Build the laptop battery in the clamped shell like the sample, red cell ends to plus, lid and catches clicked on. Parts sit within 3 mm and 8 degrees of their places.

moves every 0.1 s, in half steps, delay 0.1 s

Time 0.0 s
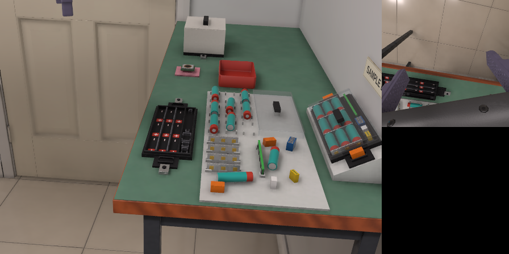C527 R437560499500600500464501593110e443520411

hold
B505499500
B518496500
B533493500
B543490500
B544490500
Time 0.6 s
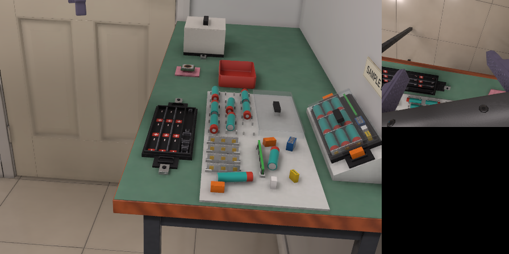C527 R443559500501600500464501593110e450520412

B537492500
B523495500
hold
hold
hold
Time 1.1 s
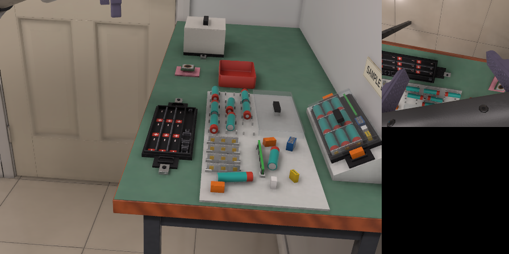C527 R460560503500600500464501593110e466520415

hold
hold
hold
hold
R522510490500516500460
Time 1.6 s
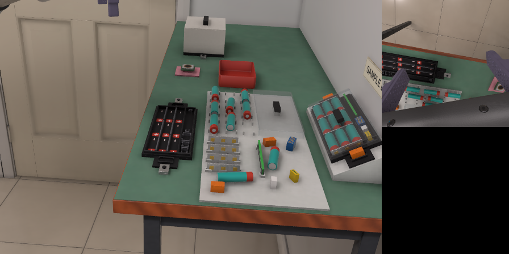C527 R459560503501600500464501593110e465520414

R548522480500532500460
R571532468500548500460
R588538462500560500500
R600542458500566500500
R605546454500570500460
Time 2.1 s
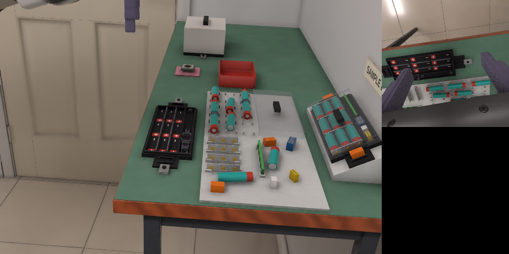C527 R477567495500600499504501600089e462523408

R607548454500572500460
R607546454501574497460
R607546454499574498460
R607548454500572500462
R607548456500572500500
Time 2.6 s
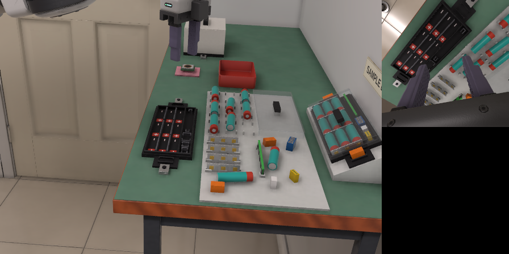C527 R503579483500600500561500579048e460526403

R607548456499572498500
R607548456499572498500
R609548455500572500500
R609548455500572500500
R607550456499572498500
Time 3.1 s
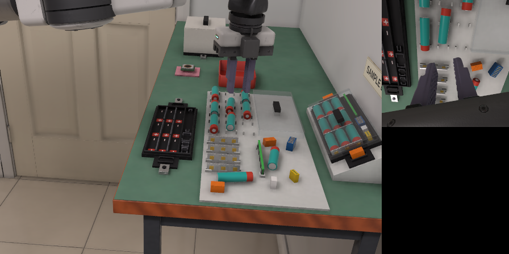C527 R535593468499600500599501517024e466532408

R601546460499568498500
R591542463500562500500
R573532471500548500500
R551524481499534498500
R527512491499518498500
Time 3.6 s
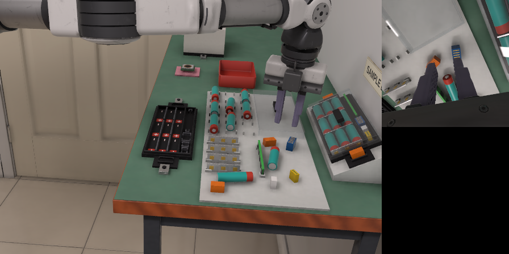C527 R558603457500600500593500463024e474541421

hold
hold
hold
hold
hold
R503516495
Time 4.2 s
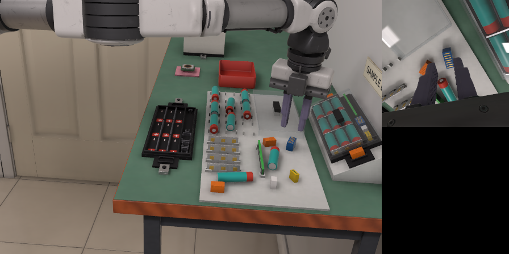C527 R560604457500600500591500459024e476542423

R503530491
R502536493
R499532498
R498522501
R500510500
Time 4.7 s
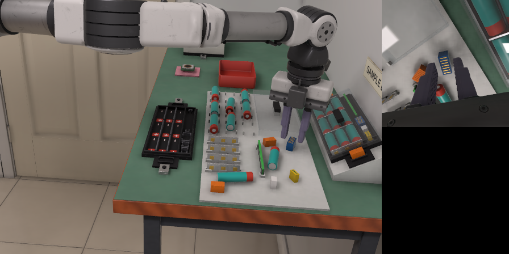C527 R560611455500600500591500459024e476546423

R500504500
hold
R500500500500498500476
hold
hold
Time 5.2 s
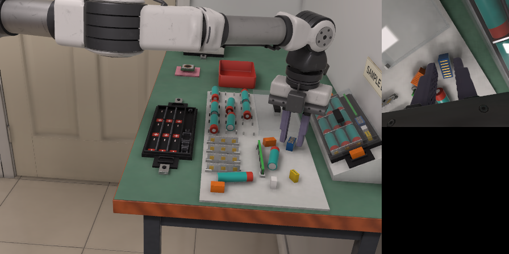C527 R560612455500600500591500459024e476547423

hold
hold
hold
hold
hold
R500484500
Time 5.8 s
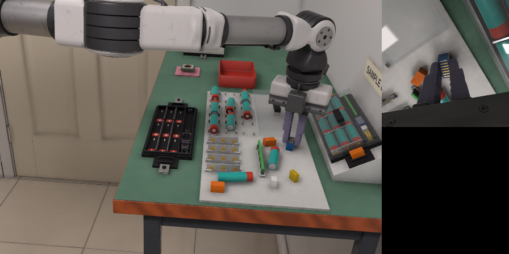C527 R560612455500600500591500460013e476547423

R496468501
R477458501499496498500
R454460503500492500500
R430474506500486500500
R413488510500482500500
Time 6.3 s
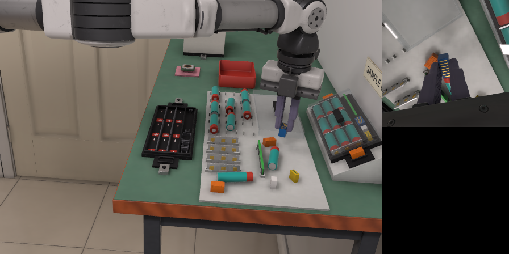C527 R553604456501600500593499463013e473541418

R400496510500482500500
R394498510501480502500
R392498511501480502500
R394498510500480500500
R399500508500480500500
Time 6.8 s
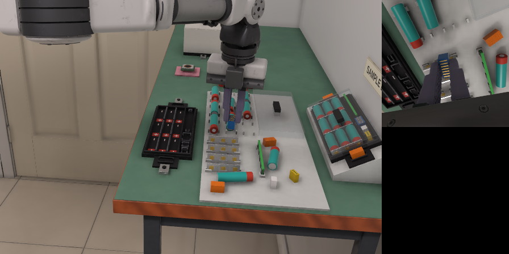C527 R526603459502600499598498481013e460535400

R408502508501482502500
R429512507501486502500
R451522506500490500500
R476528504
R492526503
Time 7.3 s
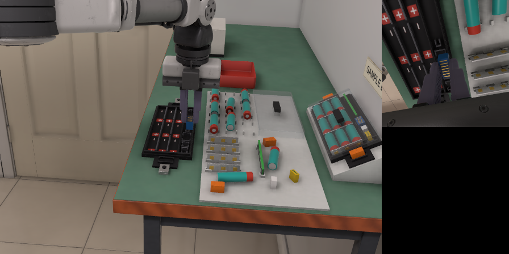C527 R506607461502600499600498494013e451534391

R500516500
hold
hold
hold
R497504499505500509500
R495510497508500516500
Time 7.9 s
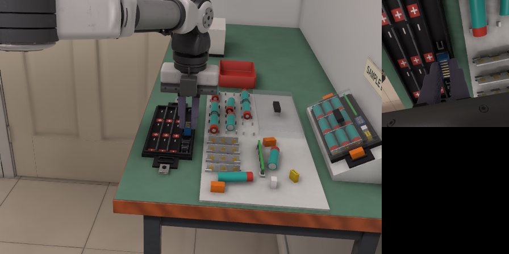C527 R506610461501600500600499494013e451535391

R495510497506500513500
R499506498
R501504497
R504504494
R506502494
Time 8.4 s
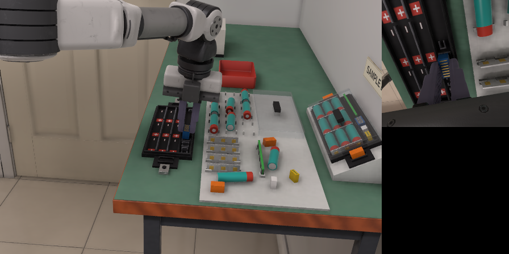C527 R505611461493600504600507494013e452538391

R505502496499500498500
R502504499496500493500
R499508503494500489500
R499510503494500489500
R499508503496500493500
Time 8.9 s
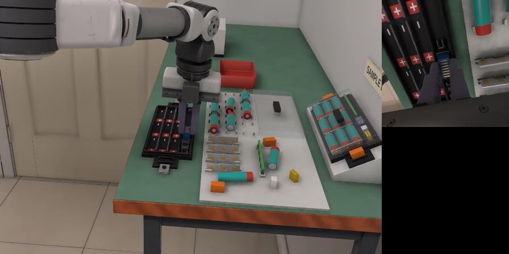C527 R506612460497600502600503494013e451538390

R499502503
hold
hold
R501500502500500500510
R501500502500500500508
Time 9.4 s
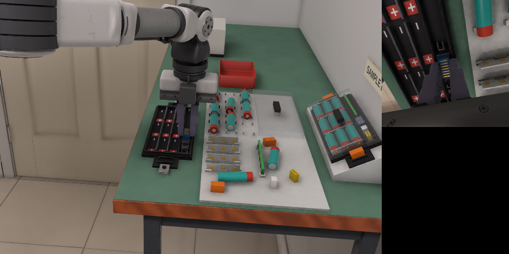C527 R506613460500600499600500494013e451537391

hold
hold
hold
hold
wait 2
R499484498
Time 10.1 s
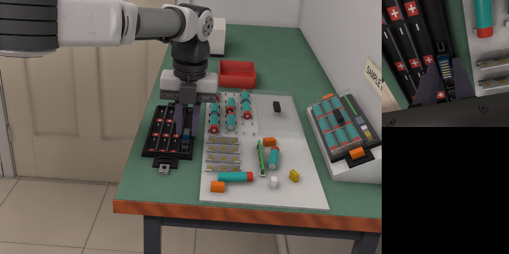C527 R506613461500600499600500494021e452537391

R501464497
R517452488500496500500
R534454476500492500500
R552472461500488500500
R568490452500486500500
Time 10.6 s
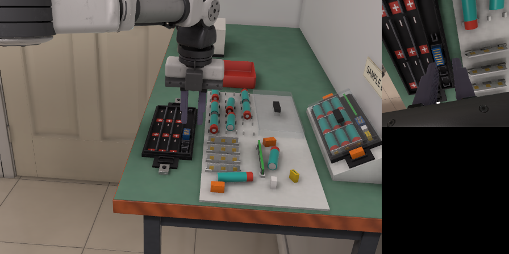C527 R509604458500600500600500497021e450533391

R577500447500484500500
R580502444499484498500
R580502444499484498500
R580502444500482500500
R582504443500482500500
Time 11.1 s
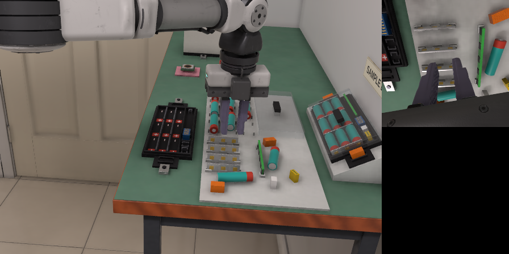C527 R529603443501600500599499511021e454537393

R580504444499484498500
R577504447499484498500
R570502451499486498500
R555502463499490498500
R538502475499492498500
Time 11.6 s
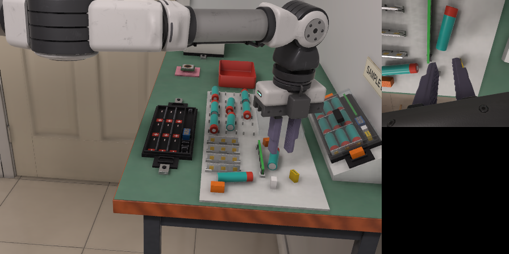C527 R550603428500600500596500526021e463541402

R521502487
hold
R500500500
hold
R500502500498498501500
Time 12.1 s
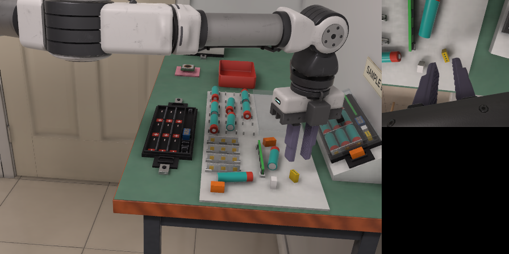C527 R555603425501600500595499530021e466543406

R502518499498490501500
R502534499500482500500
R500540500500486500500
R500536500
R500524500
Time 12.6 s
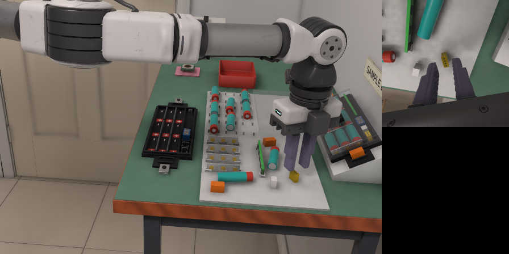C527 R555609425501600499592500539021e467546406

R500512500
R500504500
hold
R500500500500500500479
hold
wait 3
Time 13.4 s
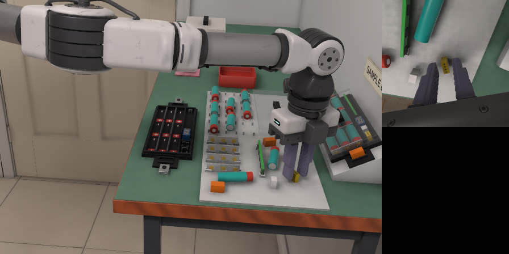C527 R555612424501600499592500539021e467547406

hold
hold
hold
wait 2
R500484500
R496468501500502500500
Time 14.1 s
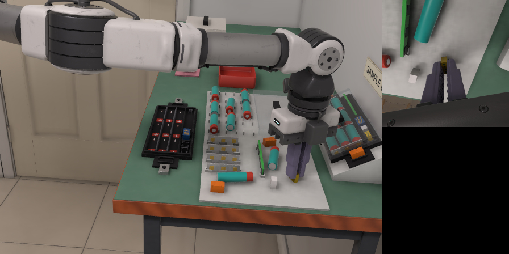C527 R555612424501600499592500539007e467547406

R480458509500506500500
R458462518500510500500
R433476527500516500500
R416490532500522500500
R405496538501524502500
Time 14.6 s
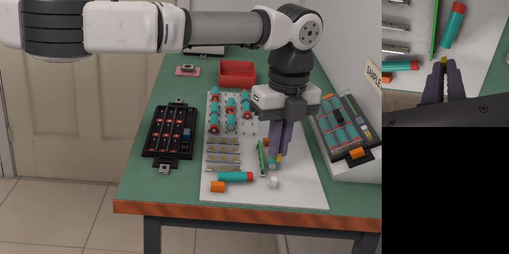C527 R544604429502600498596499530007e461541399

R400498542501526502500
R398498543501526502500
R399498540501526502500
R405498538503524501500
R415502535503522501500
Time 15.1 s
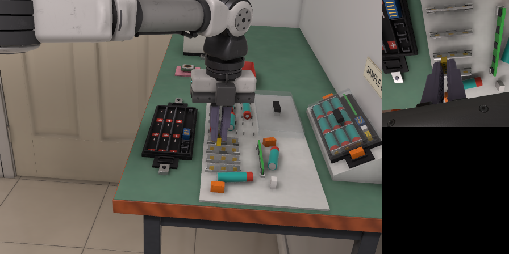C527 R518604440501600498600499506007e447535388

R434512529500518500500
R454522520500514500500
R476528510
R491526505
R500516500
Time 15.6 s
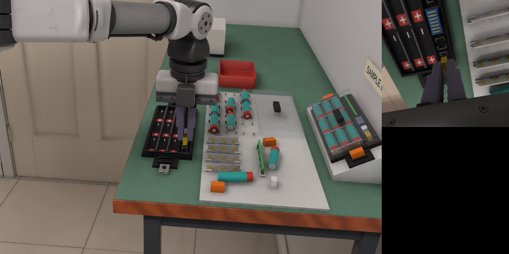C527 R505609446501600499600499494007e441534384

hold
R500500500
hold
R500500500501500502500
R499504503504500511500
R499506503508500518500
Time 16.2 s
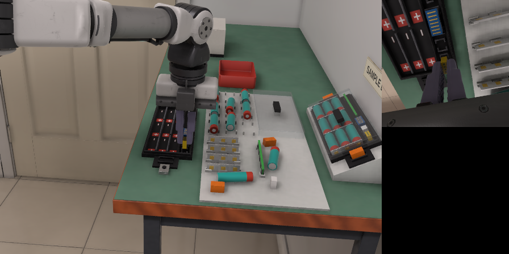C527 R505610446499600500600501494007e442535384

R498508501507500515500
R499506498
R503504497
R505502496
R505502496
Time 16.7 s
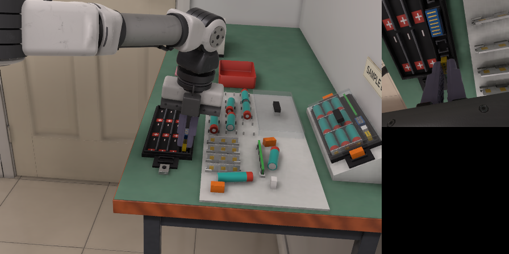C527 R505612446491600503599509494007e444538384

R503504497499500498500
R500506500497500492500
R499508503494500487500
R497510503494500487500
R499510503495500491500
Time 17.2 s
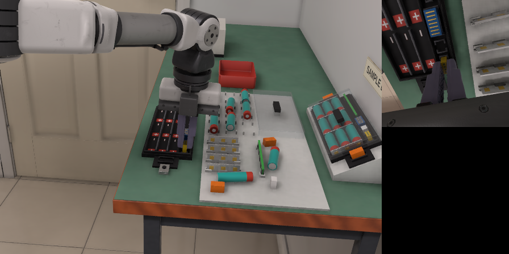C527 R505613446497600500600503494007e443537384

R499504503498500494500
hold
hold
hold
R499500503500500500510
R499500503500500500508
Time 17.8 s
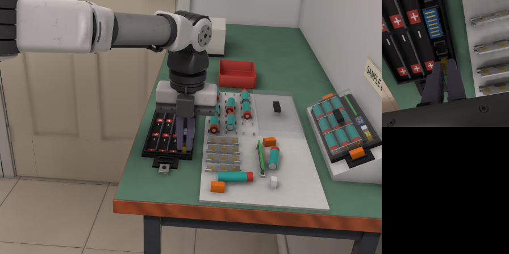C527 R505613446501600498600499494007e442536384

hold
hold
hold
hold
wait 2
R501482497
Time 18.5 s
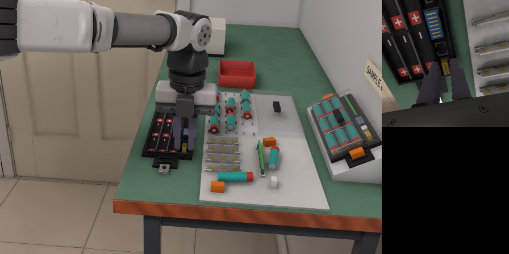C527 R504613446501600498600499494015e442536384

R503462497500500500506
R521450487500502500500
R541454471
R568472456500504500500
R587492444500506500500
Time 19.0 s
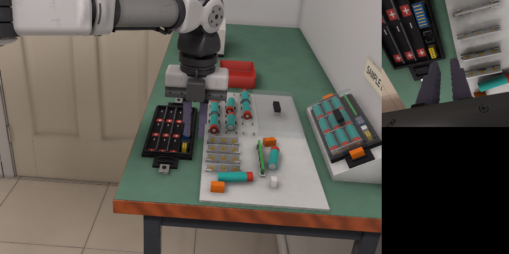C527 R511603442501600499600499493021e442532384

R595502437500506500500
R595504437500506500500
R595502437500506500500
R594504439
R572506451499504498500
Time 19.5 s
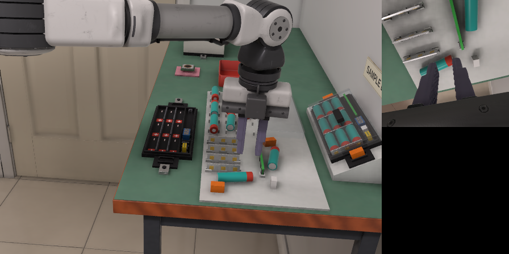C527 R536603425500600499599500487021e451536391

R548506467
R524504484
hold
hold
hold
R500518500
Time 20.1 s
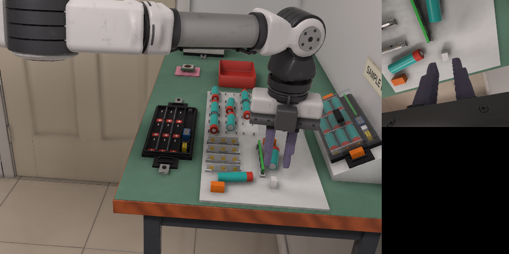C527 R545603418501600499599499486021e457539396

R500534500
R501540502
R501534502
R500524500
R500512500
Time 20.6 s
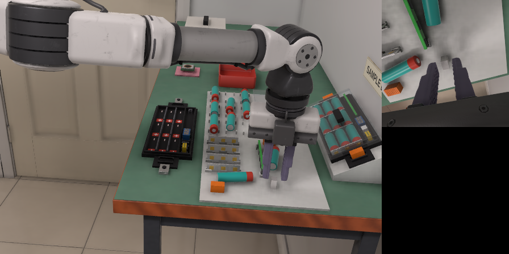C527 R545611419501600499599499486021e458543396

R500506500
hold
hold
R500498500500500500479
hold
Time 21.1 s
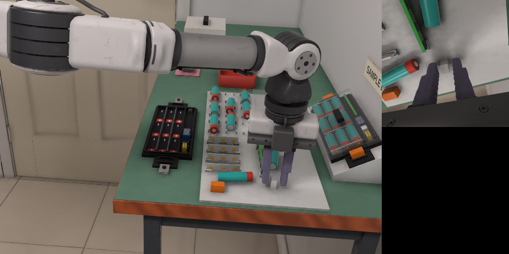C527 R545613418501600499599499486021e458544396

hold
hold
hold
hold
hold
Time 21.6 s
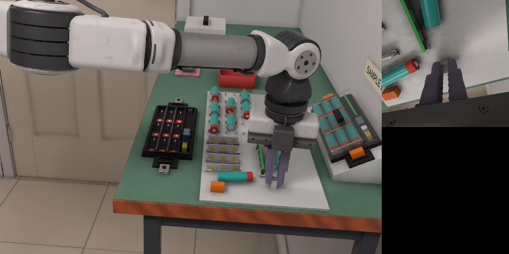C527 R545613418501600499599499486009e458544396

hold
R500484500
R496468501
R483460512
R465462529501498502500
R447474543501496502500
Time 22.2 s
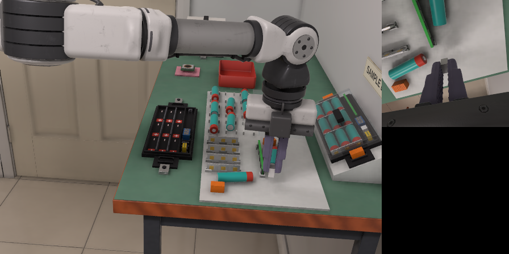C527 R542606421501600499599499486009e456541395

R434490554500496500500
R425498561500496500500
R422498564500496500500
R421498567501496502500
R421500567501496502500
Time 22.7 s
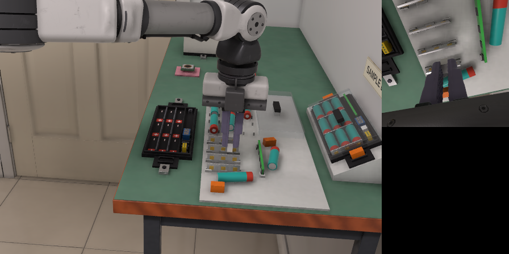C527 R524604436501600498600499490009e448535389

R426500563501496502500
R432502556501496502500
R447512543500496500500
R463522529
R482528516
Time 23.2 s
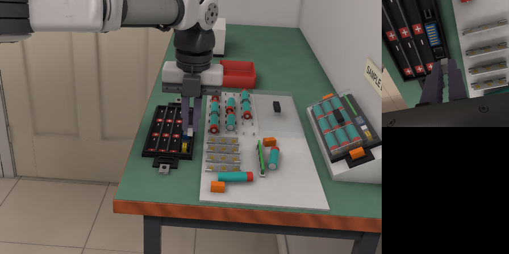C527 R506606451501600498600499494009e445532387

R496526506
R500514500
R500504500
hold
hold
R500502500508500510500
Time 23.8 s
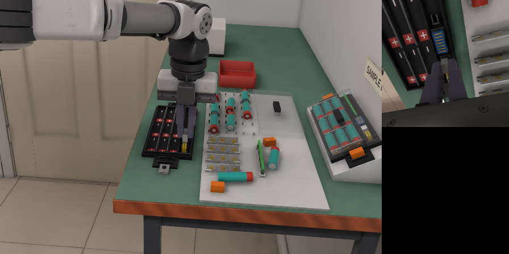C527 R505610452501600498600499494009e446534387

R501506502514500516500
R501508502510500511500
R500506500
R501504497
R505502496
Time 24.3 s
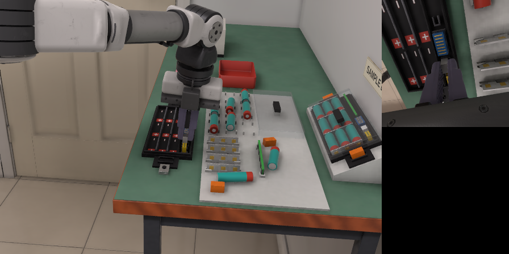C527 R505611453493600505600507494009e446537386

R507502496
R505502496
R502506499494500494500
R498508501490500489500
R497512503492500488500
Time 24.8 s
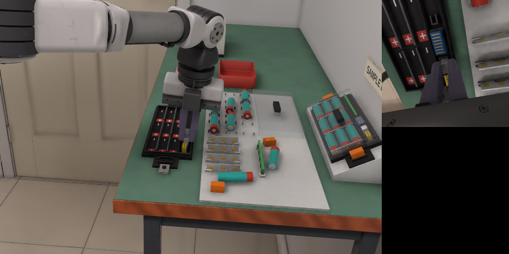C527 R505612452493600505600507494009e447537387

R499512503495500491500
hold
hold
hold
hold
R498500501500500500510
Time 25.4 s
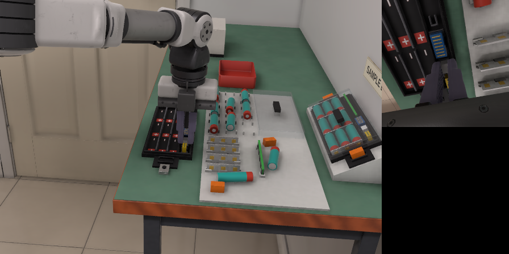C527 R505613452500600499600499494009e446536387

R498500501500500500508
hold
R501500502
hold
hold
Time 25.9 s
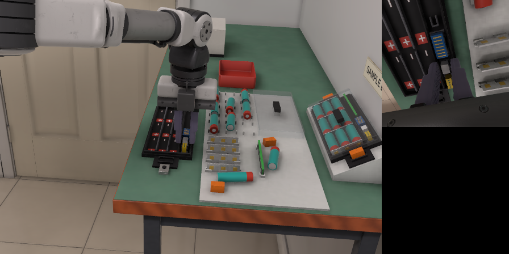C527 R505613453501600499600499494017e446535387

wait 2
R499482498
R501462497500504500496
R509450489500522500500
R520452477500546500500
R530470463500574500500
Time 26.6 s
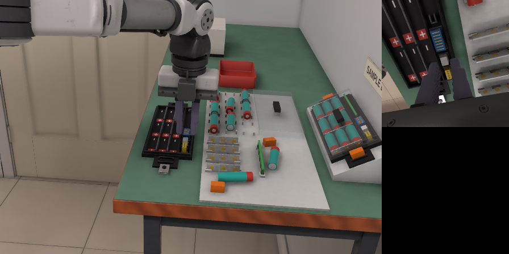C527 R506607451501600499599499487017e445532387

R537492452500596500500
R542502448500604500500
R544502447500606500500
R544500447500606500500
R540502451500602500500
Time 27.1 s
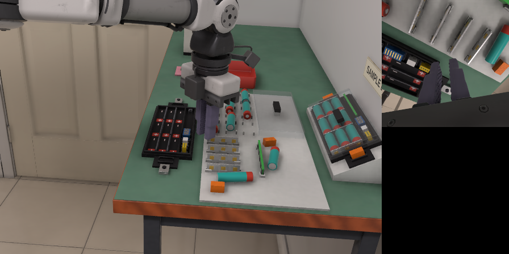C527 R516603439500600499555499417013e444528387

R531506460500580500500
R521510474498554501500
R511506488498528501500
R503502497
hold
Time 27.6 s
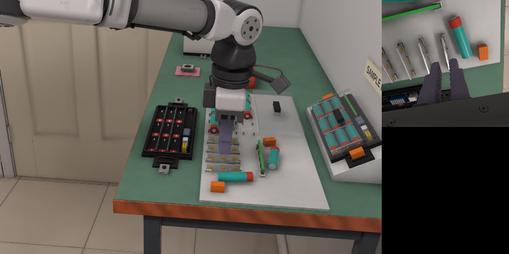C527 R523604430500600499494499400013e445527388

hold
R500516500
R500534500500498500500
R500540500
R500534500
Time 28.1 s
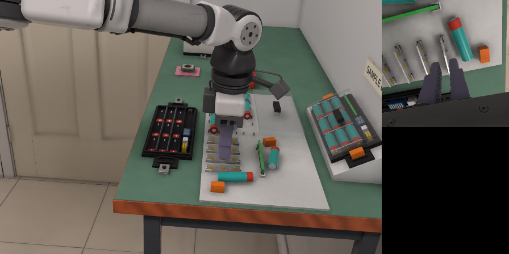C527 R523606429500600499494499400013e446528388

R500522500
R500512500
hold
hold
R500500500500500500487
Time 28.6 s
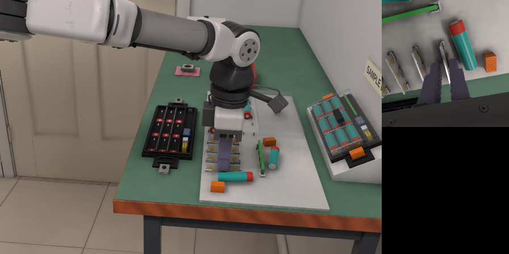C527 R523613429500600499495499400013e446531388

hold
hold
hold
hold
hold
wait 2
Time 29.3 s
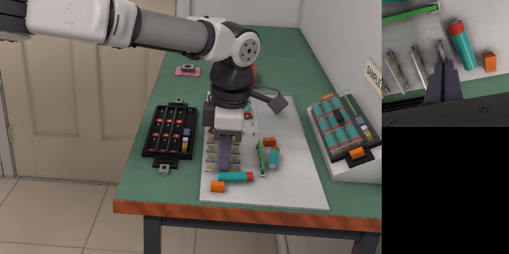C527 R523613429500600499495499400002e446531388

R500484500
R496466501
R480458509e480480492
R460460518
R434474530
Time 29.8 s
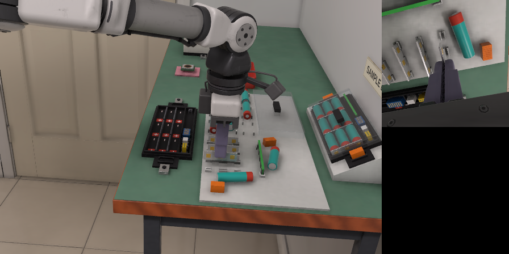C527 R521607430500600499495499400002e444528387

R414490539
R405500543e458480480
R410502541e464510474
R430512532e475524477
R454522522e489520487
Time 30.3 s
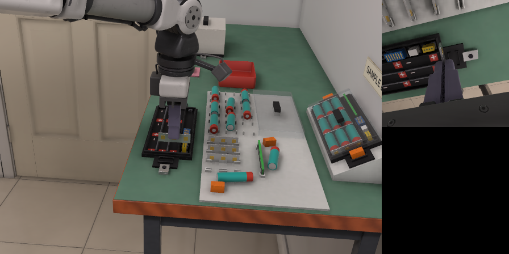C527 R497605441501600499495499400002e434524382

R477528512
R493526504
R500516500
hold
R500500500
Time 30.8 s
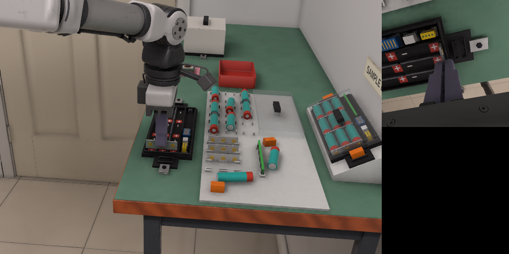C527 R493610443500600499495499400002e434528381

hold
R500500500502502499500
R500500500516502503500
R499502503527500506500
R500504500520500504500
R500506500
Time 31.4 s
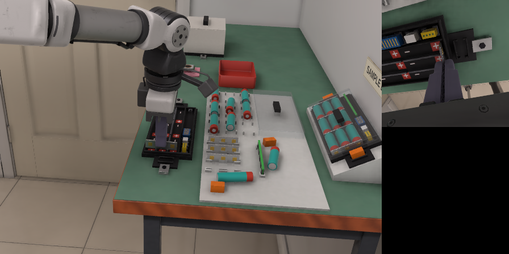C527 R493611444498599511494511401002e430532378

R501504497
R500502494
R503502495
R506504500
R504508501489500499500
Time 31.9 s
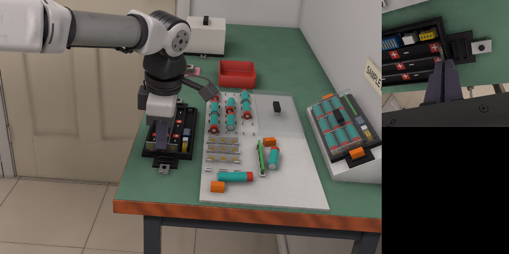C527 R493611443497599513494513401002e429534377

R501512502480500496500
R501514502481500494500
R501508502486500496500
hold
hold
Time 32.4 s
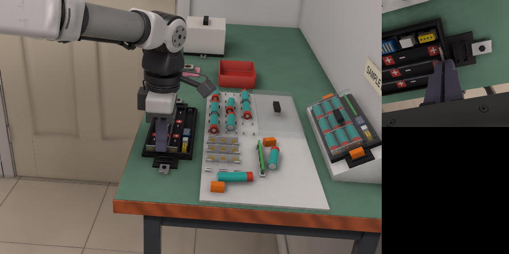C527 R493613444500600499494499400002e434529380

hold
R500500500499500498511
hold
hold
hold
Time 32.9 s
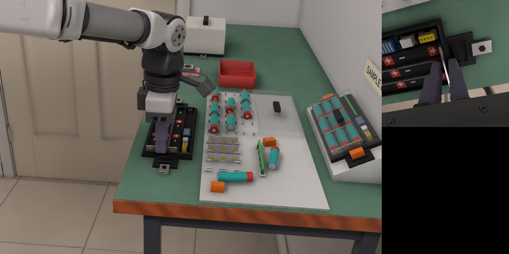C527 R493614444501600499494499400013e434529381

hold
hold
hold
hold
hold
R500482500
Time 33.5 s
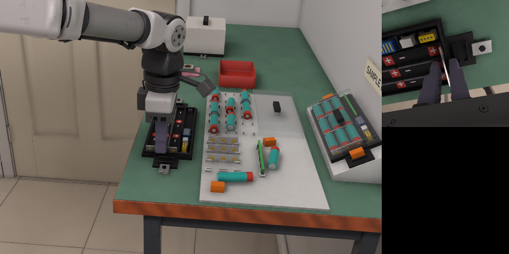C527 R493614444501600499494499400013e434529381

R504464499500500500503
R520452496
R540454493
R566470490
R586490486
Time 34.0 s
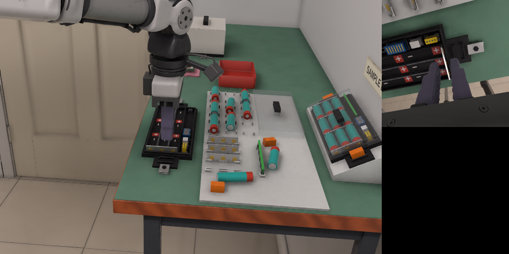C527 R498604443501600499494499400016e434525382

R594502483
R592504484
R572506489
R546508493
R521506495
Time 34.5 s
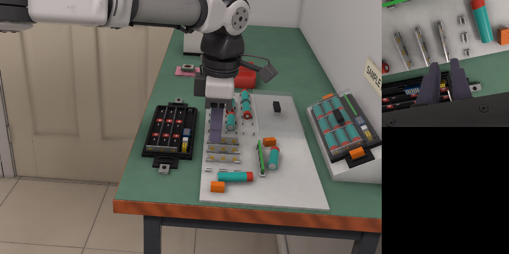C527 R520603439500600499494499400016e447529389

hold
R502502499
hold
R500504500
R500516500
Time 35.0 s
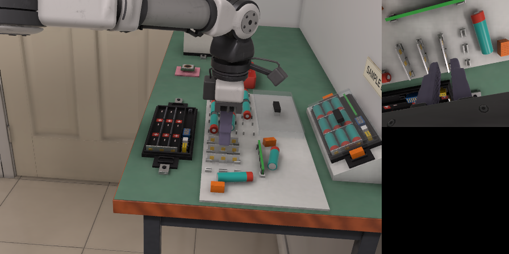C527 R523604438501600499494499400016e448530390

R503532501
R503538501
R501534502500498500500
R500522500
R500512500500500500500
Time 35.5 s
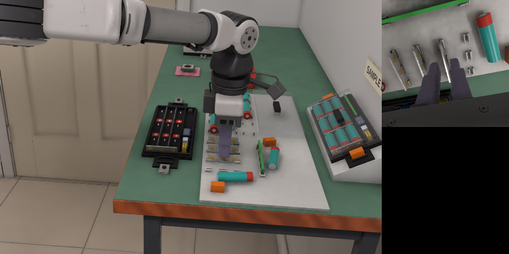C527 R523612438501600499495499400016e450534390

hold
hold
R500500500500500500484
hold
hold
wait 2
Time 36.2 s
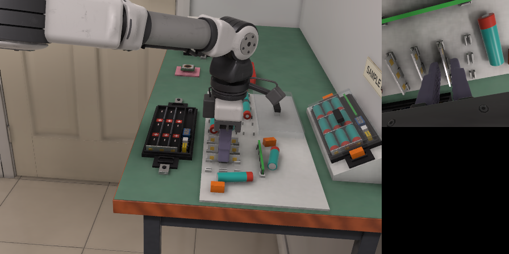C527 R523613438501600499495499400016e450535390

hold
hold
hold
R500482500
R497466503
R480460515
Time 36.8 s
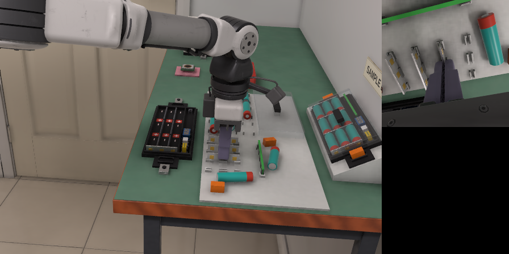C527 R524612438501600499495499400002e450534390

R459464529
R434476548
R416490564
R407498569e485484494
R408502567e491488499
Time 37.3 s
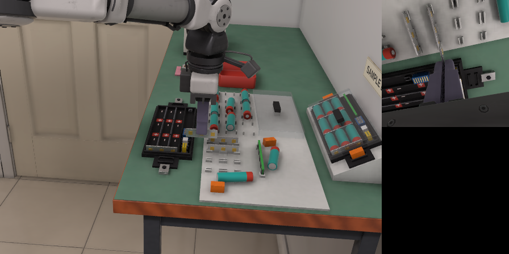C527 R510605449501600499495499400002e446527389

R429512553e501494504
R455522534e508504506
R479528518
R492526507
R498516501
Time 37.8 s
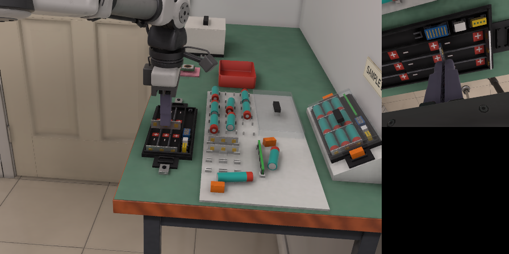C527 R494609461500600499495499400002e446526389

hold
hold
hold
R503498501516502503500
R503500501527502506500
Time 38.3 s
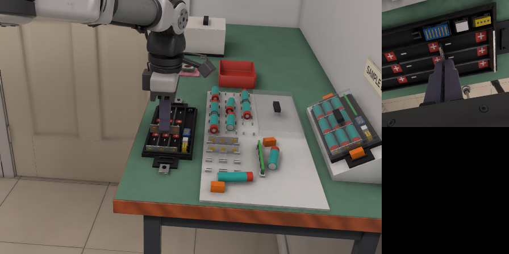C527 R494611461500600499495499400002e446527389

R502502499522500503500
R500504500
R499504498
R501504496
R503502497
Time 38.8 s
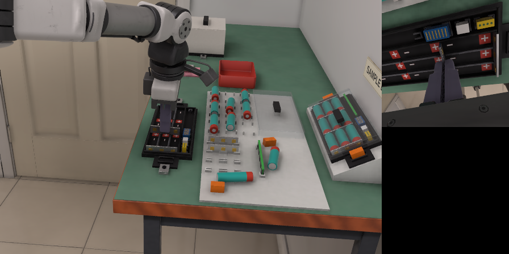C527 R494612461498599513494513401002e441533384

R506504500498500501500
R503508501489500497500
R501510502480500496500
R501510502482500496500
R501508502486500496500
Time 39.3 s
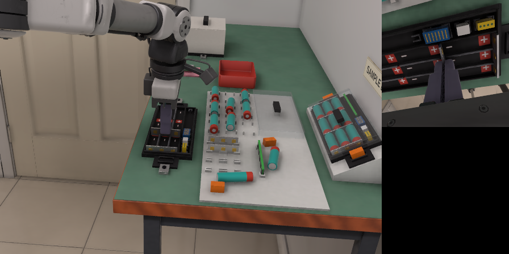C527 R495613461499600505494505400002e444530387

hold
R500502500
hold
hold
R500500500500500500511
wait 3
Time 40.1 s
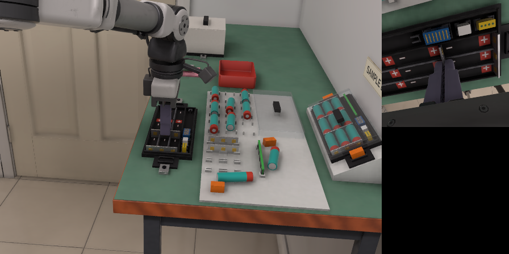C527 R495614461501600499494499400002e447528389

hold
hold
hold
hold
R500482500
R502464499500500500503
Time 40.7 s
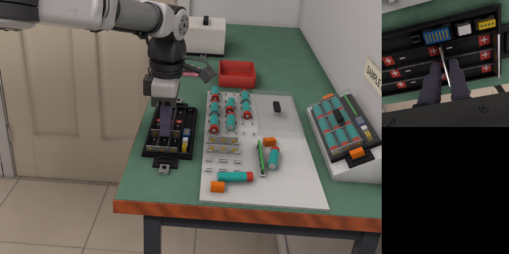C527 R494613461501600499494499400013e447528389

R520452496
R542454492
R567472492
R587492490
R595500487
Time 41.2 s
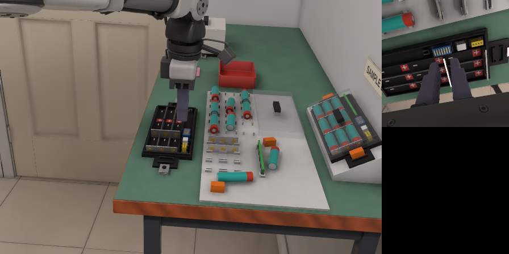C527 R505603459501600499494499400016e448525391

R590502487
R571506491498500501500
R549510494
R524506496
hold
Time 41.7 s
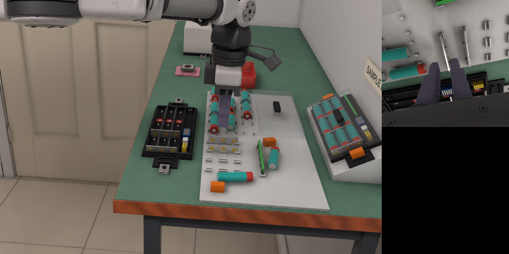C527 R524604456500600499494499400016e457530399

hold
hold
R501518502
R501534502
R501538502
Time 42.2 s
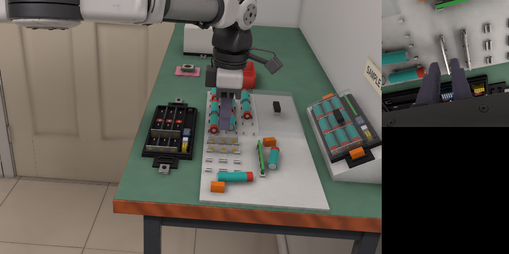C527 R525607456500600498494498400016e458530399

R500532500
R500522500
R500512500
R500506500
hold
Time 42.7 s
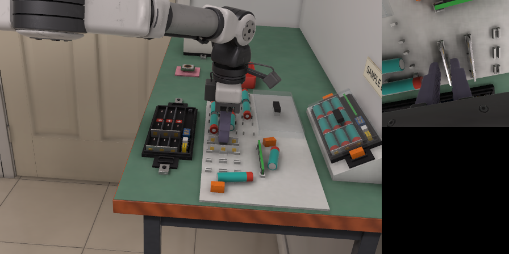C527 R525613457500600498494498400016e459534399

hold
R500500500502500499484
hold
hold
hold
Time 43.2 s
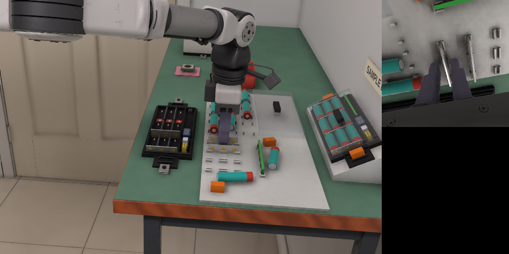C527 R525613456501600499494499400012e459534399

hold
hold
hold
hold
R500482500
R496466501
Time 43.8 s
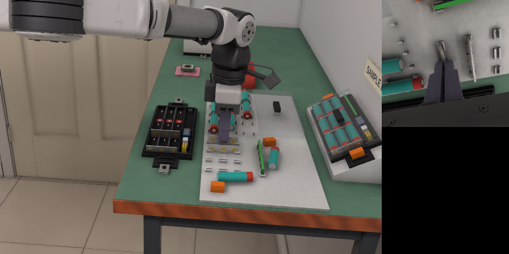C527 R525613456501600499494499400002e459534399

R479460513
R459462529
R436476547498500501500
R417492560e494484500
R406500567
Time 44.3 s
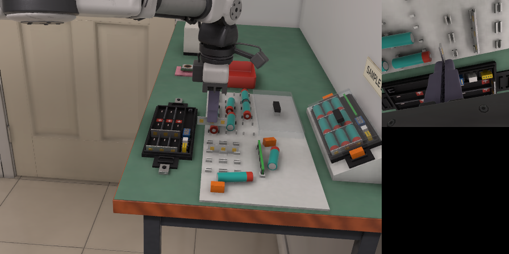C527 R516605463501600499494499400002e456528398

R410502564
R431510551
R454522532
R478528516
R494526506
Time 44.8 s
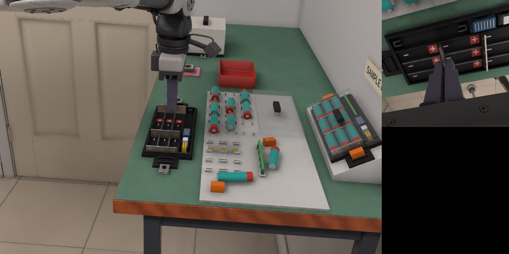C527 R496607477501600499494499400002e457525400

R499516503
hold
hold
hold
R502500499516500503500
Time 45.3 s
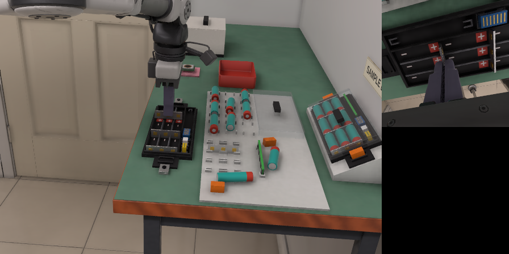C527 R495611478500600499494499400002e458527400

R503500501529500505500
R501502502522500503500
R500504500507500502500
R499504498
R500504494
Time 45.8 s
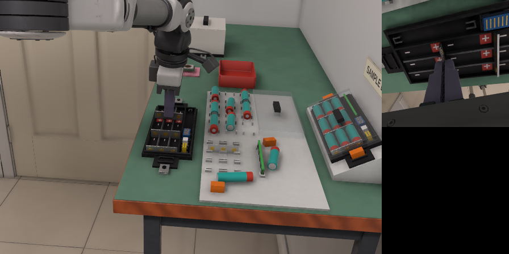C527 R496611478498599513494513401002e454533394

R503502495
R506504500
R504506501489502497500
R503510501481502494500
R501510502481500494500
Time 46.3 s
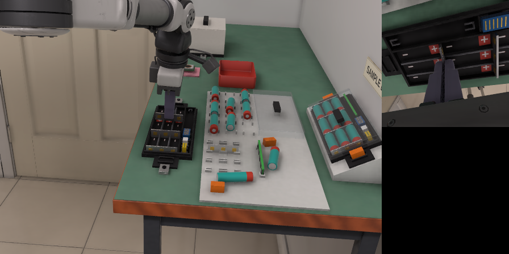C527 R496612478498599510494510401002e455532395

R501508502486500496500
hold
R500502500497500499500
hold
hold
R500502500500500500511
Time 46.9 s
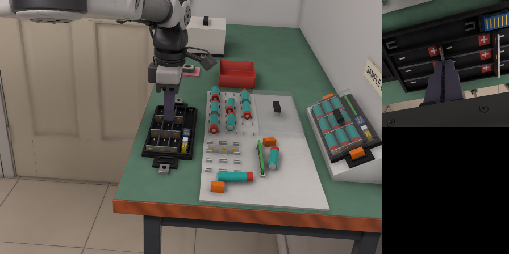C527 R496614478501600500494500400002e459528401

hold
hold
hold
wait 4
R500482500
R503464501500500500540
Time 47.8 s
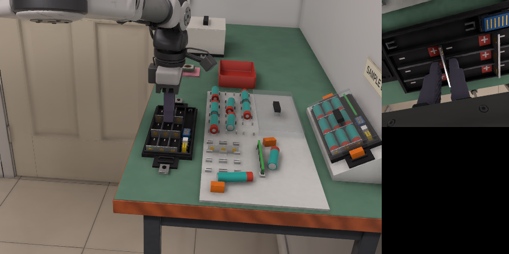C527 R496614478501600499494500400013e459529401

R516452511500500500540
R537452523500500500540
R560470539498500501540
R575492553498500501540
R580502557500500500537
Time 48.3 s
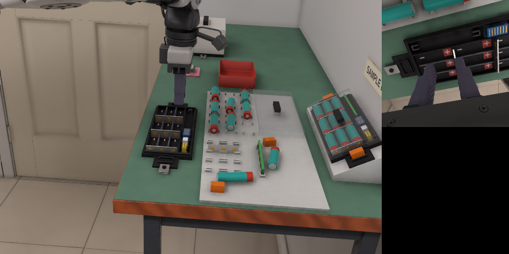C527 R503603483501600499494499400035e462525406

R577502554
R560502541500502500500
R541504528
R522502514
hold
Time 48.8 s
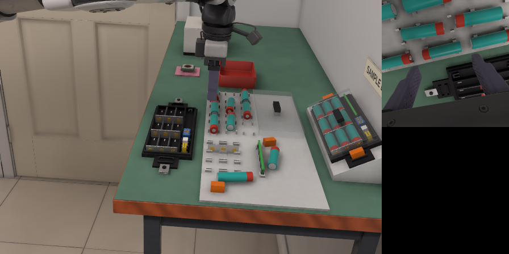C527 R521604496500600499493499400072e472529422

R500500500
hold
R500502500500500500497
R502504499
R502506499
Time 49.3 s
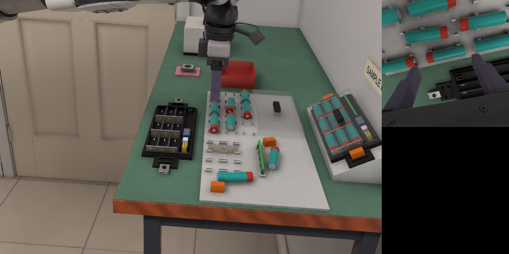C527 R522604496501600499493499400072e473530422

R502508499500498500500
R501508497
R501512497
R500518500
R501524502
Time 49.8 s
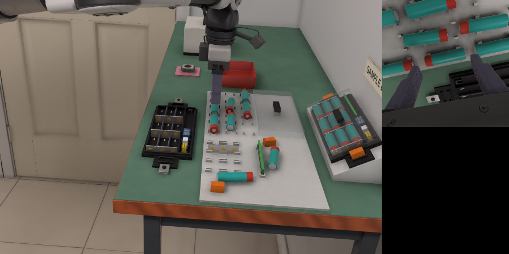C527 R522606496501600499494499400069e473531422

R500528500
R500522500
R500514500
hold
R500504500
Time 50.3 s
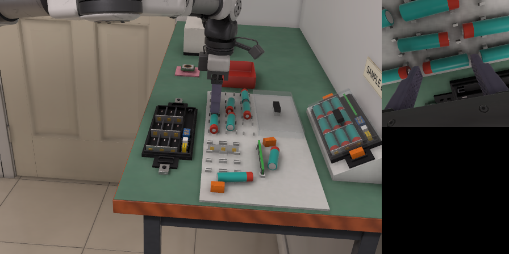C527 R523612496501600499494499400069e474534423

R500502500500500500460
R500500500500500500460
R500500500500500500460
R500500500500500500460
R500500500500500500490
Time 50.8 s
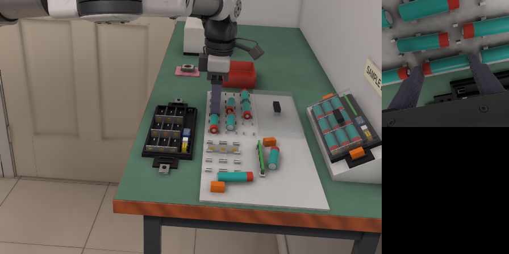C527 R523612496501600499494499400064e474534423

R500500500500500500490
R500500500500500500490
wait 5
R500484500
R499466498500496500500
R494458494500480500500
R485462488500460500500
R477478482500438500500
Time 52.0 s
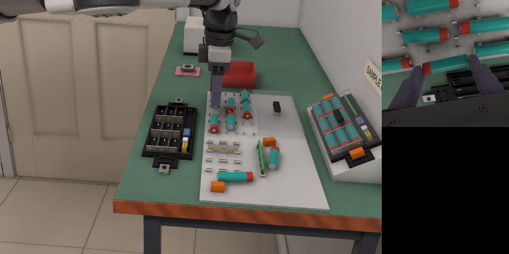C527 R522605495501600499504499400064e473531422

R471492476500420500500
R468498475500410500500
R466498473500406500500
R466500473500404500500
R465500472500404500500
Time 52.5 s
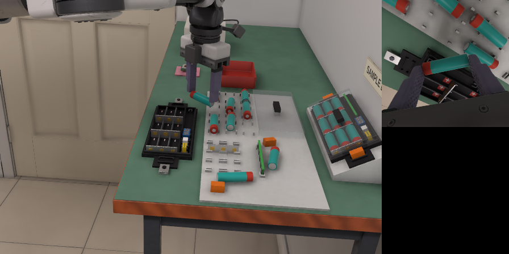C527 R513604488502600499574498433064e468531413

R465498472501404502500
R466498473501404502500
R466500473500402500500
R466500473500402500500
R466500473500404500500
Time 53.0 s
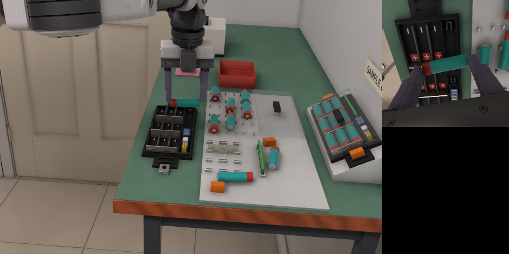C527 R504604481501600499599499517064e462534403

R468500473498404501500
R467500471498404501500
R466500473500404500500
R468498475500410500500
R471500476498418501500
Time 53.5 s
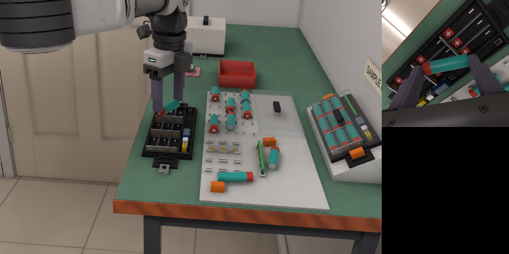C527 R494604474501600499548500588064e455536394

R477512482498436501500
R484522489500454500500
R492518494500476500500
hold
R500500500
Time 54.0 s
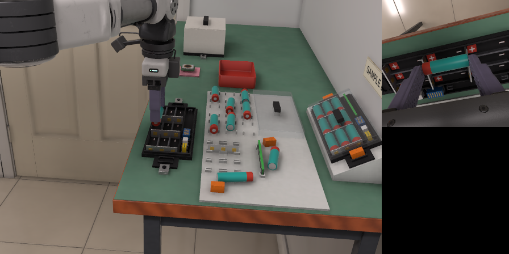C527 R490607470501600499506501600064e451539390

hold
R500500500503500501500
R500502500509500501500
R500504500515500499500
R498506501
R498506501504500501500
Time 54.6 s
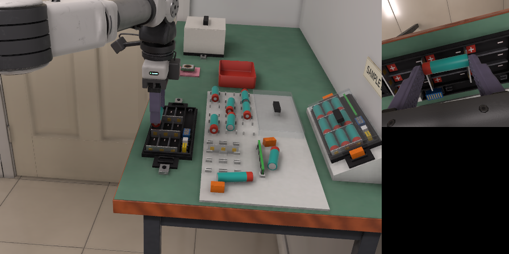C527 R489608470501600505506495600064e448542387

R499506498
R500504494500500500500
R501508496494500500500
R500514500489500499500
R501514504489500499500
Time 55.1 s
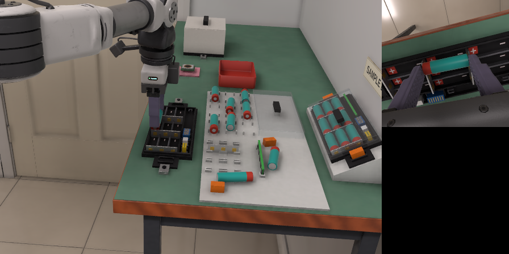C527 R489609470501600505506495600064e448543387

R501512502492500501500
R500506500
hold
hold
R500500500500500500510
R500500500500500500508
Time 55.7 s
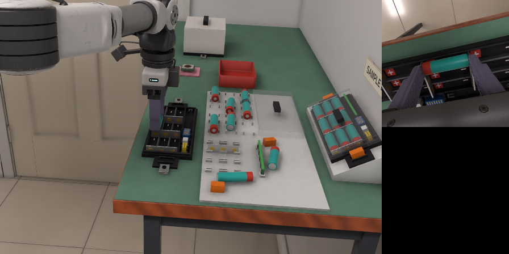C527 R489612470501600499506501600064e451542389

hold
hold
hold
hold
hold
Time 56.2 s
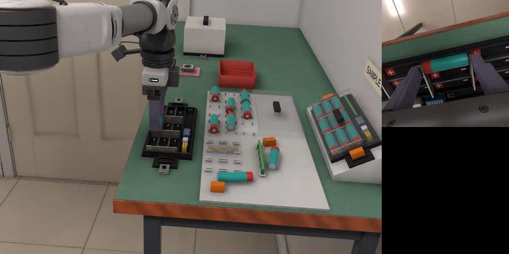C527 R489612470501600499506501600072e451542389

hold
R500486500
R504472499
R520464491500502500500
R542464480500504500500
R563476468500508500500
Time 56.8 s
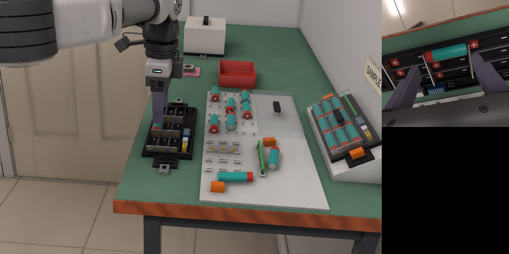C527 R492606469501600499507501600072e450539389

R580492461500508500500
R591502457500508500500
R595502456500510500500
R597500455500510500500
R598502452500510500500
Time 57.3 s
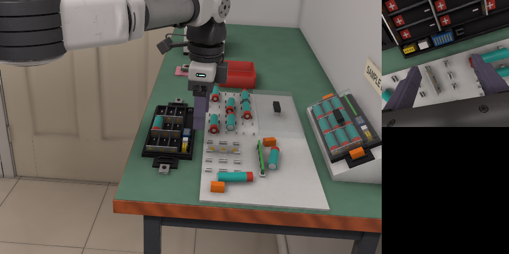C527 R515604457500600499515501599072e453540391

R598504452500510500500
R596502453499510498500
R591500457499510498500
R582498462499508498500
R564498470499506498500
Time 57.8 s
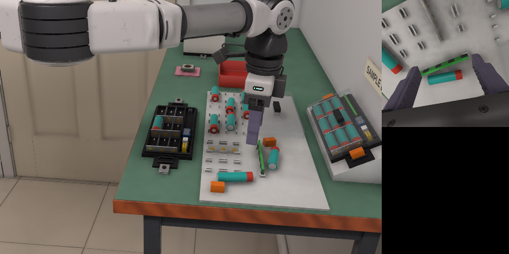C527 R541603445500600499524501597072e461542399

R546498478499504498500
R523500488
R508500497
hold
hold
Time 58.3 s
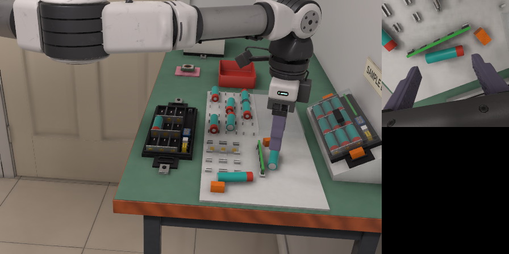C527 R549603441501600499526501596072e465543405

R500516500500498500500
R499532498500496500500
R499538498
R500532500500498500500
R500522500
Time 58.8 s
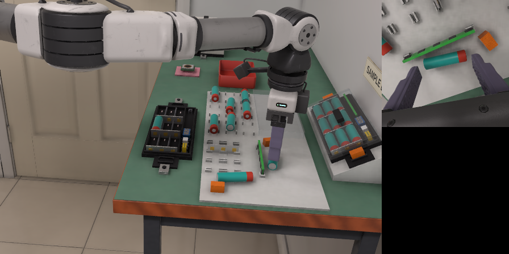C527 R549609440501600499525501597072e465546405

R500514500
R500508500
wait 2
R500500500500500500460
R500500500500500500460
R500500500500500500460
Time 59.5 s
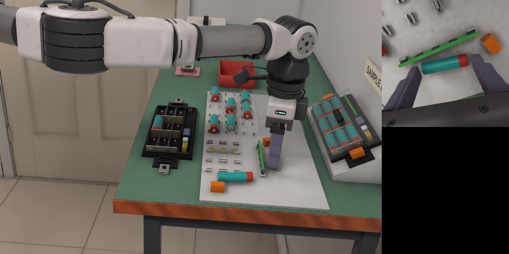C527 R549612440501600499524501597072e466548405

hold
R500500500500500500460
R500500500500500500490
R500500500500500500490
R500500500500500500490
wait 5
R500484500
R498466501500504500500
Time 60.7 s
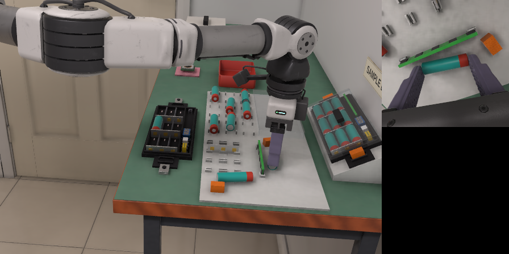C527 R549612440501600499524501597064e466548405

R486458503500522500500
R472462505500544500500
R458476508500566500500
R444492510501584502500e475492468
R437498513501596502500
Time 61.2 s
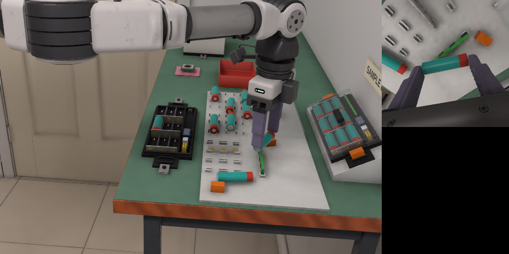C527 R542603442501600499559500581064e462542401

R435500513500602500500
R435498513500602500500
R435498513501602502500
R435498513501604502500
R433500514501604502500
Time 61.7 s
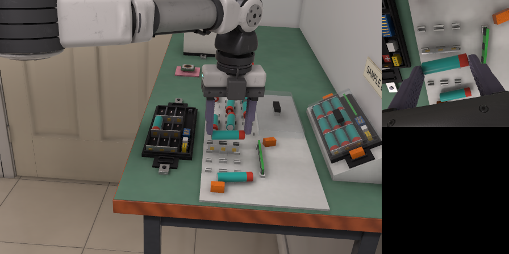C527 R524603446501600499600499500064e453538392

R433500514500604500500
R435498513500604500500
R435498513501604502500
R435500513501602502500e472478486
R439500512500596500500e473476488
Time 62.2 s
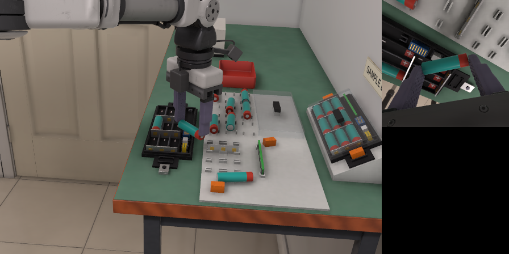C527 R506603450501600499556499417064e444531387

R445500512500588500500e478480492
R457512510501570502500e485486494
R471522508501550502500e492494496
R484516503500526500500e497500499
hold
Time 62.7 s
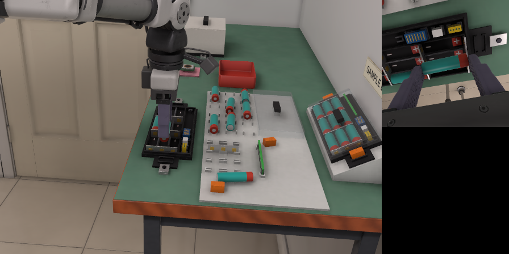C527 R494607452500600499495499400064e439526384

R500500500
hold
hold
R500502500508500499500
R501504502515500499500
R500506500513500500500
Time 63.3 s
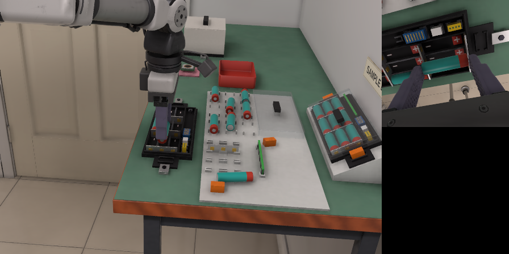C527 R494607452501600503494503400064e438528383

R500506500
R499506498
R501504496498500501500
R501508496494500500500
R500512500489500499500
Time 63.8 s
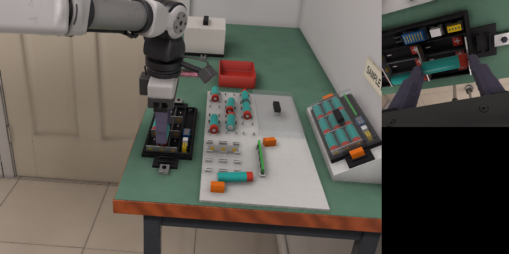C527 R494609452501600506494506400064e436530381

R499514503489500499500
R499514503492500501500
hold
hold
hold
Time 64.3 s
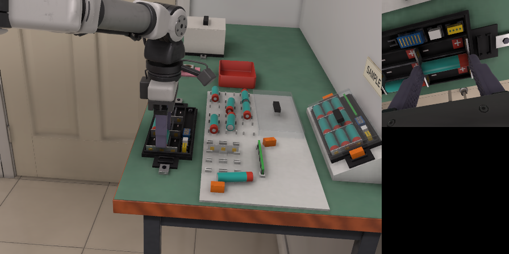C527 R494612452501600499494499400064e440529384

R500500500500500500510
R500500500500500500508
hold
hold
hold
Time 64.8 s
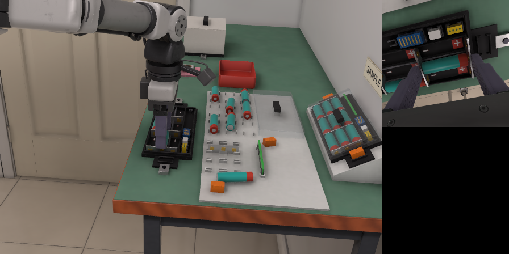C527 R494612452501600499494499400072e440529384

hold
hold
hold
hold
R500488500
R504472499500496500460
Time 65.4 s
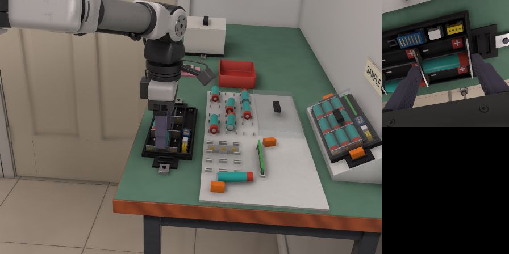C527 R494611452501600499494499400072e440529384

R524462496500478500460
R551464494500454500460
R581478490500426500500
R605494486500404500460
R614502483500394500463
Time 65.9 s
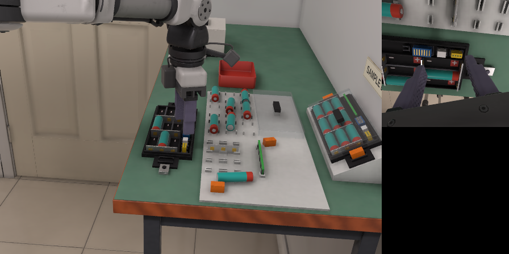C527 R507603450501600499536499407048e443529386

R615504485500392500500
R615502485500392500500
R611502484499396498500
R587504488499420498500
R558504491499446498500
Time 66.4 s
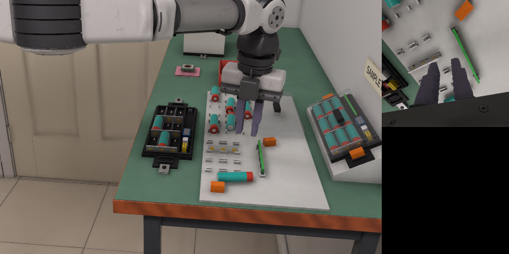C527 R537603446500600499597500476018e459538398

R530502494499472498500
hold
hold
hold
R499518503
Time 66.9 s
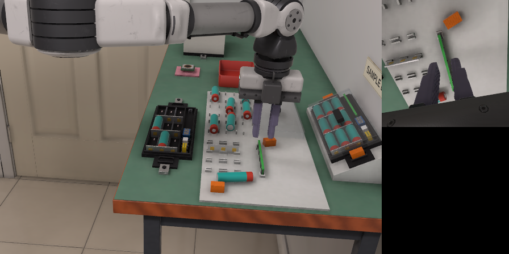C527 R543604445501600499600499494018e463540402

R499534503
R501538502
R500532500
R500522500
R500514500
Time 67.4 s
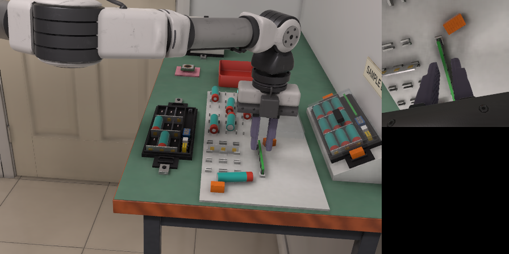C527 R542612445501600498600499494018e463544402

hold
hold
R500500500500500500482
hold
hold
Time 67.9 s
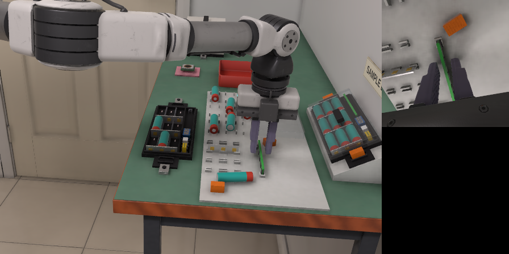C527 R543613445501600498600499494017e464545402

hold
hold
hold
R500482500
R499466503
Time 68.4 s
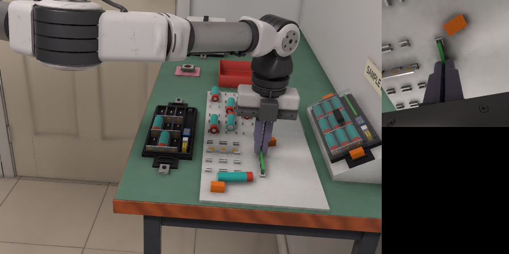C527 R542613445501600498600499494003e464545402

R486460515
R468466532
R454478551
R441492564
R434498573
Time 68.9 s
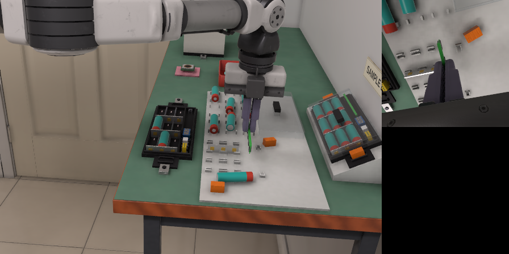C527 R535605454501600498600499494003e462539401

R431500576
R429500579
R431498576
R434498573
R440502566e515500520
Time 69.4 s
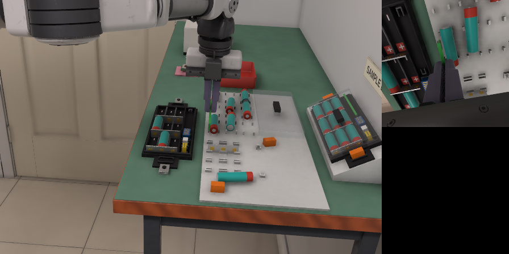C527 R516605474501600499600499494003e462536402

R454512551e515508518
R468524536e514514516
R483528518
R494524506500500500500
R500514500
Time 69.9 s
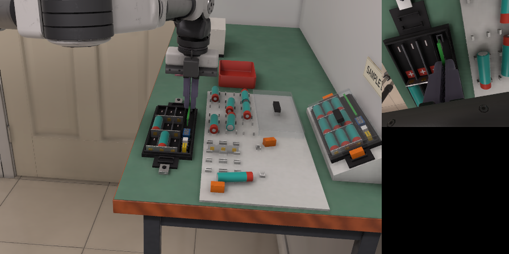C527 R507609485501600499600499494003e466538406

hold
hold
R500500500
R500500500499500503500
R500502500497500516500
R500502500494500527500
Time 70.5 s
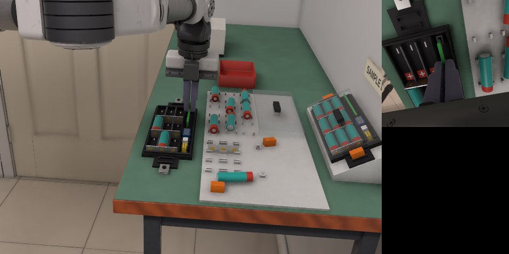C527 R507611485499600498600501494003e466539407

R500504500494500521500
R500506500
R502504499500502500500
R504502501
R503504503500504500500
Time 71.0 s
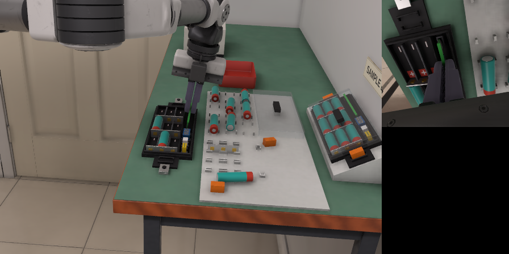C527 R508612485487599496599513493003e469541411

R500504506
R499502504502500499500
R501502502506498498500
R501502502506496498500
R503502501503494497500
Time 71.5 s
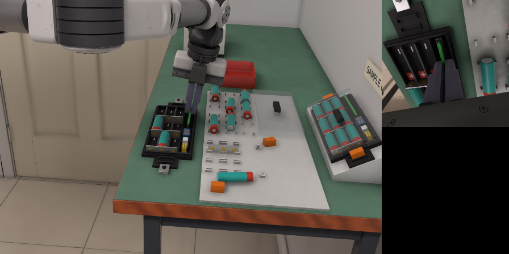C527 R508612485487599498599513493003e469541410

R501504502503496489500
R498506501502500480500
R498506501502500480500
R498506501500500487500
R498504501500502494500
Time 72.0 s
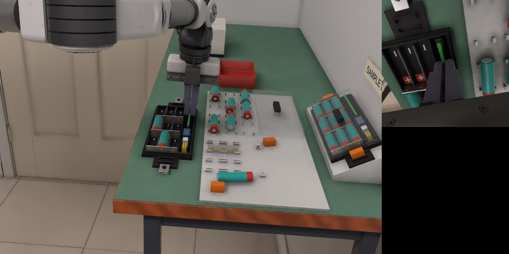C527 R507613485499600499600501495003e467540407

hold
hold
R500502500500500500510
hold
hold
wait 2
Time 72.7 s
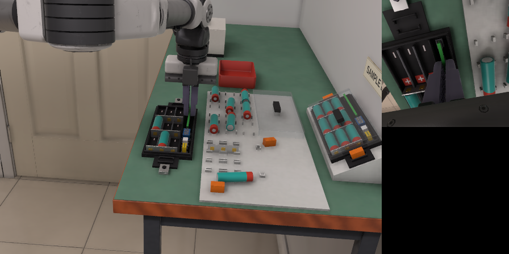C527 R507614485501600499600498494011e466540407

hold
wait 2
R500482500
R501464497500502500503
R508454480500522500500
R518454460500546500500
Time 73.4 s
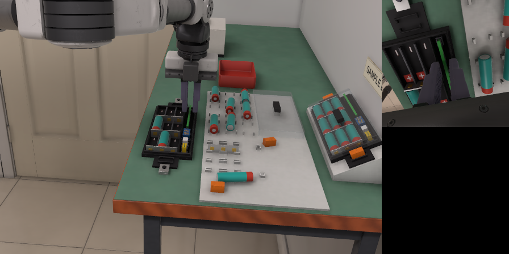C527 R507610485501600499600499493013e466538406

R530470437500574500500
R537490422500596500500
R540500413500606500500
R542500412500608500500
R542502412500608500500
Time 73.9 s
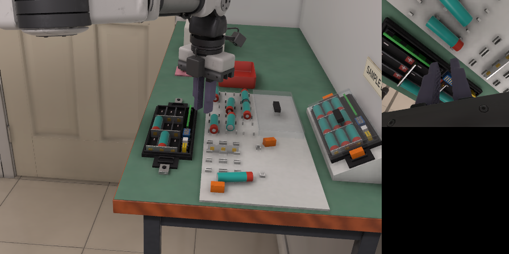C527 R515604468501600498571498429016e459532399

R539502415500602500500
R530502433500580500500
R519502456500554500500
R510502480499526498500
hold
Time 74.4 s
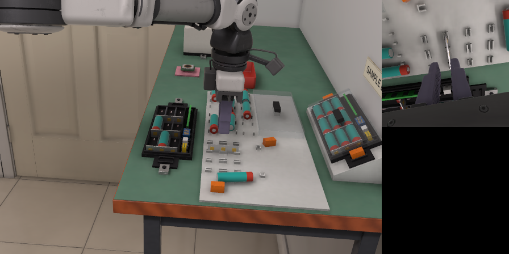C527 R524604448500600499497499400016e453531394

R500500500500500500500
hold
R500504500
R498518501
R498534501
R498538501
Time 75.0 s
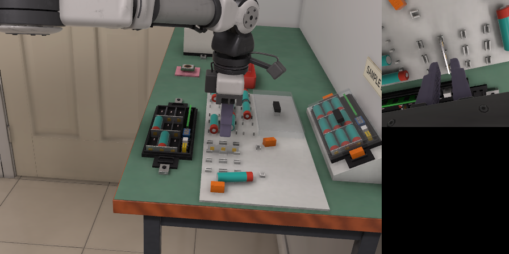C527 R524605447501600499494499400016e453531394

R501534502
R501524502
R500512500
hold
R500500500
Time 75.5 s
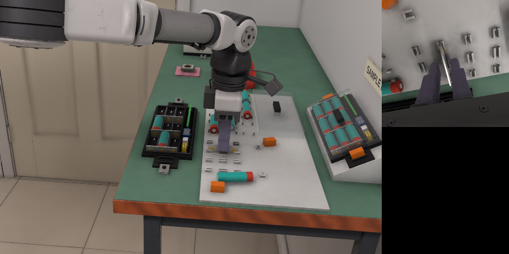C527 R524613447501600499494499400016e454535394

R500500500500500500484
hold
hold
hold
hold
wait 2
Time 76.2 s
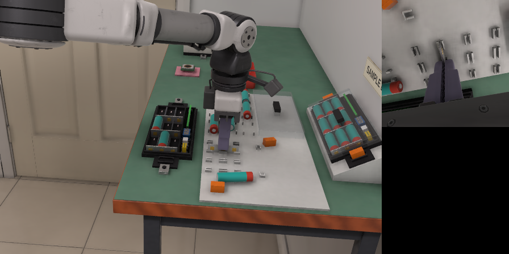C527 R524613447501600499494499400002e454535394

hold
R500484500
R499468503
R487458519
R475462540
R464476563
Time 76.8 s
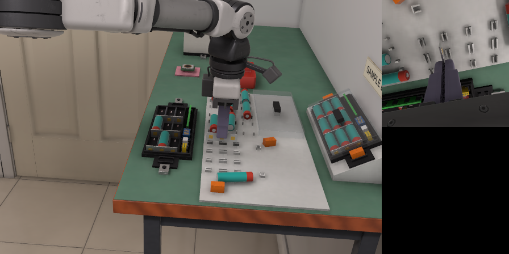C527 R522606450501600499494499400002e454532394

R455492578e515492518
R447500587e521496525
R444500592e525492530
R445498594e529490537
R444500592e531490542
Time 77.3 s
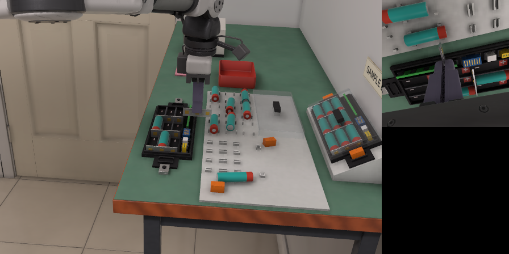C527 R509604473501600499494499400002e458528400

R447500587e532494544
R453502579
R463512561
R474524542
R487528523500500500500
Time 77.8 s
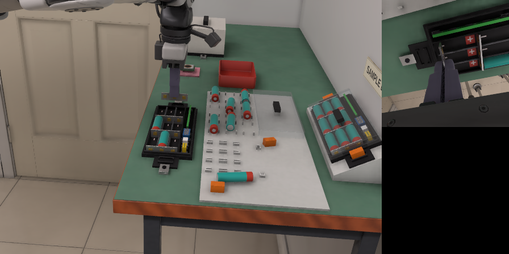C527 R497606494501600499494499400002e466527411

R496524508
R500514500
hold
hold
R500500500
R500500500503500501500
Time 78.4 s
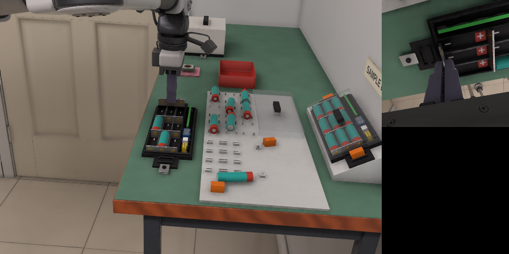C527 R496610495501600499494499400002e468529413

R501500502516500503500
R503500501527500506500
R500502500520500504500
R500504500
R499506498
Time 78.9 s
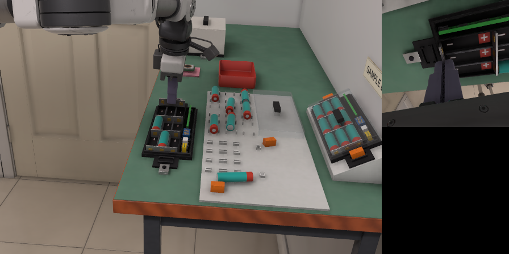C527 R497611496498599513494513401002e465534406

R500504494
R503502497
R506502500498500501500
R503506501489500497500
R501510502481500494500
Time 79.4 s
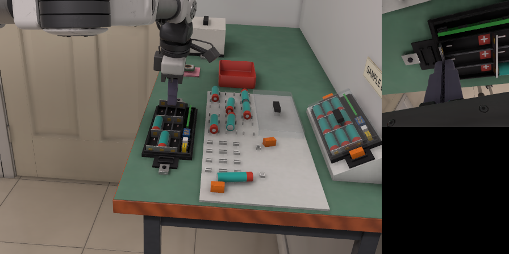C527 R497612495498599511494511401002e465535406

R501512502482500496500
R501508502487500498500
R501504502493500498500
R500502500
hold
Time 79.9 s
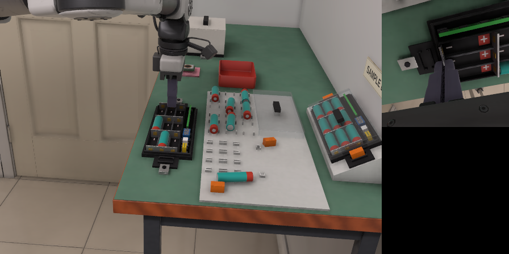C527 R497613496501600499494499400002e469531414

hold
R500502500500500500511
hold
hold
hold
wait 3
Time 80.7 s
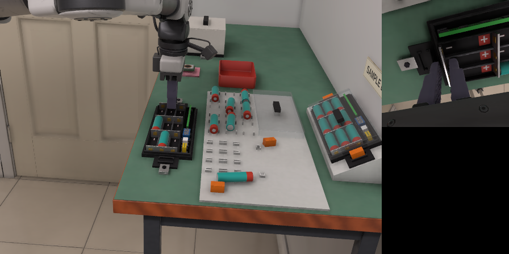C527 R497614496501600499494499400013e469531414

hold
R500484500
R503466501500500500540
R517454513500500500540
R538454532500500500540
R559472550500498500540
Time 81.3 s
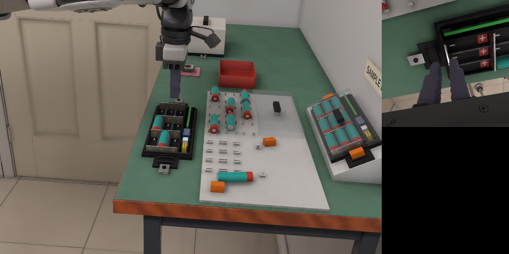C527 R499606498501600499494499400020e468528414

R575492566500498500540
R582502569498500501531
R580502568500500500500
R562502553
R542502537
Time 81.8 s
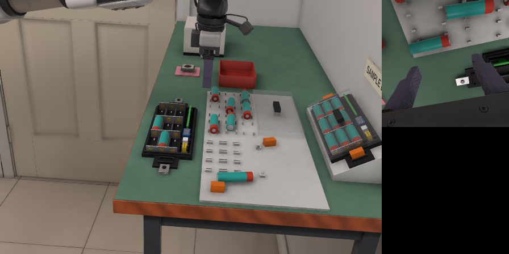C527 R520603515501600499495499400072e477531434

R523500518
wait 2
R500500500500500500500
R500500500
R500504500
R500516500
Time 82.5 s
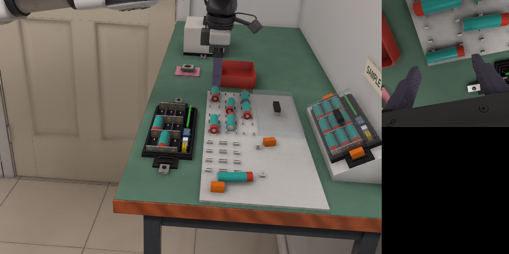C527 R524603518501600499495499400072e479533440

R502528499
R502534499
R500532500
R500522500
R500512500
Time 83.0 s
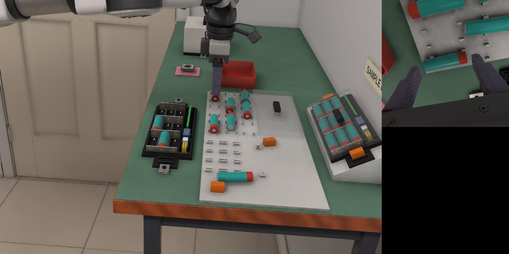C527 R524610518501600499495499400072e480536441

R500506500
R500504500
hold
R500500500500500500460
R500500500500500500460
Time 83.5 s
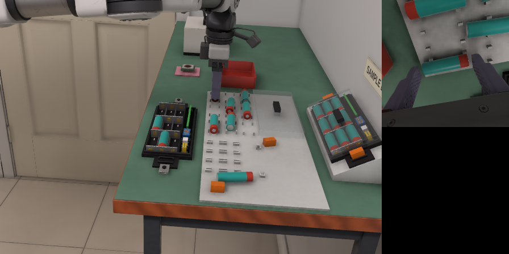C527 R524612518501600499495499400072e480537441

R500500500500500500460
hold
R500500500500500500460
R500500500500500500490
R500500500500500500490
R500500500500500500490
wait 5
R500484500
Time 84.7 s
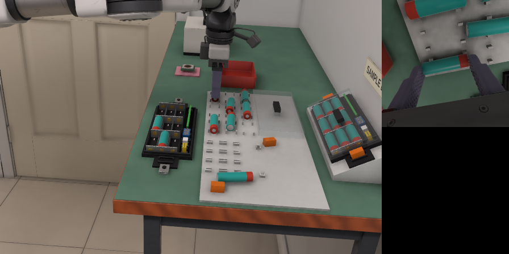C527 R524612518501600499495499400064e480537441

R499466496
R490458482
R477462468
R464476449
R455490435e473484427
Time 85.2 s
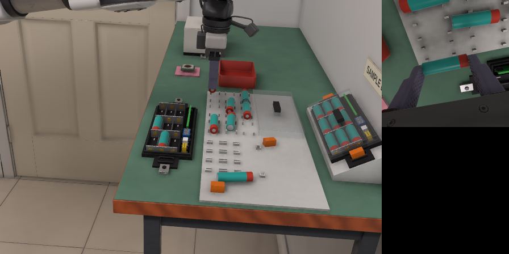C527 R520604513501600499495499400064e478532436

R449496429500502500500e469492420
R448500427e463488422
R448500427
R451500428
R461510446
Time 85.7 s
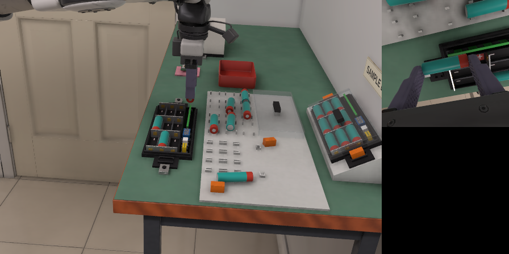C527 R508604495502600499494499400064e469528416

R473522465
R488518483
hold
hold
hold
R501502502508500499500
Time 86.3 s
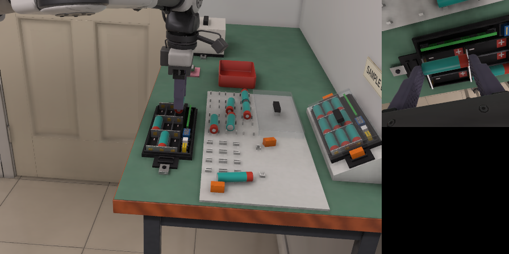C527 R501607487501600499494499400064e464528407

R501504502515500499500
R500506500513500500500
R500508500
R501506496
R500504494
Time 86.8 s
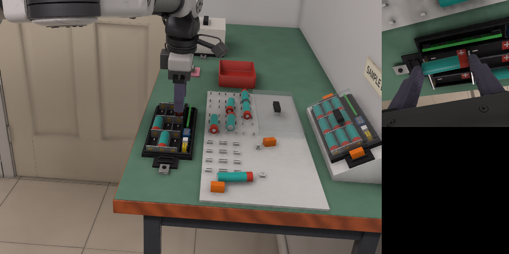C527 R502608487501600507494507400064e462531404

R499508496494500500500
R499514503487500500500
R501514504487500500500
R501512502494500500500
R500506500
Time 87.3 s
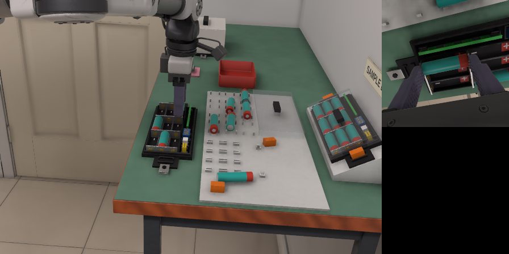C527 R502610487501600501494501400064e464530407

hold
R501500502498500501500
hold
hold
R499500498500500500510
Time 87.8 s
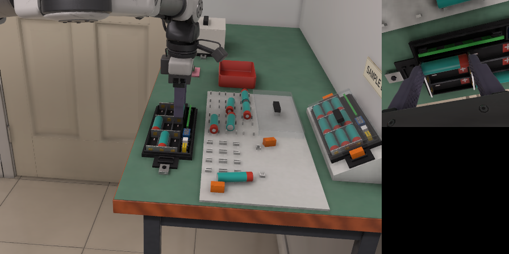C527 R502612487501600499494499400064e465530408

R499500498500500500508
hold
hold
hold
hold
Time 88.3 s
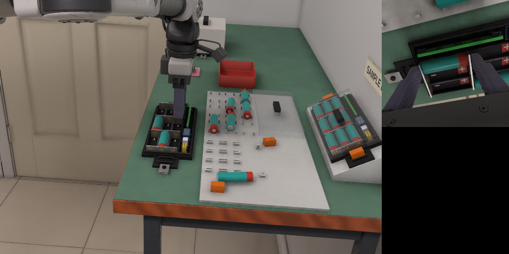C527 R502612487501600499494499400072e465530408

R500486500
R503472503
R520462510500502500500
R542464518500504500500
R567478530500506500500
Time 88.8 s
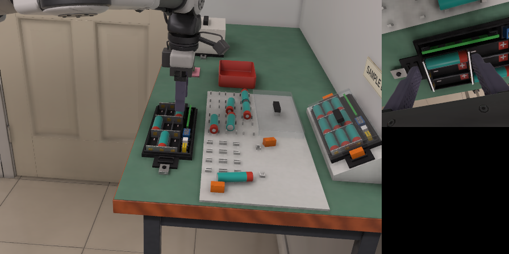C527 R503606487501600499493499400072e465528409

R585494541500508500500
R595502544500508500500
R592504541500508500500
R572502533
R547500522501504497500
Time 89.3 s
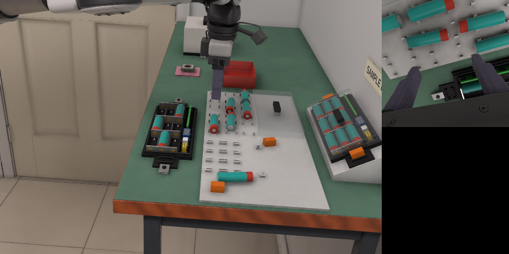C527 R526603497500600499487499401072e474531425

R523498511
hold
R500500500
hold
R502502499
R502516499
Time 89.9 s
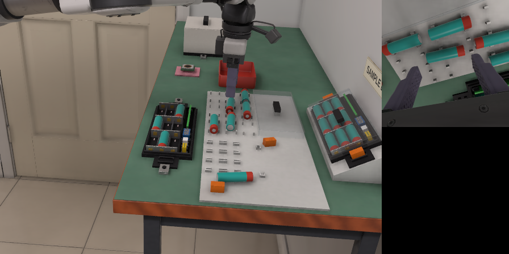C527 R532603500501600499485499401072e477533430

R502530499
R499536498
R500532500500498500500
R500522500
R500514500500500500500
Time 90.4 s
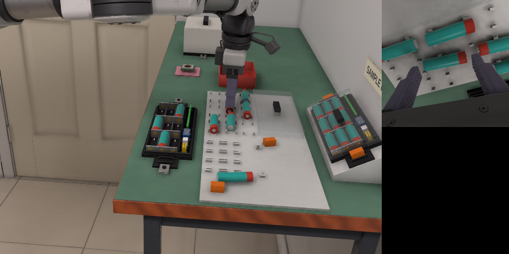C527 R532610500501600499486499401072e477536430

R500508500
R500504500
hold
R500500500500500500460
R500500500500500500460
R500500500500500500460
hold
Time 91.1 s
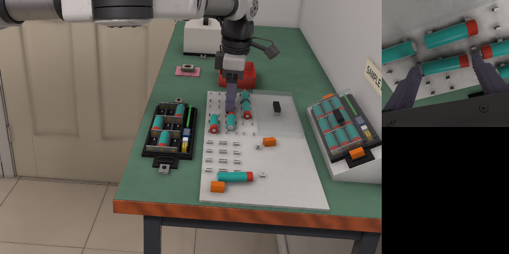C527 R532612500501600499486499401072e478537430

hold
R500500500500500500460
R500500500500500500490
R500500500500500500490
R500500500500500500490
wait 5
R500482500
R497466499
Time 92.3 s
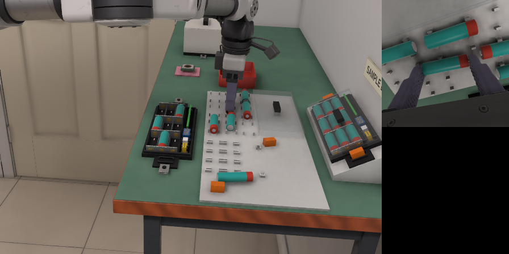C527 R532612500501600499486499401064e478537430

R482460491
R463464485500498500500
R442476477500496500500
R423490473500494500500
R416496469500494500500e470488442
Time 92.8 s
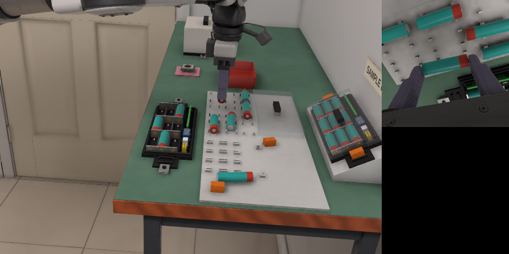C527 R525604497502600499487499401064e474531424

R415498467499494503500e469490445
R415500467499494503500e466484448
R418502470500494500500
R435512477
R457520485501498502500
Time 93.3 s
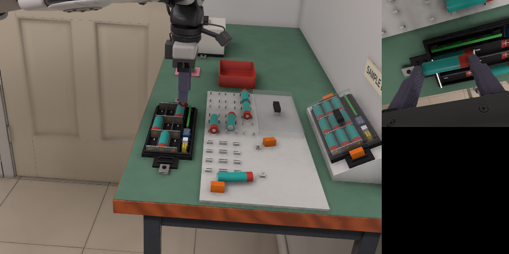C527 R502604489502600499493499400064e465526409

R481516494
hold
R500502500
hold
R500500500
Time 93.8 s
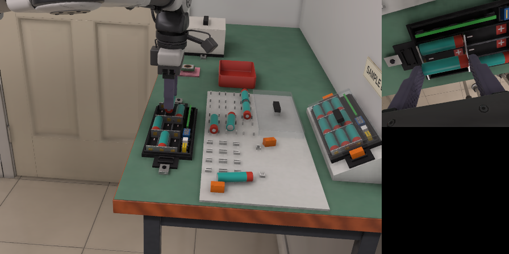C527 R496607487501600499493499400064e463527406

hold
R498502501504498499500
R499506503510498499500
R499508503513500500500
R501508502
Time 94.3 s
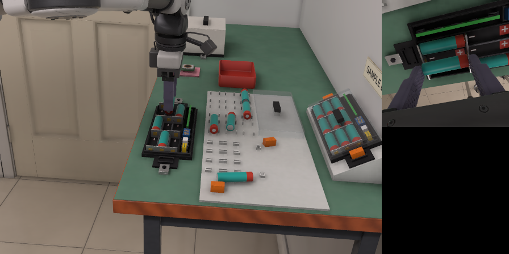C527 R496608487501600504494504400064e462528404

R502508499502500499500
R501504496
R500506494497500499500
R499514498491500499500
R501514502487500500500
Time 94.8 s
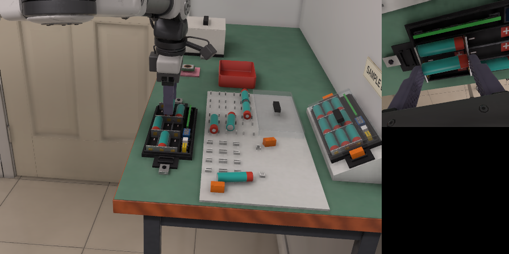C527 R496610487502600505494505400064e461530403

R501510502490500501500
hold
R498500501498500501500
hold
hold
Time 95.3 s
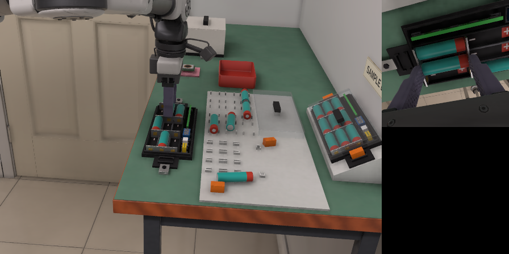C527 R496612487501600498494498400064e464529407

hold
hold
R500500500500500500510
R500500500500500500508
hold
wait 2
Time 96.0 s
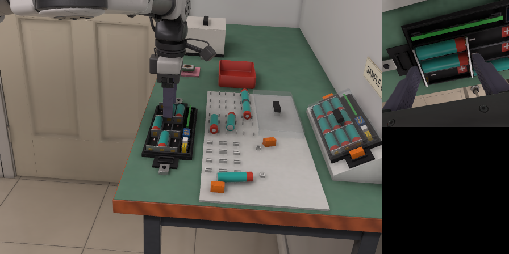C527 R496612487501600498494498400072e464529407

hold
hold
hold
R500486500
R503472503
R519464513
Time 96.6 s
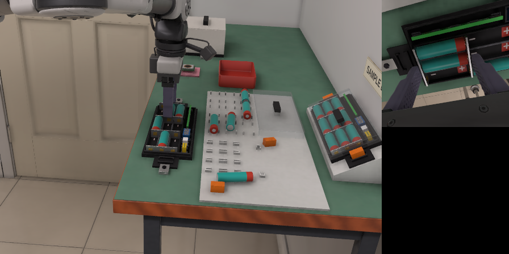C527 R496611487501600498494498400072e464528407

R539464523
R561476537
R577492548
R585502554
R591504556
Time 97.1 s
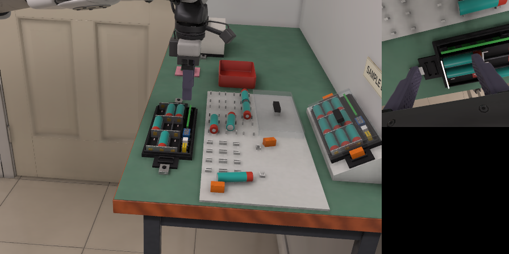C527 R508603495501600498494498400072e469527416

R592504556502500499500
R591504556
R587502553
R579500547500500500500
R561500537
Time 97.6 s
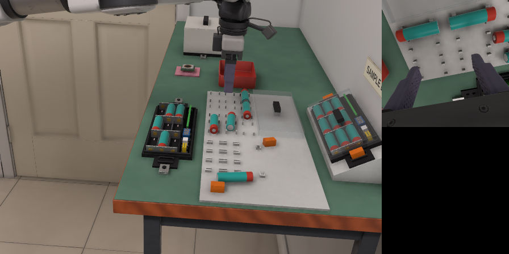C527 R530604508501600499494499400072e479534438

R542500526
R523500513
hold
hold
hold
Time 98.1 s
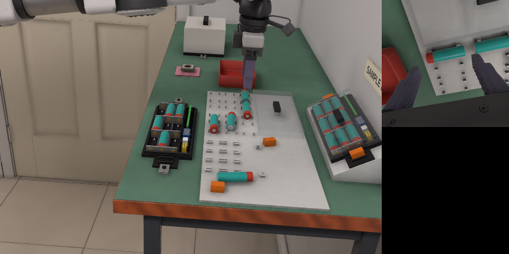C527 R543603515501600499494499400072e482537449

R500514500
R500530500
R500536500
R500530500
R500522500
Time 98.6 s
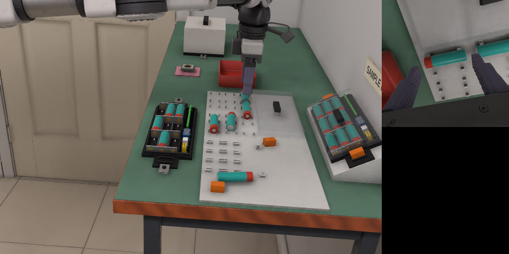C527 R543608515501600499494499400072e482540449

R500514500
R500508500
hold
hold
R500500500500502500460
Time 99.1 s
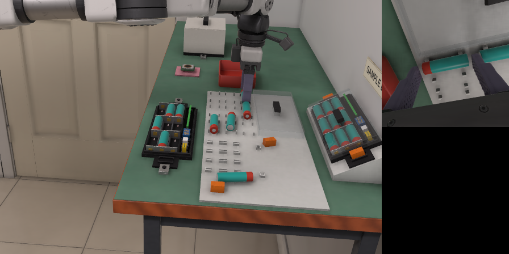C527 R543612515501600499494499400072e482541449

R500500500500502500460
R500500500500500500460
hold
R500500500500500500460
R500500500500500500490
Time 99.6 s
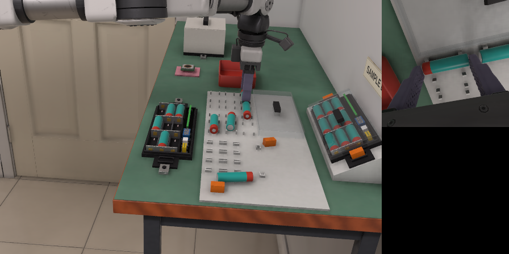C527 R543612515501600499494499400064e482541449

R500500500500500500490
R500500500500500500490
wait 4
R500484500
R499468498500496500500
R489462493500480500500
R477468487500460500500
R464482480502436499500
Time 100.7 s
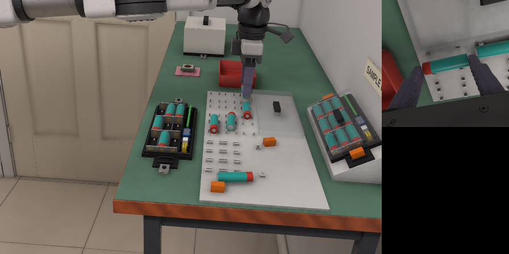C527 R543607515501600499497499400064e482539448

R456492475502420499500
R449498473500410500500
R446498472498406501500
R446498470500404500500
R446498470501404502500
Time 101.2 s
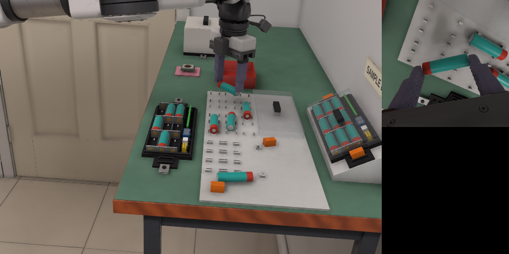C527 R529604508502600499568498426064e479536434

R444498470501404502500
R446500470500404500500
R446498470500404500500
R446498470499404503500
R446498470499404503500
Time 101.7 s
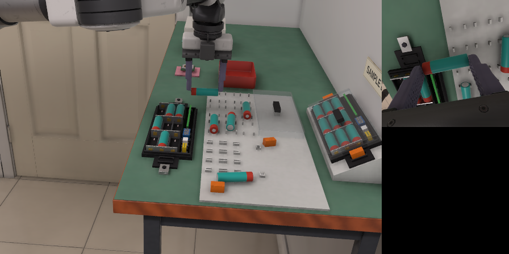C527 R514604500502600500600498508064e473536420

R446500472500404500500
R446500470500404500500
R446498472500404500500
R449498473498410501500
R454502475498418501500
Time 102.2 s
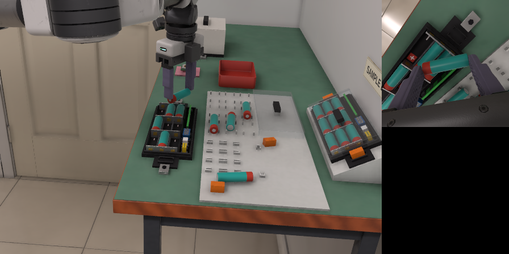C527 R499604492501600499555500583064e467537408

R464512480501436502500
R474522485501454502500
R487518492500476500500
hold
hold
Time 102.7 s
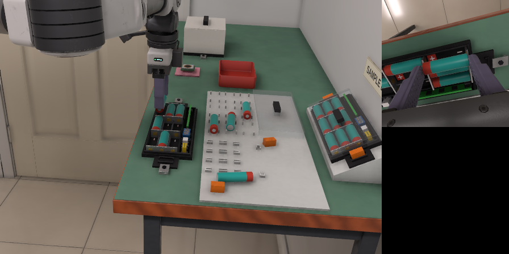C527 R491607487501600499506501600064e463540402

hold
R501500502508500499500
R501500504515500499500
R501504502513500500500
R500506500
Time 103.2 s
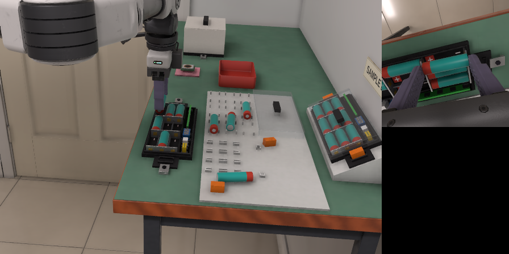C527 R491608488501600505506495600064e461542400

R501506497
R501504496
R499508496494502500500
R500514500489500499500
R501516504489500499500
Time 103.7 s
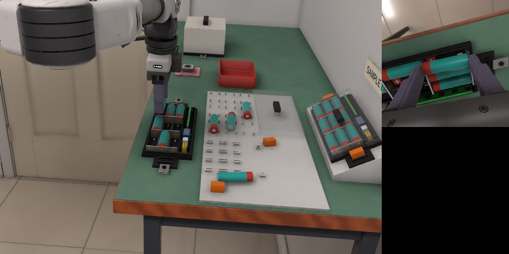C527 R491610487501600504507496600064e461543399

R501512504492500501500
hold
hold
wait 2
R498500501500500500510
R498500501500500500508
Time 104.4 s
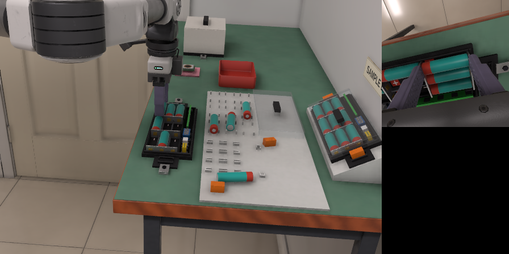C527 R491612488501600499506501600064e463542402

R500500500
hold
hold
hold
hold
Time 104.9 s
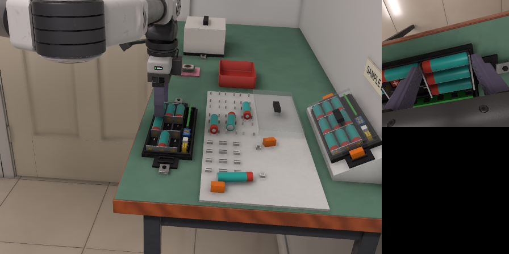C527 R491612488501600499506501600072e463542402

hold
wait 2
R500486500
R504472499e497492497
R520464502e501490504
R542462507e509488514
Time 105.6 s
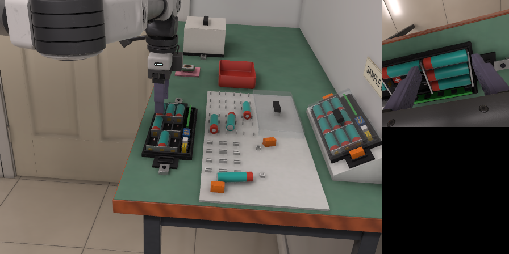C527 R491609488501600499506501600072e463541402

R565476512
R583492514
R593502513
R597502514500500500500
R600502515
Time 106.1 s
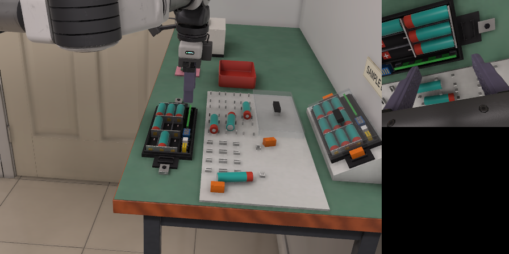C527 R509603490501600499506501600072e468540410

R599502518
R594502515
R585502514
R566500509
R547498508
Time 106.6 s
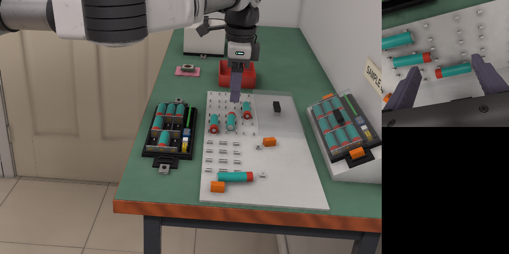C527 R535603494501600499506501600072e476543425

R525498504
R507500502500500500500
hold
hold
R502516499
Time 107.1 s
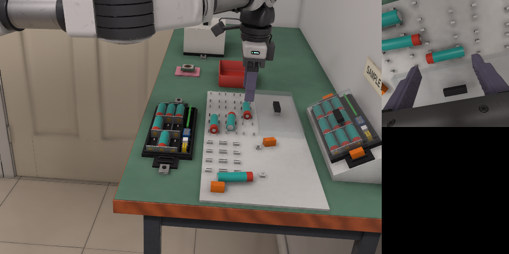C527 R541603495501600499506501600072e478543430

R502532499
R502536499
R500532500
R500524500
R500516500
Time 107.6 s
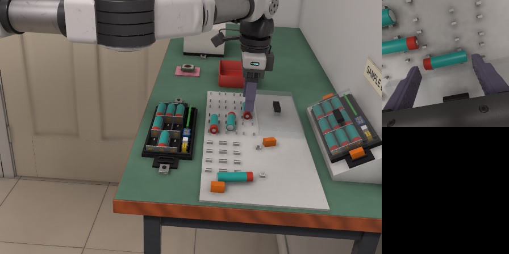C527 R542610495501600499506501600072e479546430

R500508500
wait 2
R500500500500500500460
R500500500500500500460
R500500500500500500460
hold
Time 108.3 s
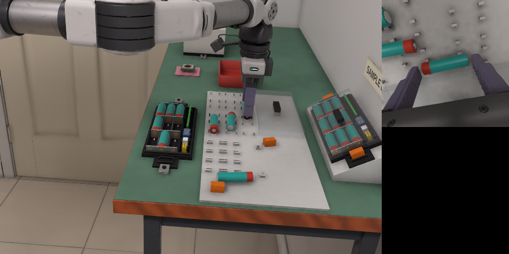C527 R541612495501600499506501600072e479548430

R500500500500500500460
R500500500500500500490
R500500500500500500490
R500500500500500500490
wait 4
R500484500
R497466497
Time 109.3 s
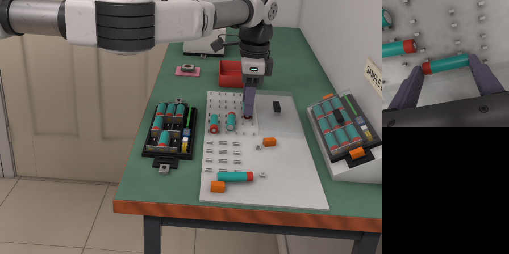C527 R541612495501600499506501600064e479548430

R481460487
R459464473
R433476457
R412490445
R404496441
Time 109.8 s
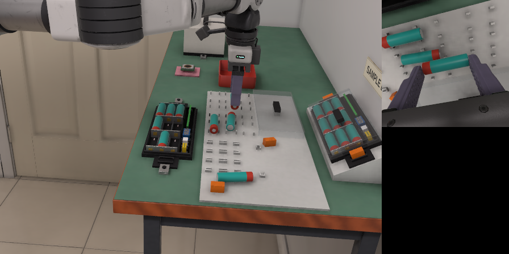C527 R530604488501600499506501600064e474542420

R404498439
R404500439
R407502443
R426512455
R452522470
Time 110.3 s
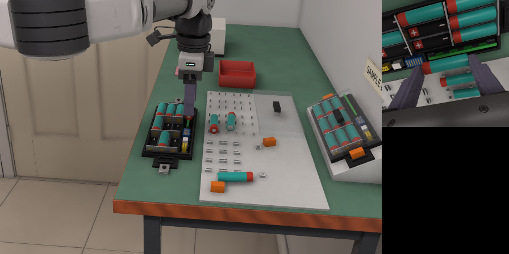C527 R505604472501600499506501600064e459540397

R477518487
R492506496
hold
hold
R502502499508500499500
R503502501516500497500
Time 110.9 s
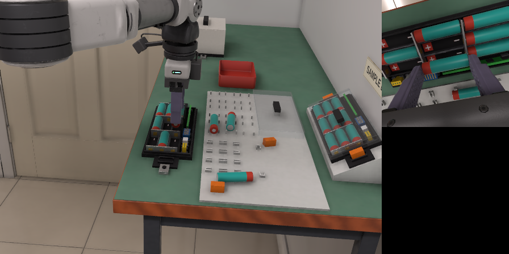C527 R500607470500600499506501600064e454541393

R500504500512500498500
R500506500
R499506498
R501504496
R501508496494500500500
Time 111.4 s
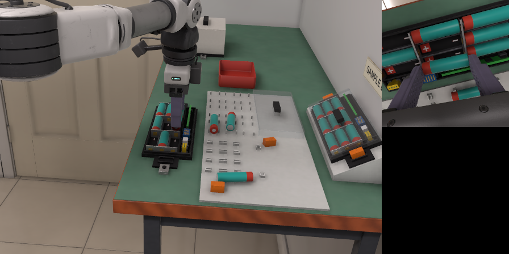C527 R500608470501600507506493600064e451544390

R500514500489500499500
R499516504490500501500
R501512502492500501500
hold
R500502500
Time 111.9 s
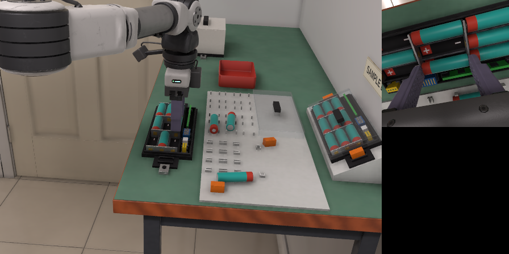C527 R501612469501600500506500600064e454543392

hold
hold
R500498500500500500510
R500498500500500500508
hold
hold
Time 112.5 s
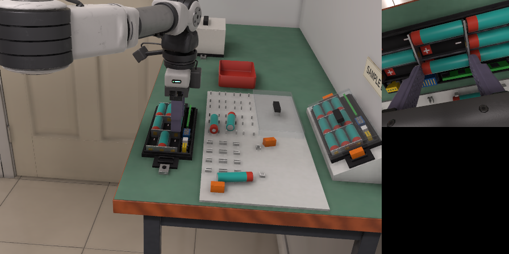C527 R500612469501600499506501600069e455543393

hold
hold
hold
hold
R500488500
R507474502
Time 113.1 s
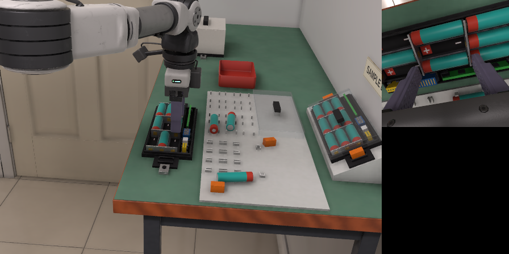C527 R501612469501600499506501600072e455543393

R540464512
R575462523e539492542
R592478528e550504555
R587496528
R554502518500500500500
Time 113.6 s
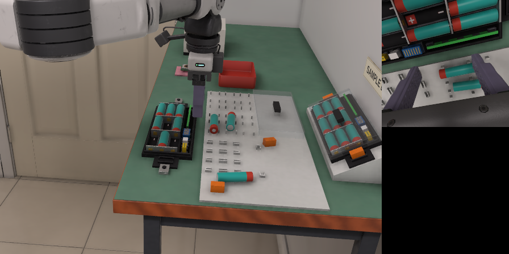C527 R514604473501600499506501600072e462541400

hold
R502500499
hold
R500504500
R500516500
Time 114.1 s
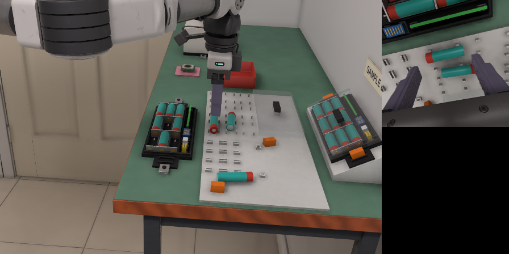C527 R521604476501600499506501600072e465541405

R499528498
R499534498
R500532500
R501522502
R500514500
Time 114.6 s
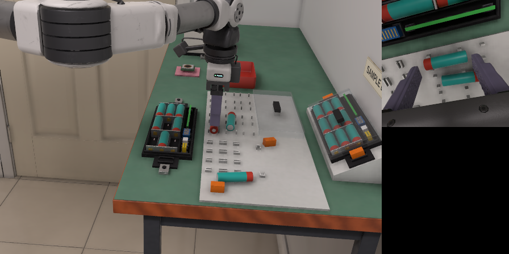C527 R521610475501600499506501600072e465545405

hold
R500502500
R500502500500500500460
R500502500500500500460
R500500500500500500460
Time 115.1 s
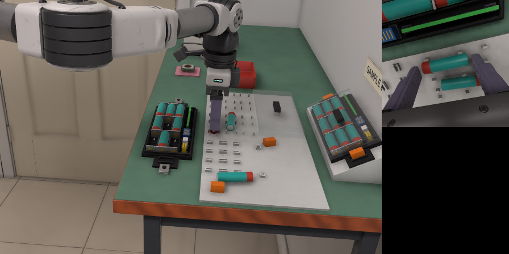C527 R521612475501600499506501600072e466546405

hold
R500498500500500500460
R500500500500500500490
R500500500500500500490
R500500500500500500490
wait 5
R500484500
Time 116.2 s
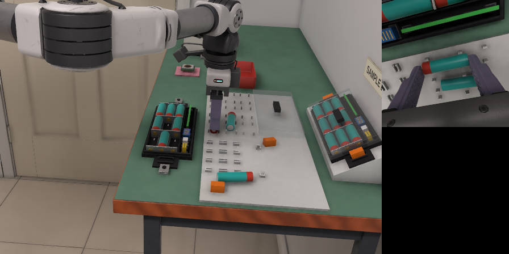C527 R521613475501600499506501600064e466546405

R497466499
R482458496
R463462491
R443476487
R427492482
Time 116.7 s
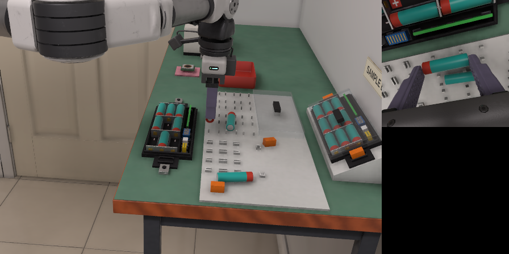C527 R517605475501600499506501600064e463541402

R418498483
R421500484
R439512487
R459522491
R480518496
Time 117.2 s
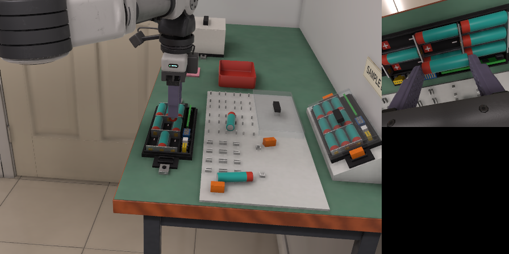C527 R498605471501600499506501600064e454540392

hold
hold
hold
R502502499508500499500
R503502501516500499500
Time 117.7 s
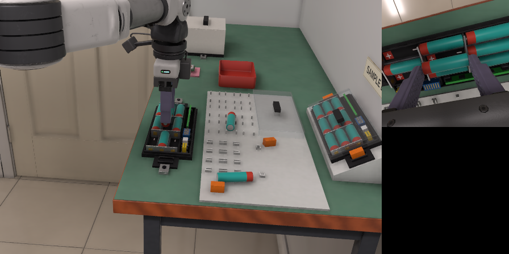C527 R495607470500600499506501600064e453541391

R500504500
R500506500
R499506498
R501504496
R501508496496500499500
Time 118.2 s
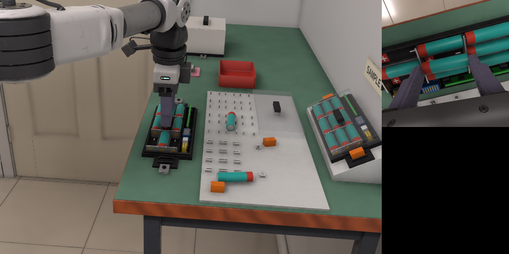C527 R495609470501600506506494600064e450544388

R500514500489500499500
R499516503487500500500
R499512503492500501500
R501506502
hold
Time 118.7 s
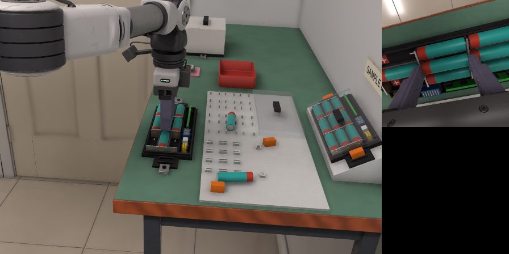C527 R495612470501600499506501600064e453543391

hold
hold
R500500500500500500510
R500500500500500500508
hold
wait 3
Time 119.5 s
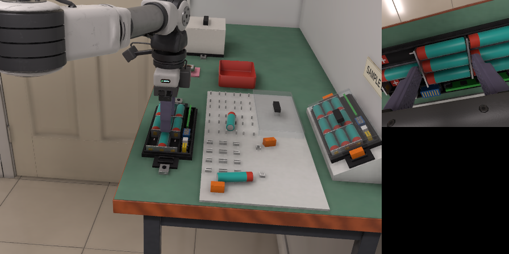C527 R495612470501600499506501600072e453543391

hold
hold
R500486500
R504472501
R523462505
R549462513500502500500
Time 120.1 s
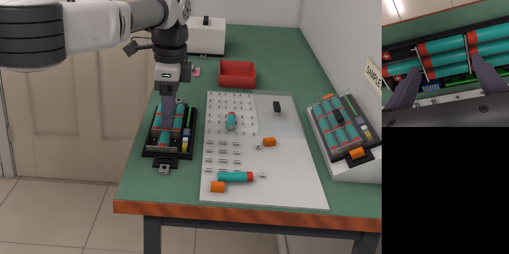C527 R496609470501600499506501600072e453541391

R577476523501504502500
R601492530501506502500
R612502532500506500500
R608504531499506498500
R584502525
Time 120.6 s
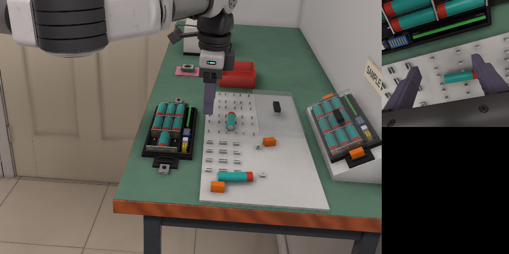C527 R520603477500600499511501599072e464540403

R556502515500502500500
R528502508500502500500
hold
hold
hold
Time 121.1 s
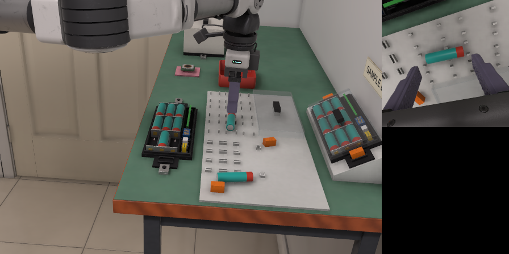C527 R531604480500600499512501599072e470541413

hold
R502514499
R502530499
R500536500
R500532500
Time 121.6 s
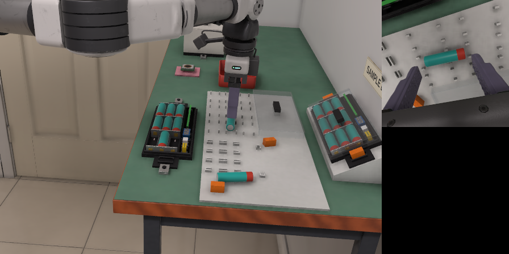C527 R531608479501600499512501599072e471543413

R500522500
R500514500
R500508500
hold
hold
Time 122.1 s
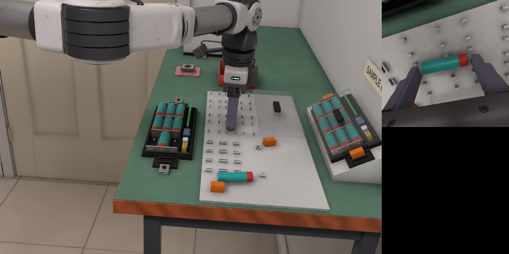C527 R531612479501600499512501599072e471546413

R500500500499500498460
R500500500499500498460
R500500500500500500460
R500500500500500500460
R500500500500500500490
R500500500500500500490
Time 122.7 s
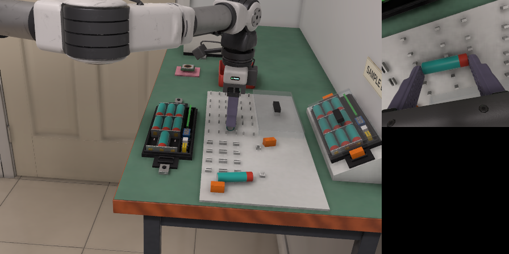C527 R531612479501600499512501599064e471546413

R500500500500500500490
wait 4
R500484500
R499466498500504500500
R493458492500522500500
R482462485501546502500
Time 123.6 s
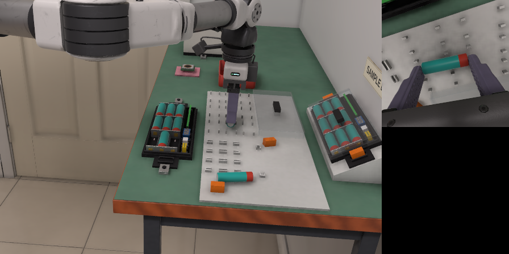C527 R531609479501600499513501599064e470544412

R473476477501570502500
R470490472500588500500e475494464
R466500469500598500500e472496461
R464500468500604500500
R461500467498606501500
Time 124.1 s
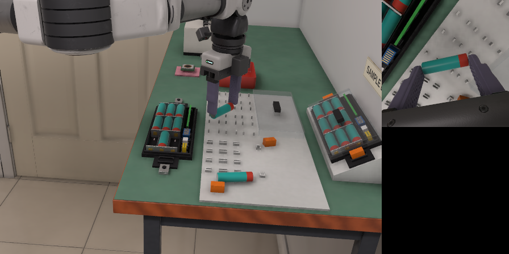C527 R524604473501600499572500569064e465540405

R461498467501608502500
R462500468501608502500
R463500466500608500500
R463500466498608501500
R461498467500608500500
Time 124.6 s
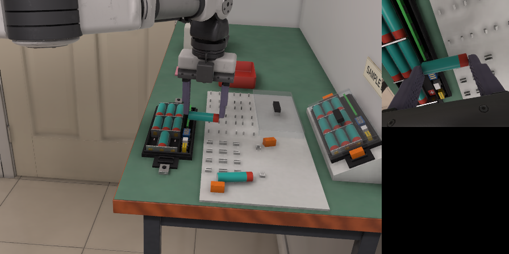C527 R513604464501600499597499476064e456535395

R464498468500606500500
R464500468500606500500
R465500470500600500500
R468502473499592503500
R476512479499572503500
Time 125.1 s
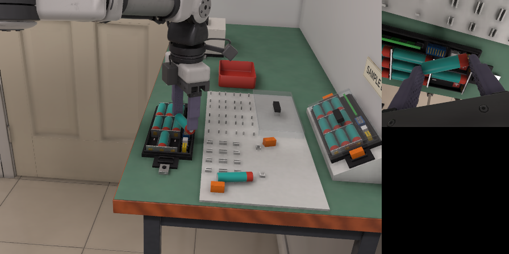C527 R503604455501600499534499406064e445528388

R482522485500550500500
R491516492500526500500
hold
hold
R501500502508500499500
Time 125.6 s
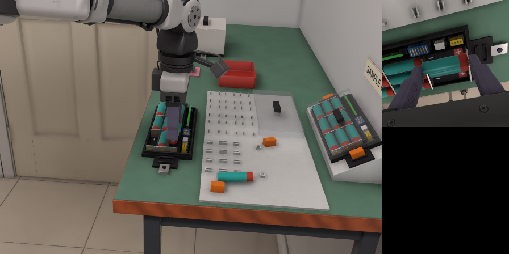C527 R499607452500600499494499400064e442526386

R501500502514500497500
R500504500512500498500
R500508500
R501506497
R501504496
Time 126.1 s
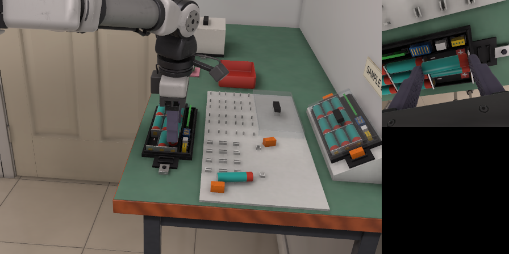C527 R499608452501600506494506400064e439530383

R499508496494500500500
R500514500487500500500
R501516504487500500500
R501512504
R498506501498500501500
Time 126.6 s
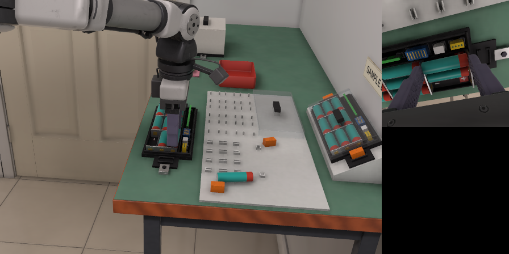C527 R499611452501600500494500400064e442528386

R498502501
hold
hold
R500500500500500500510
R500500500500500500508
hold
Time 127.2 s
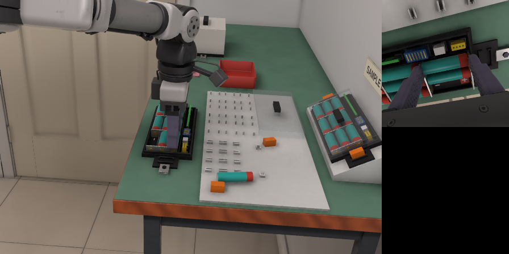C527 R499612452500600499494499400064e443529386

hold
hold
hold
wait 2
R500486500
R503472497500496500500
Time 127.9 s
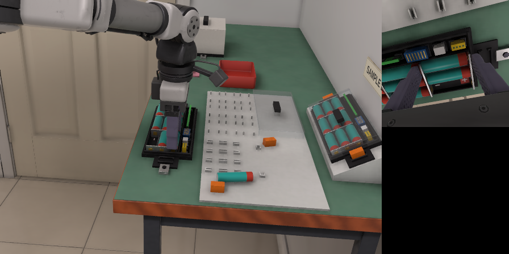C527 R499611452500600499494499400072e443529386

R513462487500478500500
R525464475500458500500
R538476462500436500500
R549492452500418500500
R554500446500406500500
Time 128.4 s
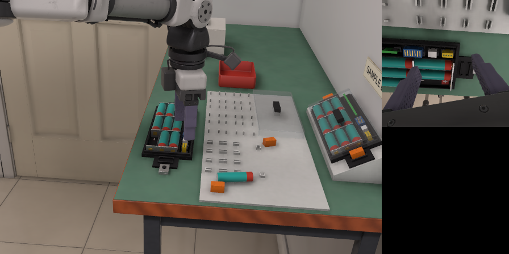C527 R505603446501600499531498405072e441527385

R557502443500402500500
R559502442500400500500
R557502443500400500500
R554502446499406498500
R549500450499414498500
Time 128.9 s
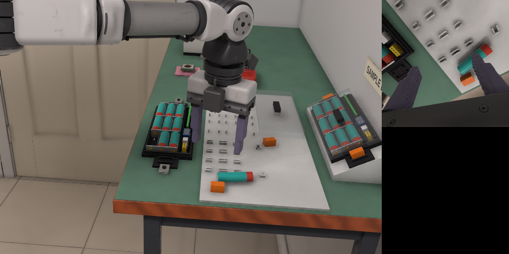C527 R521603430500600499594499466072e443535385

R538498462499432498500
R527496474500452500500
R515498487500474500500
hold
R500500500
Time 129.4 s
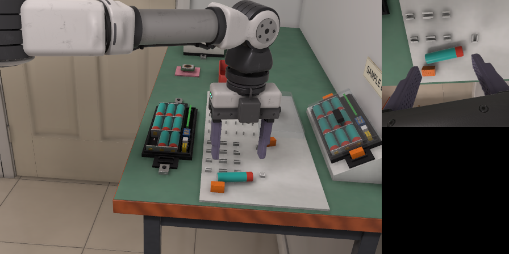C527 R528603422501600499599500512072e446538386

hold
R500502500
R499516498
R497530499
R499536498
R500532500
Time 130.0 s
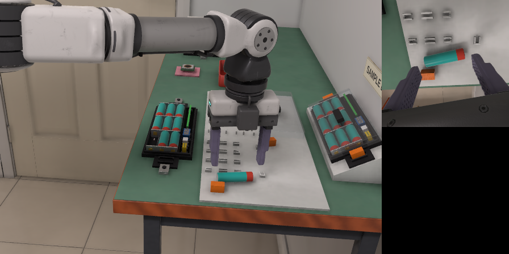C527 R528607422501600499599499512072e446540386

R500524500
R500516500
R500508500
hold
hold
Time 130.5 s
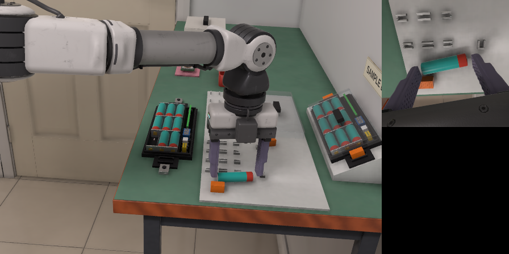C527 R528612422501600499599499512072e446543385

R500500500500500500460
R500500500500500500460
R500500500500500500460
hold
R500500500500500500460
R500500500500500500490
R500500500500500500490
R500500500500500500490
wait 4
R500484500
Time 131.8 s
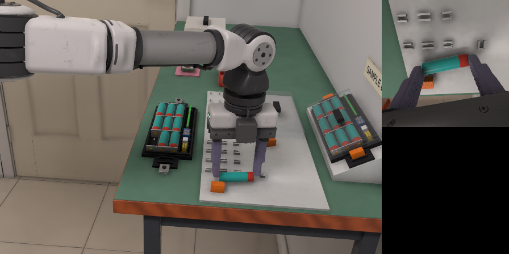C527 R528612422501600499599499512064e446543385

R496468501500504500500
R483458512500520500500
R467460526500542500500
R449476538500566500500
R434492549501582502500
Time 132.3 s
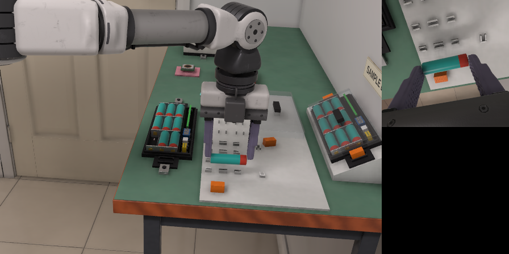C527 R523604426501600498599499490064e444538385

R425498555501592502500e475482487
R422498558500598500500
R421498560500602500500
R423498560500600500500
R425500555501594502500
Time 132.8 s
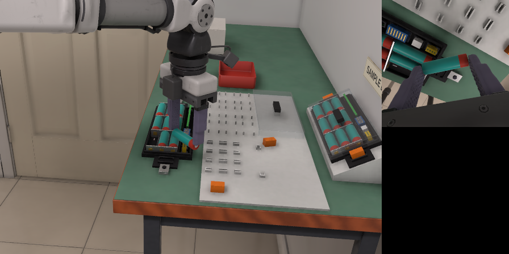C527 R503603442501600498555498416064e437531382

R432502550503586501500
R448512539500568500500
R465522527500548500500
R482518515501526502500
hold
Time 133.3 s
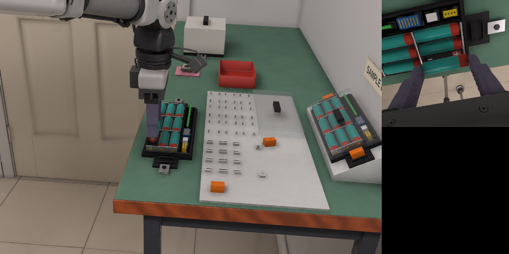C527 R488607452501600498495499400064e436524383

hold
hold
R501500502510500499500
R501502504516500499500
R500506500512500498500
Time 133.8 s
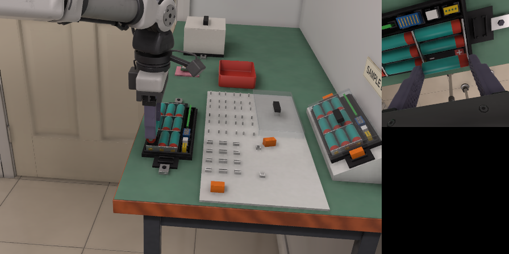C527 R488607453500600503494503400064e435526382

R500508500
R499506498
R500504494498500501500
R501508496494500500500
R500512500489500499500
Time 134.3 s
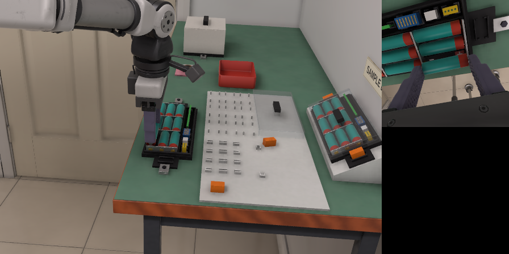C527 R488609452501600506494506400064e433528380

R501514502490500501500
R499514503492500503500
R501508502
hold
R500500500
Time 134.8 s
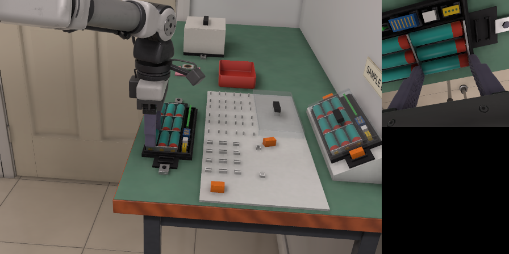C527 R488612453500600499494499400064e437527383

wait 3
R500500500499500498510
R500500500499500498508
R500500500500500500500
hold
hold
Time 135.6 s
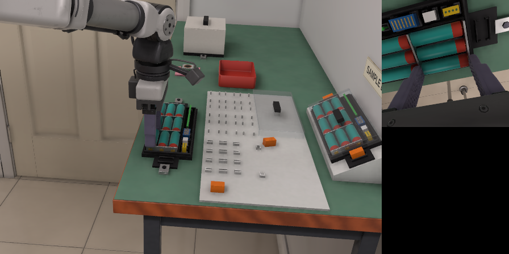C527 R488612453501600499494499400069e437527383

hold
hold
hold
R500486500
R503472501500498500460
R520462510500486500460
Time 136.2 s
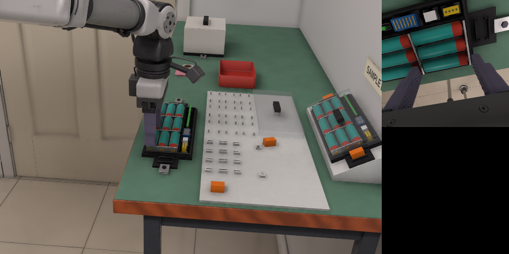C527 R488610453501600499494499400072e437526383

R542462524500474500460
R564476540500460500500
R580494549500448500464
R590502554500442500500
R593502557500440500500
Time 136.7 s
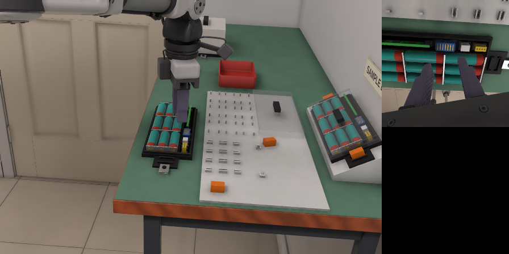C527 R504603462500600499528499404032e448527390

R596502561500438500500
R596502561500438500500
R596502559501438497500
R597502558501438497500
R597500558499438498500
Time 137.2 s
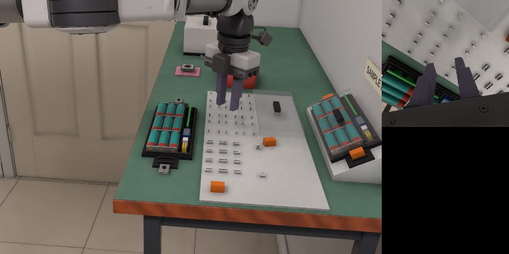C527 R528603476500600499572499431028e467534410

R597498558499438498500
R592496554501442497500
R582496549502446499500
R565496537499458498500
R547498526499472498500
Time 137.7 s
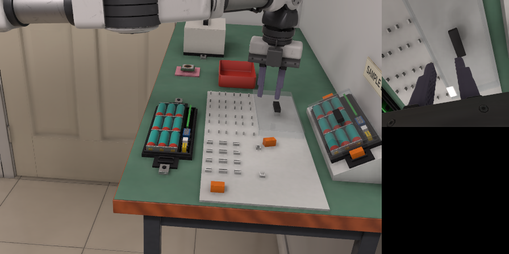C527 R554602492500600499599500484028e480541437

R525498513499486498500
hold
R502500499
hold
R502504499
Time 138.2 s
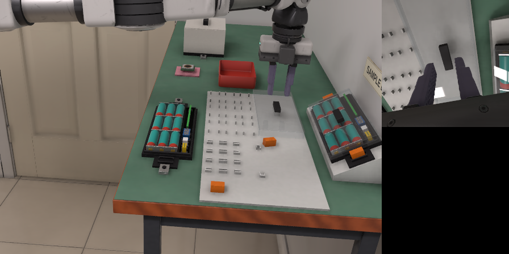C527 R559602495501600499600499493028e482543447

R501516497502498499500
R501530497
R501536497
R500534500
R501522502
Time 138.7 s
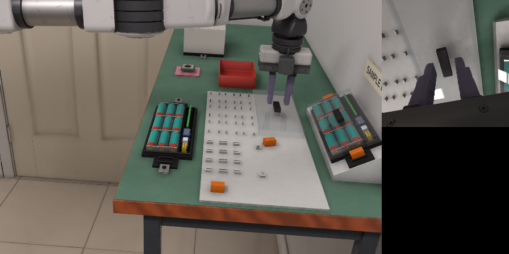C527 R559608494501600500600499494028e482545446

R500510500
R500504500
hold
R500500500500500500472
hold
R500500500
hold
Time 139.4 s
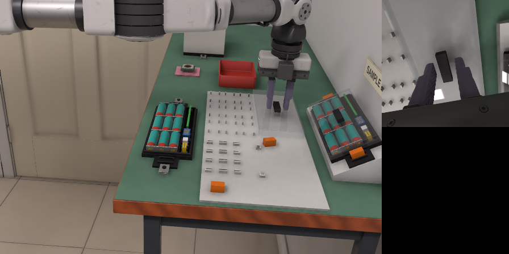C527 R559610494501600500600499494028e482547446

hold
hold
hold
hold
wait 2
R500484500
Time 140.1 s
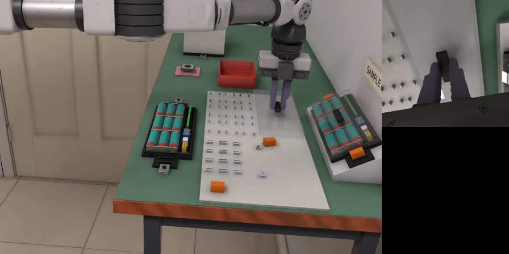C527 R559610494501600500600499494013e482547446

R497468499
R480456492
R458458482
R434472472
R416488465500500500500
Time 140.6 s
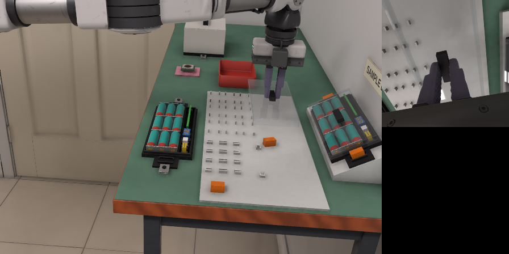C527 R553602492502600499600498494013e481542440

R407496462
R404496458
R402498459
R399498458499500503500
R399498458
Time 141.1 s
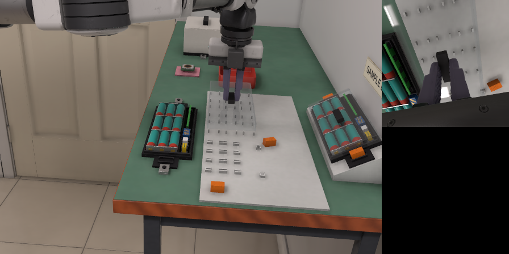C527 R527602481502600499600498494013e470536414

R402498459e447490429
R407498462e447494436
R416500465
R434510474498500501500
R454522482
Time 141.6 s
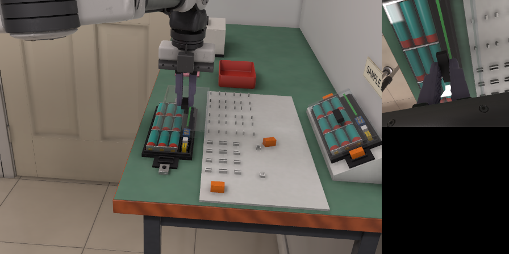C527 R502602471501600499600499494013e456533396

R476518491
hold
hold
hold
R500512500
R500524500
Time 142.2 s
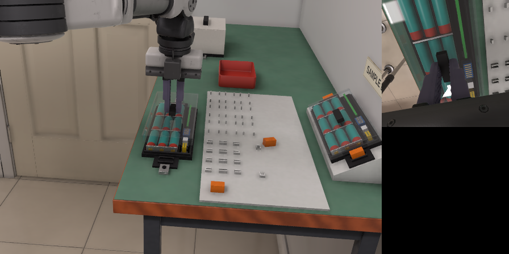C527 R498605470501600498600499494013e453533393

R500524500501498497500
R500516500
R500510500500500500500
R501506502
R500506500
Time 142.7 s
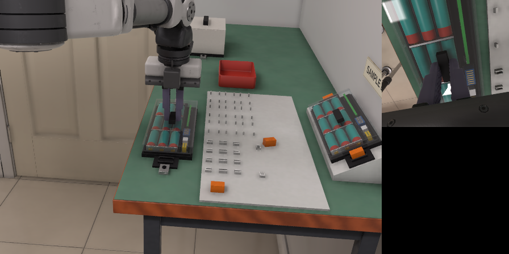C527 R498610470501600499600499494013e453536393

R500506500
hold
hold
R500510500
R500516500
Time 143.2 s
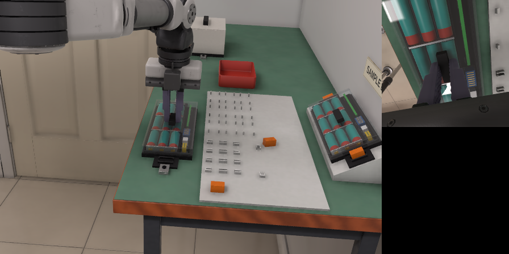C527 R498610470501600499600499494013e454536393

R500522500
R500526500
R501528502
R501530502
hold
hold
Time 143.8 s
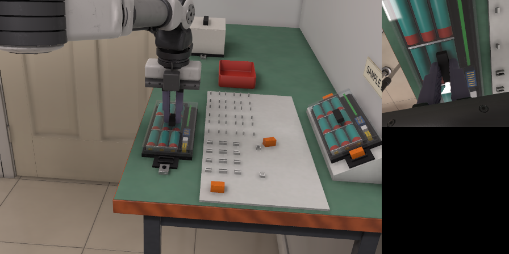C527 R498611469502600499600498494013e454537393

hold
R501516502
R501504502
R501500502
R501496502
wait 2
R501496502500500500510
R501496502500500500508
hold
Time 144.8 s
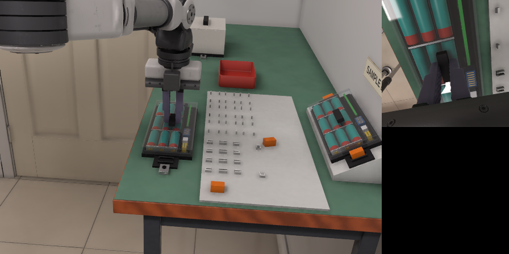C527 R498611469501600498600499494013e453536393

hold
hold
hold
hold
hold
R500488500
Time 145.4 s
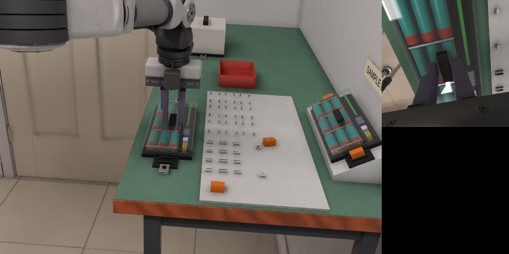C527 R498610470501600498600499494021e454536393

R503474495500500500513
R509468476
R518472454
R529484429
R538494411
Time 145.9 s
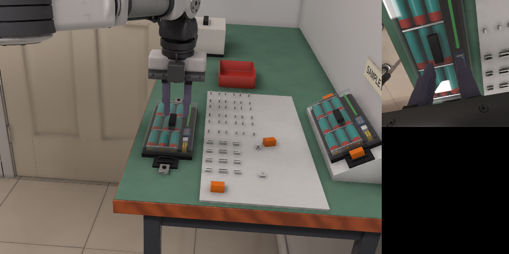C527 R501604463501600498600499494034e450533391

R542500399500502500500
R544500392
R544500392
R542502393500500500500
R540502400
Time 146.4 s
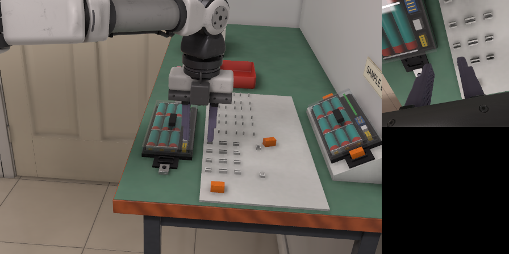C527 R512603434501600499600499493034e440535382

R537502410
R531506428500500500500
R521508451
R511506475
hold
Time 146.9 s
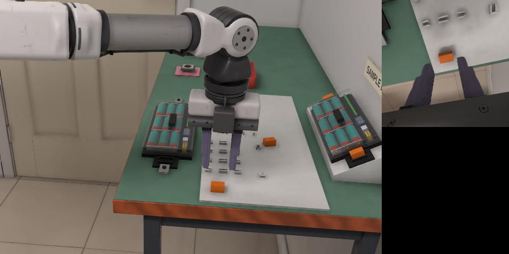C527 R520604415501600499600499494034e436538380

R500500500
hold
R500502500
R500518500
R500534500
R500538500
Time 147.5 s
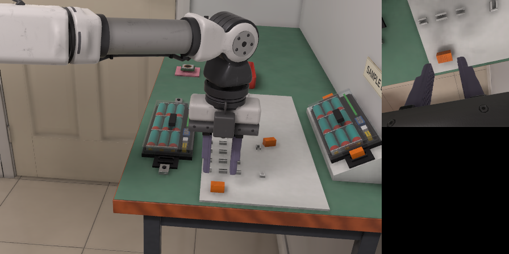C527 R520607414501600499600499494034e436538380

R500534500
R500522500
R500512500
R500506500
hold
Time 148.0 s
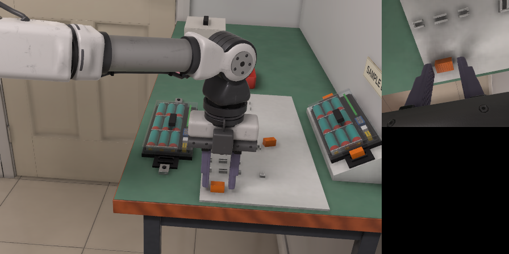C527 R520613414501600499600499494034e437542380

hold
R500498500500500500466
hold
R500500500
hold
hold
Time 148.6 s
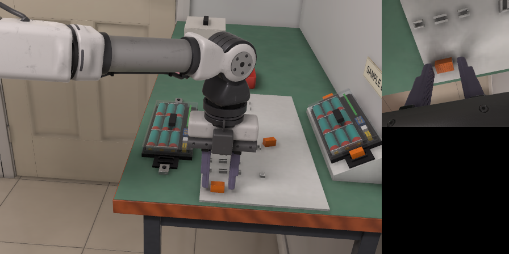C527 R520614414501600499600499494034e437542380

hold
hold
hold
R500484500
R497466503
R484458514
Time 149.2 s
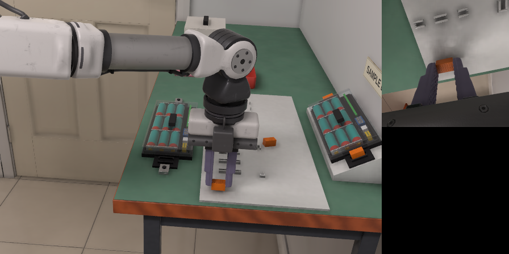C527 R520611414501600499600499494023e437542380

R468460530
R447474549
R431490565
R425498572e480492492
R428502568e485498492
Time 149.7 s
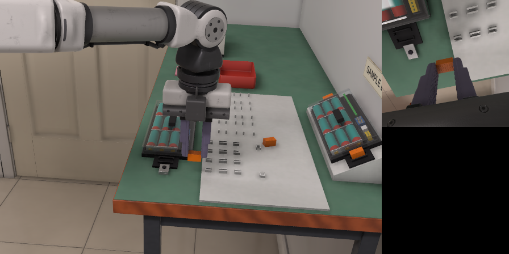C527 R507604427501600498600499494023e432535378

R444514553
R463524535
R481528519
R494524506
R500512500
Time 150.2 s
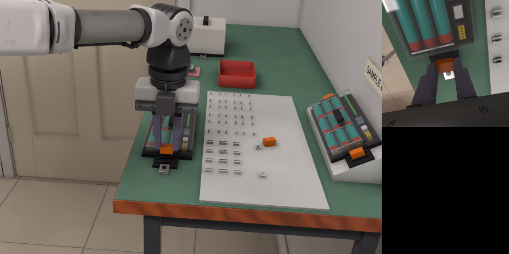C527 R496610437501600499600499493023e430536377

hold
hold
R498508501506498506500
R497514503514498510500
R498512501511500507500
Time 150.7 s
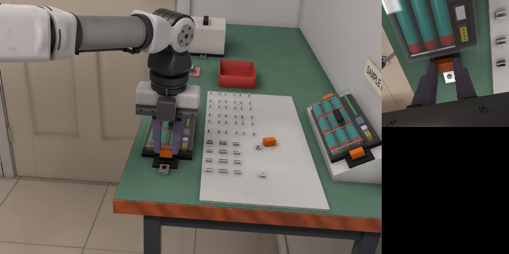C527 R496611437499600501600501494023e431538377

R499508498
R501504496
R503502495
R505502496
R506504498
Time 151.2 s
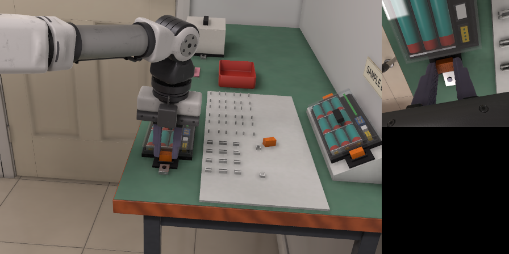C527 R496613437496600506600505494023e430541376

R504504499495500497500
R503504501492500494500
R501502502491500492500
R501504502491500492500
hold
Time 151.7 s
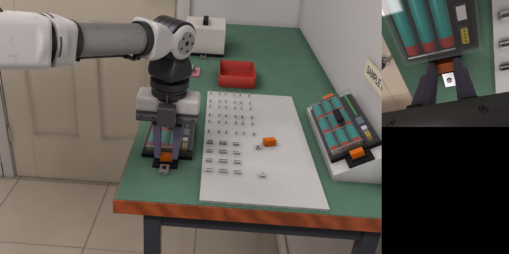C527 R496614437499600501600501494023e431540377

hold
hold
R500510500
R500516500
R500522500
R500528500
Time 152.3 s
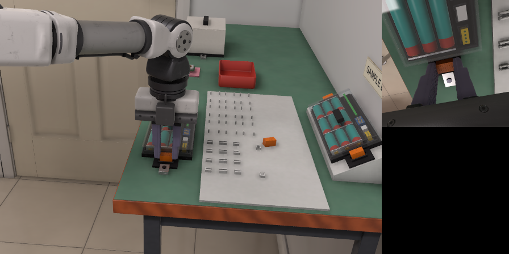C527 R496614437501600499600499494023e431539377

R502528499
R502528499
hold
hold
hold
R502514499
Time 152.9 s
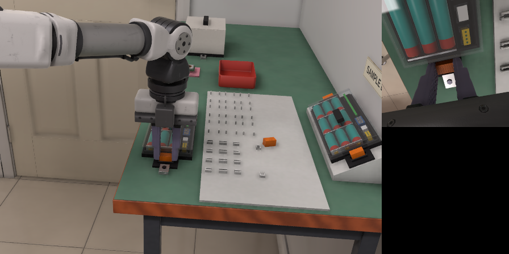C527 R496615437500600499600499495023e431539377

R502504499
R502500499
R502496499
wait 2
R502496499500502500510
R502496499500502500508
hold
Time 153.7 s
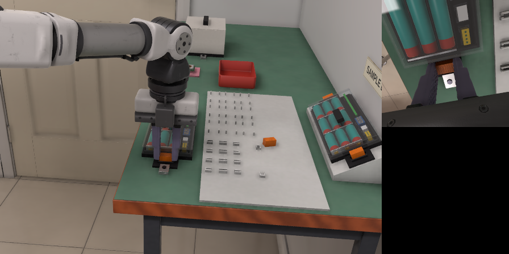C527 R496615437500600499600500494023e431539377

hold
hold
hold
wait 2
R500482500
R503462501500498500503
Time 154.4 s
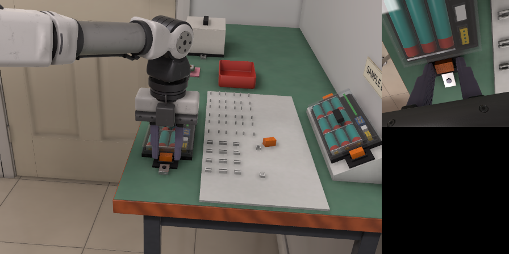C527 R496614437500600499600500494031e431539377

R522450508500494500500
R544452517500492500500
R570472527500488500500
R587492534500484500500
R599502538500482500500
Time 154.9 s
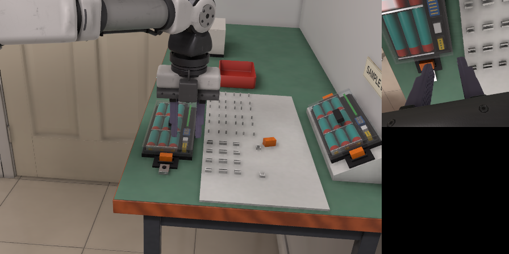C527 R508603442500600499600500501034e438535381

R604502541500482500500
R604504541499482498500
R604504541499480498500
R599504538499482498500
R590504535499484498500
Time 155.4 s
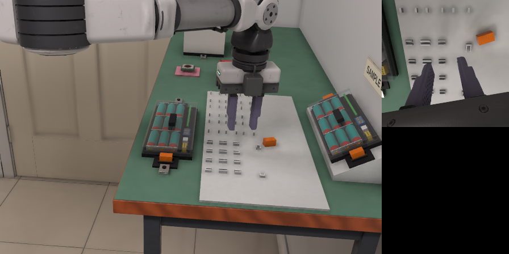C527 R536603452500600499598500519034e460538399

R570506525499486498500
R550508517500490500500
R526506508
hold
hold
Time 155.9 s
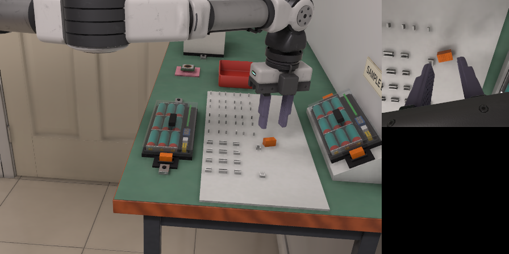C527 R550604457500600499596500527034e471542413

R500500500499500498500
R500504500
R500516500500502500500
R499532498
R500536500
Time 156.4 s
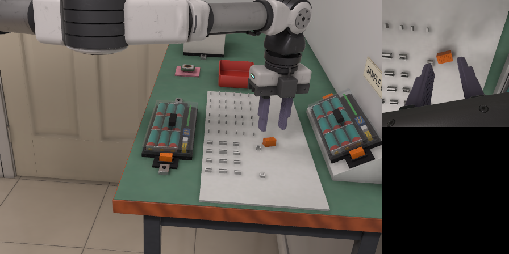C527 R549607457501600499596500526034e471542413

R500532500
R500522500
R500514500
hold
hold
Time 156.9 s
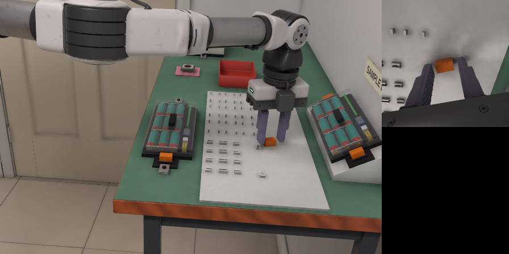C527 R549613457501600499596500527034e471546413

R500500500499500498466
hold
hold
hold
hold
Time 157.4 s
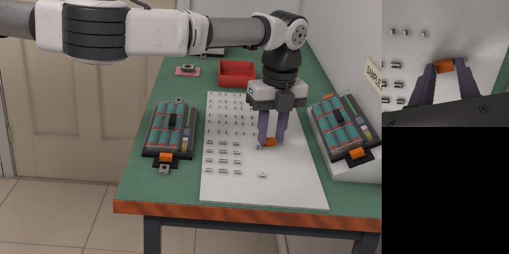C527 R549613457501600499596499527024e471546413

hold
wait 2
R500482500
R497466503500502500500
R484460514500504500500
R465468529501506502500
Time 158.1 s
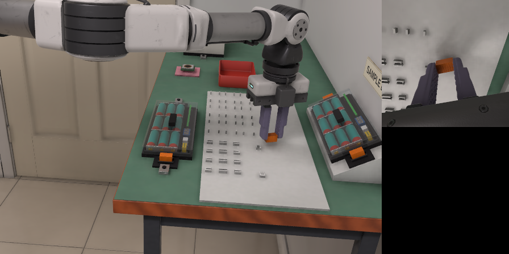C527 R549610458502600499597499526023e471544413

R446480546501510502500
R433492558500512500500
R425498567500514500500
R420498569500516500500
R418498570501516502500e501496502
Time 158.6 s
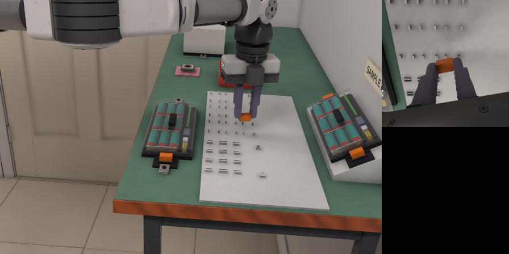C527 R537605469502600499598499518023e468539410

R419500572501514502500
R420500571501514502500
R422498570500516500500
R425498567500514500500
R432502561500512500500
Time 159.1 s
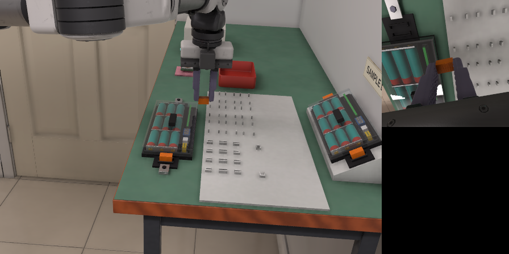C527 R513605490501600499600499502023e469537412

R446512546501510502500
R462524532501508502500
R480526517
R494524506
R500514500
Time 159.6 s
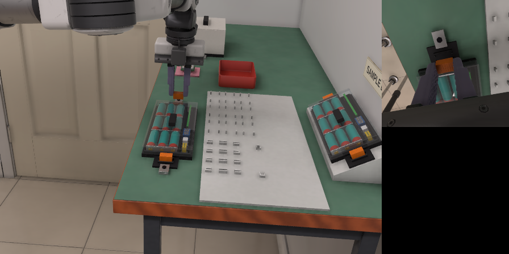C527 R500609502501600499600499494023e472537417

hold
hold
hold
R501506502506500504500
R499510503513500508500
R498510501511500507500
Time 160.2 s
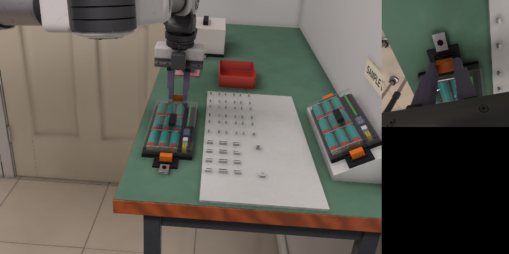C527 R500611502500600500600500494023e472539417

R500506500
R499504498
R500502494
R504504494
R508504497
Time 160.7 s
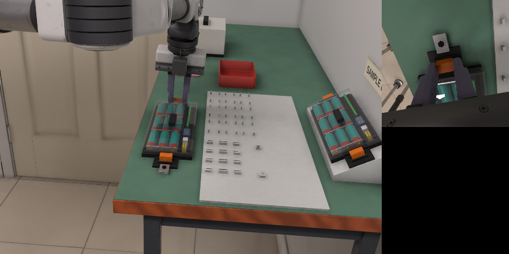C527 R500613501497600505600504494023e471541414

R504504501495500497500
R501502502492500494500
R500504500491500492500
R500504500491500492500
hold
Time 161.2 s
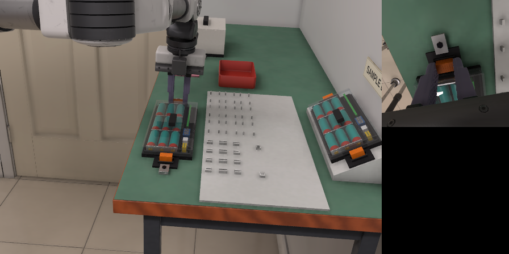C527 R500614502499600501600501494023e472540416

hold
R500504500
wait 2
R500510500
R500516500
R500524500
R500528500
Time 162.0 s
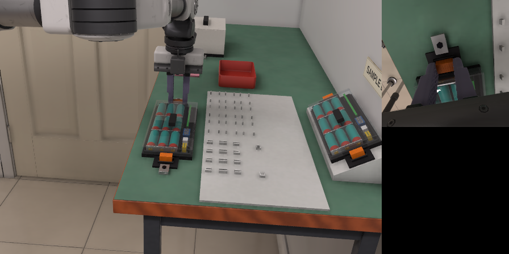C527 R500614502502600499600498494023e473539418

R501530502
R500530500
hold
R500528500
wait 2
R500516500
R500506500
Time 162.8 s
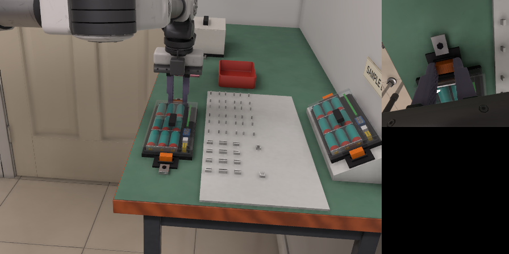C527 R500615502502600499600498494023e473540418

R500500500
R500498500
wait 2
R500498500498500501510
R500498500498500501508
hold
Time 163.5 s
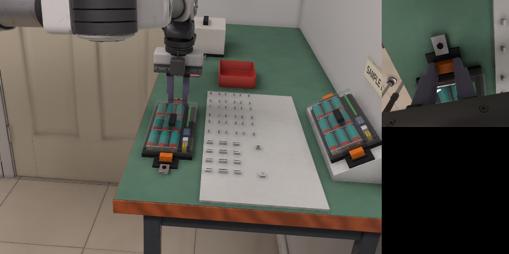C527 R500615502502600498600498494023e473539418

hold
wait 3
R500500500
hold
hold
R500482500
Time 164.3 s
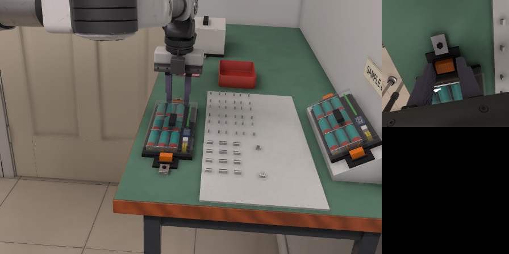C527 R500614502501600498600499494031e473539418

R499458498500500500529
R498434488
R499418479
R498412475
R498418475
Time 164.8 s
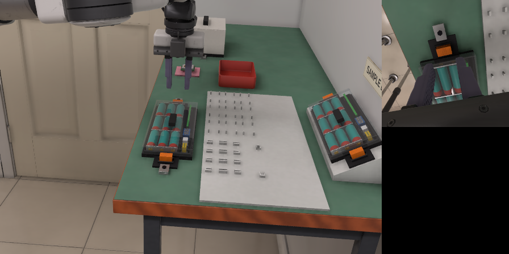C527 R500601500501600498600498494033e470532415

R500440481
R501462489
R501482496
hold
hold
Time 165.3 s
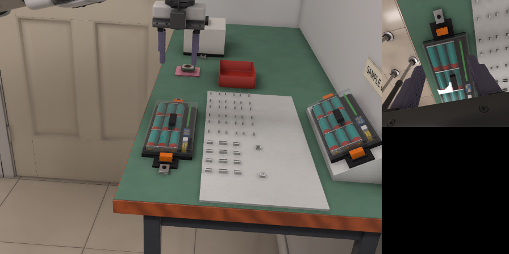C527 R500586496501600498600499494060e466525412

hold
hold
hold
hold
hold
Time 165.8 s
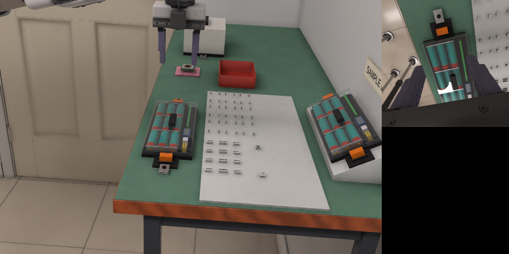C527 R500587495501600498600499494060e466525412

hold
hold
hold
hold
hold
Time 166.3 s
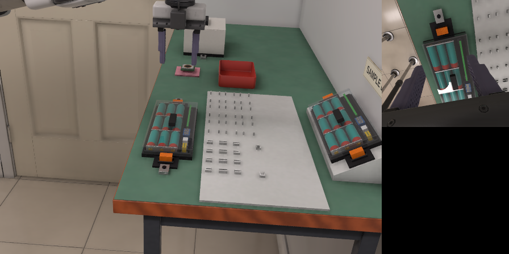C527 R500587495501600498600499494060e466525412

done
